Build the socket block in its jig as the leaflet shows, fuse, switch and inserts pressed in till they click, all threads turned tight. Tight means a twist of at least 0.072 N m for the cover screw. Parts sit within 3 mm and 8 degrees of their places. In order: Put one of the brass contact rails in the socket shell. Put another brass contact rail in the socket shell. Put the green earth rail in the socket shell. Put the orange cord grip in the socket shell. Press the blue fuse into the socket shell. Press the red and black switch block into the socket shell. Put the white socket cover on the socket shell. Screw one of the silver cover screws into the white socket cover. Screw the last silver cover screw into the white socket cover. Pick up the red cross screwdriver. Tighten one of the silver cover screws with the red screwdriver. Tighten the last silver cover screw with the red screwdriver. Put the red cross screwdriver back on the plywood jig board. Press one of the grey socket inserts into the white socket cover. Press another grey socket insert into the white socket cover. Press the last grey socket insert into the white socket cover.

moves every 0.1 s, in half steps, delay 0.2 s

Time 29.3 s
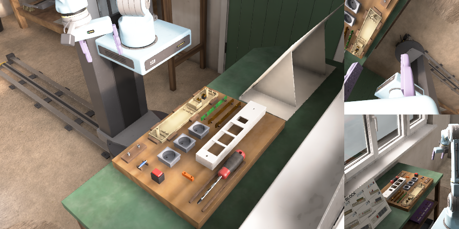C541 R441602427513599490402511481072e448519505

hold
R509504502500488500500
R522510504498470501500
R540516509496446499500
R558524513496422499500
R568528514496408499500
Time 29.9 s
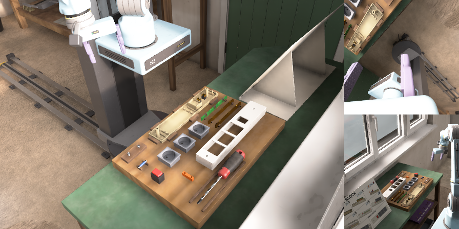C541 R445604428515599492409510460072e448519505

R570530513495404497500e493510483
R571530515495402495500e490512478
R571532515495398495500e492516473
R570532513496400495500
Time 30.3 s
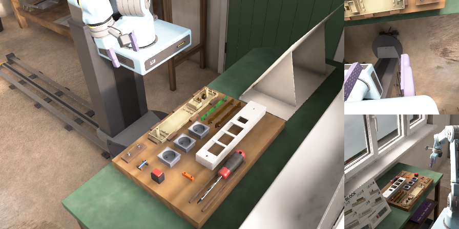C541 R460611431519598501459509409072e447521502

R568532514498400494500
R566532515500400494500
R566532515500400494500e504530455
R564532513500402494500e508532454
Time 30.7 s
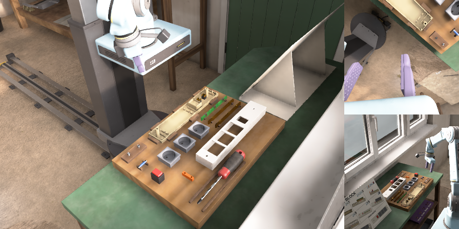C541 R476618434517598514534507406072e447526494

R564534513502400493500e516536454
R564534513503400495500e524538454
R562534514503400497500e531538456
R560534514503400497500
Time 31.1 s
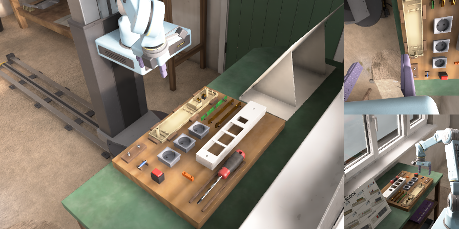C541 R489625437506597525589506455072e450533484

R560536512505400496460
R555534511506402498460
R553536512506402498460
R555536511504400501460e552532477
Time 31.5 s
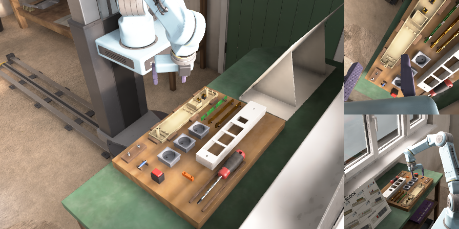C541 R502633440488596527596504528063e460541476

R551536511504402501460e551530482
R547538512505400503500e553524489
R547538512503398503500e555520495
R544538508501400504500e549516499
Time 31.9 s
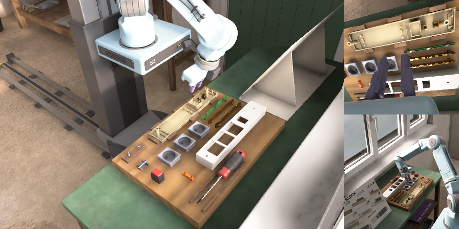C541 R513641442470594515550502586010e471548472

R540538508501402504500e542514501
R536538509502402506500e536510502
R536540509500398506500e532508503
R529536506499410504500
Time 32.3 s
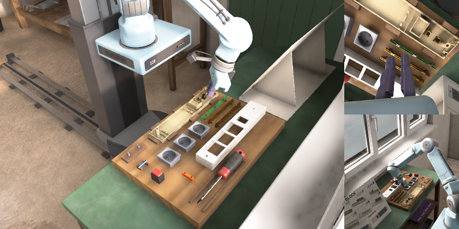C541 R522649444465593490476501597011e481551472

R522532504499422502500
R518528503499448502500
R518530503500474500500
R513526503
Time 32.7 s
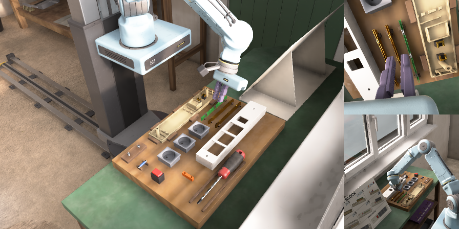C541 R528656445473592472427500569011e485552472

hold
hold
R499502498498500501500
R503512497
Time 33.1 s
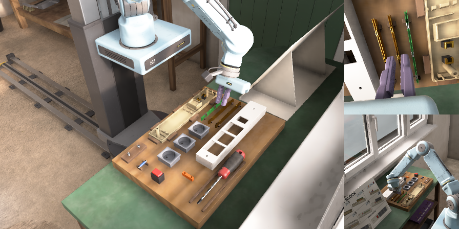C541 R530659445474592471425500566011e487554471

R507524496
R507526496
R504524499499500498500e503520489
R502516499
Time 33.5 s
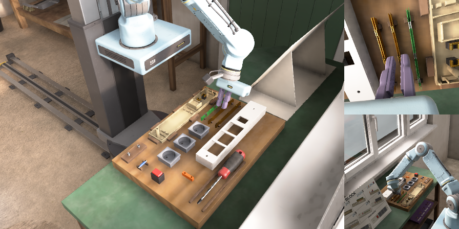C541 R531664444474592470425500566011e489557470

R501508496
R503502497
hold
hold
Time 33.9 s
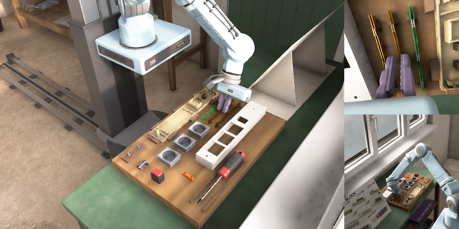C541 R531666444474592470425501566011e489559469

R500502500500500500489
hold
hold
hold
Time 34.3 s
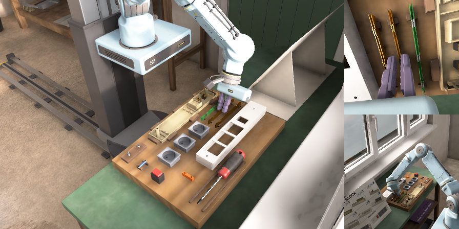C541 R531666444474592470425501566004e489559469

hold
hold
hold
hold
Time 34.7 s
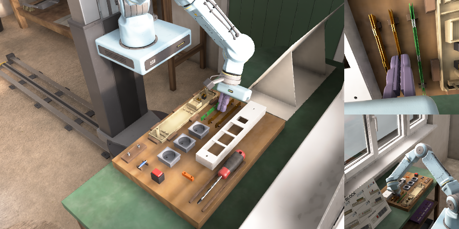C541 R531666444475592470425501566003e489559469

R500482500
R496466499
R476458496
R452464491
R427476483e440470502
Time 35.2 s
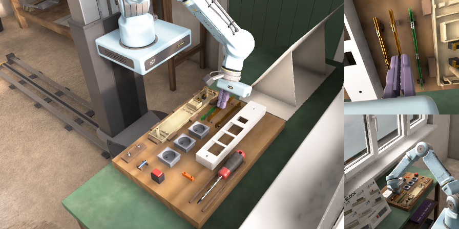C541 R529660444474592470425501566003e487555471

R409490480e431476497
R400500476
R402500478
R407504480
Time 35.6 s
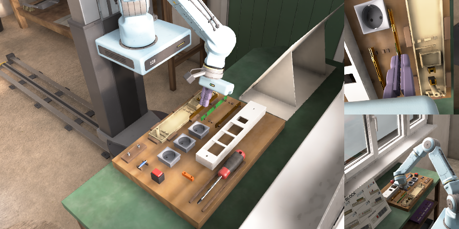C541 R511657440475592470425501566003e473549471

R414506481
R438516486e459504495
R464522491
R484516496
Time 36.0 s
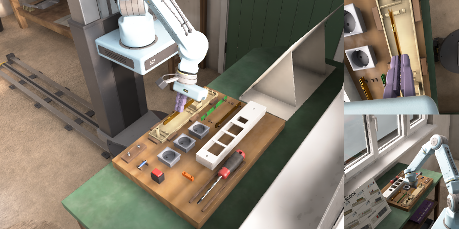C541 R493659436475592470425501566003e462547471

hold
hold
hold
R500506500
R501514502
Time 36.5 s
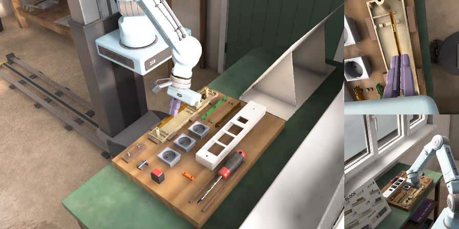C541 R491661436474592470425501566003e460548470

R501516502
R501512502
R500510500
R500510500
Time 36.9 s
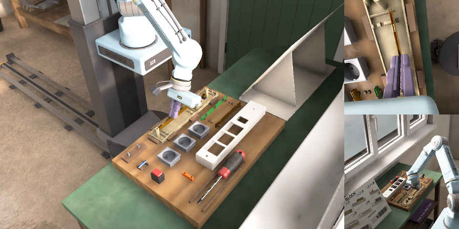C541 R491664436474592470425501566003e461550469

hold
hold
hold
R500502500500500500510
R500502500500500500503
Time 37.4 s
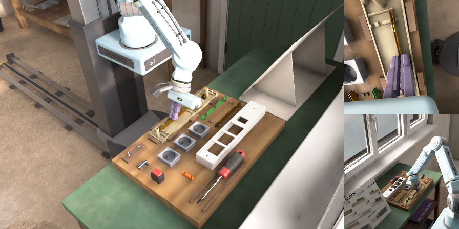C541 R491665436474592470425501566003e461551468

R500500500
hold
R499490502
R499476502
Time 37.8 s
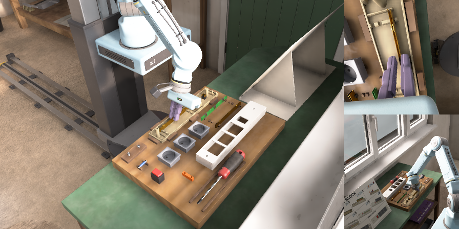C541 R491665436474592470425501566008e462551468

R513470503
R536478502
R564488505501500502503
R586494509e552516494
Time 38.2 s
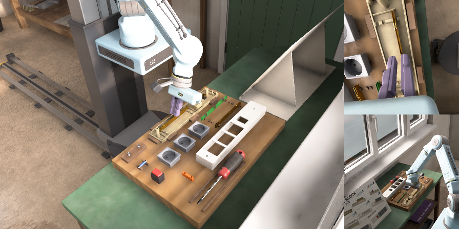C541 R494660436475592470425501566008e463547471

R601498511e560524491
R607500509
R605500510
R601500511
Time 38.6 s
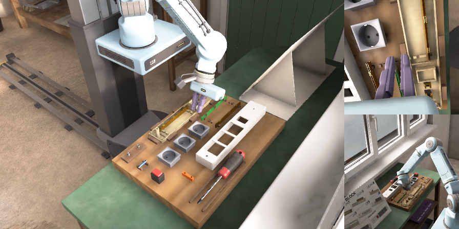C541 R515659438474592470425500566011e476552470

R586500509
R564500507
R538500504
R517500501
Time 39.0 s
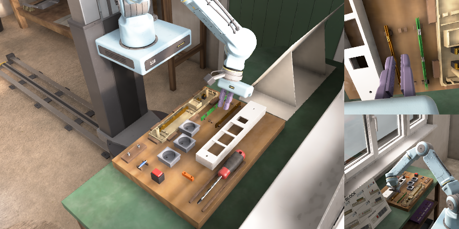C541 R534659440474592470425500566011e490557471

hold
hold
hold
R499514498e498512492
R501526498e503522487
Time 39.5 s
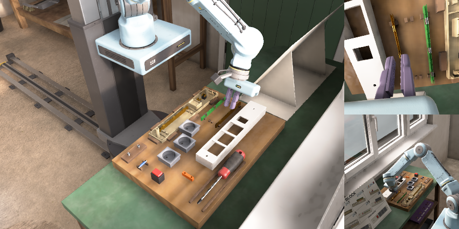C541 R536659440474592470425500566011e491557471

R501532498
R500526500
R501518498
R503508497
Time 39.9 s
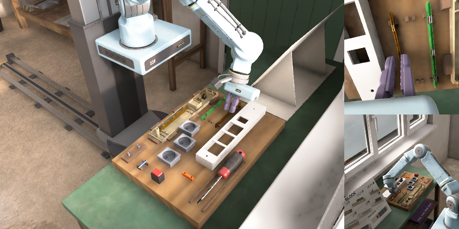C541 R536664440474592470425500566011e492562469

hold
hold
R499500498498500501489
hold
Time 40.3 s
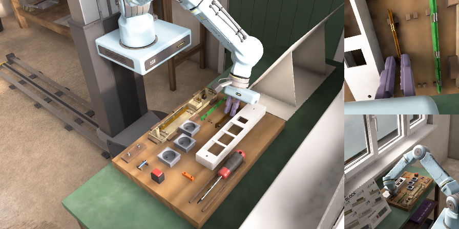C541 R536666440474592470425500566011e493563468

hold
hold
hold
hold
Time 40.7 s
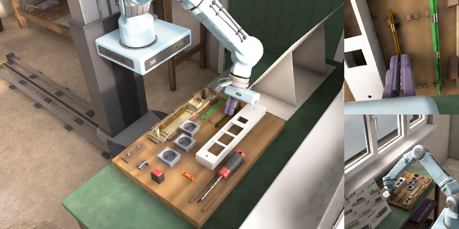C541 R536666439474591469425500566003e493563468

hold
hold
R498482501
R494466500
R474460497
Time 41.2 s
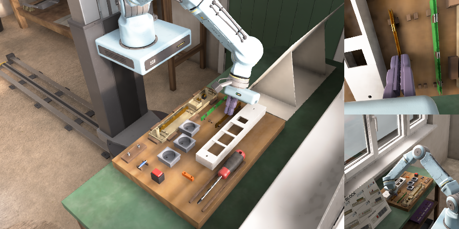C541 R536666439474591469425500566003e493562469

R450466491
R425478486e437466499
R406490485e428472495
R400500483
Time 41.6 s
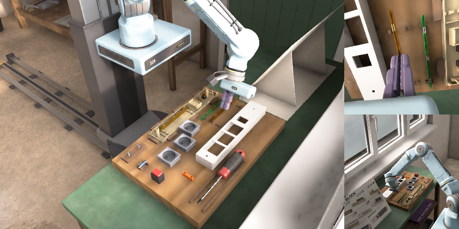C541 R529658438474591469425501566003e484554470

R401500482
R403502482
R412506483
R437516489e457502494
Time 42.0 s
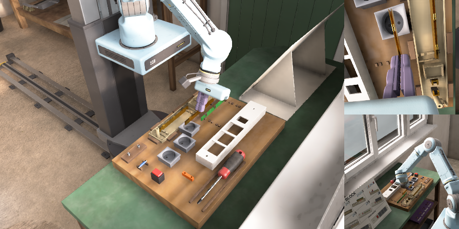C541 R507658434474591469425500566003e469549470

R460522492
R482516497
hold
hold
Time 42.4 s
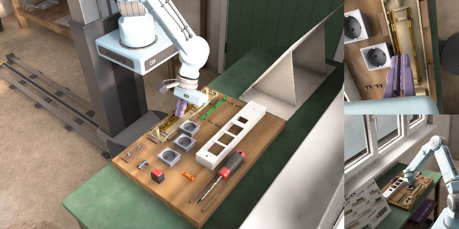C541 R495661432474591469425500566003e463550469

R501508502
R501514504499498498500
R501514504
R499510502
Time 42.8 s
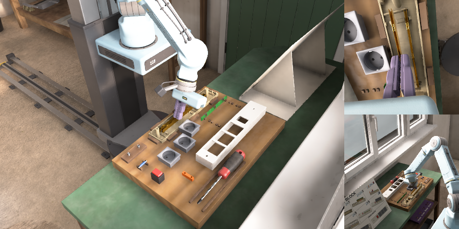C541 R495663433474592469424501565003e463551468

R500510500
R500510500
R500508500
hold
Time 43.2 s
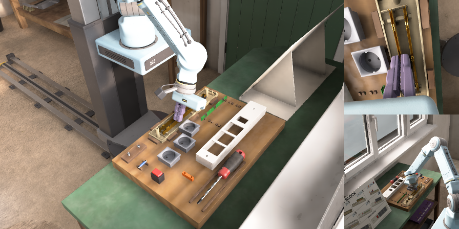C541 R495665433475592469424501565003e464552467

hold
R500500500
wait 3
R500500500500500500510
R500500500500500500503
hold
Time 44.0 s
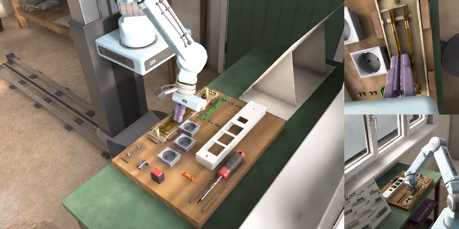C541 R495665433475592469424501565003e464552467

R501500502
R501494502
R501480502
R508472506
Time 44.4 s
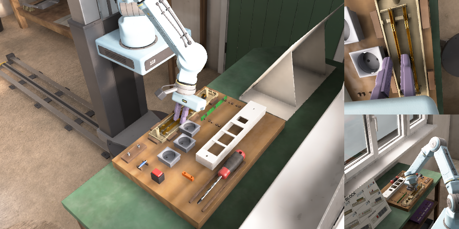C541 R495665433475592469424501565013e464552468

R527474515
R551484527500502500503
R576494541
R590498547502500499500e559510502
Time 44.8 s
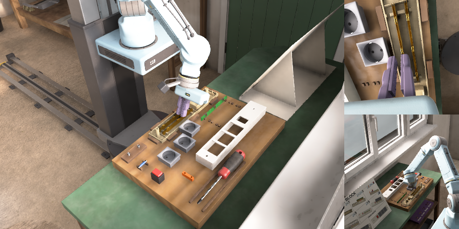C541 R501660436475592469424501566011e467548470

R593500549e559514502
R581500544e555514505
R566500535
R539500522
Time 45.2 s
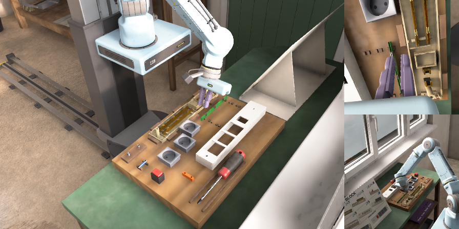C541 R520659446475592470424501565011e480551471

R517500510
hold
hold
hold
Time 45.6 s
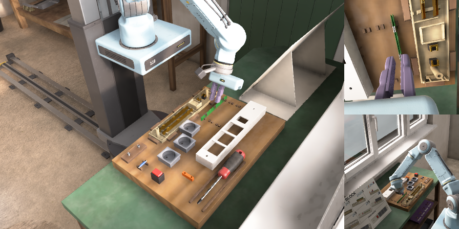C541 R525659449475592470424501566011e484552472

hold
R500512500502500499500
R501522498
R501526498
R501520498
R501514498
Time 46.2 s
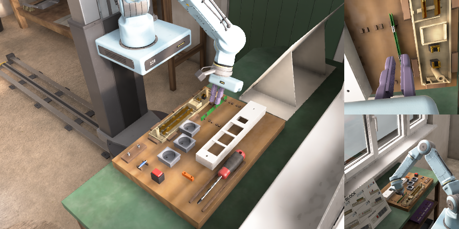C541 R525662449475592470425501566011e485554471

R503508497
hold
hold
R502500499500500500489
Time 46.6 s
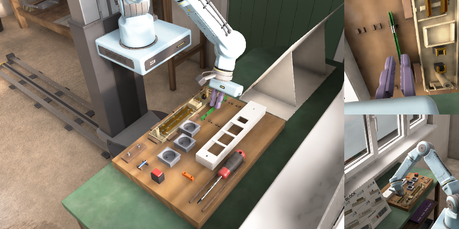C541 R526665449475592470425500566011e486556470

hold
R500500500
hold
hold
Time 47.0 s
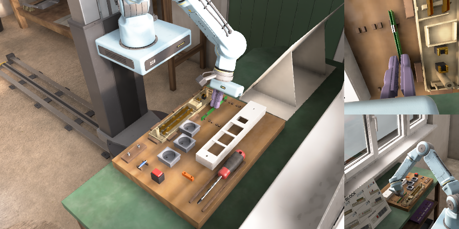C541 R526665448475592470425500566004e486556470

hold
hold
hold
R498484499
R493470496
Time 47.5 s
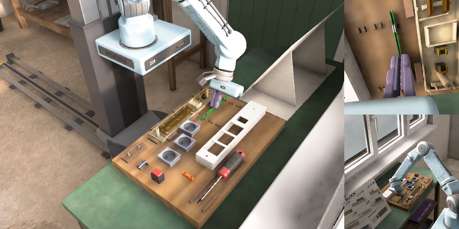C541 R526665448475592470424501566003e486556470

R472470483
R450482468e453484497
R429492456e441490490
R419498448e437492491
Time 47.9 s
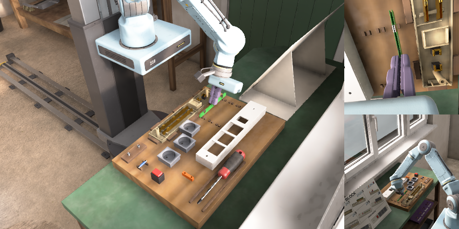C541 R522660446475592470424501566003e480551471

R416500447e440494492
R421500449e444496493
R439502461e459500495
R457506473e472502496
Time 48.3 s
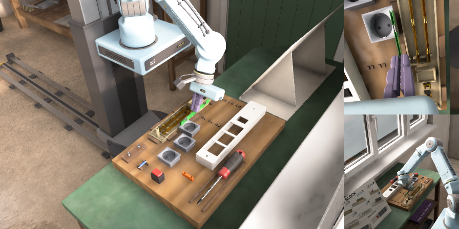C541 R505660435475592471425500566003e467550469

R480504487
hold
R500500500
hold
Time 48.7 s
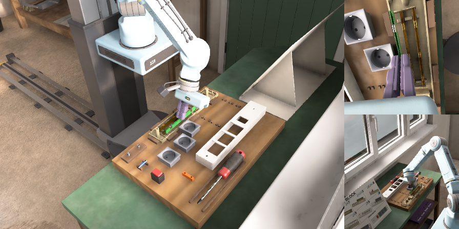C541 R497660430475592470424500566003e463550469

R500502500
R501508502
R499512502
R499514502
R500512500
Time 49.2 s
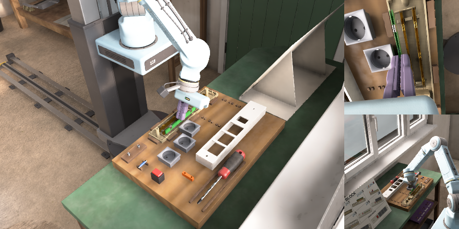C541 R497661431475592471425500566003e464551468

R500508500
hold
hold
hold
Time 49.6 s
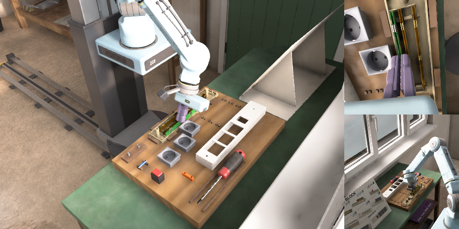C541 R497663431475592470424500566003e464552467

R500500500498500501510
R500500500498500501503
hold
R500500500
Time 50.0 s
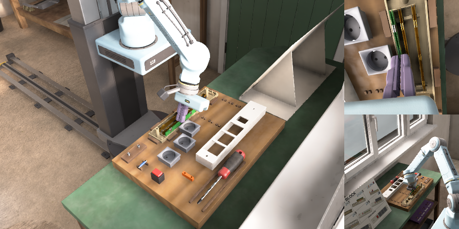C541 R497663431475592470424501565012e464552467

R498494494
R499482482
R499478459
R500480434
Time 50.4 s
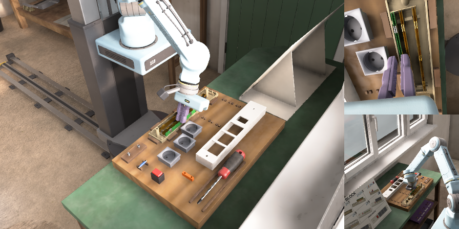C541 R497662429475592470424501566008e464551468

R500488413501500502536e492530479
R500494402
R498498399
R500498396
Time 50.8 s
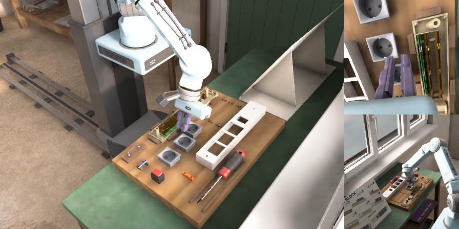C541 R496659412474592470424500566023e463557464

R501500400498500501500
R500502404
R501502421
R500502440
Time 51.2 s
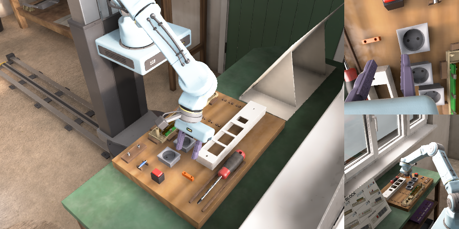C541 R496659390473591470425500566044e466569458

R502502462
R502502485
R501500498
hold
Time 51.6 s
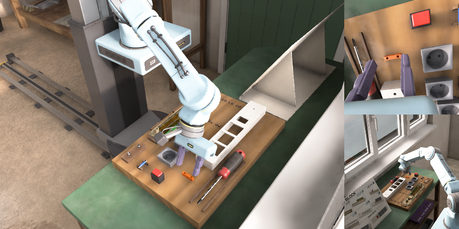C541 R496659381473591469425500566044e468575456

hold
R498514499498500501500
R498528499e496520493
R499534498
R499528498
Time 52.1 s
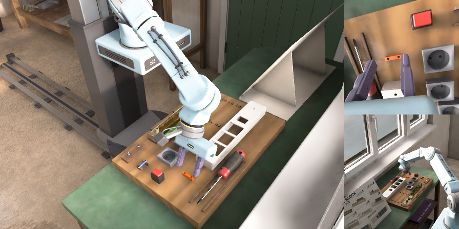C541 R496661381473591468424500566044e468577455

R502520499
R503510497
R503504497
hold
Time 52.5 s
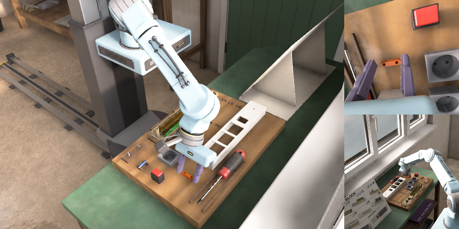C541 R496666381473591468425500566044e468581454

hold
R500500500500500500460
R500500500500500500460
R500500500500500500460
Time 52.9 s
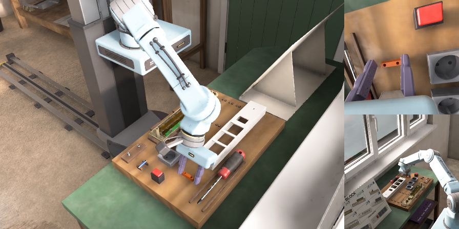C541 R497667380473591468424500566044e469581454

R500500500500500500464
hold
hold
hold
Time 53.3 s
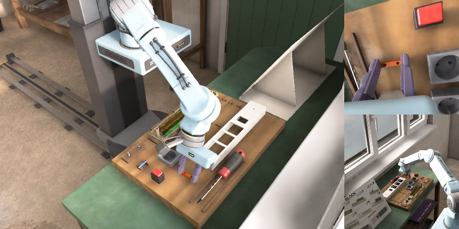C541 R497667380473591468425500566035e469581454

hold
R501480504
R503458512
R508440535
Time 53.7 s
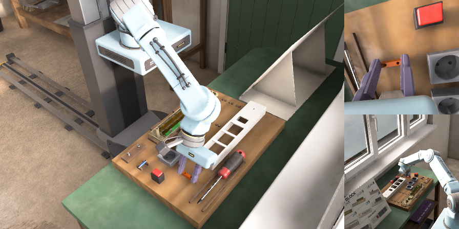C541 R497665380473591468424500566035e469580455

R515440560
R521452583e491422534
R524470599e495428535
R525488605e503440532
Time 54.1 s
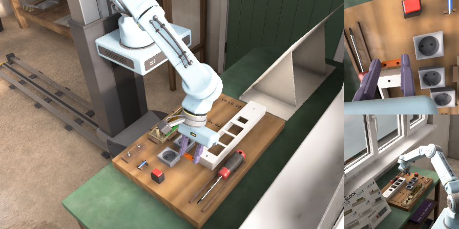C541 R500653392473591468424501565035e467564461

R528496606e511450532
R528500606e515456531
R528500606e519460530
R526500607e520466528
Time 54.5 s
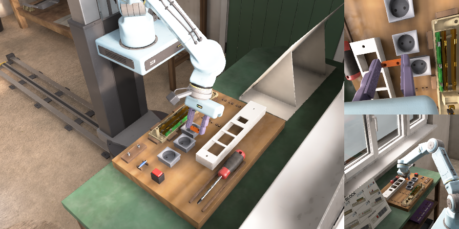C541 R506652415473591468424501565035e469552468

R528502608501500502500e524470526
R528502608e528472527
R527502604e530476527
R527502609500502500500e532480526
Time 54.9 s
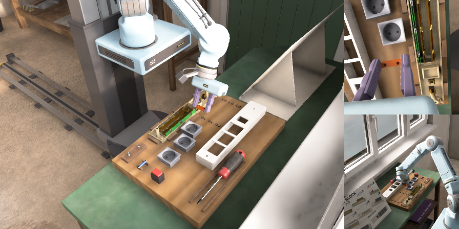C541 R512652438473591468424500565035e474545474

R527504609e536486523
R526512601e540496518
R524522593e544506510
R517530566
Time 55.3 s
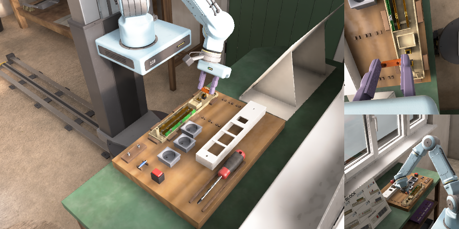C541 R517653462473591468425501566035e481542479

R510532537
R505522517
R502508506
hold
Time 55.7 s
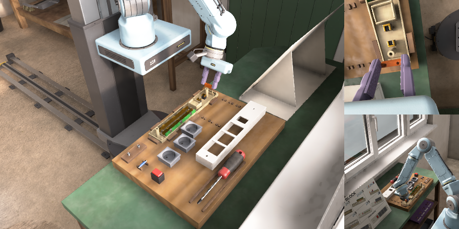C541 R520659472473591468425500566035e488546479

hold
R502508499496498501500
R504514499
R502518499496498501500
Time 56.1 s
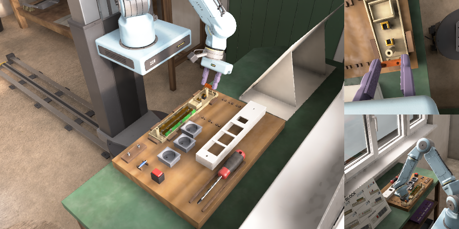C541 R520660472473591467425501566035e489546478

R500518500498500501500
R500518500
R502516499
R500510500
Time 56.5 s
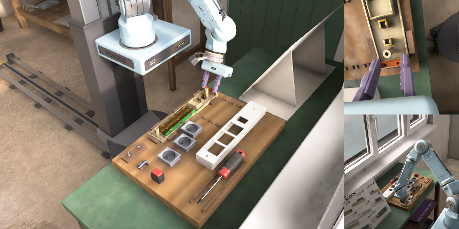C541 R520664472472590466424501565035e492549477

hold
hold
R500500500
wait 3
R500500500500500500510
R500500500500500500506
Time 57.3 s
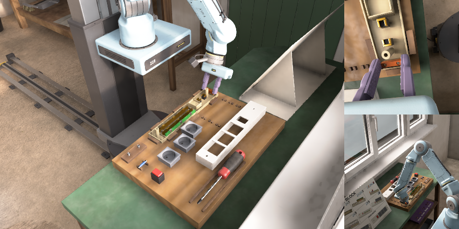C541 R521664472472590466424501565035e492550477

hold
hold
hold
R500502500
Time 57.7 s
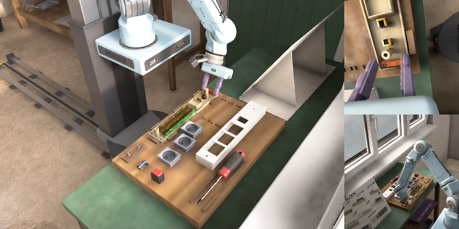C541 R520664472472590466424501565041e492550477

R498494501
R498474499
R490460488
R475462463
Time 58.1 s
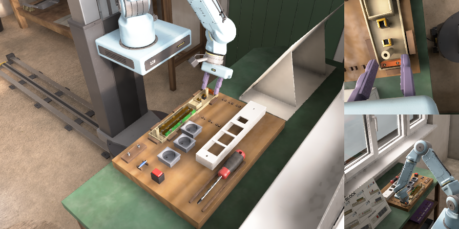C541 R520662471472590466424501565041e491548478

R459472437502500499500
R450486419e438490486
R443496410502500499472e436500479
R440500405e440506478
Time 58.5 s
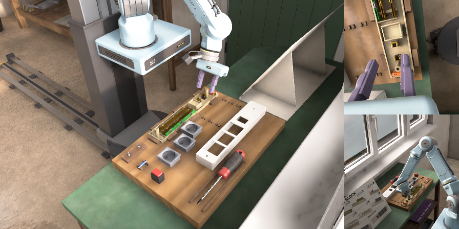C541 R512656459473590467424501565041e480542478

R440500407e445506480
R438500405e447510482
R440500405499500498500
R440500407501502498500
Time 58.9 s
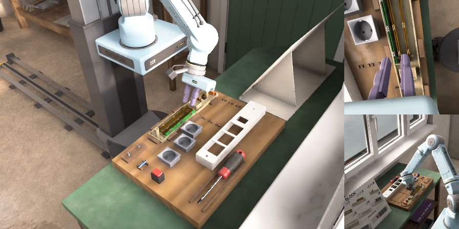C541 R499656439473590467424501565013e468544474

R442500406
R440500405e454526478
R440500407e454530476
R440500405502500499500e456534477
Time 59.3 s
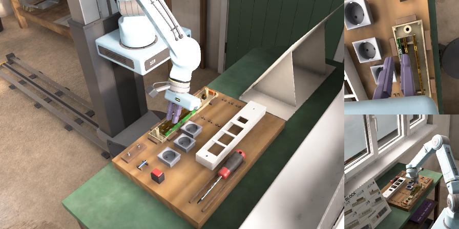C541 R486656418473591468425501566013e458549470

R442502406e462538475
R443502410499500498500
R448506419499500498500
R465518443
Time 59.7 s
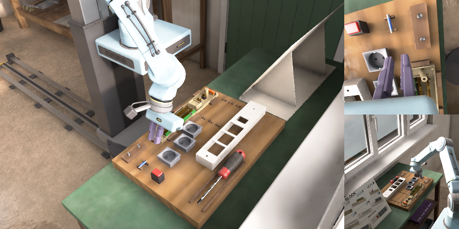C541 R473656398474591469425501566013e450557464

R481524468
R492514488
hold
hold
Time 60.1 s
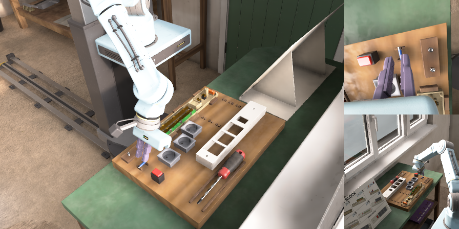C541 R468660390474592469425501566013e448563461

hold
R500514500
R501524502500498500500
R501528502
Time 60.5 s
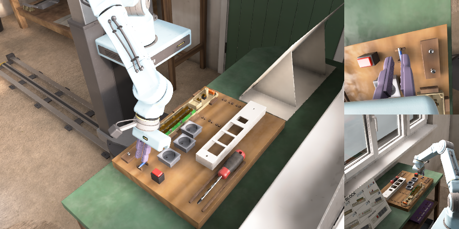C541 R468660390474591469425501566013e448564461

R500522500
R501516498
R503508497
hold
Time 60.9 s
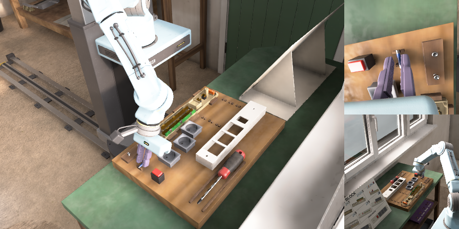C541 R468666390474591469424501565013e448567459

hold
R500502500499500498487
hold
R502500499500500500500
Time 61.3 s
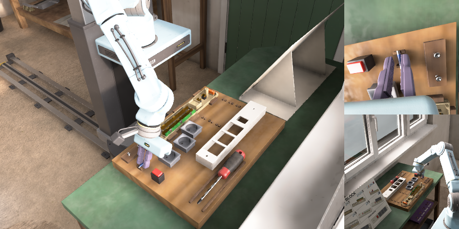C541 R468666390475592469424501565010e448567459

hold
R500500500
hold
hold
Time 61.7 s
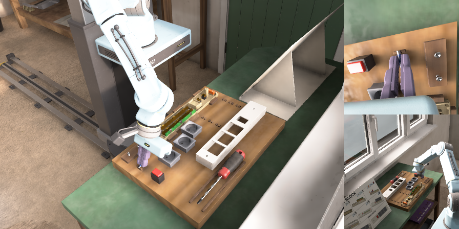C541 R468666390474592469424501565005e448567459

hold
R501484502
R507468509e493478512
R522468533
R537482556499500498500
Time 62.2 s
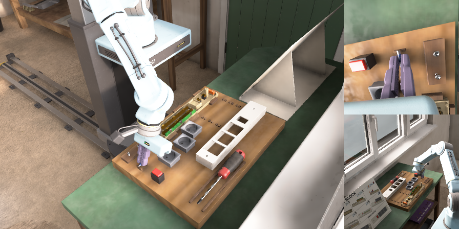C541 R469662391475592469424501565005e448564460

R550492575498500499500
R555498586498500499500e529460523
R561500593e531464522
R558500589499502498500e535468519
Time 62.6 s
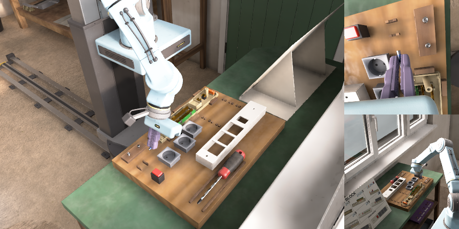C541 R479660406476591467424503565005e453555465

R558500589497502497500e539470520
R559500591e541476520
R561500591499500498500e543480519
R561500591499500498500e546484516
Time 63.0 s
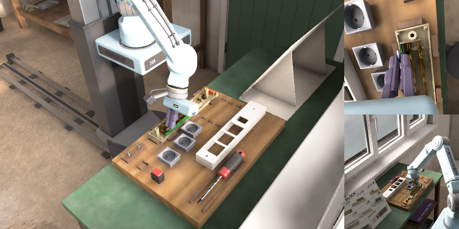C541 R492660426477591466425506566005e461549469

R558500589498500499500e548486516
R558502589497500497500e550490515
R558502588e550494515
R554500582499500498500e548496516
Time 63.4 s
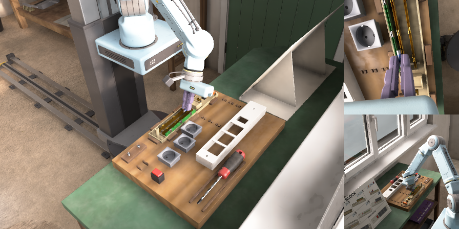C541 R505660446479591464425509566005e471546473

R544500567
R530500546
R515500523
hold
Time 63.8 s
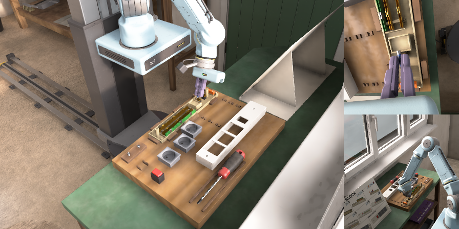C541 R515660460480591464425509566005e480545476

R500500500499500498500
hold
hold
R502508499502500499500
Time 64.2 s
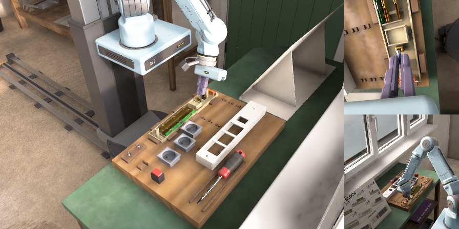C541 R515660461481591464425510566005e481545476

R504514499
R503516497502500499500
R502514499
R500514500
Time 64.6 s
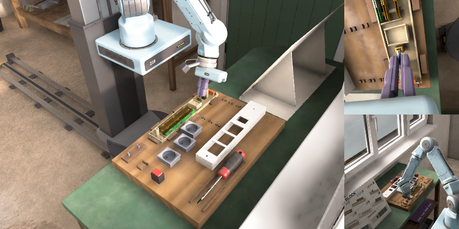C541 R516662461481592465425510566005e482547475

R502516499
hold
hold
R500504500
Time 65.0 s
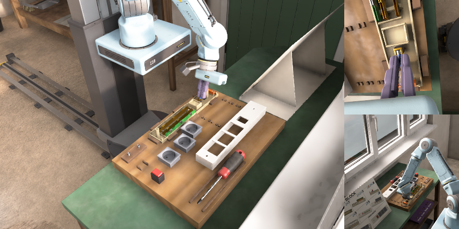C541 R516664461481591465425510566005e482548474

R500500500
hold
hold
R500500500500500500510
R500500500500500500505
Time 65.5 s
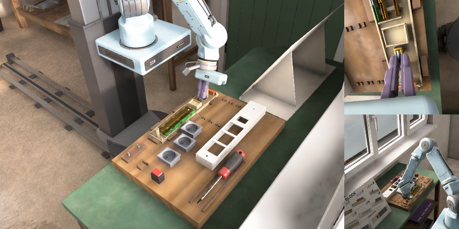C541 R516664461481592465425510566005e482548474

hold
hold
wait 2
R499488498
R496470495
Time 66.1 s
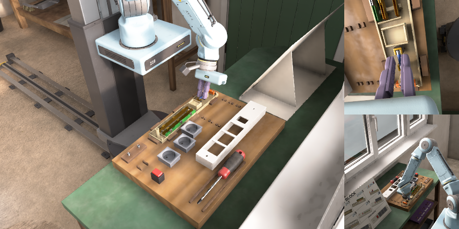C541 R516664461481592465425509566011e482548474

R487460477e468474511
R475466447502500501500
R461482422503500503528
R457494408501500504500
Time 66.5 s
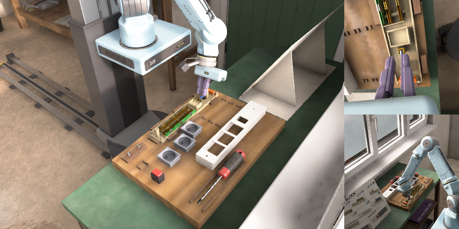C541 R514658457481592465425509566011e476543476

R453498401e457516479
R450500398501500502500e456522475
R450500398501500504500e462524475
R455500398501500504500e466528476
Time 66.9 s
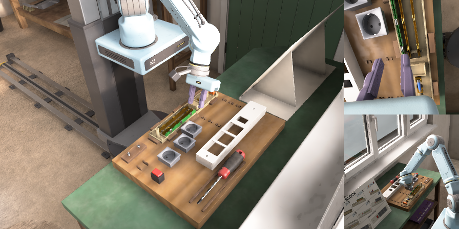C541 R504656437479592466425507566039e467546472

R453502399
R451500400501500502500
R453500401501500504500
R455500400
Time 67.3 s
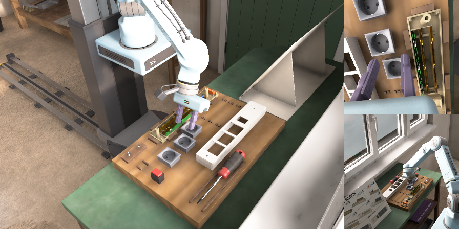C541 R493656414476591467425504566039e460553467

R453500401501500502500e475548470
R454500403501498502500e479554469
R462500417501498502500e489550474
R472500437501500502500
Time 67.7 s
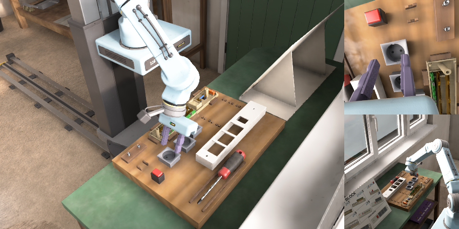C541 R483656393474591468425502566039e456563460

R483500461
hold
R501500498
hold
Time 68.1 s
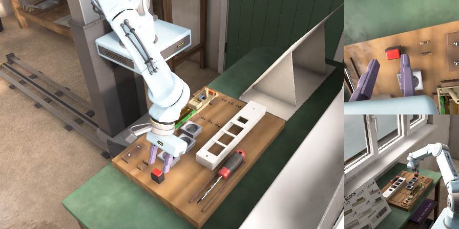C541 R477656381473591469425500566039e455569458

hold
R498514501498500501500
R496530499
R496536499
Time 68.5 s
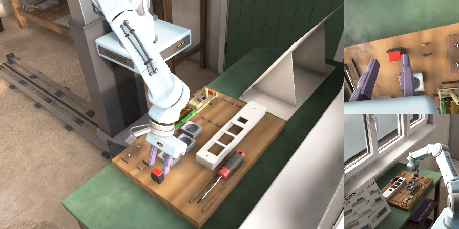C541 R477657381473591468425501566039e455570458

R498528501
R502518499
R503512497
hold
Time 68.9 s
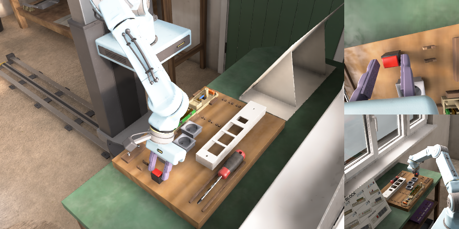C541 R477664381473591468425501566039e456573456

hold
R500498500500500500461
hold
hold
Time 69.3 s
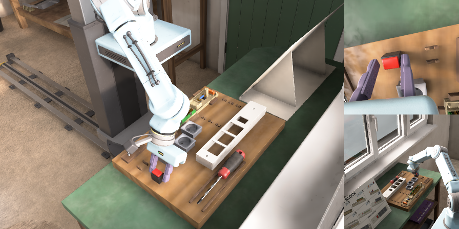C541 R477664380473591468425501566036e456574456

hold
hold
hold
hold
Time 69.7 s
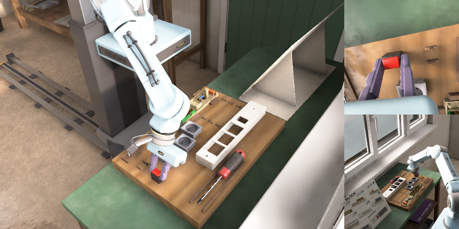C541 R477664380473591468425501566029e456574456

hold
R502482501
R505466509
R513462532
R520470557e498448523
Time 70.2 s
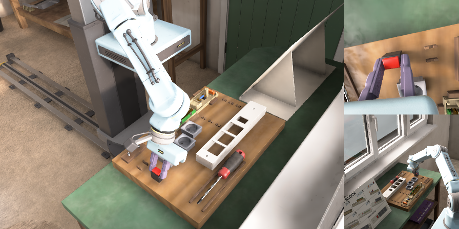C541 R478660381473591468425501566029e456571457

R530482579e503444526
R534494592e512448528
R538500599501500502500e518452528
R538500599e520456528
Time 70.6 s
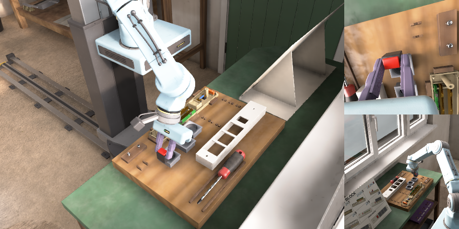C541 R484656397473591468424501566029e457559463

R538500597e524460525
R537502595e525466524
R538502597e528470525
R538500597e532472524
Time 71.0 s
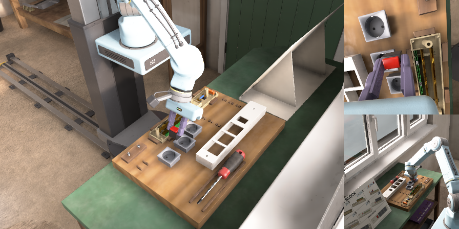C541 R492656418473591468425501566029e462550468

R538500597e533476522
R537500595e535480521
R536502592e535484521
R533500586e535488519
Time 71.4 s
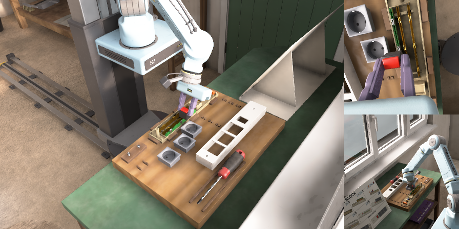C541 R501656439473591468425501566029e469545474

R526500570e529492513
R520500548
R511502524
hold
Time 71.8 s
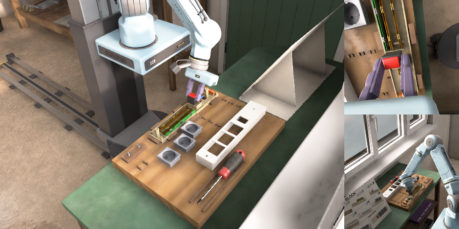C541 R507656454473591468425501566029e475542477

hold
hold
R502506499
R502514499502500499500
R502516499
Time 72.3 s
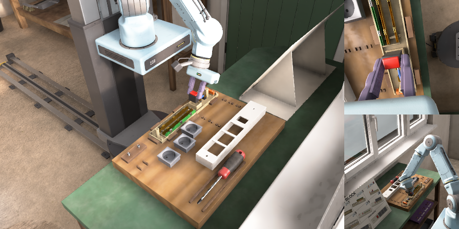C541 R507657455473591468425500566029e476543477

R502514499
R502514501
R500514500
R500514500
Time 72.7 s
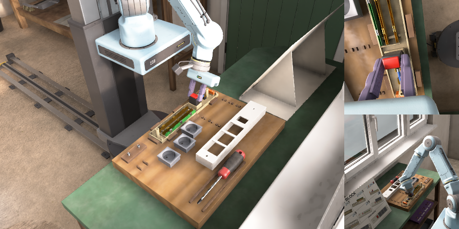C541 R508660455473591469425500566029e477545475

R500518500502500499500
R500518500
hold
R499510498
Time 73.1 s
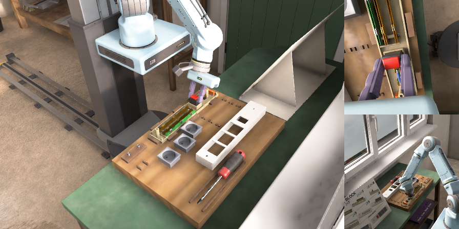C541 R507661456473591468425501566029e478546475

R499504498
R499502498
hold
hold
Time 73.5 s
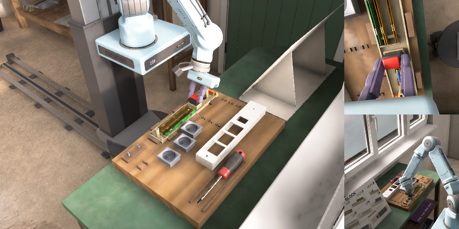C541 R507661455473591469425500566029e477545475

R500500500500500500500
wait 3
R500500500500500500510
R500500500500500500506
hold
hold
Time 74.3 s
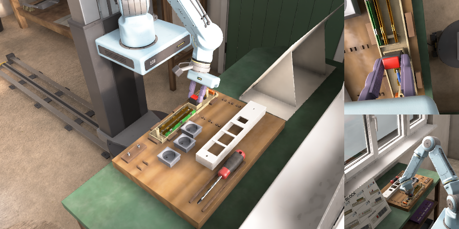C541 R507661456473591469425500566037e478545475

hold
R500500500
R498494501
R498476501502500499500
R501462498
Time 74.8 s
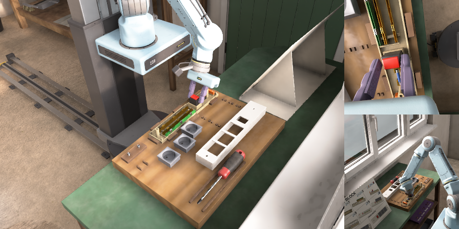C541 R507660456473591469425500566035e477545475

R507456490
R516462477
R533478453
R548492435500500500532e515528479
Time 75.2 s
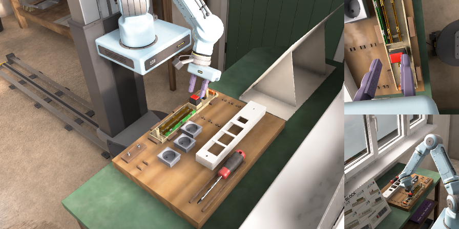C541 R509652453473591469425500566035e475540479

R557498424e521540471
R559500421e527542472
R558500419e534546474
R557502422e535548476
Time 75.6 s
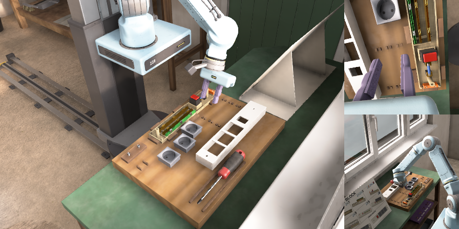C541 R520650437473591469425500566035e479547474

R547508433e533548478
R536518452e528542482
R520528474e518534484
R506528490
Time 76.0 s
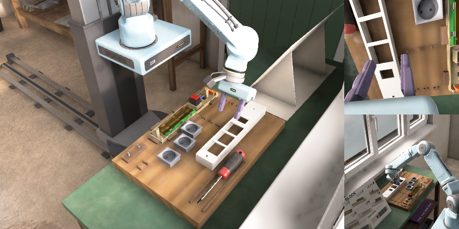C541 R531652423473591469425500566059e486557469

R499518498
R500506500
hold
hold
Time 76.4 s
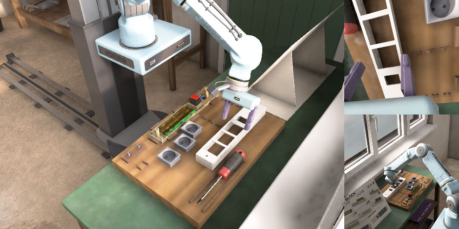C541 R531656422473591469425500566067e488560468

R500516500
R499532498
R501536498
R502530499
R502520499
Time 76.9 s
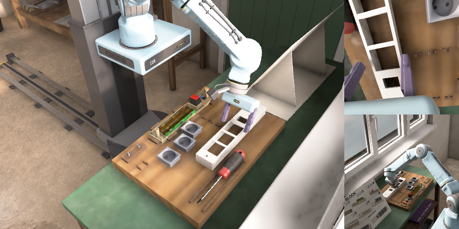C541 R531661421473591469425500566067e489563466

R503512497
hold
hold
R500500500498500501460
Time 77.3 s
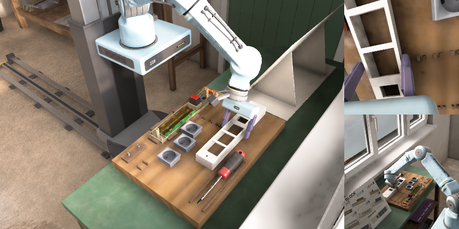C541 R532665421473591469425500566067e490566466

R500500500500500500460
R500500500500500500460
R499500498500500500460
R500500500500500500490
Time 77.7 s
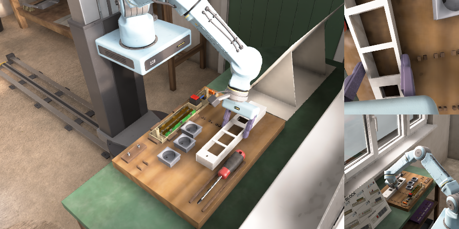C541 R532665421473591469425500566058e490566466

R500500500500500500490
R500500500500500500490
hold
hold
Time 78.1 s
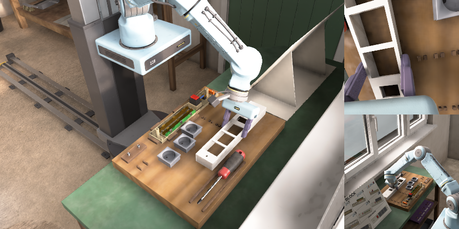C541 R532665421473591469425500566057e490566466

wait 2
R499482502
R491462507
R474446520e467452516
R455446533
R436458547
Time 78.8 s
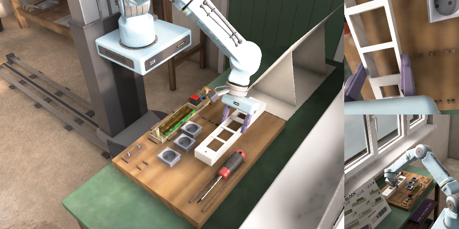C541 R530658423473591468424501566057e487560468

R425474557
R417488561e447446525
R419496560e450456522
R423500559e457462523
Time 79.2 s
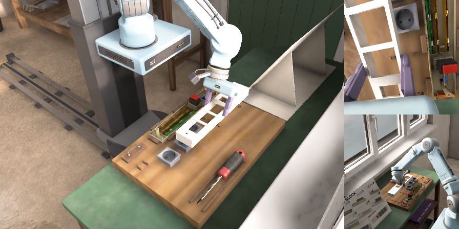C541 R514651435473591468424501566057e476546474

R428502556e465466522
R442502543e472474518
R459502530e480484512
R482502516
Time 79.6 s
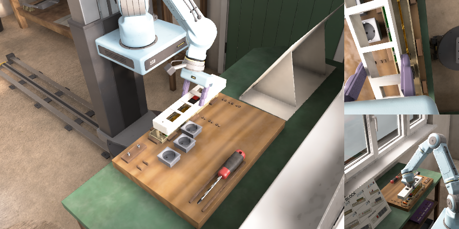C541 R499652446473591469425501566057e468539478

R495500504
hold
hold
R502510501
R503520503498500499500
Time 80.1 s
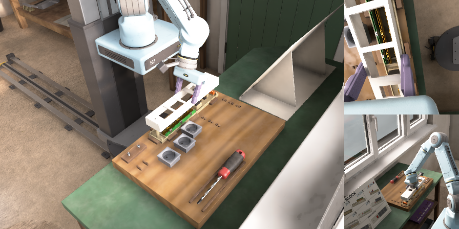C541 R496652448473591469425500566057e467538479

R503524503
R501524502
R500524500
R500522500
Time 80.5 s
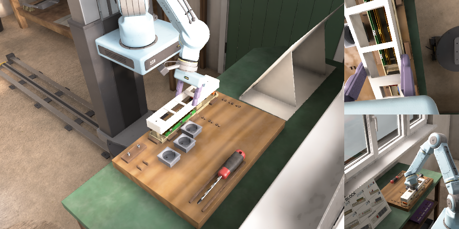C541 R497656449474591468425501566057e468541476

R500518500
R500516500
R500514500
R500512500
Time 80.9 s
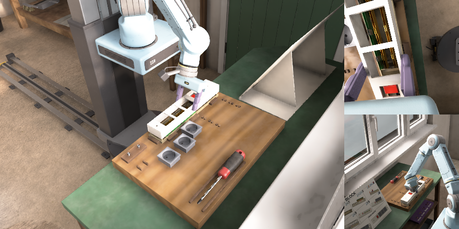C541 R497661449474591468425501566057e470544474

R500508500
hold
hold
R500500500
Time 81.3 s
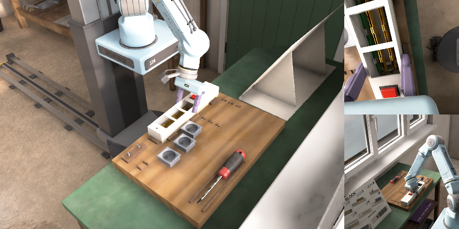C541 R497662449474591468425501566057e470545473

hold
hold
hold
R500500500500500500510
R500500500500500500507
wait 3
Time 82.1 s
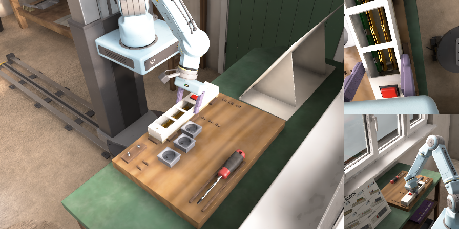C541 R497662449474591468425501566064e470545473

R500502500
R498496501
R498478501
R498460501
R498454499502500499500
R490464488503500497500
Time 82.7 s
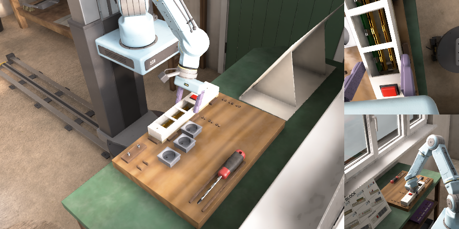C541 R497659449474591468425501566064e469541476

R476478467507500494500
R460490447512500490460
R447496430517500487460e416516482
R440500421518500484460e406528475
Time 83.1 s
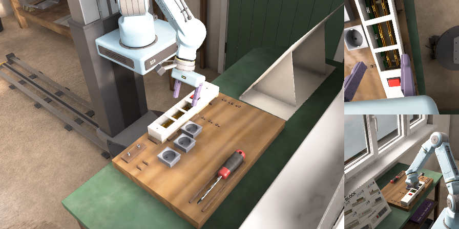C541 R493652444477593472425501566064e461538478

R438500420518500482466e408536474
R438500420518500482500e412542475
R438500422518500484500e418550475
R440502421517500485500e429556476
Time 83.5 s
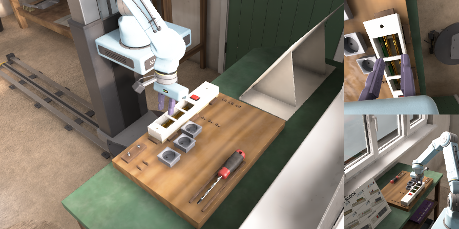C541 R480652428488598484425501566016e441546473

R444504426515498485500e442558477
R454508440513498488500
R471518463508500492500
R486530481505500496500
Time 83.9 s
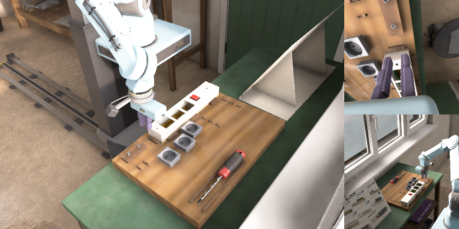C541 R467653411498600496425501566016e428558468

R496538493
R499536498
R500520500
hold
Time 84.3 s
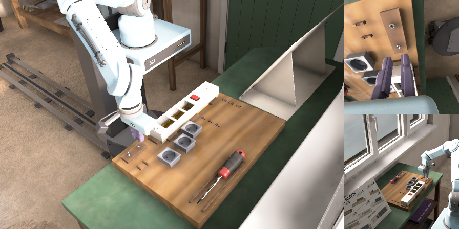C541 R465659407501600500425501566016e427564465

hold
R498508501
R496516501
R498518499
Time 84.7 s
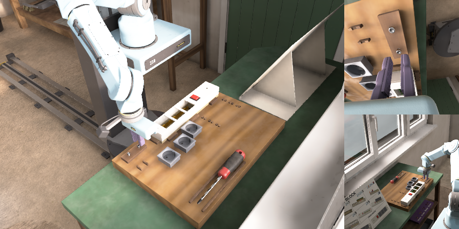C541 R465661407501600500425501566016e427564464

R499516498
R501510498
R503506497
hold
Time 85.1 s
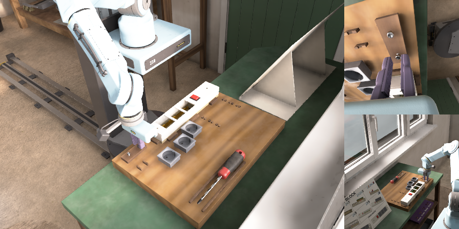C541 R464665407501600500425501566016e428567463

hold
R500500500500500500484
hold
hold
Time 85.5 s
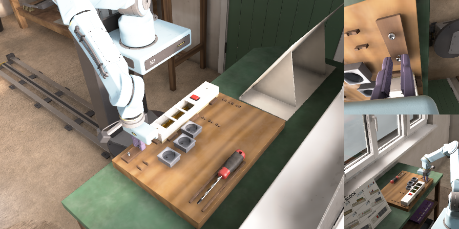C541 R465665407501600500425501566016e428567463

hold
hold
hold
hold
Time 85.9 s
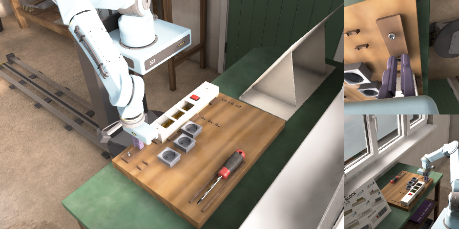C541 R465665407501600500425501566008e428567463

hold
R501482502
R501462504
R511448511
R527448522e507462519
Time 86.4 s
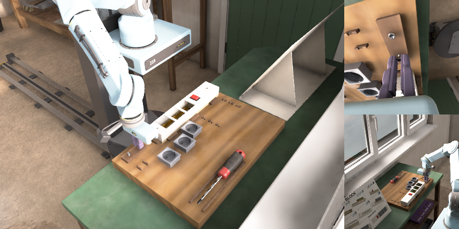C541 R465662407501600500425501566007e428564464

R544460538e515464517
R553482547501500502500e522470512
R552494544
R538498531
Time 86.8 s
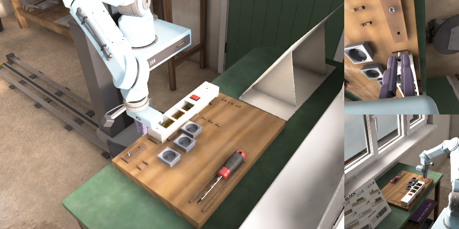C541 R472653413501600500425501566007e431556468

R519500515
hold
hold
hold
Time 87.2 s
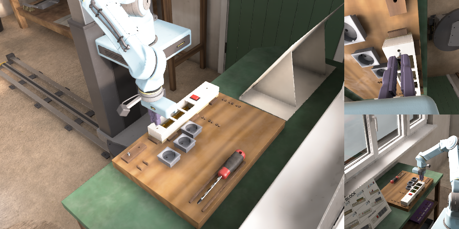C541 R478653419500600500425500566007e434555468

R500506500
R502514499
R502516499
R499514498
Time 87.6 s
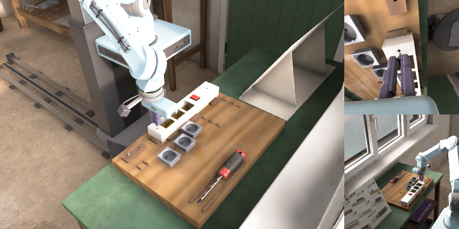C541 R479654419500600500425500566007e434555468

R500516500
R500516500
R500510500
hold
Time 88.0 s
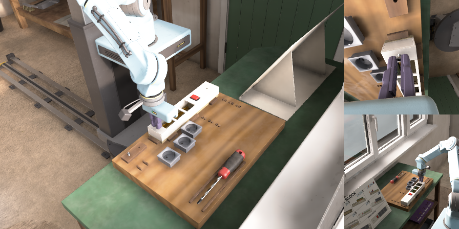C541 R479657419500600500425500566007e434557466

hold
R502504501500544500500e539476506
R504504501500590500500e574456512
R504504501500610500500
R506504500500612500500
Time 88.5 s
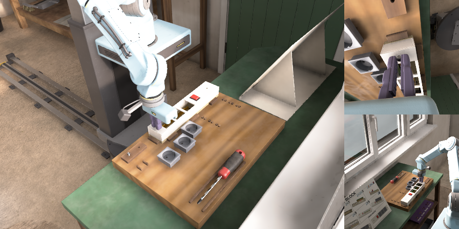C541 R479657419501600500441501581007e442552468

R506504500500614500500
R506504500502612501500
R508504498502614499500
R508504498502618499500
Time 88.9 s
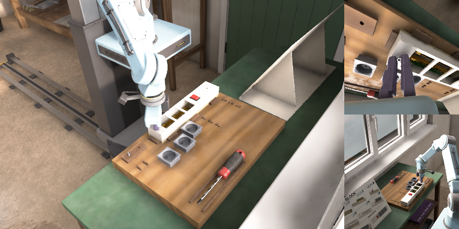C541 R479657419501600499521501598007e451548470

R507504496502618499500
R507504496502618499500
R507504494502620499500
R507504494502620499500
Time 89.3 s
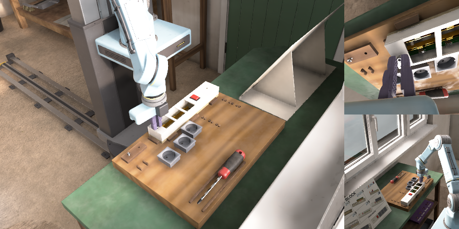C541 R480657419501600499588500547007e461546471

R505504495502622499500
R505506495502620499500
R503506495502618499500
R503506495500616500500
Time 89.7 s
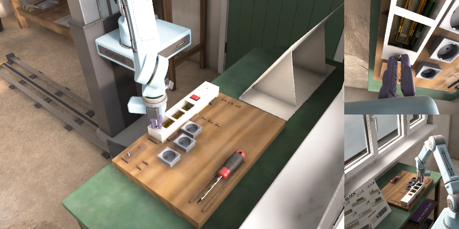C541 R480657418500600499591500459007e472546472

R503506495499620498500
R501506496501618498500e538510504
R501506496501618498500
R501506498500622500500
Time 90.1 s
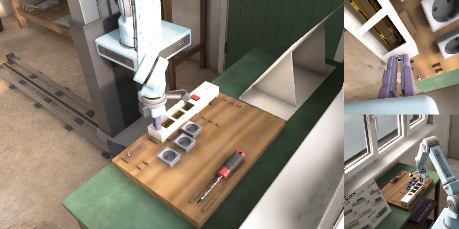C541 R479657417500600500526500404007e481548474

R501506498500620500500
R500508500499618498500e541518505
R500508500499620498500e541520505
R502508501502618499500e547524505
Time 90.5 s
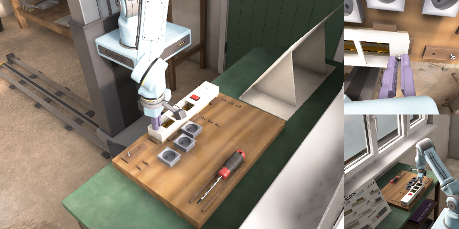C541 R478657417499600500441500419007e491551476

R504506499500588500500
R504506499499542498500
R503506497499510498500
hold
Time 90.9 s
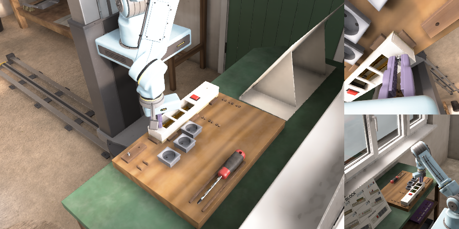C541 R478657418500600500402500478007e498554477

R500500500500500500500
hold
hold
hold
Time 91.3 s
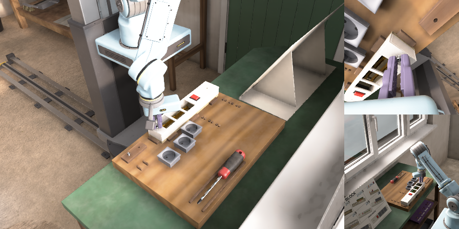C541 R478657418500600500402500480007e498553477

hold
R502502499500500500510
R502502499500500500508
hold
hold
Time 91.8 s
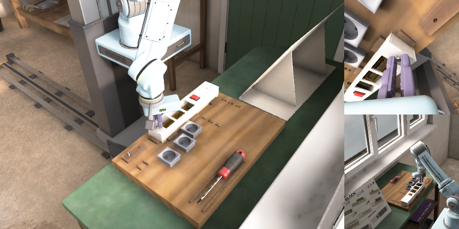C541 R478657418500600500402500480016e498553477

R501502498500478500500
R498502494499432498500
R498504492498398499500
R500504494498386499500
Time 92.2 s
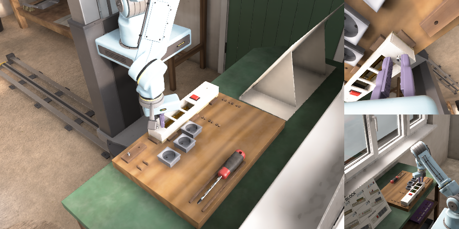C541 R478657418500600500409500459016e495552476

R505500496498384501500
R507498496498384501500
R508500498500384500500
R508500498500386500500e450490491
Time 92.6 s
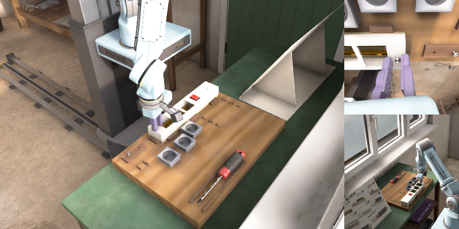C541 R479658417500600499472499404016e486549474

R506498500500386500500
R505500503498386501500
R507502504498388501500
R506500507500386500500
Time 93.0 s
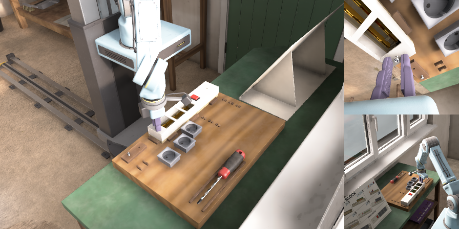C541 R480658416500600499555499417016e476547473

R504500507500386500500
R502500508500386500500
R500500506500386500500
R498500507500388500500
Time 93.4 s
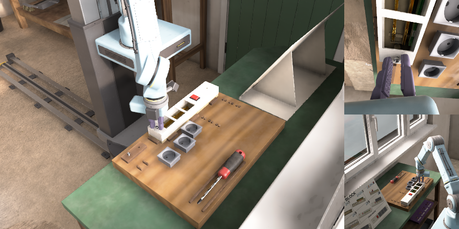C541 R481658418500600500599500489016e467547471

R498500507498386499500
R496500507498384499500e448504494
R493500506500386500500
R493500504500386500500
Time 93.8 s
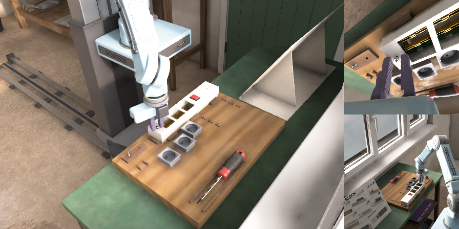C541 R481658419500600499574500568016e458547470

R494502502500384500500
R492500500500384500500
R494500500499386498500
R494500500499388498500
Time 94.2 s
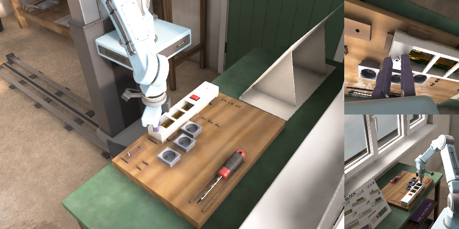C541 R479658420500600500496500600016e449549469

R493502498498390499500
R495500495498394501500e456524492
R496500495500396500500
R498502492500398500500e455534488
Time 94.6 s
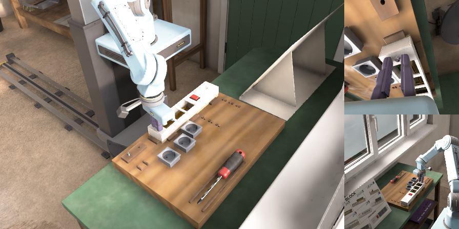C541 R478658419500600499423500564016e440553468

R502502493500402500500e442550485
R500502494500436500500e453542488
hold
hold
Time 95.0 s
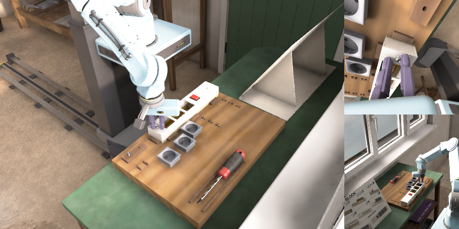C541 R478658418500600500400500503016e430562465

hold
R500500500500500500484
hold
hold
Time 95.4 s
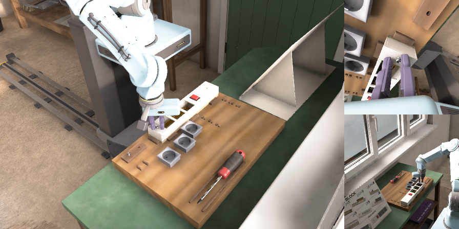C541 R478658418500600500400500502014e429562465

hold
hold
hold
R500500500500506500500
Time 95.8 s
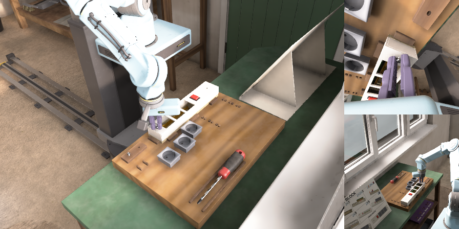C541 R478658418500600499400500502008e429562465

R501500502502542499500e531474506
R504500505502584499500e566448515
R504498505500604500500
R503498503500606500500
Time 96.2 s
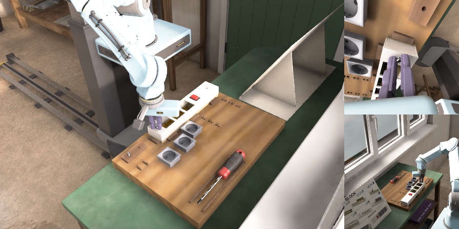C541 R478658418501600500406500534008e436556466

R502498501500606500500
R505498503501608502500
R504498501501610502500
R506498500500612500500
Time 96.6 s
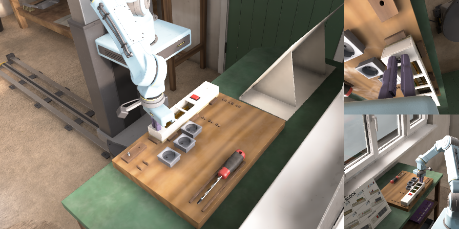C541 R479658419500600500460500591008e444552468

R506500498500612500500
R506500498500610500500
R505500496500610500500
R505500496502610499500
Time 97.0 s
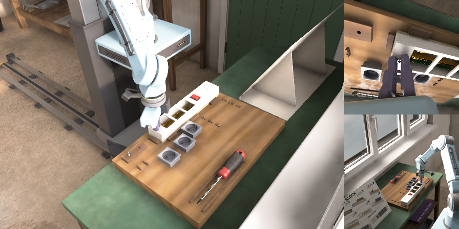C541 R480658419500600500541500591008e453548470

R505500495502612499500
R503500495500612500500
R503500495500612500500
R500500494502610499500
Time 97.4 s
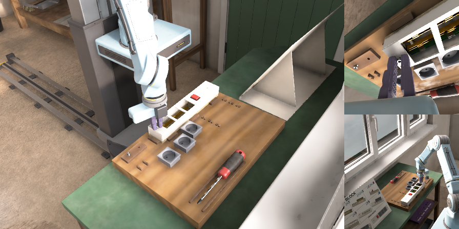C541 R480658419500600499595500530008e462547471

R500500494502612499500
R498500494502610499500
R496500495502610499500e532502503
R497500497502612499500
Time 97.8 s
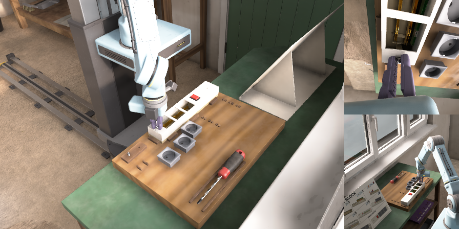C541 R480658418500600499587500450008e472547472

R495500497502612499500
R495500497502610499500
R494500500502612499500
R494502500502612501500
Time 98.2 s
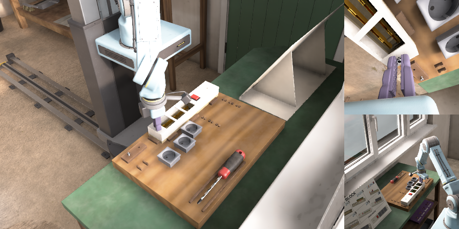C541 R480658417501600500521499402008e480548473

R494502502502610501500
R494500502502612499500e540512508
R495500504500608500500
R497500503502606499500
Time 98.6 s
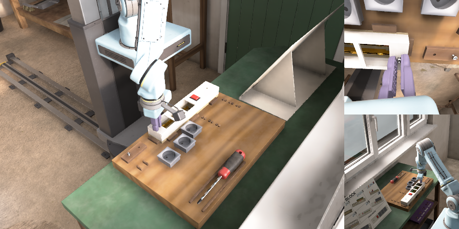C541 R478658417501600500441500420008e489550475

R499500502502574499500
R498500501500530500500
hold
hold
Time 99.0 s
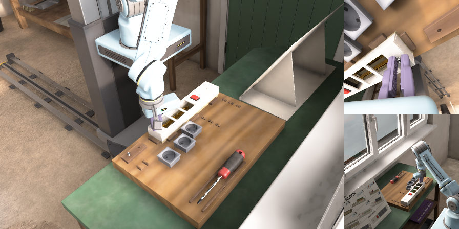C541 R478658418501600499408501462008e496553476

R500500500501498502510
R500500500501500502507
R500500500500500500500
hold
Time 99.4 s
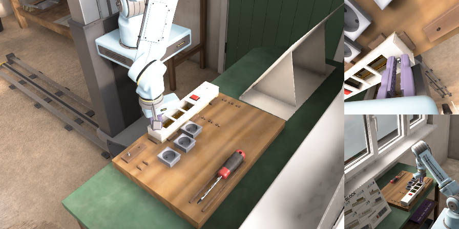C541 R478658418500600500408500461015e496553476

R500500500500496500500
R499500498500462500500
R500498494500418500500
R500498494500394500500e449482489
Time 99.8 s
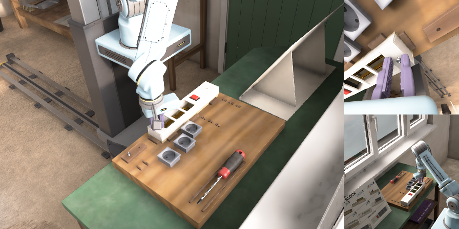C541 R478658418500600500413500451015e495552476

R505500495498390501500
R507498496498388499500
R508500500500388500500
R506500500500390500500
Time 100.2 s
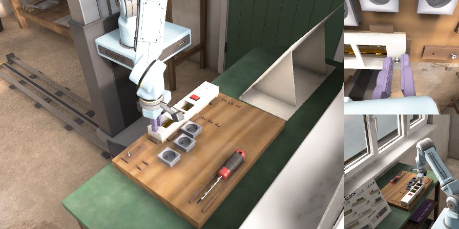C541 R479658416500600499476500403015e484549474

R506500500500392500500
R507500502498390501500
R505500505498388501500
R504500507500388500500
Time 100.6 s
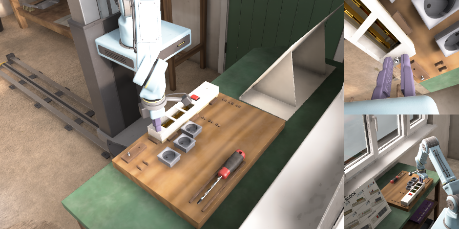C541 R480658416500600500556500417015e476547473

R504500505500390500500e452498493
R504500505500390500500
R500500506499390498500
R498500509499388498500
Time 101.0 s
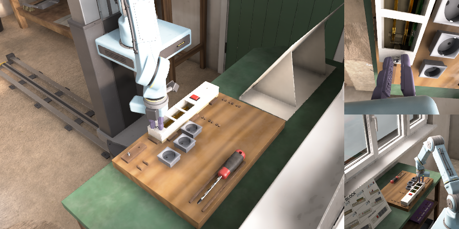C541 R481658418500600500599500486015e467547471

R498500507498392501500
R498500507498392501500
R495500505500390500500
R493500504500390500500
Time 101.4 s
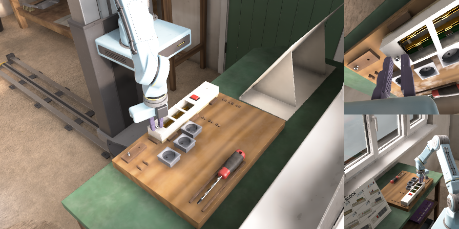C541 R481658419500600500576500564015e458547470

R495502504499390498500
R494502502499390498500
R492500500498390501500
R493500498498392501500
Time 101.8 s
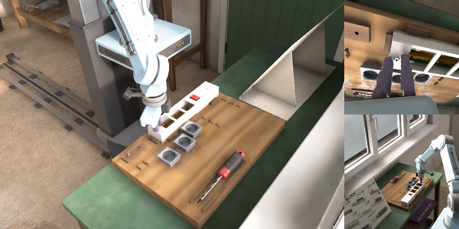C541 R479658420500600500503500600015e449549469

R493500498500394500500e457518494
R495500495499394498500
R495500495499394498500
R498500494500396500500
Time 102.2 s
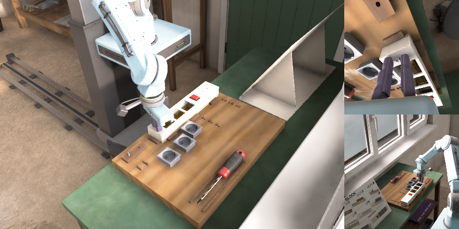C541 R478658419500600500430501571015e441553468

R500502494500394500500e461532488
R503502495500418500500e455538488
R499500496500460500500
R501500498
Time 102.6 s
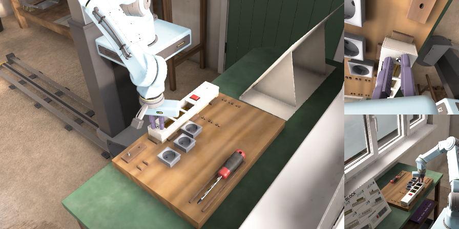C541 R478658418500600500400500506015e433559466

hold
hold
R501500502500500500485
hold
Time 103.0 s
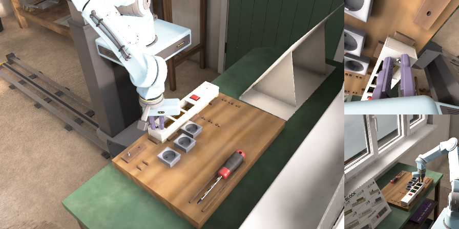C541 R478658418500600500400500502015e432559466

R500500500
hold
hold
hold
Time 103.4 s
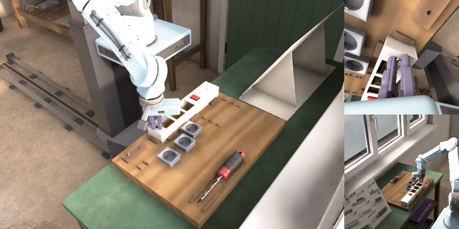C541 R478658418500600500400500502008e433559466

R501500502500524500500e518486503
R501502504500566500500e548466509
R503500503500596500500
R503500503500604500500
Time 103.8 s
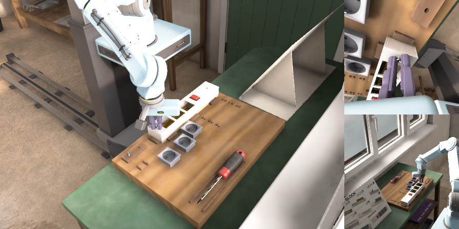C541 R478658418500600500403500525008e437556467

R503500503500606500500
R503500503500610500500
R504500501500610500500
R504500501502610499500
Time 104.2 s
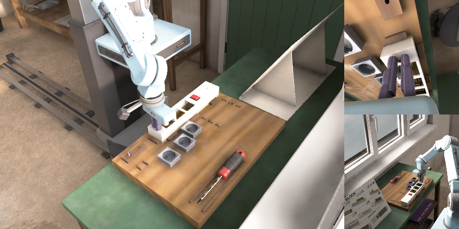C541 R479658419501600499451501587008e445551468

R506500500502608499500
R506500498501612502500
R506502498501610502500
R505502496500612500500
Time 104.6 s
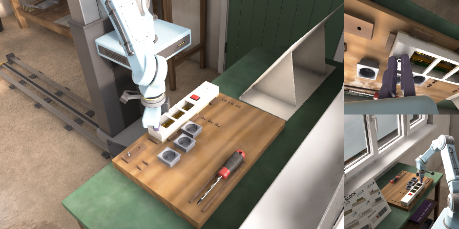C541 R479658419500600500531500595008e453548470

R505502496502610499500
R505502495502612499500
R503502495502610499500
R502502493502610499500
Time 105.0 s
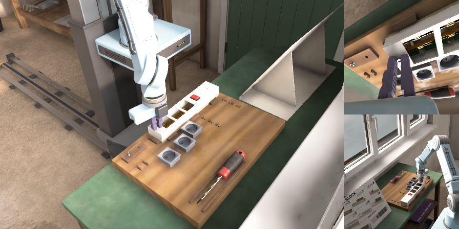C541 R480658419501600499592500540008e463547471

R500502494502610501500
R500502494502612501500e538502504
R498502494500610500500
R498502494500610500500
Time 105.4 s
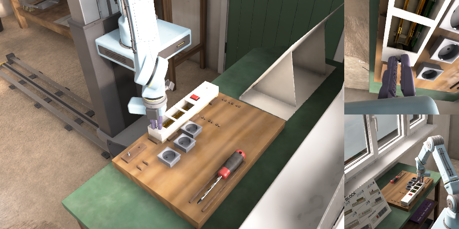C541 R480658418500600500591500459008e471547472

R497502497502610499500
R497502497502610499500
R495502497502610499500
R496502499502610499500
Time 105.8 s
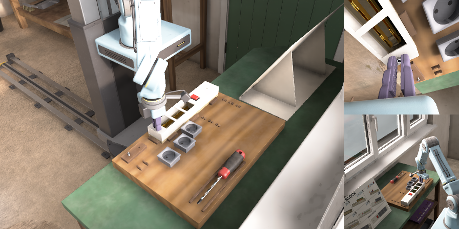C541 R479658417500600499530499405008e481548474

R496502499502610499500
R494502502502612499500
R494502502502612499500e541516507
R497502503502610501500
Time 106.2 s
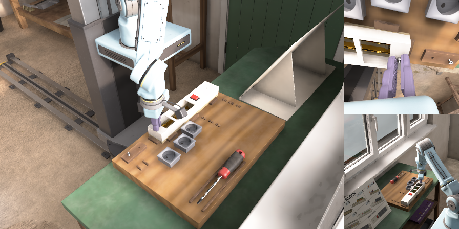C541 R478658417501600500449500414008e490550475

R497502503502594501500
R499502502500552500500
hold
hold
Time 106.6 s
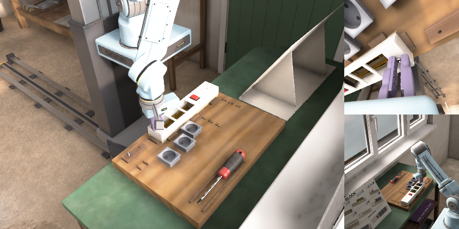C541 R478658418501600500408500461008e498554476

hold
R500502500500500500510
R500502500500500500507
hold
hold
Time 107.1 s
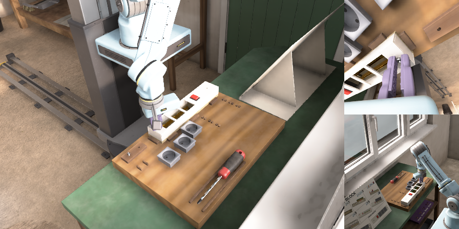C541 R478658418501600500408500461014e498554476

R499500498500482500500
R499500496500440500500
R500500494498404501500
R502500493498392501500e449482489
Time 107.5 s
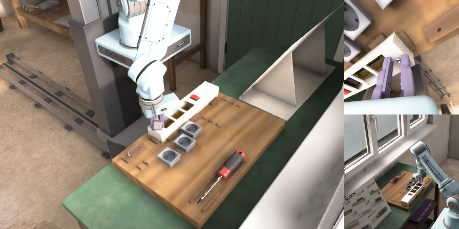C541 R478658418500600500413500451015e495553476

R505500495500388500500
R505500496500390500500
R508500500498390501500
R509500502498388501500
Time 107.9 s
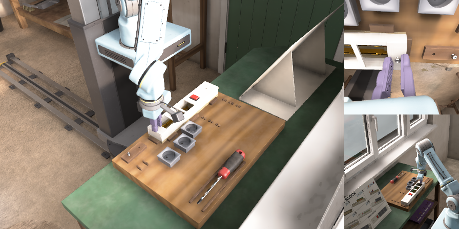C541 R478658416500600500476500403015e485550474

R507500502500390500500
R505500503500390500500
R505500505499390498500
R505500505499390498500
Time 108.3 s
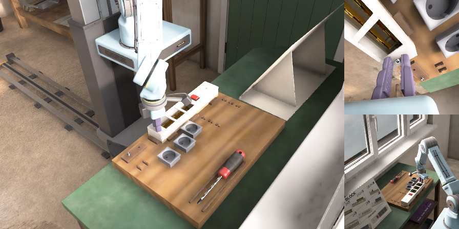C541 R480658417500600500556500417015e477548473

R502500506498390501500
R502500506498392501500e455498496
R500500508500390500500
R498500507500390500500
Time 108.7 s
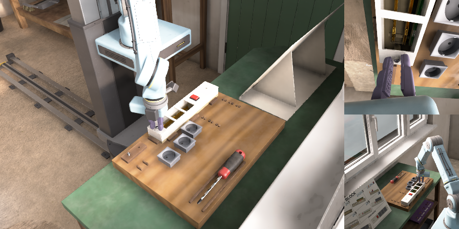C541 R481658418500600500599500486015e468547471

R498500507498388501500
R495500505498388501500
R493500504500388500500
R495500504500390500500
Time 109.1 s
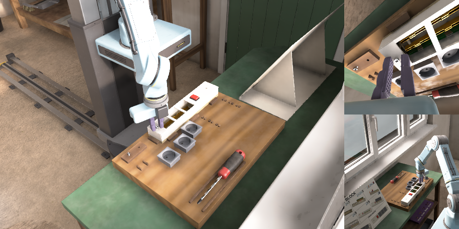C541 R481658419500600500576500565015e459547470

R495502504499392498500
R492500502499388498500
R491500498500388500500
R493500498500390500500
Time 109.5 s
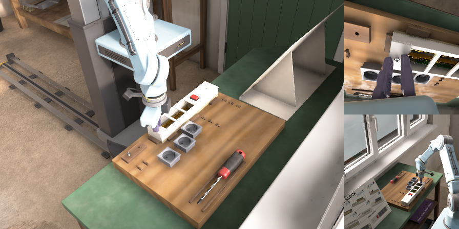C541 R479659420500600500503500600015e450549469

R495502495499390498500
R495500495499394498500e459518493
R496500495498396501500
R500502494498394501500
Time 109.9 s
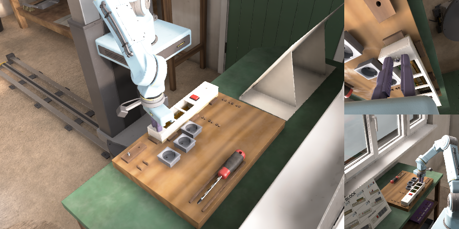C541 R478659419500600500428500570015e441553468

R502502493500406500500e462530490
R501500496502444499500
hold
R502500499500498500500
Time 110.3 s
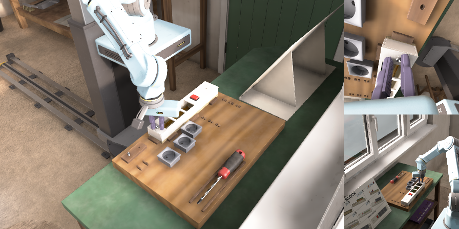C541 R478659418500600500400500505015e435558466

hold
R500500500500500500485
hold
hold
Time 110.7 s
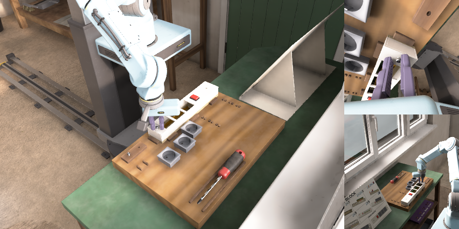C541 R478659418500600500400500502015e435558466

hold
hold
hold
R501500502500510500500
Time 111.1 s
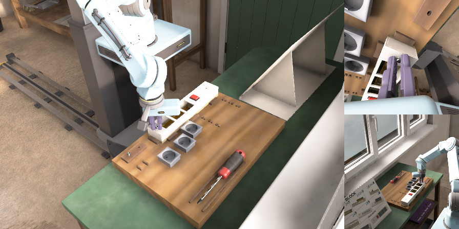C541 R478659418500600500400500502008e435558466

R501500504500548500500e535476507
R503500503500586500500e555464511
R503500503500606500500
R501500504500610500500
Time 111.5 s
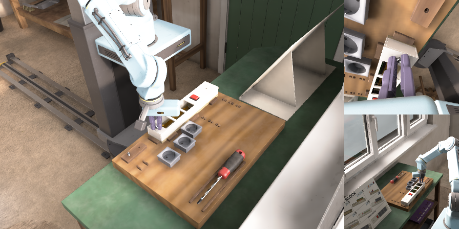C541 R478659418500600500404500526008e441554467

R503500503501612502500
R505500503500610500500
R504500501500610500500
R504500501500612500500
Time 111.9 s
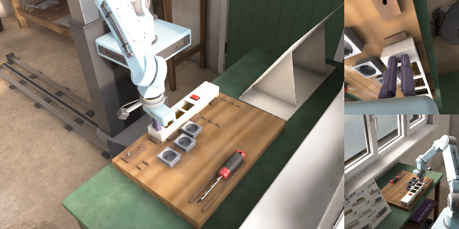C541 R479659419500600500454500589008e449550469

R506500498502612499500
R506500498502610499500
R505500496500610500500
R505500496500612500500
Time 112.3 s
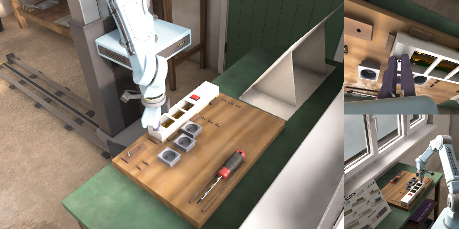C541 R479659419500600500535500594008e458547470

R505500495502612499500
R502500493502610499500
R502500493502610499500
R502500493500614500500
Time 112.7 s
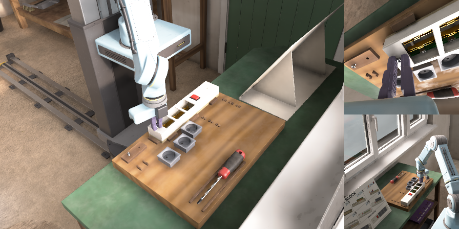C541 R480659419500600500593500537008e468546472

R500502494500610500500
R500502494501612498500
R498502494501612498500e532506503
R496502495502612499500
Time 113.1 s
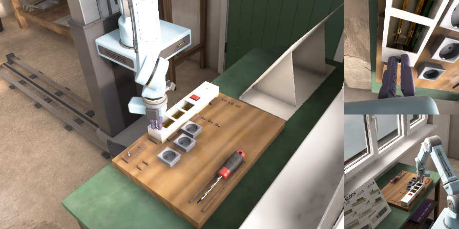C541 R480658418500600500590500456008e477547473

R497502497502610499500
R497502497500610500500
R496502499500610500500
R496502499502612499500
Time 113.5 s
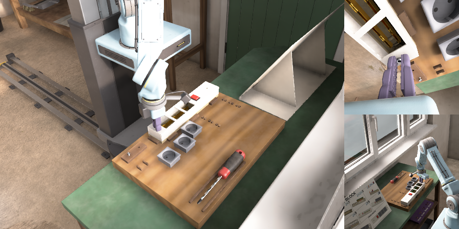C541 R479658417500600500527500404008e486549474

R494502502501612498500
R494502502502610499500
R495502504502610499500
R497502503502604499500e537520506
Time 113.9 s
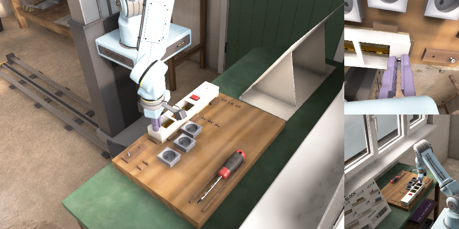C541 R478658417500600499446500416008e496553476

R499502502500564500500
R498502501500524500500
hold
hold
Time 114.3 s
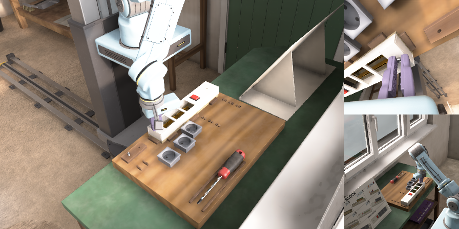C541 R478658418500600500408500461008e502556477

R500502500500500500510
R500502500500500500507
hold
hold
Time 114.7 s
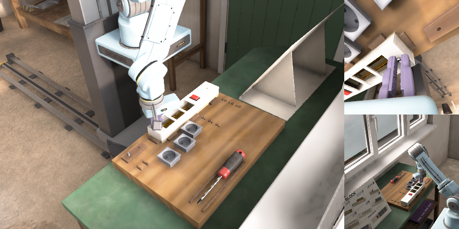C541 R478658418500600500408500462013e502556477

R499500498499474498500
R499500496499430498500
R500500494500400500500
R504500493498390501500
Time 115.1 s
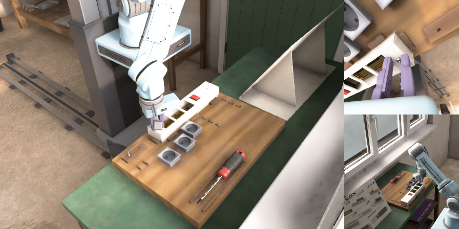C541 R478658418500600500414500448015e498554476

R507500496498388501500
R506500498500390500500
R508500500500390500500
R508500500498388501500
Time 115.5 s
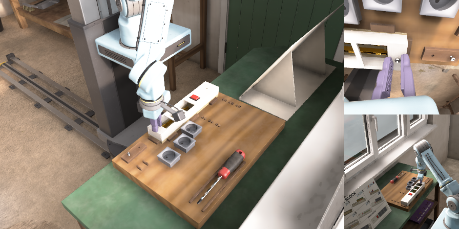C541 R478658417500600500480500402015e489551474

R507500502498390501500
R505500505500388500500
R504500505500388500500
R504500505500388500500e450492493
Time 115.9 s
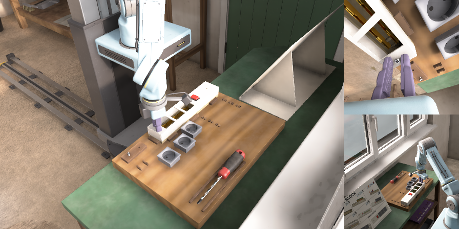C541 R480658417500600499559499419015e480548473

R504500505500390500500
R502500506499390498500
R500500508498390499500
R498500507498390501500
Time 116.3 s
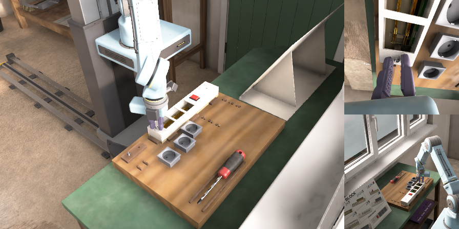C541 R481658418500600500600500490015e470547472

R498500507500392500500
R495500505500390500500
R493500504498388501500
R495500504498388501500
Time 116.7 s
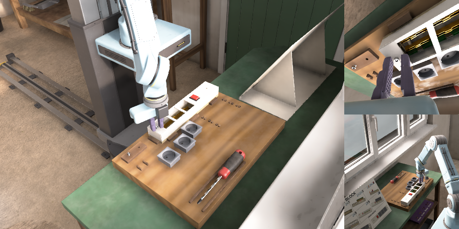C541 R481658419500600500574500567015e461547471

R494500502500388500500
R492500500499390498500
R492502500499392498500
R493502498500390500500
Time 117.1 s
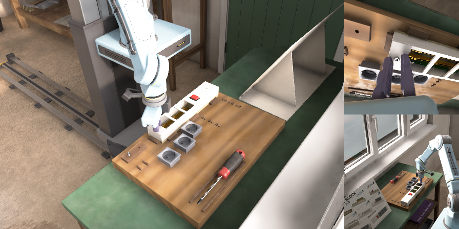C541 R479658420500600500499500600015e452548470

R495500495500390500500
R495500495500394500500
R496500495500394500500
R500502494499396498500e464522491
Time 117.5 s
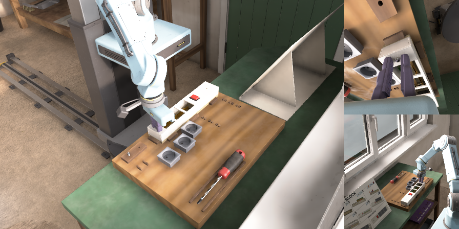C541 R478658419500600500425500567015e444551468

R502502493499410498500e462526490
R501500496500452500500
hold
hold
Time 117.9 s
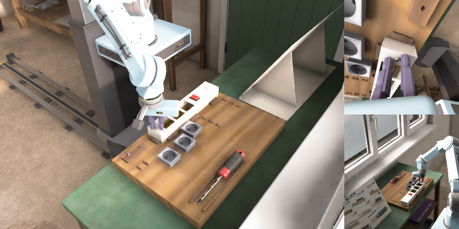C541 R478659418500600500400500504015e438555467

hold
R500500500500502500485
hold
hold
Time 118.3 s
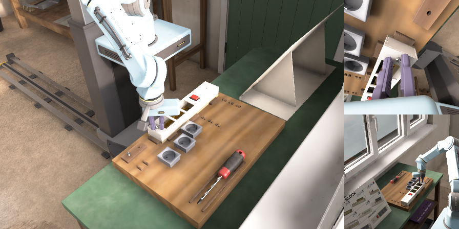C541 R478659418500600500400500502015e438556466

hold
hold
hold
R500500500500516500500
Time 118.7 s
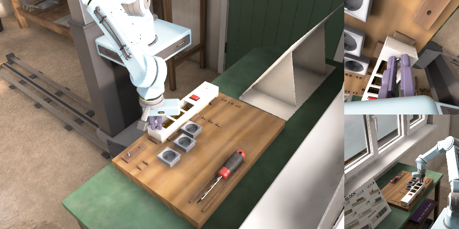C541 R478659418500600500400500502008e438555466

R501500502500556500500
R501500504500590500500
R501500504500606500500
R503500503500606500500e526486505
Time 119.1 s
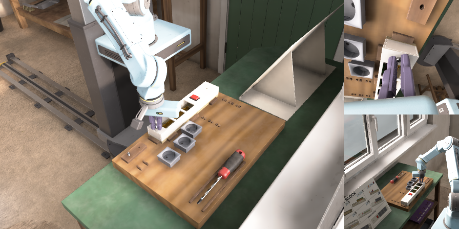C541 R478659418500600500408500539008e441554467

R503500503500610500500
R505500503500612500500
R505500503502610499500
R506500500502612499500
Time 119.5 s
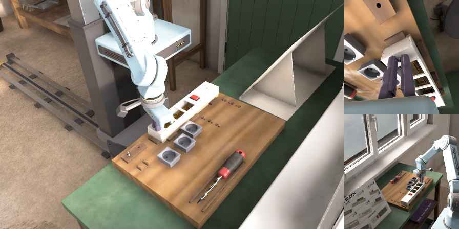C541 R479659419500600500465500594008e448550468

R504500501500612500500
R504500499500612500500
R504500499502610499500
R503500497502612499500
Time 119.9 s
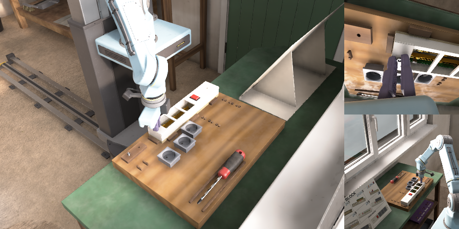C541 R480659419500600499547501588008e457548470

R503500497502612499500
R503500495502610499500
R503500495502612499500
R501500496502612499500e535502505
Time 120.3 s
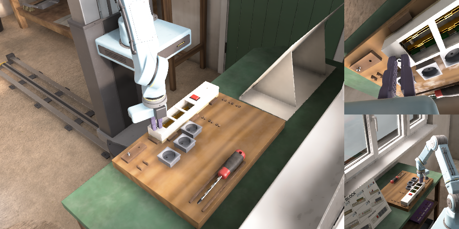C541 R480659419500600500597500525008e466547471

R501500496502610499500
R499500496502612499500
R499500496502612499500
R497500497500610500500
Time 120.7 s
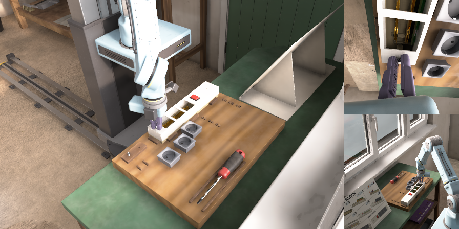C541 R480658418500600500583500444008e475547473

R497500497500610500500
R496500499501612498500
R496500499501610498500
R496500499502610499500e537512506
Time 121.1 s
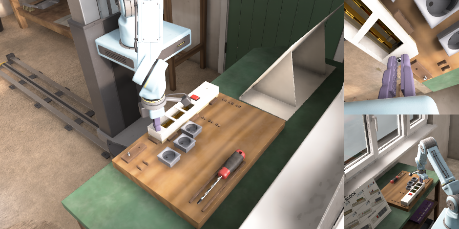C541 R479658417500600500514500401008e484549474

R496500501502612499500
R494500502502612499500
R497500503502612499500
R497500503500600500500
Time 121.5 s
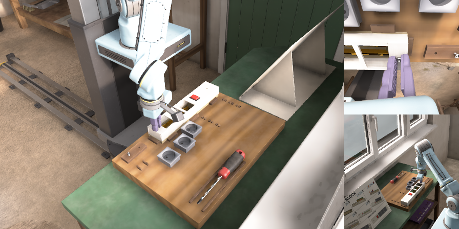C541 R478658417500600500436500423008e493552476

R499500502500560500500
hold
hold
R500500500500500500510
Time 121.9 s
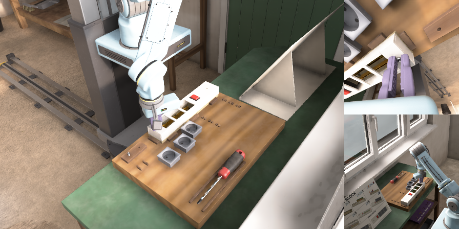C541 R478658418500600500408500461008e499555477

R500500500500500500507
hold
hold
hold
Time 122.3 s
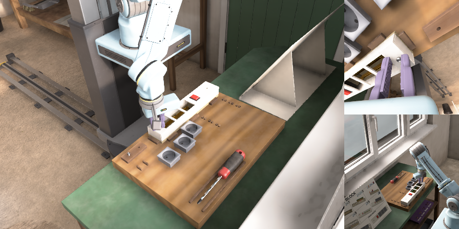C541 R478658418500600500408500462015e499555477

R500500500
R498500499
R495496497500488500500
R495492495500468500500
R492490494500442500500
R487492491500418500500
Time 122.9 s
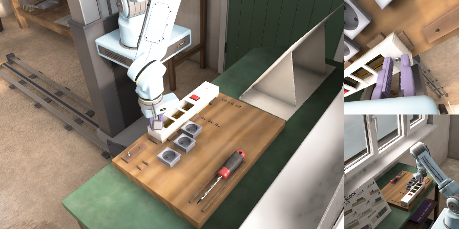C541 R477657417500600500413500451015e497554476

R487494489499404498500
R486498487498394499500e438482486
R485498485498392501500e440486486
R484498486498392501500
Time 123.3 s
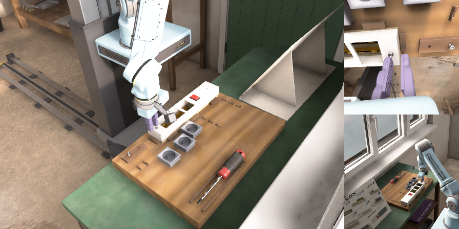C541 R474656415501600500464500407015e486550474

R486500487500394500500
R486500487500392500500
R486500487498394501500
R484498488498392501500
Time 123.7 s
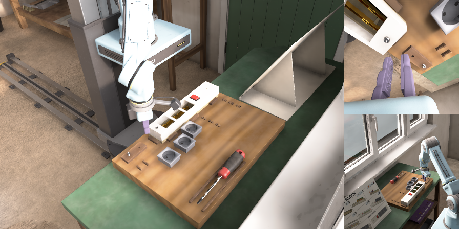C541 R471656412500600500544500410015e475549471

R484498488500390500500
R486500487500392500500
R486502487498392501500
R486500487498392501500
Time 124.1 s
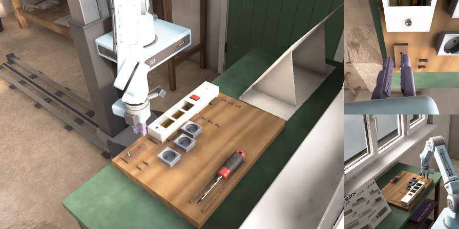C541 R468656409500600500595500470015e464549469

R484500488500392500500
R484500488499392498500
R484500488498392499500
R486500487498392501500
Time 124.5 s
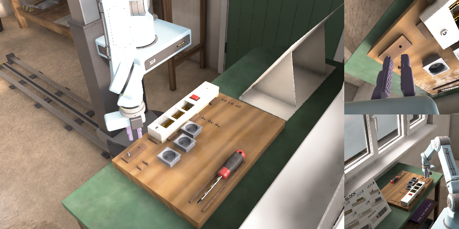C541 R465656407500600500587500549015e454552467

R485500485498390501500e450518493
R485500485500392500500
R484500488500396500500
R487502489499396498500
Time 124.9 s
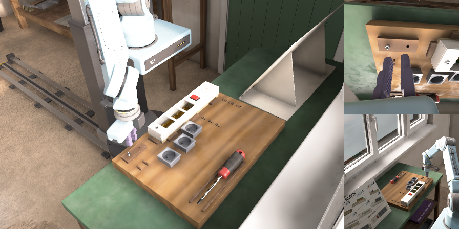C541 R461656404500600500523500597015e444555466

R484506488499398498500
R486508487498402499500
R489514491498414501500
R492520492500438500500
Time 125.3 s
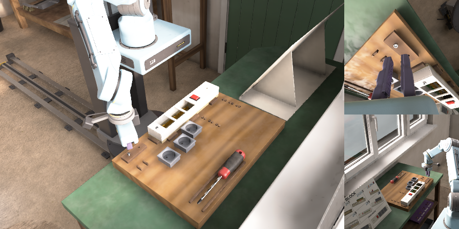C541 R458657401500600500449500586015e436560465

R496518495500462500500
R498510499
hold
hold
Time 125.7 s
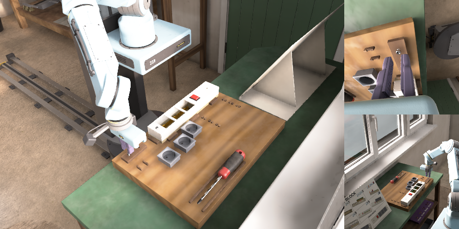C541 R457660400500600500425500566015e434563463

hold
R500508500
R500518500
R501520498
R501516498
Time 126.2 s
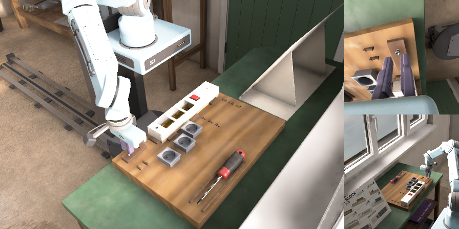C541 R457662400500600500425500566015e434564463

R502512499
R502508499
hold
R501500498
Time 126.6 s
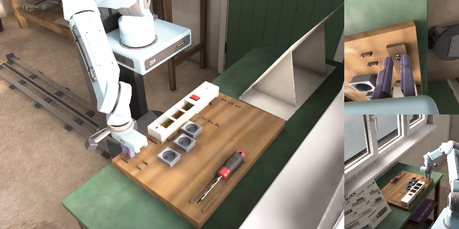C541 R457665400500600500425500566015e434566462

R502500499501500498485
hold
R498500501500500500500
hold
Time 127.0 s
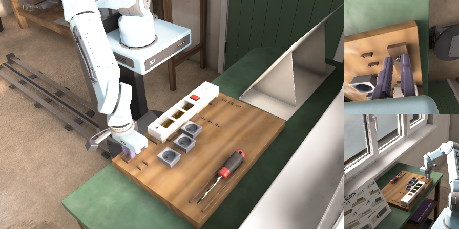C541 R458665400501600500425501566009e434567461

hold
hold
hold
hold
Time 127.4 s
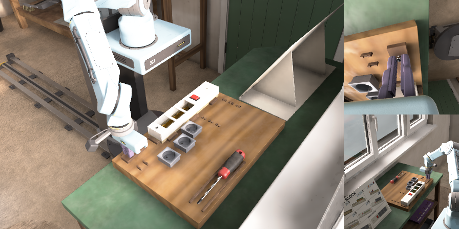C541 R458665400501600500425501566008e434566462

R500480500
R503458503
R513444515
R528444532
R548458553e514446529
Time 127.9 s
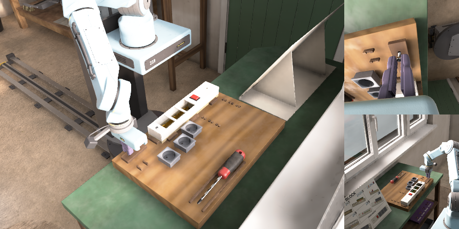C541 R458659400501600500425501566008e434561464

R566478571e522452527
R574492579e530456525
R574496579e537460521
R572498579e541464520
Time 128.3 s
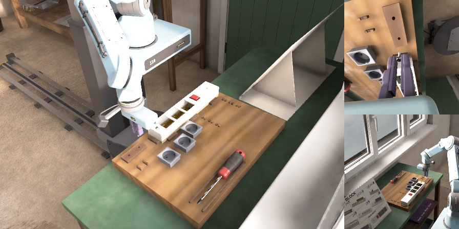C541 R470652413501600500425501566008e439550470

R572500579e545466519
R575500581e549470519
R572500579e551472519
R573500581501498502500e553476520
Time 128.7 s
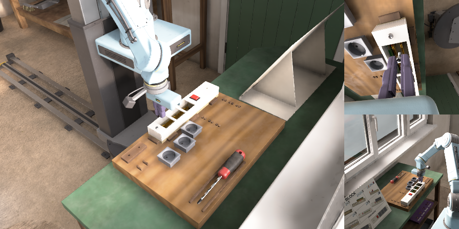C541 R486651430501600500425501566008e449542475

R572500579
R575500581
R572498579
R569500576
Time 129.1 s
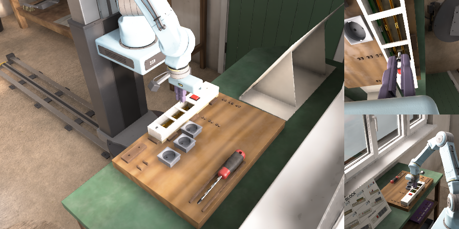C541 R502652447500600500425500566008e461537479

R566502573
R551506556
R536508540
R518506518
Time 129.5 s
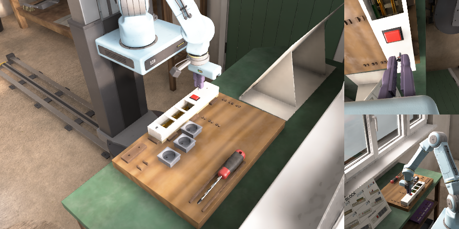C541 R517652463500600500424500566008e474535484

R505502505
R500500500
hold
R500502500
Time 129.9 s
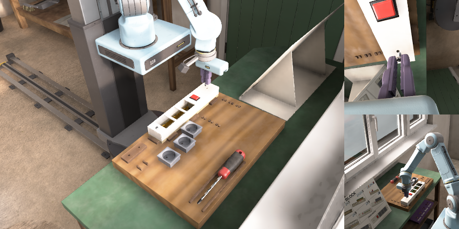C541 R520653467500600500425500566008e476535484

R504506499
R508512498499502498500
R506514498
R502516499
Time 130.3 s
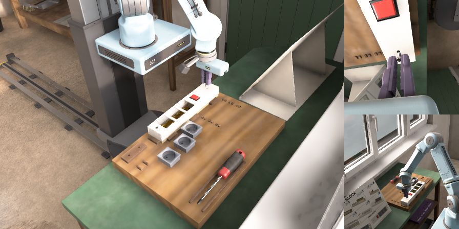C541 R521654467501600500425501566008e477536483

R500516500
R500514500
R500508500
hold
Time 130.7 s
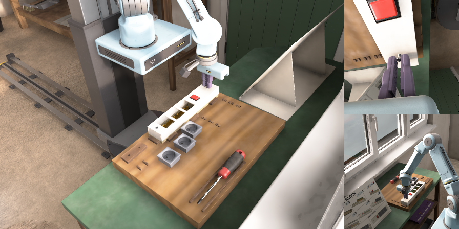C541 R521657467501600500425501566008e479538482

hold
R502502501501550502500
R502502501502598501500
R505502503502616499500
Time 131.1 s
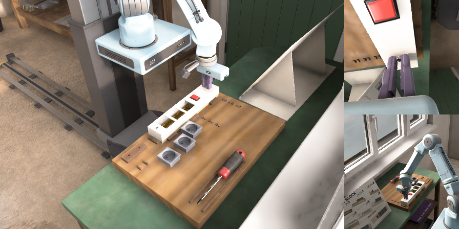C541 R521658467501600500436501577008e480537483

R505502503500618500500
R506502500501618502500
R506502500501618502500
R504502499500620500500
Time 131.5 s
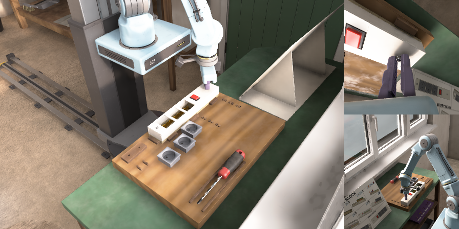C541 R522658467501600499518500598008e488535489

R504502499502618499500
R504502499502618499500
R505502496502620499500
R505502496502618499500
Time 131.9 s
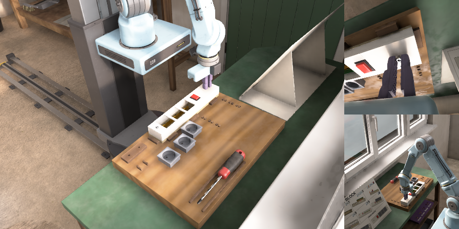C541 R523658466501600499588500547008e496534495

R503502497502616499500
R503502497502618499500e530504519
R503502497502620499500
R503502497502618499500
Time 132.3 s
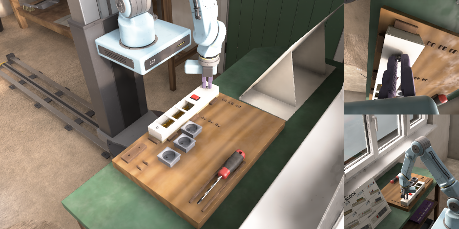C541 R522658466500600498592500461008e503535500

R503502497502616499500
R502502499501620498500
R502504499501620498500
R502504499501618498500
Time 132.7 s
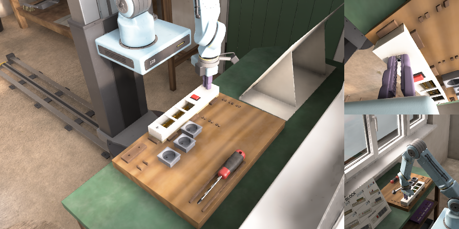C541 R522658465499600499527500404008e511536506

R502504499499610498500
R504504499499568498500
hold
hold
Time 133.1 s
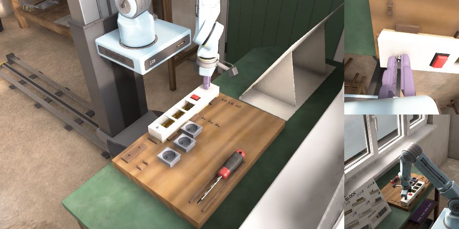C541 R521658465499600500455500411008e518539511

R506504498500500500500
hold
hold
R500500500500500500500
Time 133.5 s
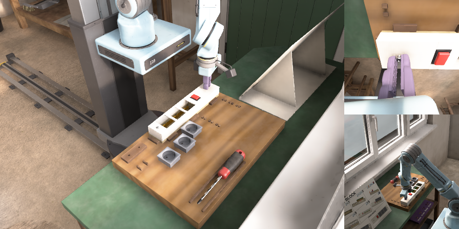C541 R521658465499600500453500412008e519539511

hold
hold
hold
R502500499500498500510
R502500499500500500507
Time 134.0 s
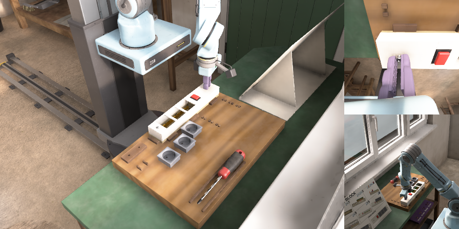C541 R521658465499600500453500412008e519539511

R500500500500500500500
hold
R500502500500496500500
R501502498499462498500
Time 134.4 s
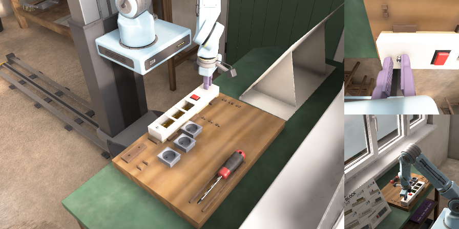C541 R521657465499600500453500412015e519539511

R503500495499420496500
R503498495499398498500
R506498498500388500500
R509500502500384500500
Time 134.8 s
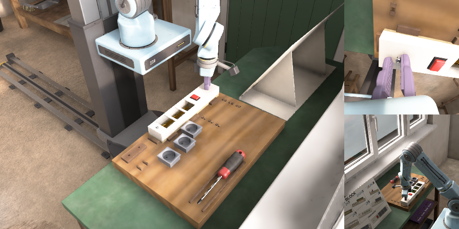C541 R521658464500600500491500400015e513537507

R507500502499382498500
R505500505499384498500
R504500507498384501500
R504500507498384501500
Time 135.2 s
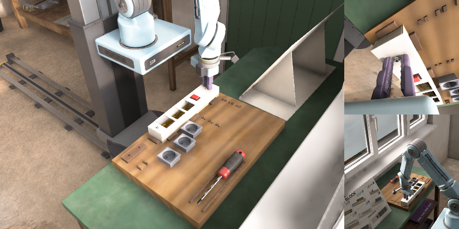C541 R523658465501600500570499429015e506535501

R502500508500382500500
R500500506500384500500
R498500507498384501500
R496500507498384501500e464500475
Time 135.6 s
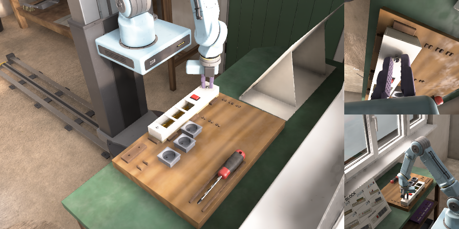C541 R524658466500600500600499510015e499535497

R495500505500384500500
R494500502500384500500
R495500504500384500500
R492500502500382500500
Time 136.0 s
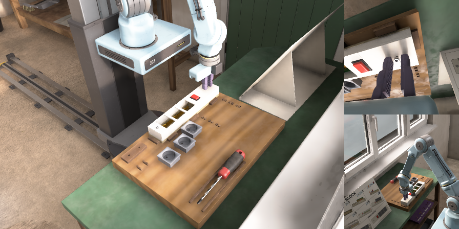C541 R523658467500600500557500582015e492535491

R491502498499384498500
R493502498499386498500
R493500498500384500500
R493500496500386500500
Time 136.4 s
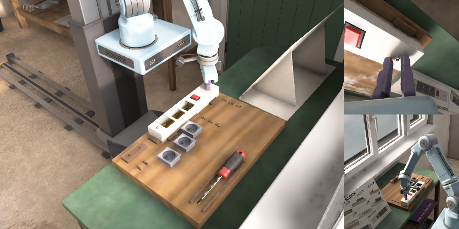C541 R521658468501600500472500596015e484536485

R494500493500386500500
R498500492500390500500
R500500494500392500500
R500502494500396500500e462522469
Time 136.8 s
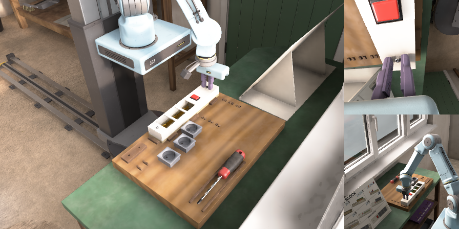C541 R520658467500600500409500541015e476539480

R500500494500396500500
R500500494500400500500e457532464
R505502496500402500500e440552450
R505502495502404499500e437566445
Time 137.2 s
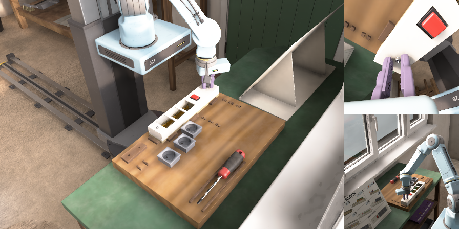C541 R520658465500600499407500463015e468545473

R505500496500428500500e459546466
R502500499500468500500
hold
hold
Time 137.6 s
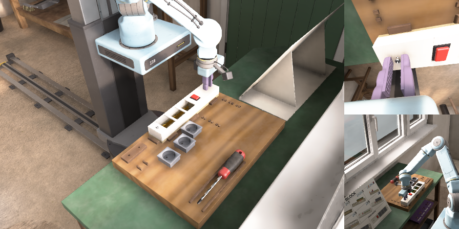C541 R521658465500600499444500417015e459554466

R501500502500502500485
hold
R500500500
hold
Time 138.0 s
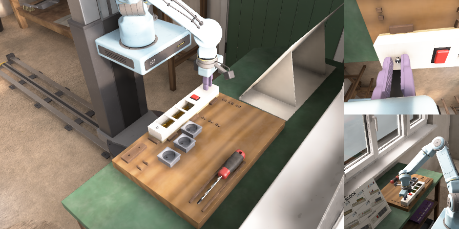C541 R521658465500600500444500417011e459554466

hold
hold
hold
R500502500500526500500e521478515
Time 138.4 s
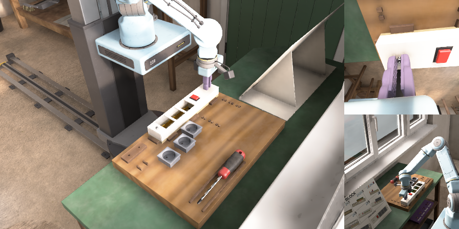C541 R521658465500600500444500417008e459554466

R499502502500570500500e553446541
R499502504500598500500e577432559
R499502504500606500500e573444559
R499502504500612500500
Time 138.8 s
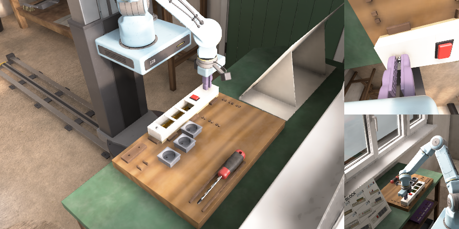C541 R521658465500600500420500440008e469545473

R500502506500610500500
R502502506500610500500
R504502505500612500500
R504502505500614500500
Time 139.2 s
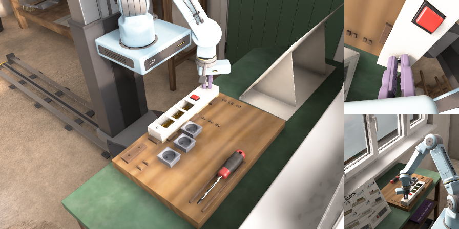C541 R521658466501600500402501519008e478539481

R505502505500616500500
R507502504502614499500
R507502504502616499500
R509502502500616500500
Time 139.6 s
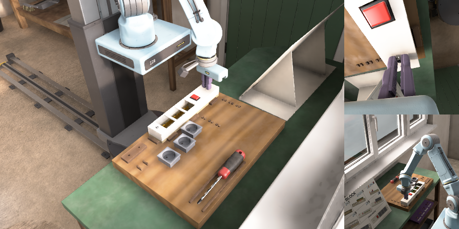C541 R521658467501600499450501587008e485536486

R509502502501616502500
R508502500502614499500
R508502498502616499500
R507502496502614499500
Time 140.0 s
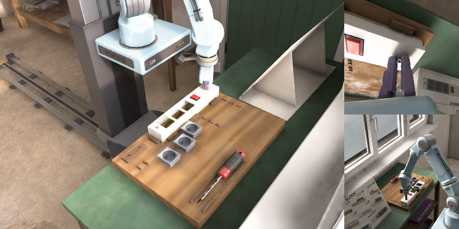C541 R522658467500600500534500594008e493535492

R507502496500614500500
R507502494500614500500
R505502495502614499500
R502502493502616499500
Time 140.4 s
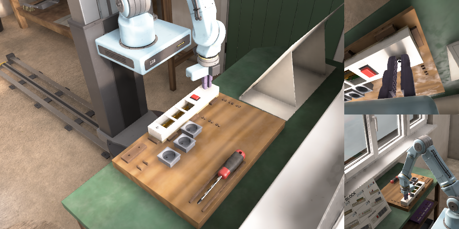C541 R522658467500600499594500535008e500534497

R500502494500614500500
R500502494500614500500
R498502494502616499500
R497502497502616499500
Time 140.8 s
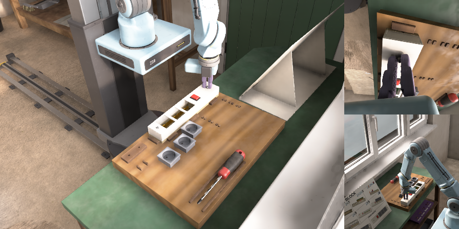C541 R523658466500600499587500451008e507535503

R495502497502616499500
R496502499502614499500
R496502501502614499500
R496502501502600501500
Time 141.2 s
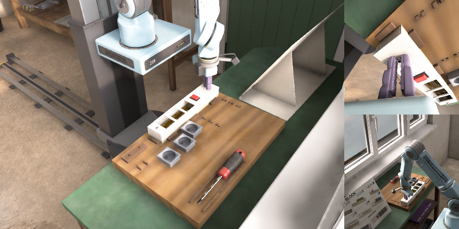C541 R522658465501600500518499402008e515538508

R499502502501558502500
R500502500500516500500
hold
hold
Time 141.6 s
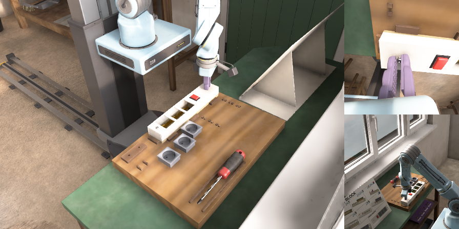C541 R521658465500600500461500408008e520540512

hold
R501502502500500500510
R500502500500500500507
hold
R500500500
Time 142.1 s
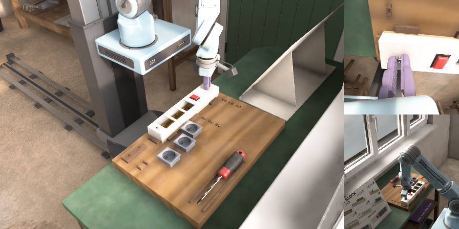C541 R521658465500600500461500408012e520540512

R500500500500484500500
R503498497500442500500e473488478
R505498495500404500500
R505500496500388500500
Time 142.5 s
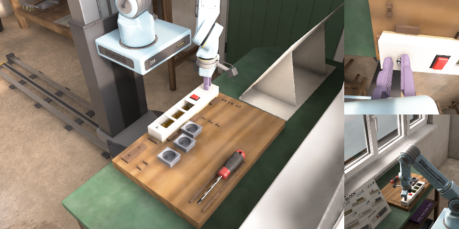C541 R521658465500600500471500404015e518539510

R506500500498386499500
R507500502498386499500
R505500505500384500500
R505500505500384500500
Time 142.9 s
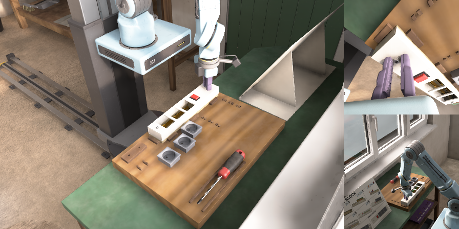C541 R522658464501600499551499414015e510536504

R504500505498386501500
R500500508498384501500
R500500508500388500500
R498500507500386500500
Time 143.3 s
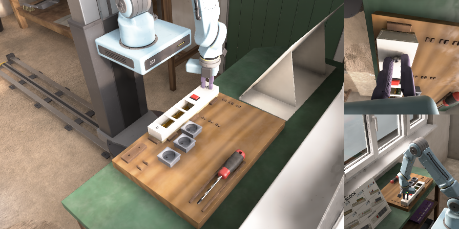C541 R524658466500600499599499484015e503535499

R498500507500386500500
R495500505500384500500
R493500504500386500500
R493500504498388499500
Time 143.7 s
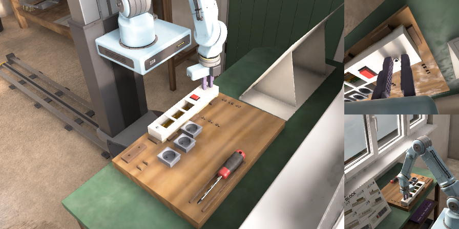C541 R523658467500600500575500566015e496535494

R494500502498384499500
R494500500500386500500
R491500498500384500500
R493500496500384500500
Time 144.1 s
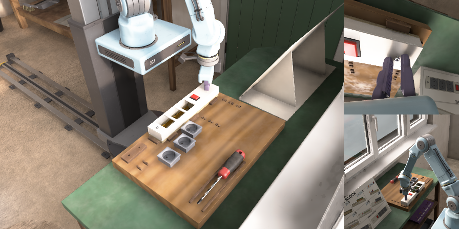C541 R522658468501600499499501600015e489535489

R493500496500386500500
R496502495500386500500
R496500495500388500500
R498500492500386500500
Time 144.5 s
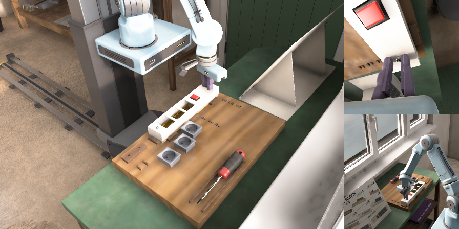C541 R520658467500600500423500564015e481537483

R498500492500390500500
R500500494500394500500e462522469
R502502493502396499500e446536455
R505502495502394499500e429556441
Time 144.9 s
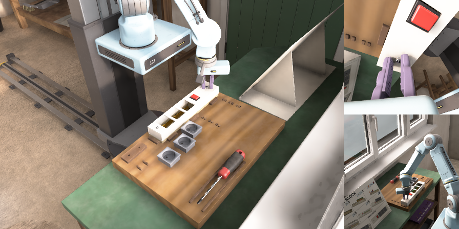C541 R520658466500600499401500485015e474541477

R507502496500396500500e426570438
R505500496499428498500e448556456
R501500498500470500500
R501500502500494500500
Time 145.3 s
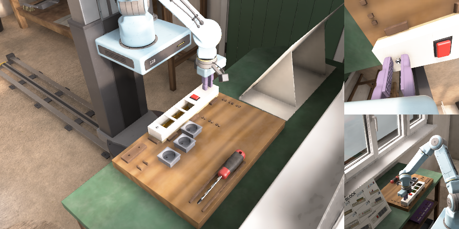C541 R521658465500600500439500421015e460553466

hold
R500500500500500500485
hold
R500500500
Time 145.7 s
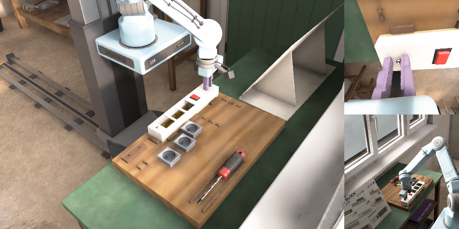C541 R521658465501600500444500417015e460554466

hold
hold
hold
R498500499500502500500
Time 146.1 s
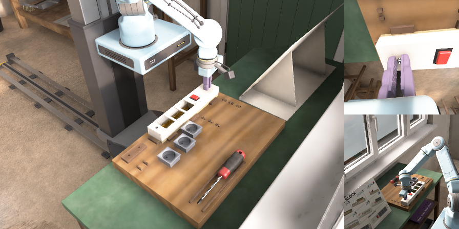C541 R522658465501600500445500417008e460554466

R498502501500532500500e519478517
R497502503500574500500e554448543
R497502505501600502500e578432561
R499500504500608500500e572446557
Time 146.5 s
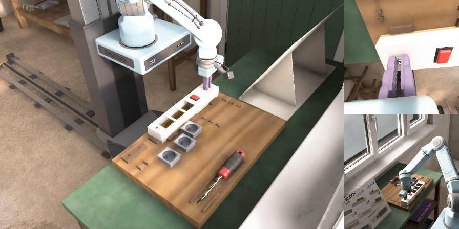C541 R521658465501600500431500428008e465548470

R500500506500612500500
R500500506500610500500
R502500506500612500500
R504500507500612500500
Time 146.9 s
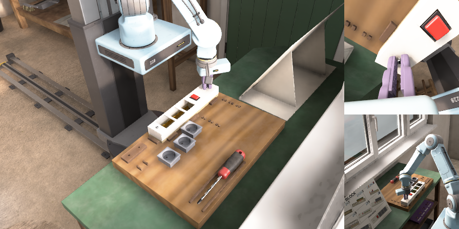C541 R521658466501600500400501500007e476540479

R506500507500616500500
R508500506500614500500
R510500506500614500500
R511500503500616500500
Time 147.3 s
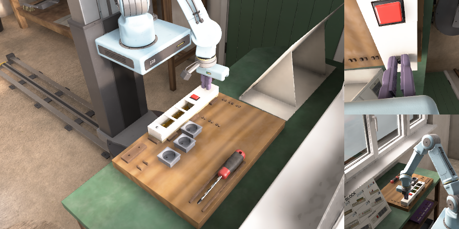C541 R520658467500600500434500575007e483537485

R511500503499616498500
R511502501499616498500
R510502499499616498500
R510502497502614499500
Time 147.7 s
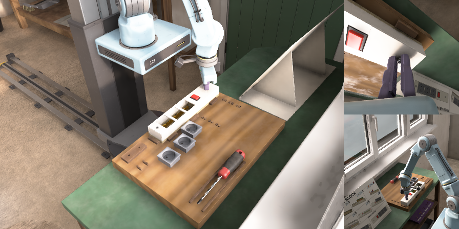C541 R521658467500600500515500599008e491535491

R509502495502616499500
R509502493500616500500
R506502492500616500500
R504502493499614498500
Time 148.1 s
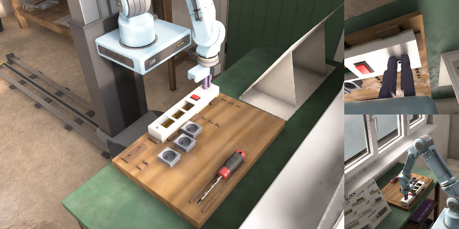C541 R522658467500600500585500552008e498535496

R502502491499616498500
R502502491500616500500
R500502492502616501500
R498502494502614499500
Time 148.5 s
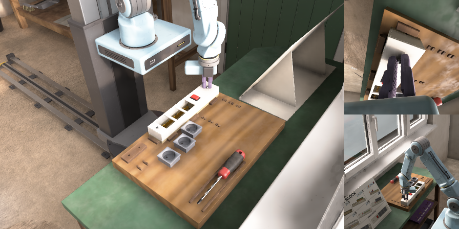C541 R522658466501600500595499469007e505535501

R496502495500616500500
R495502495501616502500
R493502498502616501500
R494502500502618499500
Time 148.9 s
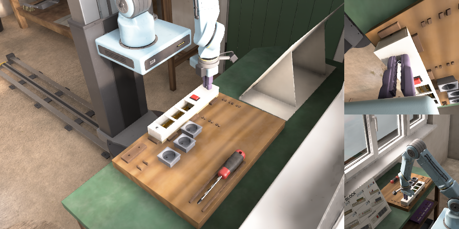C541 R522658465501600500538499408008e513537506

R494502500500600500500
R496500501500554500500
hold
hold
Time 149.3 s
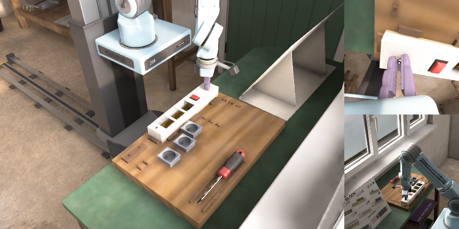C541 R521658465501600500463500407008e519540511

R499500502501500502510
R499500502501500502507
hold
hold
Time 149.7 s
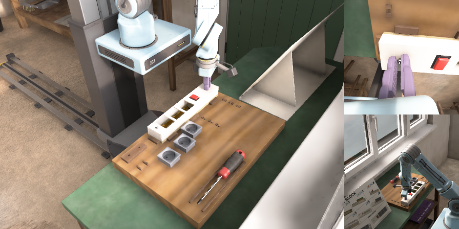C541 R521658465501600499461500408012e520540512

R500502500500496500500
R501500498500460500500
R505500495500414500500
R507500496500390500500
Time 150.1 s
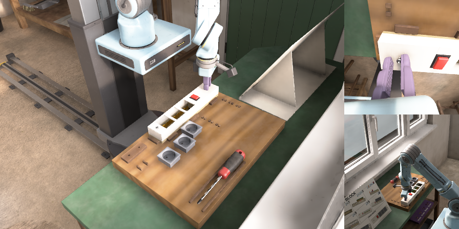C541 R521658465501600499465499406015e519539511

R506500500500386500500
R507500502500386500500
R505500503498386501500
R505498505498386499500
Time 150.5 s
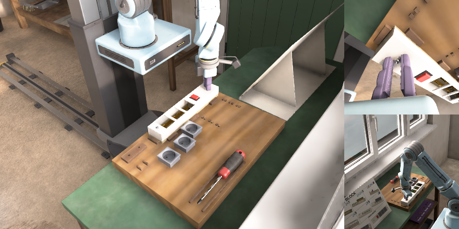C541 R522658465500600500544500410015e511537505

R504498505500384500500
R502500506500386500500
R502502508500386500500
R498500507498388501500
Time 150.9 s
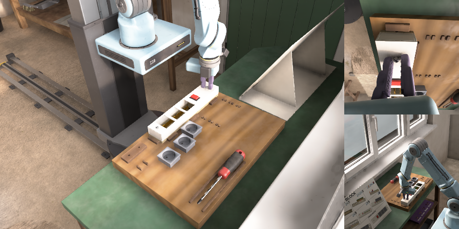C541 R523658466500600500597500477015e504535499

R498500507498384501500
R496500507500384500500
R495500505500384500500e461500472
R494500502499386498500
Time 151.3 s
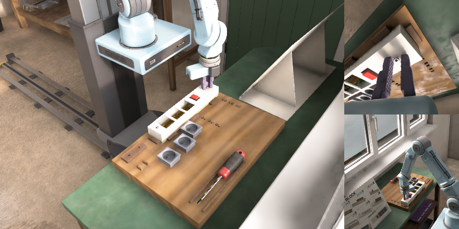C541 R523658467500600500581500559015e497535495

R492500502499386498500
R492500500500388500500
R494500500498386501500
R493502498500386500500
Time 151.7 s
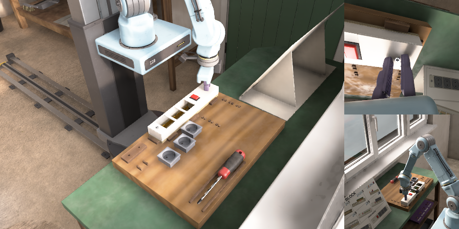C541 R522658468501600500507500600015e489535489

R493502498500384500500
R494500493499386498500
R496500493500388500500
R496500493500388500500
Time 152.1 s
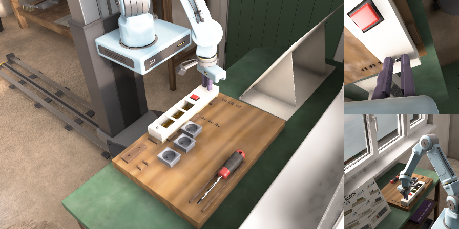C541 R521658467500600500428500570015e481537483

R498500492500388500500
R500500494500390500500
R502502493500394500500e462526469
R505502495500394500500e443542454
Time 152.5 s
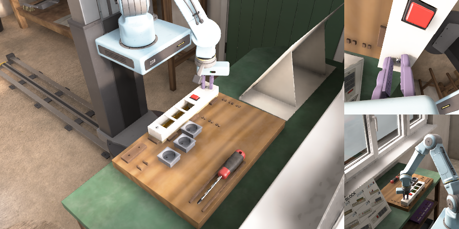C541 R520658466500600500400500493015e474541478

R505502496500392500500e429562439
R505500496500410500500e437562447
R503500497500454500500
hold
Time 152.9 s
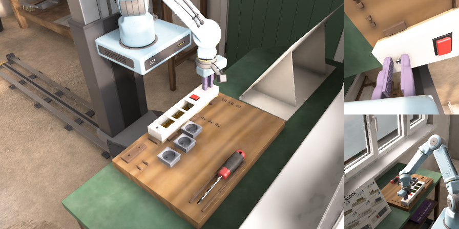C541 R521659465500600499435500424015e461552467

hold
hold
R500500500500502500485
hold
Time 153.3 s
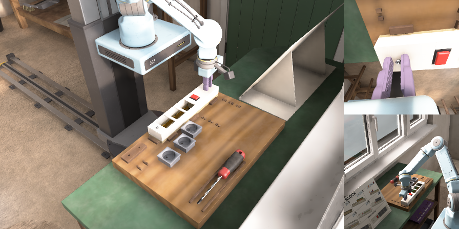C541 R521659465500600499444500417015e461553466

hold
hold
hold
hold
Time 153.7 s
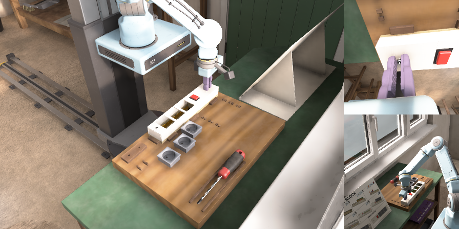C541 R522659465500600499444500417008e461553467

R498502501500520500500e511488509
R497502503502564499500e545456535
R495502505502598499500e575434560
R498502507500608500500e578442561
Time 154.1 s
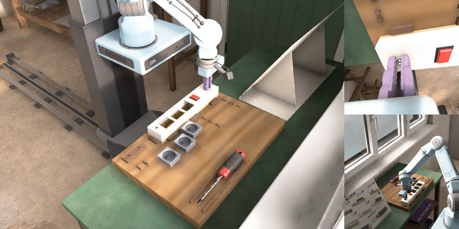C541 R521659465501600500427501431008e465548470

R500500506501608502500
R500500506501610502500
R502500506500612500500
R504500507500614500500
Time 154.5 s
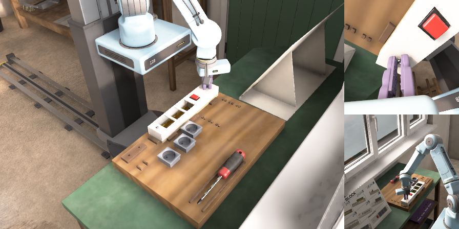C541 R520659466501600500400501506008e477540479

R506500507500614500500
R508500506500616500500
R510500506500614500500
R512500505500614500500
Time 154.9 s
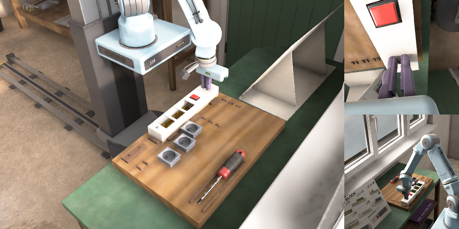C541 R520658467500600500440500580008e484537485

R511502503500616500500
R511502501499616498500
R512502499499616498500
R512502497499618498500
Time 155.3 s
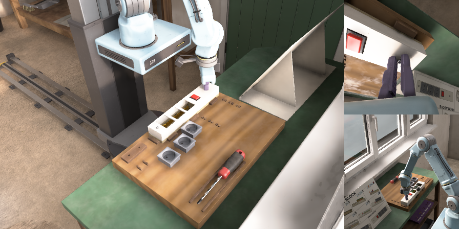C541 R521658467500600500521500598008e492535491

R511502495499618498500
R509502493499614498500
R508502492499614498500
R506502490499618498500
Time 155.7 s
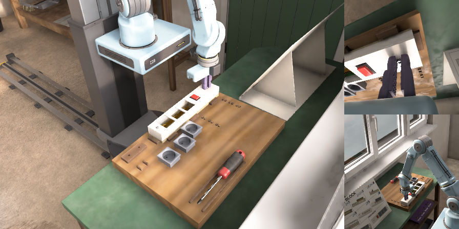C541 R522658467500600500588500548008e499535497

R504502491501616498500
R501502489501618498500
R499502490500618500500
R498502492500616500500
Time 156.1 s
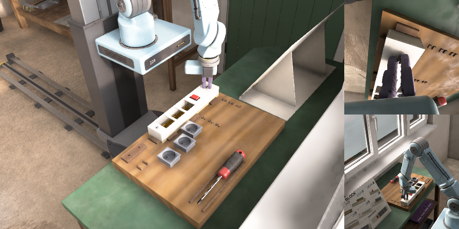C541 R522658466500600500593500463008e506535501

R496502495500618500500
R495502495502618499500
R495502497502618499500
R494502500502616499500
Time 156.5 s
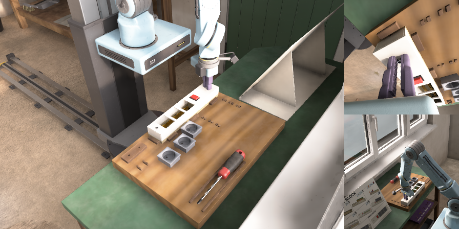C541 R522658465500600500531500405008e514538507

R494502500502606499500
R496502501502566499500
hold
hold
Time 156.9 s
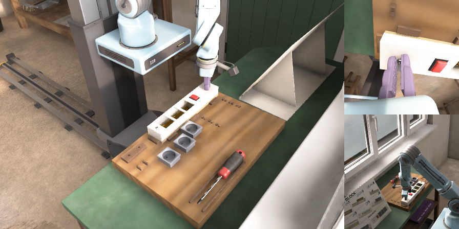C541 R521658465501600499463500407008e521541513

R499502502500500500510
R499502502500500500507
hold
hold
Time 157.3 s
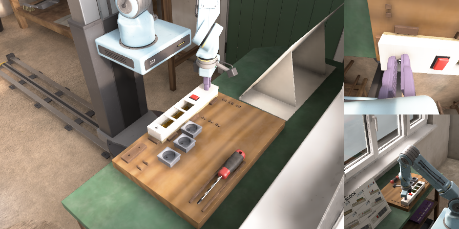C541 R521658465501600499461499408015e521541513

hold
R500500500502468501500
R503500497501422502500
R505500496500392500500
R506500500500386500500
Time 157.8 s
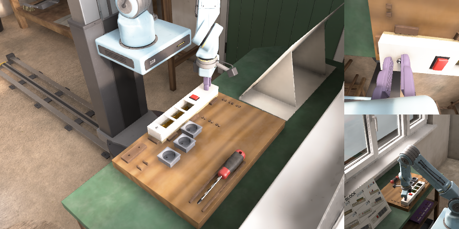C541 R521658465500600500477500403015e519540511

R507500502500384500500
R507500502499384498500
R505500505499386498500
R504500505498384501500
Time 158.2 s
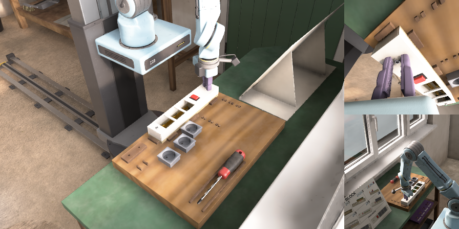C541 R523658465500600500559500419015e511537504

R504500507498384501500
R500500508500384500500
R498500507500386500500
R498500507500386500500
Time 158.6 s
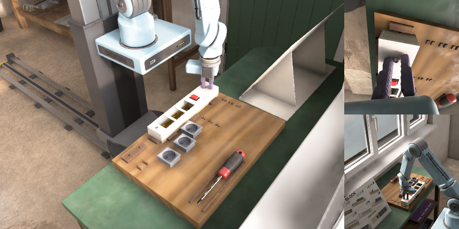C541 R524658466501600500600499493015e504535499

R497500505498384501500
R495500505498386501500
R495500504500388500500
R492500502500388500500
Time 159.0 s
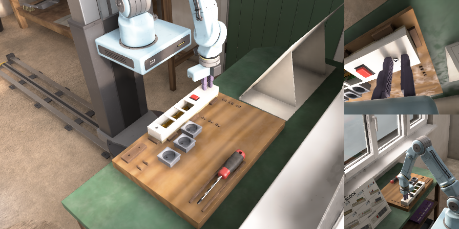C541 R523658467500600500569500572015e497535495

R492500500499386498500
R492500500499384498500
R493502498500384500500
R493502498500386500500
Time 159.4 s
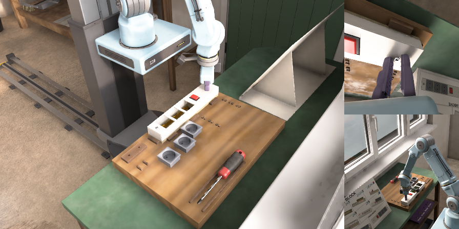C541 R522658468501600500490500599015e489535489

R495500495500386500500
R494500493500384500500
R498502492500388500500
R498502492500390500500
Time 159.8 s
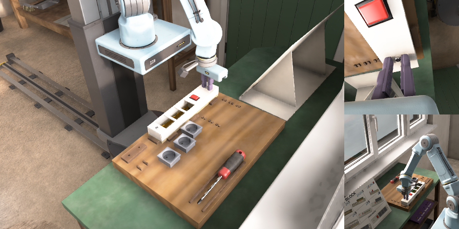C541 R520658467500600500417500556015e482537483

R500500494499392498500
R502500493500394500500
R503502495500396500500e459530464
R505502496500392500500e437550447
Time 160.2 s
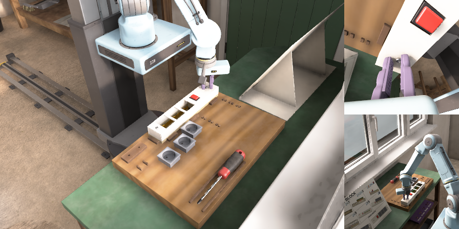C541 R520659466501600499403501477015e475541478

R505502496500406500500e434558444
R505502496500446500500
hold
R501502502500498500500
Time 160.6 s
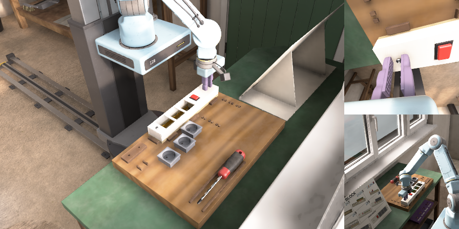C541 R521659465501600499442500419015e463550469

hold
R500502500500500500485
hold
hold
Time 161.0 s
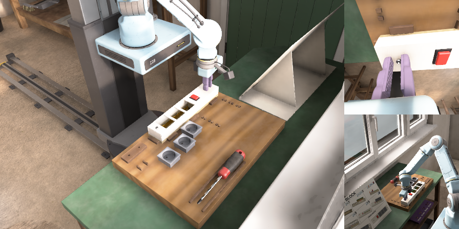C541 R521659465501600499445500417015e464550469

hold
hold
hold
R498502501500516500500
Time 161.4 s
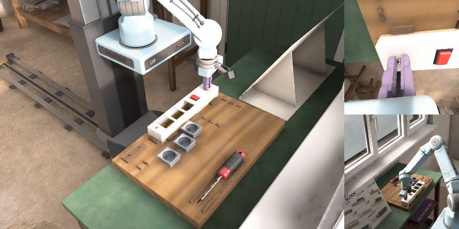C541 R521659465501600499445500417008e464550469

R497502503502560501500e543464534
R497502505502598501500e578440561
R497502505500612500500
R497502505500612500500
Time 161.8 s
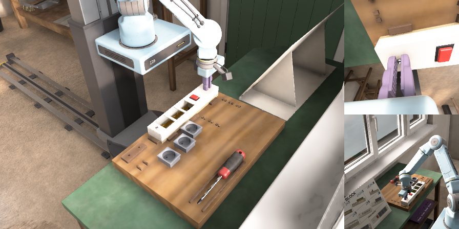C541 R521659465500600500423501436008e472543475

R500502506500614500500
R502502506500616500500
R504502507500618500500
R506502507500618500500
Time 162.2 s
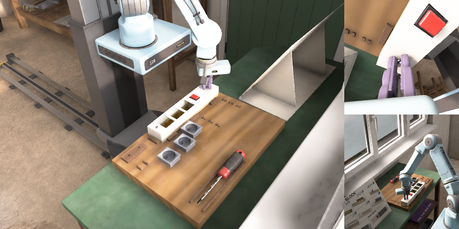C541 R520659466500600500401500514008e480539481

R508502506500618500500e542488532
R510502506500618500500e544490531
R511502503499618498500e539492528
R511502503499616498500e539494527
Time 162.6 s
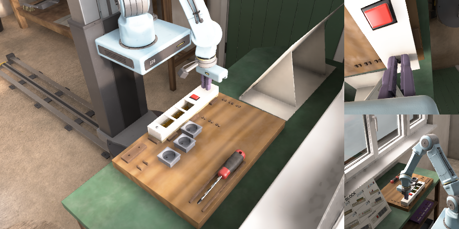C541 R520659467500600500448500585008e487536488

R511502501502616499500e536496525
R510502499502618499500e536498525
R510502497499618498500e534500524
R509502495499618498500
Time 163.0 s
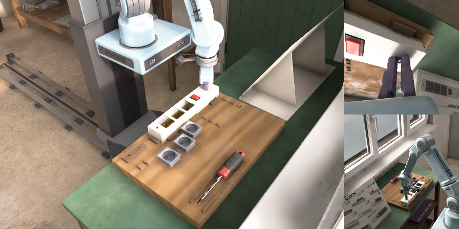C541 R521658467500600500531500595008e495535494

R509502493502618499500
R508502492502618499500
R506502492499618498500
R504502491499616498500
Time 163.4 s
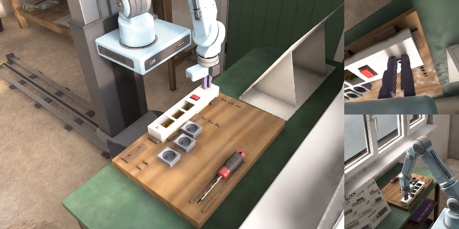C541 R522658467500600500593500538008e503535499

R502502491500618500500
R499502490500618500500
R498502492499618498500
R496502495502616499500
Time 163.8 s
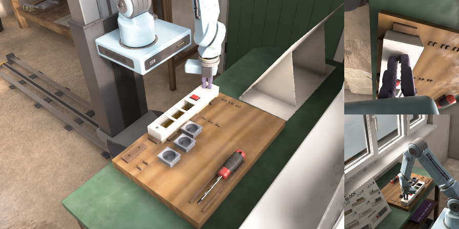C541 R522658466500600500588500453008e510536504

R495502495502618499500
R495502497502618499500
R494502500502616499500
R494502500502606499500
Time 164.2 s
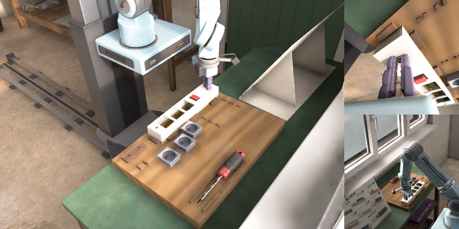C541 R522658465500600500521500402008e518539510

R496502501502564499500
hold
R499502502500504500500
hold
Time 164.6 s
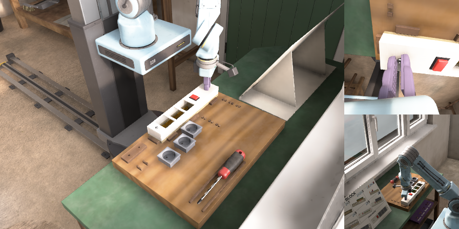C541 R521658465501600499462500407008e523542514

hold
R500500500
hold
hold
hold
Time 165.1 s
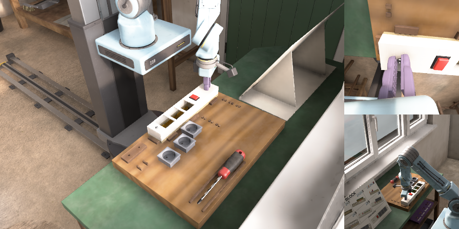C541 R521658465501600499461500408008e523542514

R500500500500500500510
R500500500500500500507
hold
hold
hold
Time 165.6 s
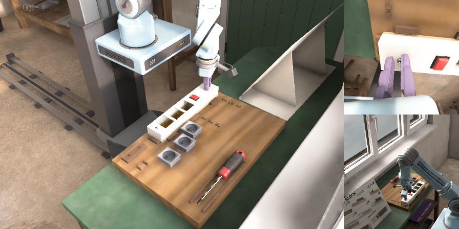C541 R521658465501600499461500408015e523542514

R498496501
R498490501500496500500
R498482501500472500500
R498476499500444500500
R496472495500418500500
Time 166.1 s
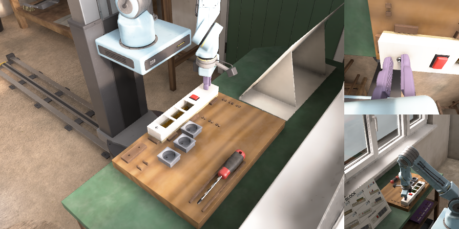C541 R521657465500600499465500406015e522540515

R495472491500404500500
R492474486498396501500
R489476482498396501529
R488480480500396500500
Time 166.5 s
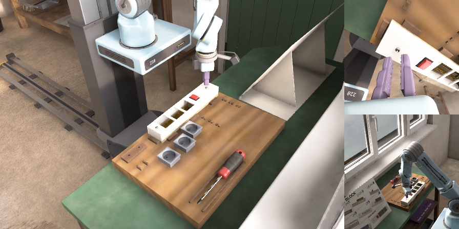C541 R520651464501600500528500404015e512534511

R489484476500394500500
R489488470500394500500
R488492466500394500500
R489492461498394499500
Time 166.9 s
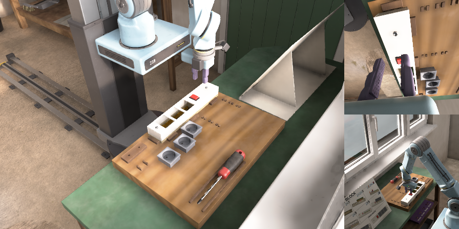C541 R517647459500600500588500453043e502531505

R491494459498396499500
R493496454500394500500
R496498447500396500500
R496498443498396501500
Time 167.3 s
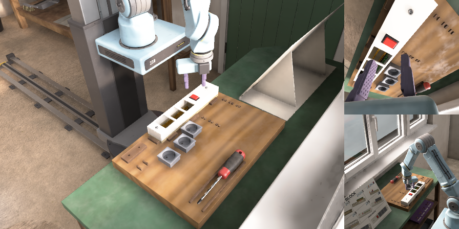C541 R515645450501600500595500531044e492532496

R500498440500394500500
R503500437504394507500
R504502434505396517500
R509504435500400529500
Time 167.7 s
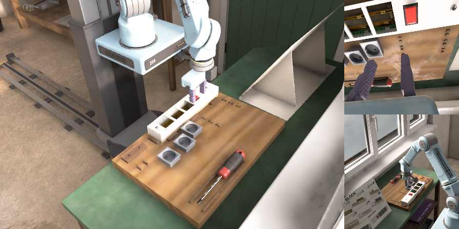C541 R515645438499600501544500590044e486537485

R511506435496404538500
R513506436487406543500
R515506434480408545500
R515504442474422541500
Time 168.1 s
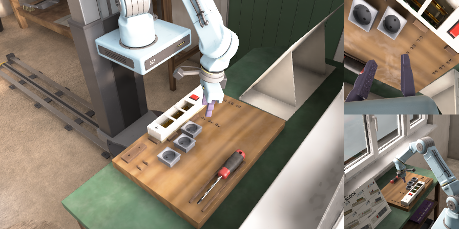C541 R517646423477597492471501596044e494547480

R516506446472442535500
R518510439465466537500
R524516423454488542500
R531524417452498543500
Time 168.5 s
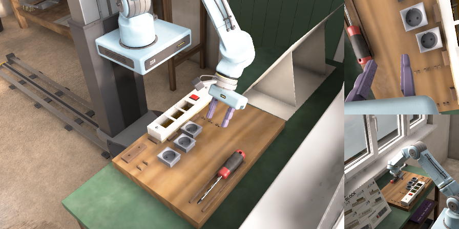C541 R519647410461583459427500569044e509554484

R532528416455500538500
R528530438468500526500
R520532461
R509520481495500504500
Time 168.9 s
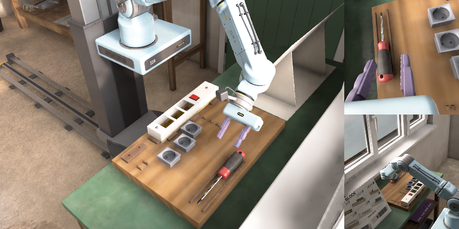C541 R526652392443552437426500567044e526579483

R500508492
hold
hold
R502518499498498499500
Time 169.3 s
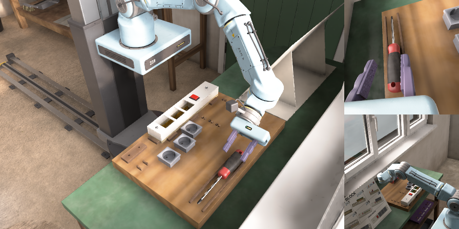C541 R527656389441547435426500567044e527585482

R502536499
R502542499
R499534498
R501524498
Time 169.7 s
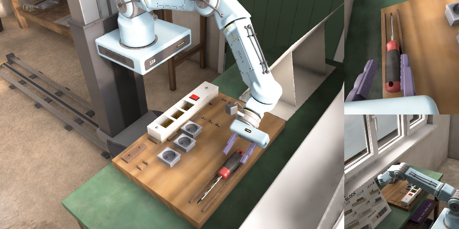C541 R528661389442547434425501566044e528589481

R505512496
R503506497
hold
hold
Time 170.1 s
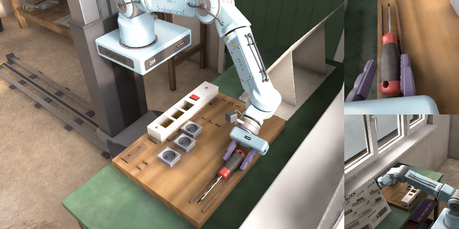C541 R528665388442547434425501566044e528593481

R500502500500500500460
R500502500500500500460
R500502500500500500460
R500502500500500500464
hold
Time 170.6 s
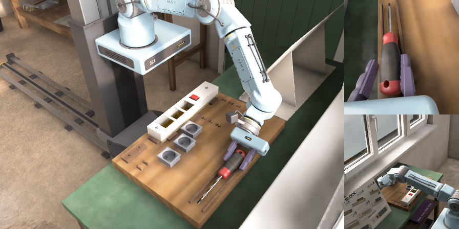C541 R528665388442547433425501566034e528593481

hold
hold
hold
R497484503502500499500
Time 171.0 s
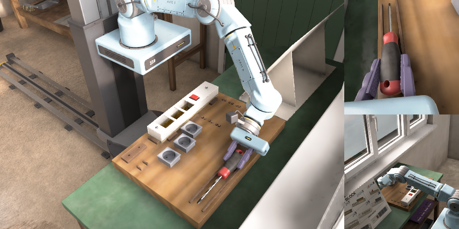C541 R528665388442546433425501566033e528593481

R494464510503500497500
R486442523510500491500
R475434536517500485500
R462426544523500479500
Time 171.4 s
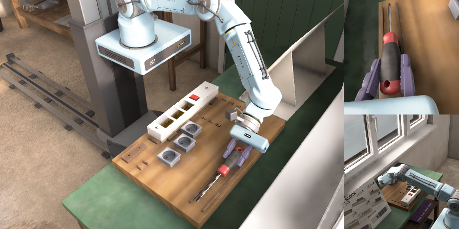C541 R527660390443549434425501566033e526583482

R457426547528500475500
R450428550532500472500
R445432549533500470500
R438440546535500469500
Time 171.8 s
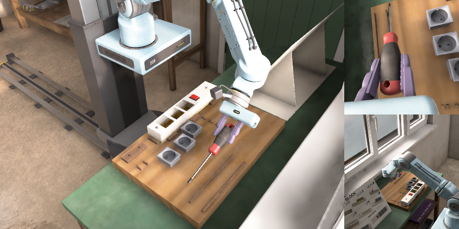C541 R519645399452569445425501566033e512556485

R432444546537500469500
R428450545537500469500
R423458543537500469500
R416470542537498469500
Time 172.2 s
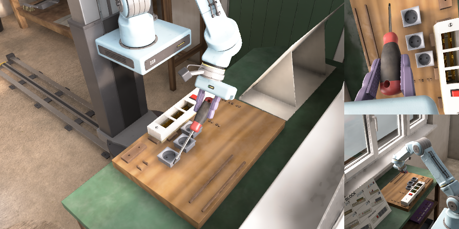C541 R506632410471589465425501566033e486537486

R412480543535498469500
R418494542530500473500
R424508540525500478500
R443518533517500487500
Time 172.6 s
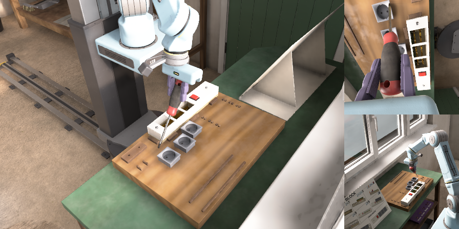C541 R488627419492599489424501565033e463530487

R461520525
R483512515501500498500
hold
R498500501
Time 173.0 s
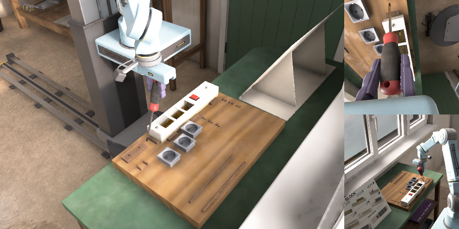C541 R477630426500600499424501565033e455530488

hold
hold
hold
R499506498501502502500
R497512497
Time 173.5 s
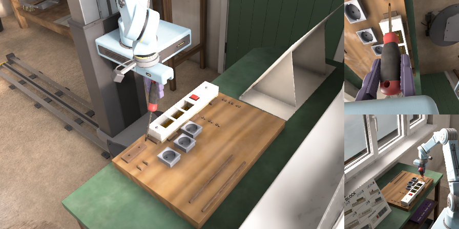C541 R477630426501600499424501565033e454530488

R494510493
R488500487
R478490475
R466486462
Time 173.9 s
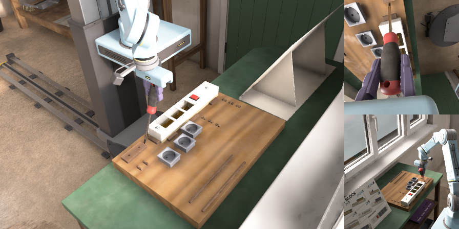C541 R476632425500600500425500566033e454531486

R460488455497500503500
R462490455
R463494456
R463498458498500501500
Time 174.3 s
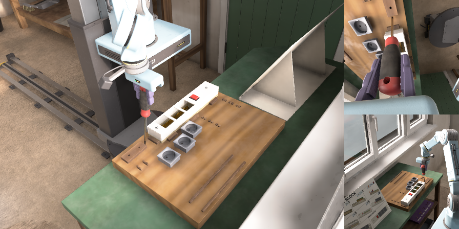C541 R469629417500600501425500566032e451534483

R470500469
R481500478
R491494490
R498486499
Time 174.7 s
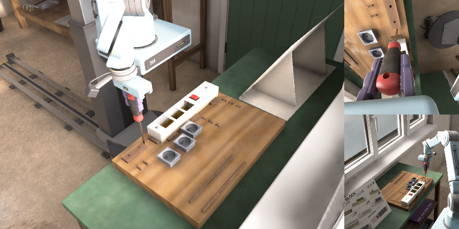C541 R463629411502600502425500566031e448538479

R506468507488500510500
R515450515487500512500
R521434521492500508500
R517432524
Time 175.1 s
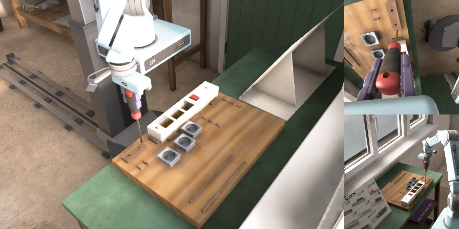C541 R464623412496600496425500566031e451533484

R521456529
R525488537
R524512533
R518522526
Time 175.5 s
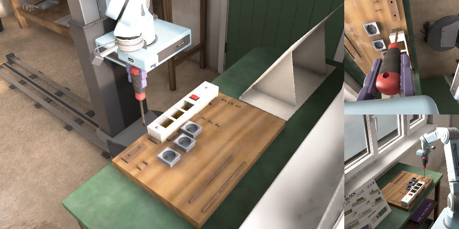C541 R469614418495600495425499566031e453526492

R510518514
hold
hold
hold
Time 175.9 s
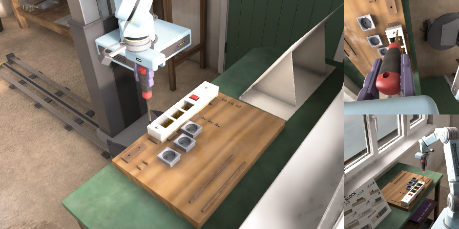C541 R471617422495600495425499566031e454526493

R507500496503500497500
R516502491505500495500
R518504491
R515504494
R508506498
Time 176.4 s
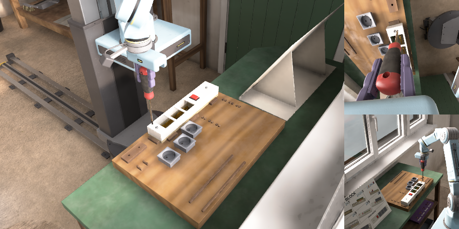C541 R474617420497600497425500566031e455527490

R502508499
R500510500
R501510502500506500500
R504508505500542500500
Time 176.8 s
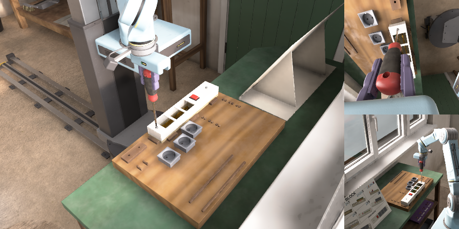C541 R475619420497600497425500566031e455528489

R507506510500578500500
R511504509501594502500
R513504509501598502500
R512504507500600500500
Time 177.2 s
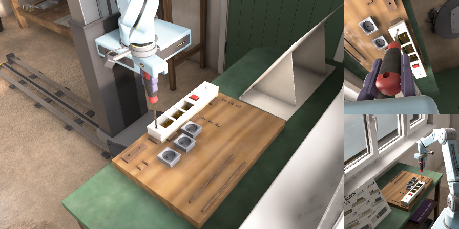C541 R476620421497600498456500590031e460527490

R514504504500600500500
R515504500502600499500
R516504498502600501500
R514504498502600499500
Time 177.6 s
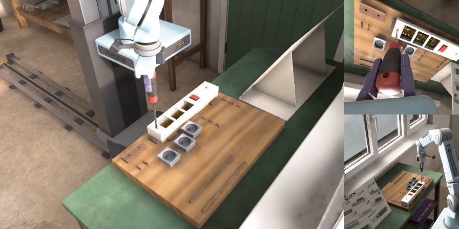C541 R479620423496600500528501596031e467528491

R513504494502598499500
R512504492502600499500e524512491
R512504490502596501500e523512492
R509504493502572499500
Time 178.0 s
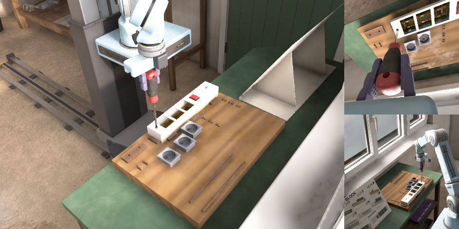C541 R481620421498600502586501551031e473529491

R505504495502548499500
R503504497502536499500
R500500500500494500500
R499500502
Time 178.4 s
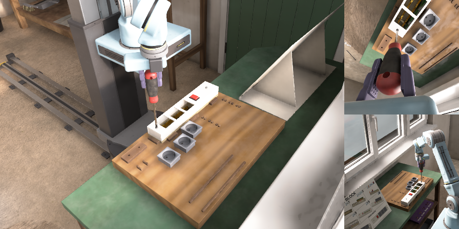C541 R483620420498600503600502505031e476530490

hold
hold
hold
R500502500502508499500
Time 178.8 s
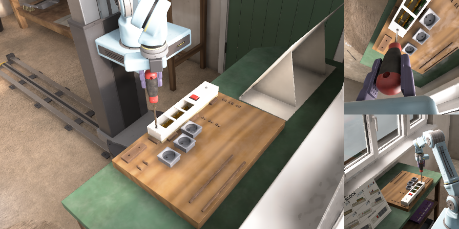C541 R483620420498600503599501511031e476530490

R502504499501516498500
R502504501502512499500
hold
hold
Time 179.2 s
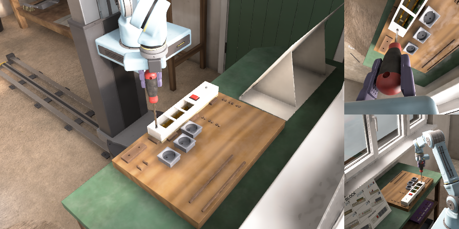C541 R483620420499600503600501504031e476530490

hold
R502504499503510497500
R502504499503516497500
R502504501502512499500
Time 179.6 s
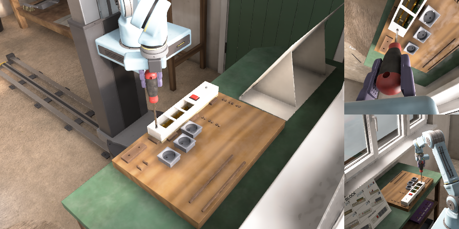C541 R483620420499600503600501501031e476530490

hold
hold
hold
R502504499503508497500
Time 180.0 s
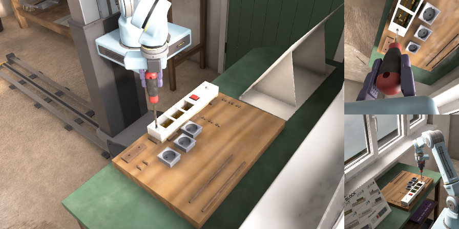C541 R483620419499600502600501495031e477530490

R502504499504516499500
R502504499502512499500
hold
hold
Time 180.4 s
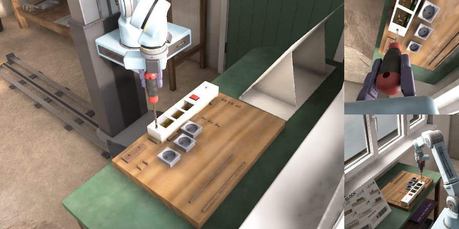C541 R483620419499600503599501488031e477531490

R501504498501526498500
R502504493501550498500
R502504493502552499500
R503504495502544499500
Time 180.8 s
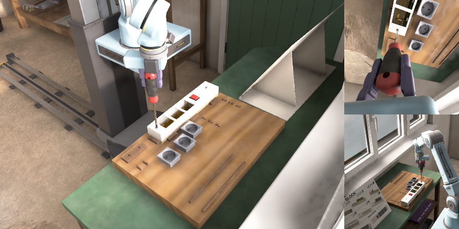C541 R483620418500600502595500470031e479531489

R501504498501526498500
hold
hold
hold
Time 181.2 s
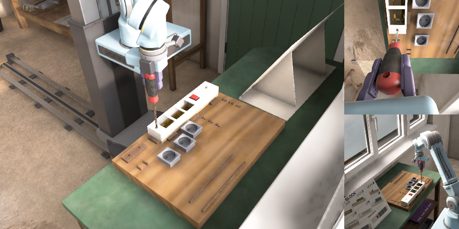C541 R483620417501600502588501452031e480532489

R501504498501526498500
R500504494501550498500
R500504494502554499500
R501504496502544499500
R501504498501524498500
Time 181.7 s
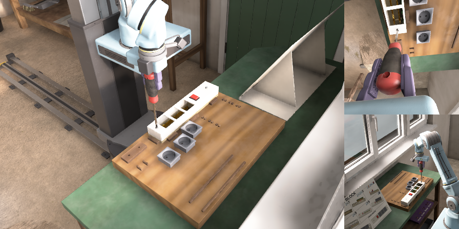C541 R482620417501600502574501433031e483533489

hold
R502504501501502498500
hold
R502504501501504498500
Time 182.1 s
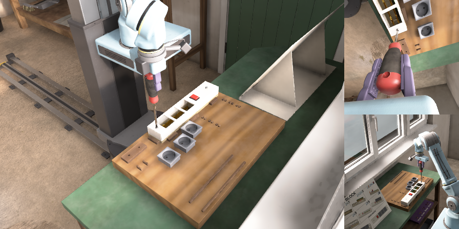C541 R482620416501600502563501423031e484534489

R502504499501516498500
R499504498501526498500
R499504498501528498500
R499504498501524498500
R502504499501514498500
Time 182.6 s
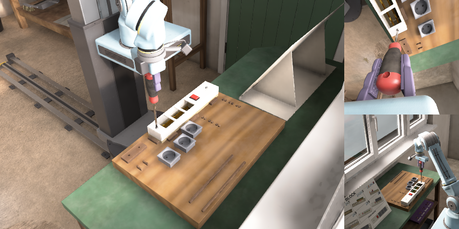C541 R482620416502600502553501415031e485534488

hold
hold
R503504503499492498500
R505502503501484498500
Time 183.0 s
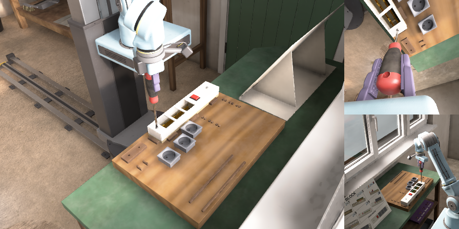C541 R482620415502600502546501411031e485534488

R505498503501488498500
R502494501
R501488502
R501484502501498498500
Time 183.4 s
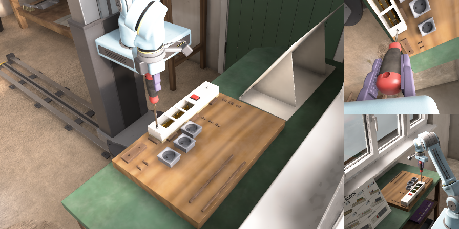C541 R482620416502600502553500415031e484534489

R507480510500486500500
R517476522500470500500
R524480535500450500500
R528486540500430500500
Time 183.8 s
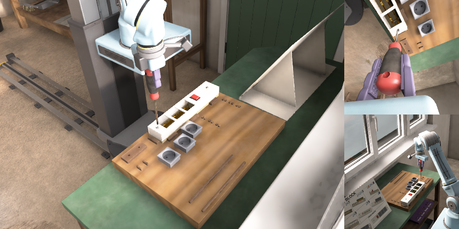C541 R483616417503600502559500419031e483531492

R530490546500418500500
R528492546500414500500
R526494547500416500500
R524496547500414500500
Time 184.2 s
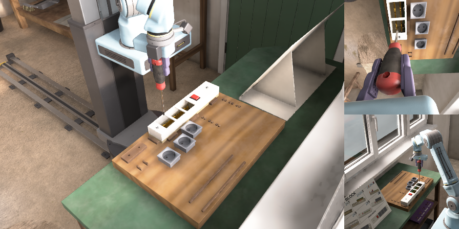C541 R490613426501600503592500461031e481526498

R522496548500414500500
R519498546500414500500
R519498545500414500500
R516498543500414500500
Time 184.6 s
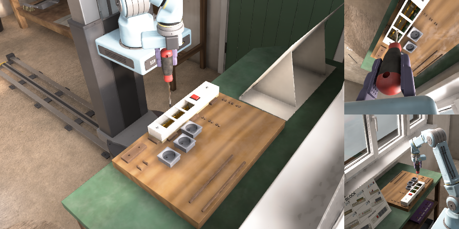C541 R495612437498600504597501526031e477521505

R516500543500412500500
R516500541500414500500
R515502539500414500500
R518502541501412498500
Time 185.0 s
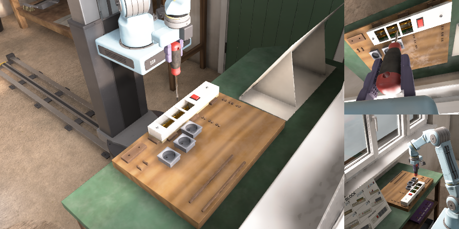C541 R499612446496600502561501579031e474518510

R520502540501412498500
R519502538500414500500
R522506540500414500500
R526508540500414500500
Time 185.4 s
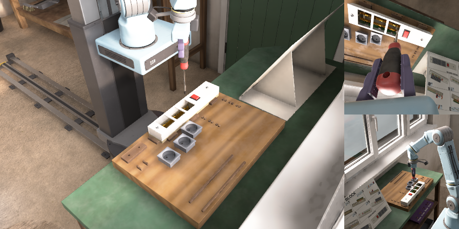C541 R502613454496600500499500600031e472516514

R531508543499418498500
R534512548499422498500
R531512543500446500500
R527510536500472500500
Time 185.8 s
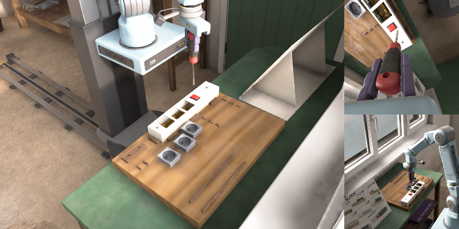C541 R509615464497600498440500580031e471514517

R516506520502488499500
R506502507
hold
hold
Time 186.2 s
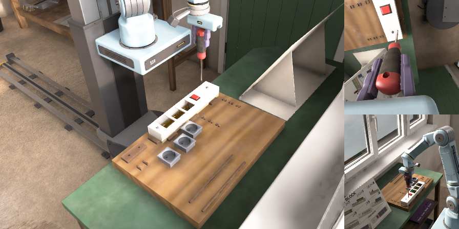C541 R513617470497600498425499566031e472514518

R513502496498500501500
R524504491
R524506491
R515508494
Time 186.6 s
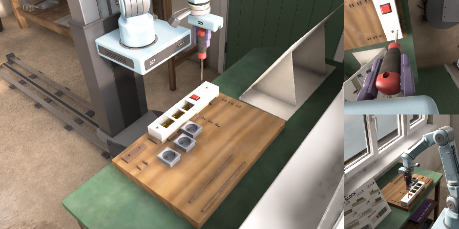C541 R515617469497600497425500566031e474515517

R507508496
R504508499
R500510500
R500510500500508500500
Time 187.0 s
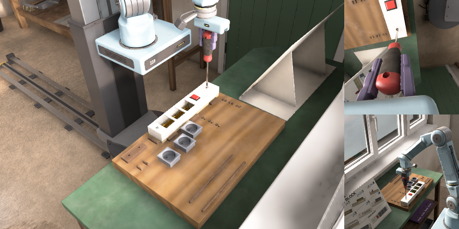C541 R518619468497600497425500566031e476516514

R504508505500542500500
R507510510500578500500
R511510511500596500500
R513508509502598499500
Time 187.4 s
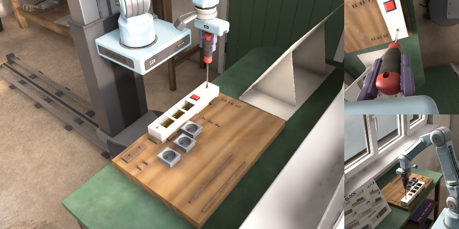C541 R519620469496600497441500580031e478516515

R514508506502600499500
R514508506502600499500
R516508504502600499500
R515508500502600499500
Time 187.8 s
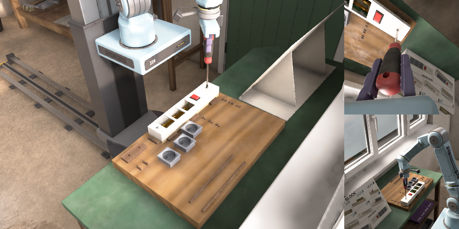C541 R521620470495600499510501599031e482517517

R516508498501602498500
R513508496501600498500
R512508492503598497500
R512508490503598497500
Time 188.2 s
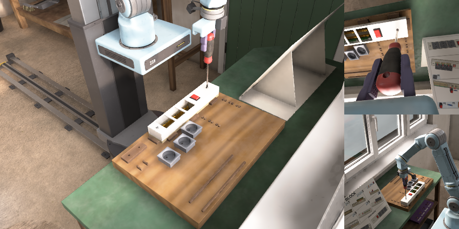C541 R524620470497600501575502566031e487518519

R509508489501600498500
R507508490501600498500
R505508488501598496500
R503508487501598496500
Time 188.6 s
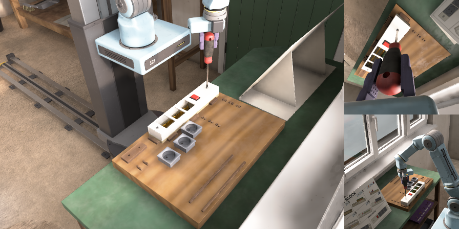C541 R526620467499600502600501497031e491519520

R501508489501588496500
R501508489501576496500
R500508492501562496500
R500508494501550496500
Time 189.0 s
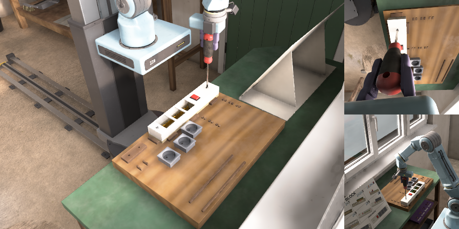C541 R526620465501600501576500435031e495520521

R499508498501538496500
R502508499501528496500
R502508499501516496500
R502508501501506496500
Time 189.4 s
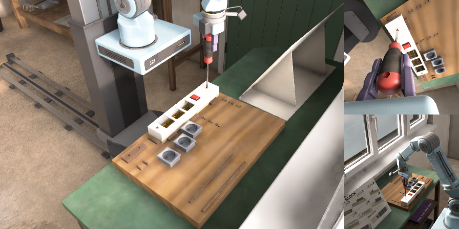C541 R525620463501600500551500414031e496520522

hold
hold
R505508503501492496500
R505506503501484496500
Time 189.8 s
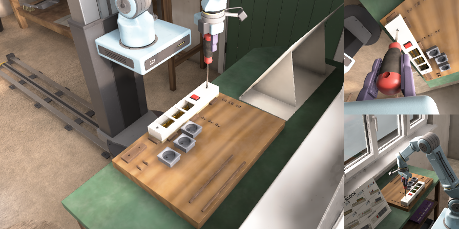C541 R525620463501600500547499412031e496520522

R505502503501486496500
R504498501
R504492501
R504482499501498496500
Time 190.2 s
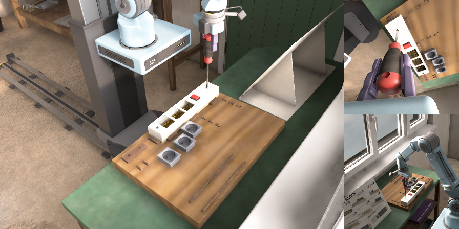C541 R525620464501600500554500416031e496520522

R499472490501484496500
R492468473501464496500
R492472457499440498500
R493480446500424500500
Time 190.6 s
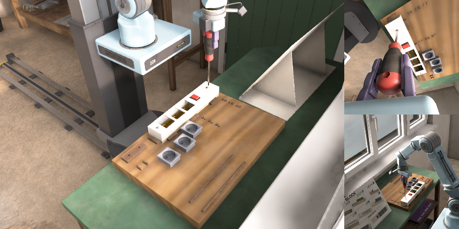C541 R525616462503600501561499421031e492519521

R491486440500414500500
R489490439498412501500
R485492440498412501500
R485496440500412500500
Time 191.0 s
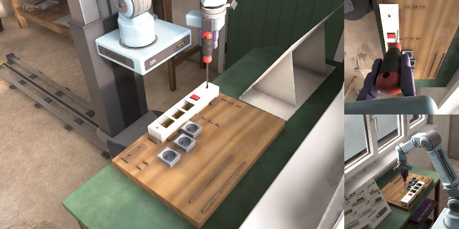C541 R523611450502600503595499467031e490522512

R484498436502412499500
R485498432504412501500
R489498430505412503500
R490502428505412505500
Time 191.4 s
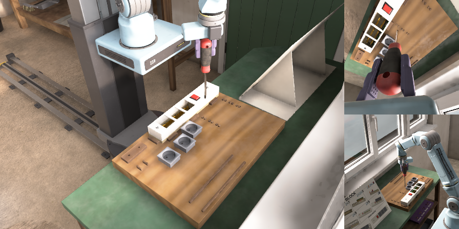C541 R520610437499600505595499533031e488527500

R494504427507414509500
R496504428507414510500
R501506431506412515500
R504508434503414518500
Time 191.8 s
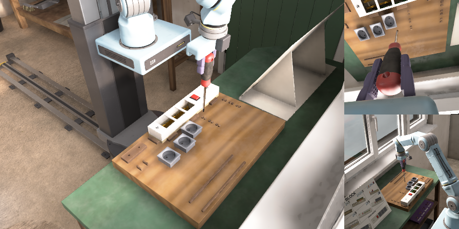C541 R518611421489599507555500583031e489538486

R507512442502414520500
R505516445498414523500
R504520449492416525500
R503524453487418529500
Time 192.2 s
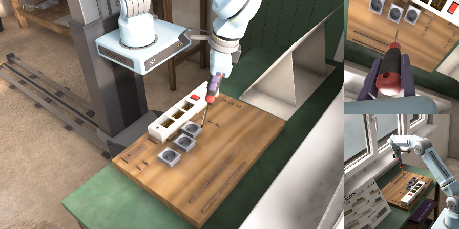C541 R518613407473596498493500600031e495550478

R501532458480422533500
R501542458473430537500
R508558454467452538500
R517572451461474538500
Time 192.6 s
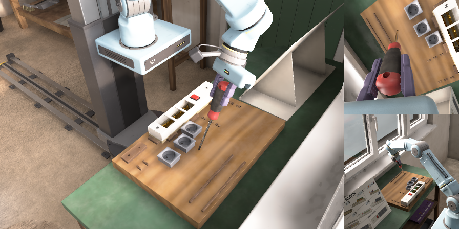C541 R519619397461586468438501578031e499550480

R525584456458488537500
R526584466461496532500
R521574478469500523500
R513562488480500516500
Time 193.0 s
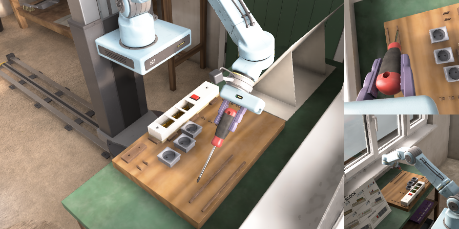C541 R522635387448560440425500566031e516568480

R507544496
R504534501496498501500
R507532509
R510538514
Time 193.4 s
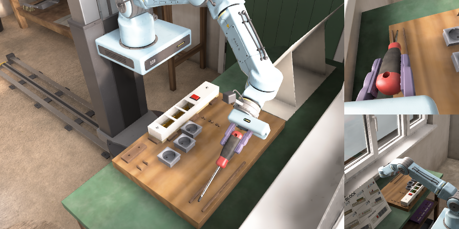C541 R525647384442547433425501566031e522580479

R513548515
R510554514
R507552510e499526490
R507554509e498530486
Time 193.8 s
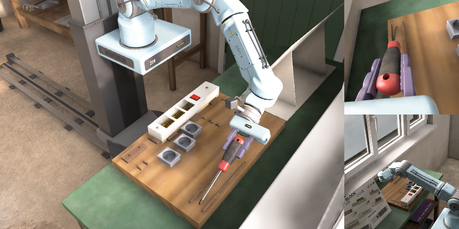C541 R527654386442544431424502565032e526585481

R502544506
R501532504
R499518502
hold
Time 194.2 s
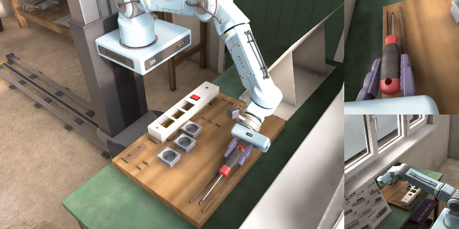C541 R529662388442544431424502565031e526591480

hold
hold
R500500500500500500500
hold
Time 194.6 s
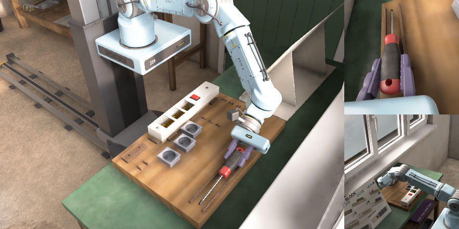C541 R529663388442544431424502565031e527591480

hold
hold
hold
hold
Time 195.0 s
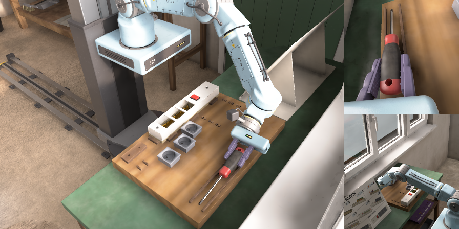C541 R529663388442544431424502565031e527591480

R500500500500500500513
hold
hold
hold
R498502501502500499500
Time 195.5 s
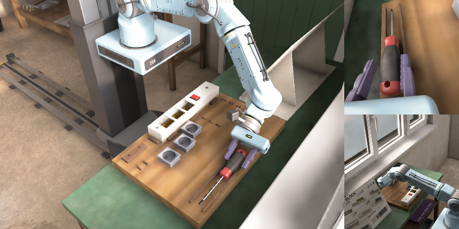C541 R529663388442544431424502565044e527591480

R497504503506502498500
R497494503
R498472501501500498500
R499456502501500498500
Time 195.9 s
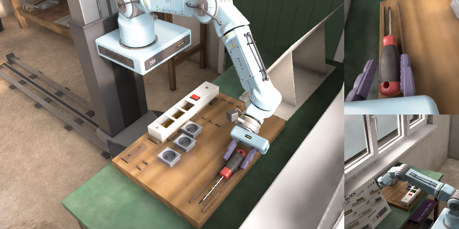C541 R528663388442546433425501566044e526590479

R497450505
R486464516507500494500
R473480537515500487500
R457490556522500481516
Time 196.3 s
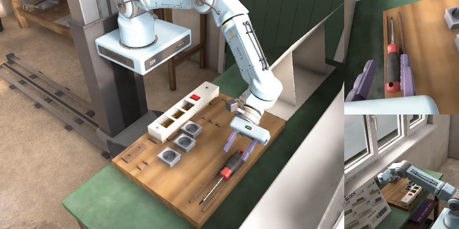C541 R527654390444549434424501565044e524580481

R451498568527500478500
R445500572528502475500
R443500572528502475500
R446500573530500475500
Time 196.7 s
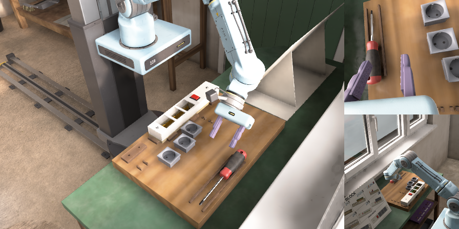C541 R516653404453569445425501566060e513560483

R444500574530500475500
R449502568528502475500
R455504561525502478500
R464512543518502484500
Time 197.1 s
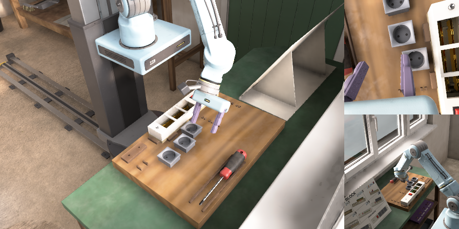C541 R505653420467586461425501566060e497545483

R480522526512500490500e467498484
R493524510
hold
R501504502
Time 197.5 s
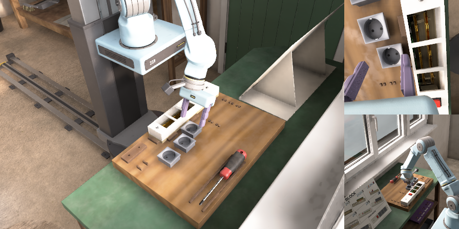C541 R500657426474592469425501566060e489543481

hold
hold
R499512498
R501522498502498499500
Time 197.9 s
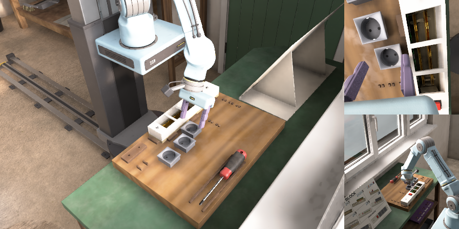C541 R500657426474592470425501566060e489543481

R501526498
R499522498
R500516500
R501508498
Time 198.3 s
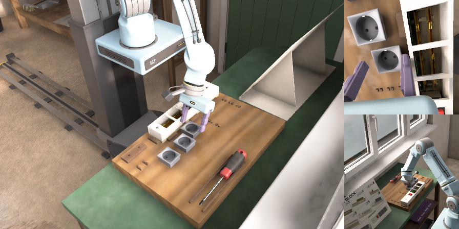C541 R500662426474592470424500565060e491546479

hold
hold
R500500500498500501460
R500500500498500501460
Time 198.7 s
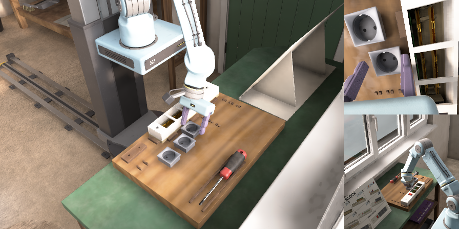C541 R500663426474592470424500565060e491547478

R502500499500500500460
R500500500500500500460
R500500500500500500490
R500500500500500500490
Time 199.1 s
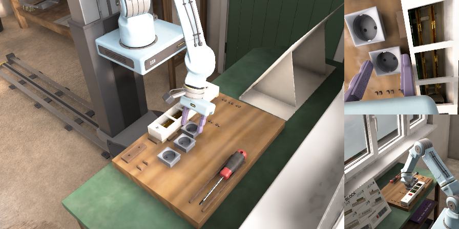C541 R500663425474592469424501565050e492547479

R500500500500500500490
hold
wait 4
R500480500
R500460500
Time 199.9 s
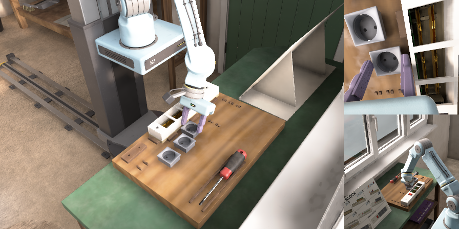C541 R500663426474592469424500565050e492547479

R498448501
R498450507
R497464526
R491480550
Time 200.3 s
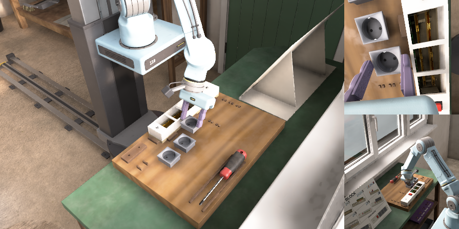C541 R500655426474592469424501565050e488541483

R487492572
R487498587
R488500576501502502500
R490500555
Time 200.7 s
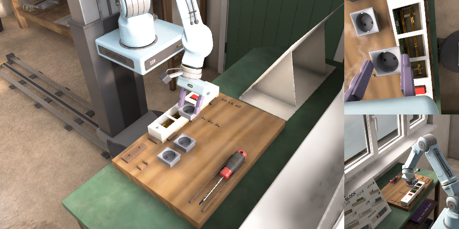C541 R498651438474592469424501565050e489534491

R495500526
hold
hold
R500500500
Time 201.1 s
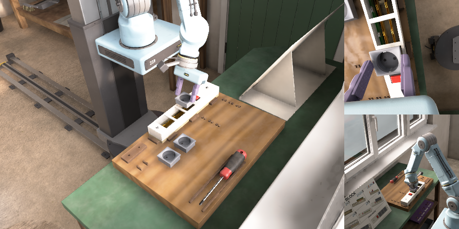C541 R497651448474592470425500566050e491531495

R501502502
R501508502502502499500
R502514501
R502516499502502499500
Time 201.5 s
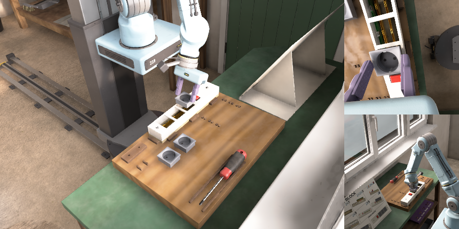C541 R497651448473592470425500566050e491532495

R500516500
R500516500
R500518500
R500524500
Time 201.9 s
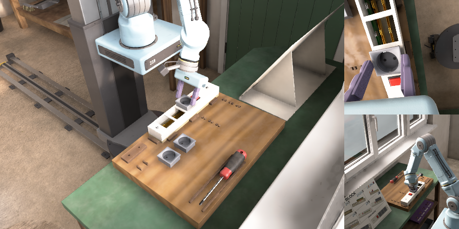C541 R497654448474592471426500567050e493533493

R500522500500500500500
R501514502
R501518502
hold
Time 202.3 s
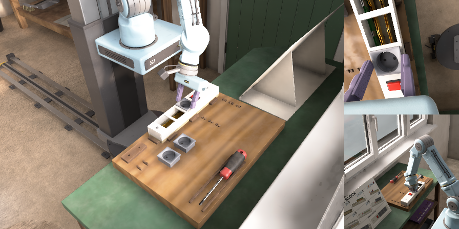C541 R497657448474592470426501567050e495536492

hold
R501508502
R501500502
hold
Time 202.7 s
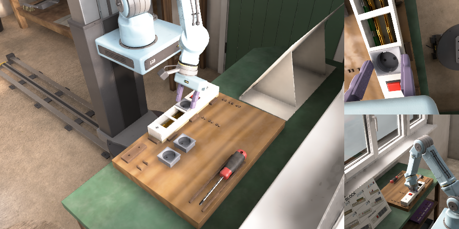C541 R497658448474592470426501567050e495536492

R500500500
hold
hold
R500500500502500499510
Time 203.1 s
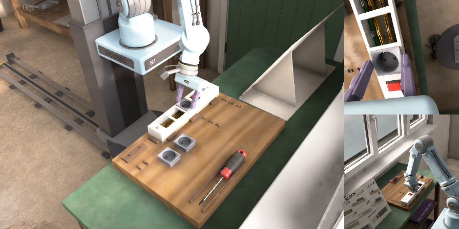C541 R497657448474592471426500567050e495536492

R500500500502500499507
hold
hold
hold
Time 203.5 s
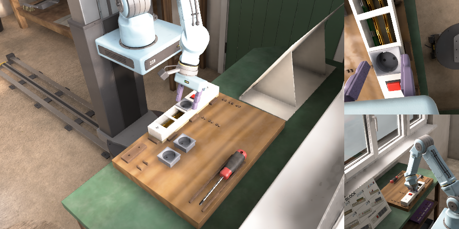C541 R497657448474592472426499567057e494536492

R501498502
R500492500
R499480498
R497476482
R497484459498500501500
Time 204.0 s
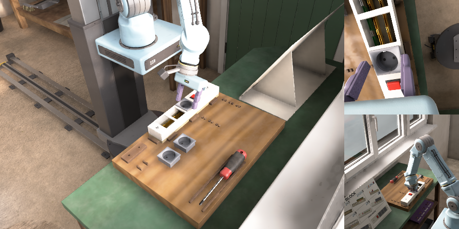C541 R497656448474592472426499567057e493534492

R496494435498500501503
R493498417
R492500405
R493502402
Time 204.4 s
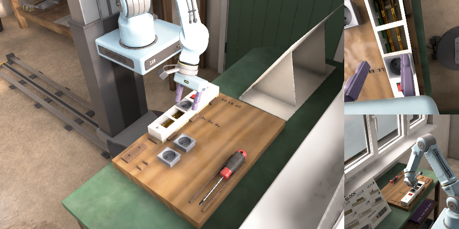C541 R496653438474592471426500567060e488537487

R493502410499498502500
R493506423
R497512447
R499522473
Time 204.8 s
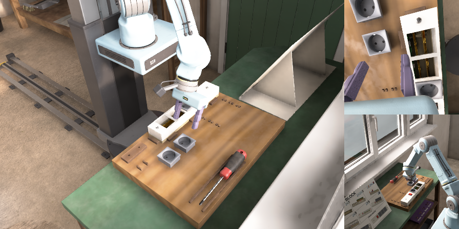C541 R494653418472591470425499566060e484545477

R500520492
hold
R500502500
hold
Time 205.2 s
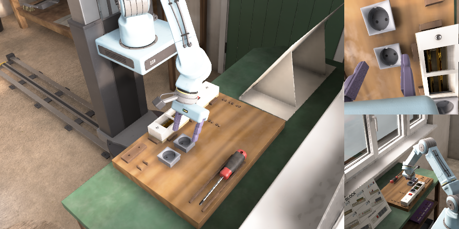C541 R494657412472591470425499566060e484548474

hold
R498512501500498500500
R498524499
R499526498499498498500
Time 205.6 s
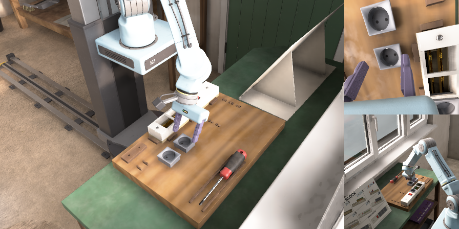C541 R494657412473591470425499566060e485549474

R500522500
R502514499
R505510496
hold
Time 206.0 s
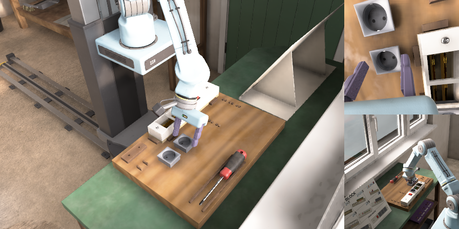C541 R494663412474591469424500565060e486552472

hold
R500498500498500501460
R500500500498500501460
R500500500500500500460
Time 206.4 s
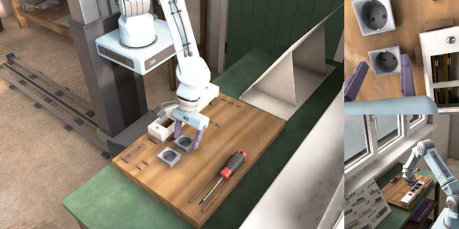C541 R494663412474591469424500565060e486552472

R498500499502500499460
R499500498501500502490e493502496
R500500500501500502490e495502497
R501500502500500500490
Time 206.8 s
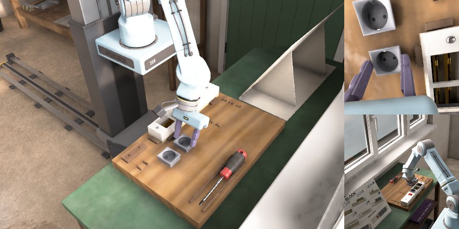C541 R494663411474591469424500565050e486552472

R500502500
hold
hold
hold
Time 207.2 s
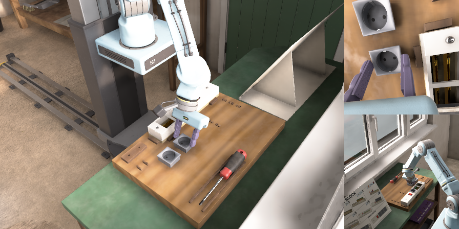C541 R494663411473591469424500565050e485552472

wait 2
R501484502
R500466506
R495448518
R491444536
R488456560
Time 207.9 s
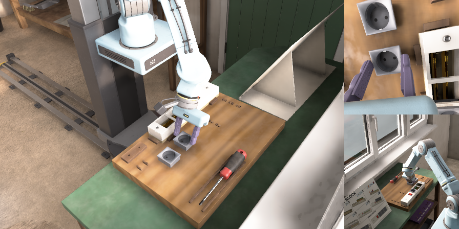C541 R494658412473591469424500565050e484547475

R482474578
R480488583500502500500
R482496578
R487504564
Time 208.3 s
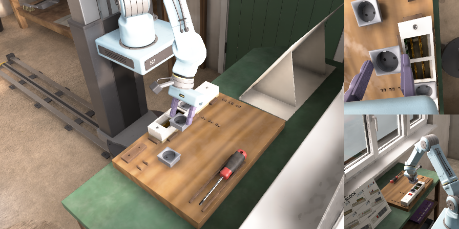C541 R491650426473591469424500565050e483536486

R491506542
R493504521
hold
R500500500
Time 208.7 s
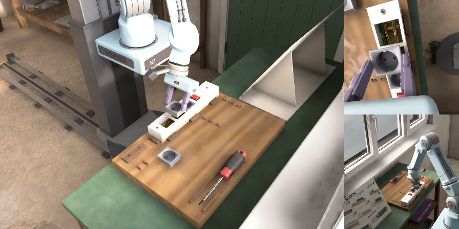C541 R489651438473591469425500566050e486533491

hold
hold
R502506499
R502514499502500499500
R500518500
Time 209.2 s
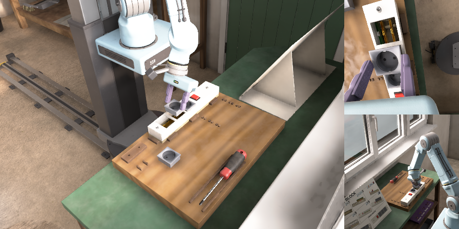C541 R489651439473591469425500566050e486533490

R500516500
R500516500
R500516500
R500516500
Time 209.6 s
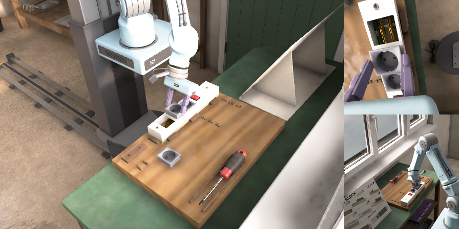C541 R489654439473592470425500566050e487535488

R500516500
R500516500
R500516500
R500518500
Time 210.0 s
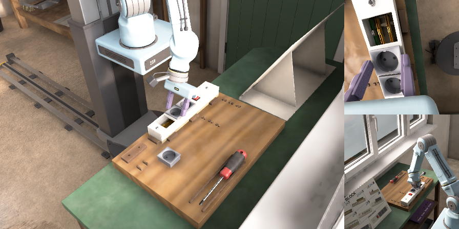C541 R489657439474592469425500566050e490537487

R500516500
R500508500
R500500500
hold
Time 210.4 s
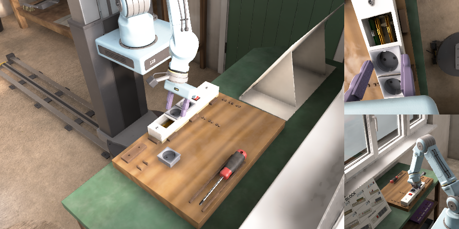C541 R489658439474591469425501566050e490537487

R500500500
hold
hold
R500500500502500499510
R500500500502500499507
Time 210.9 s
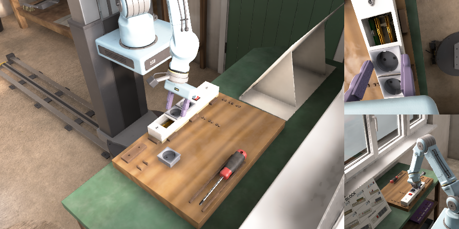C541 R489657439473591469425500566050e490537487

hold
hold
hold
R500498500
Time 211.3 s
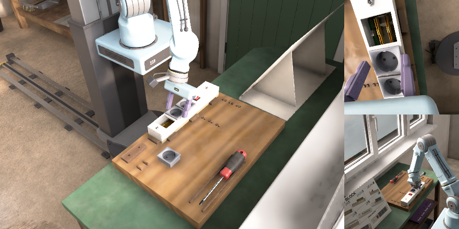C541 R489657439473592470425499566057e489537487

R499490498
R499480496
R497478480
R493484454
R490494426499502502503
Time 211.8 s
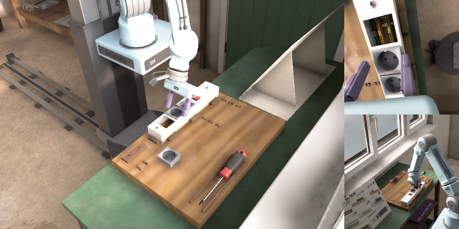C541 R489655438474592470425500566057e486535488

R486500406
R486500398
R483500395
R486502404498500501500
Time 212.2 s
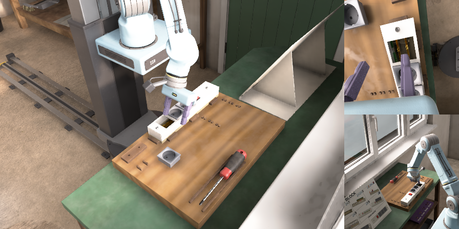C541 R486653421472591470425499566060e480542479

R487506418
R492512442
R496522470
R499522490
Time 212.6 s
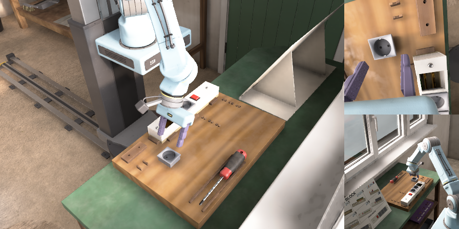C541 R483654401472591469425499567060e476551470

hold
R500502500
hold
hold
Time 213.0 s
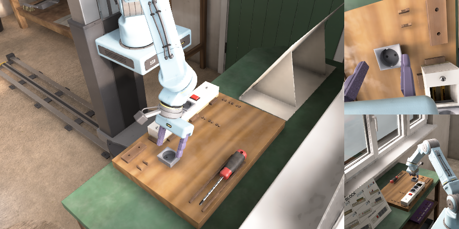C541 R483657399472591469425499566060e476553468

R499512498500498500500
R499524498498496499500
R499528498
R500520500
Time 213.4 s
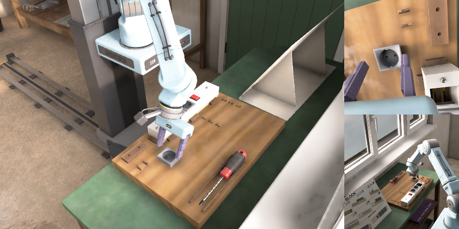C541 R482660399472591468424500565060e477555468

R501514498
R503510497
hold
hold
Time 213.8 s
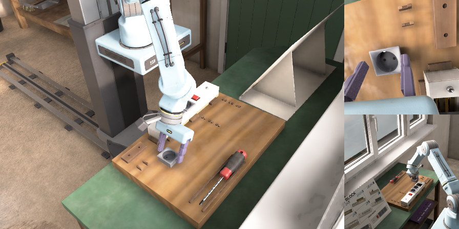C541 R483663398473591468424500565060e478557466

R500498500500500500460
R500500500500500500460
R500500500500500500460
R500500500500500500490
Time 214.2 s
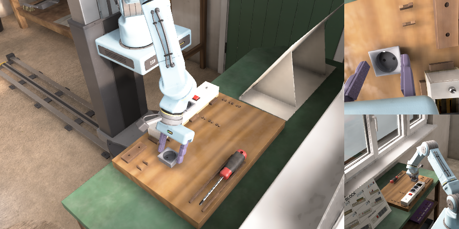C541 R483663398473591468424500565051e478557466

R500500500500500500490
R500500500500500500490
hold
hold
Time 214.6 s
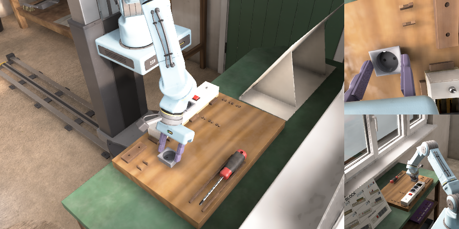C541 R483663398473591468424500565050e478557466

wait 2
R499482502
R498464507
R496446524
R496444545e486444537
R495456570
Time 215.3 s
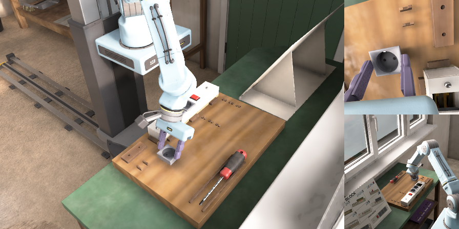C541 R483658399473591468424501565050e476551470

R491476588502502501500
R493490593
R491498588500502500500
R492504567
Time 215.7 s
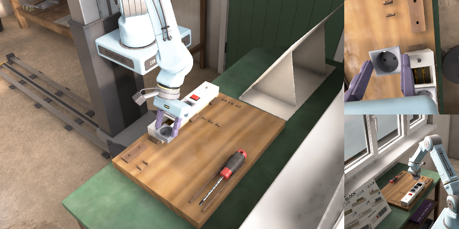C541 R481650415472591468424500565050e477539480

R495506549
R498504523
R500502506
hold
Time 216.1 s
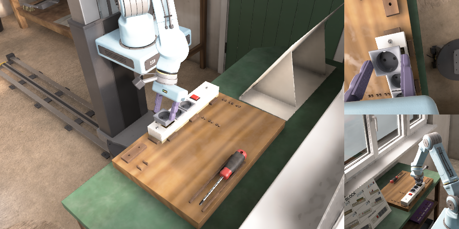C541 R480651429473591468425500566050e480535486

hold
R502508501504500499500
R502516501505500496500
R502518499
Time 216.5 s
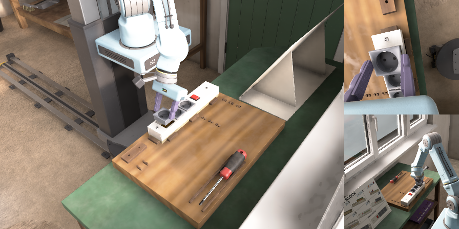C541 R480651429473591469425500566050e480535485

R500516500
R500516500
R500516500
R502516499
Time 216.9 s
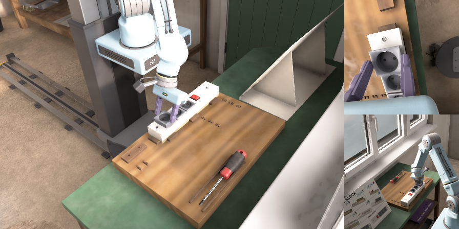C541 R480655429474592470425500566050e480538483

R500516500
R500516500
R500520500
hold
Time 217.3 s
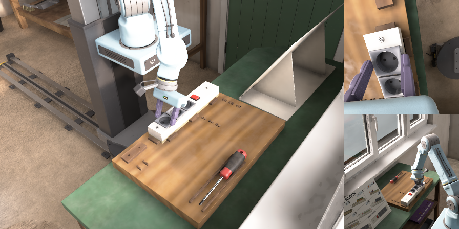C541 R481657429474592469425501566050e482539482

hold
R499510498
R500502500
R500500500
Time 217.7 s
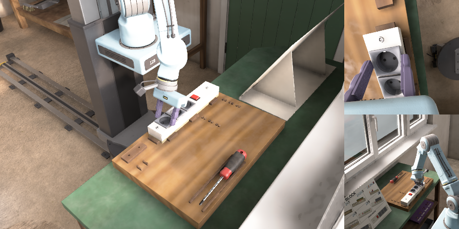C541 R481658429474592469425501566050e483539482

hold
hold
R500502500502500499510
R500502500502500499507
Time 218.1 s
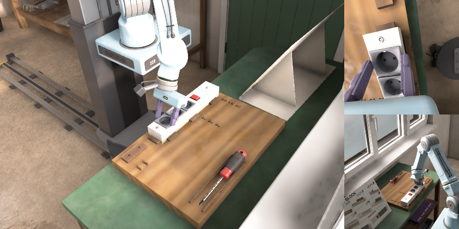C541 R481658429474592470425500566050e482539482

hold
hold
hold
R500500500
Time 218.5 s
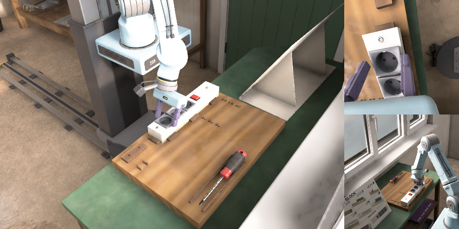C541 R480658429474592471425500566057e482539482

R500490500
R498476501
R494456502500500500515
R488438503
R478426504
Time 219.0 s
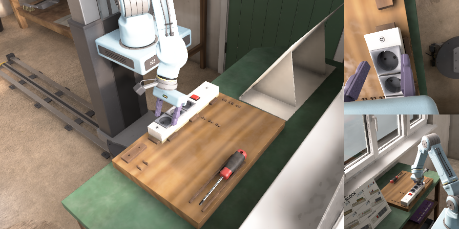C541 R480654429474592471425500566057e479536484

R469422507
R461422509
R457430510
R461444509
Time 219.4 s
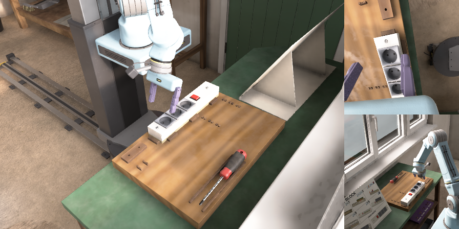C541 R475638430474592470425500566072e469526494

R469460507
R481476505
R492490502
hold
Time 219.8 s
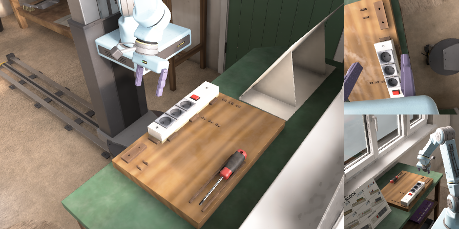C541 R467627432474592470425500566072e463521501

hold
hold
hold
hold
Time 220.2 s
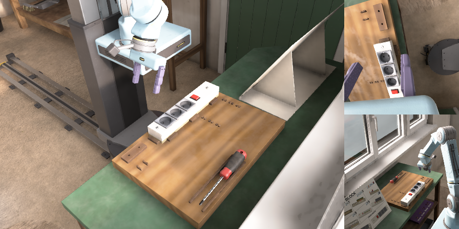C541 R467626433474592471425500566072e463521502

hold
hold
hold
hold
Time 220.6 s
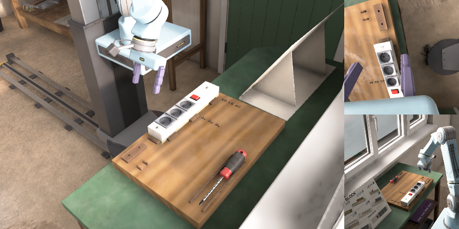C541 R467626433474592471425500566072e463521502

hold
hold
hold
hold
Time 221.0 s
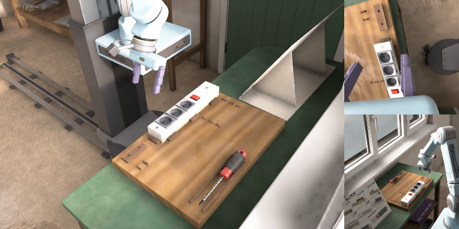C541 R467626433474592471425500566072e463521502

done
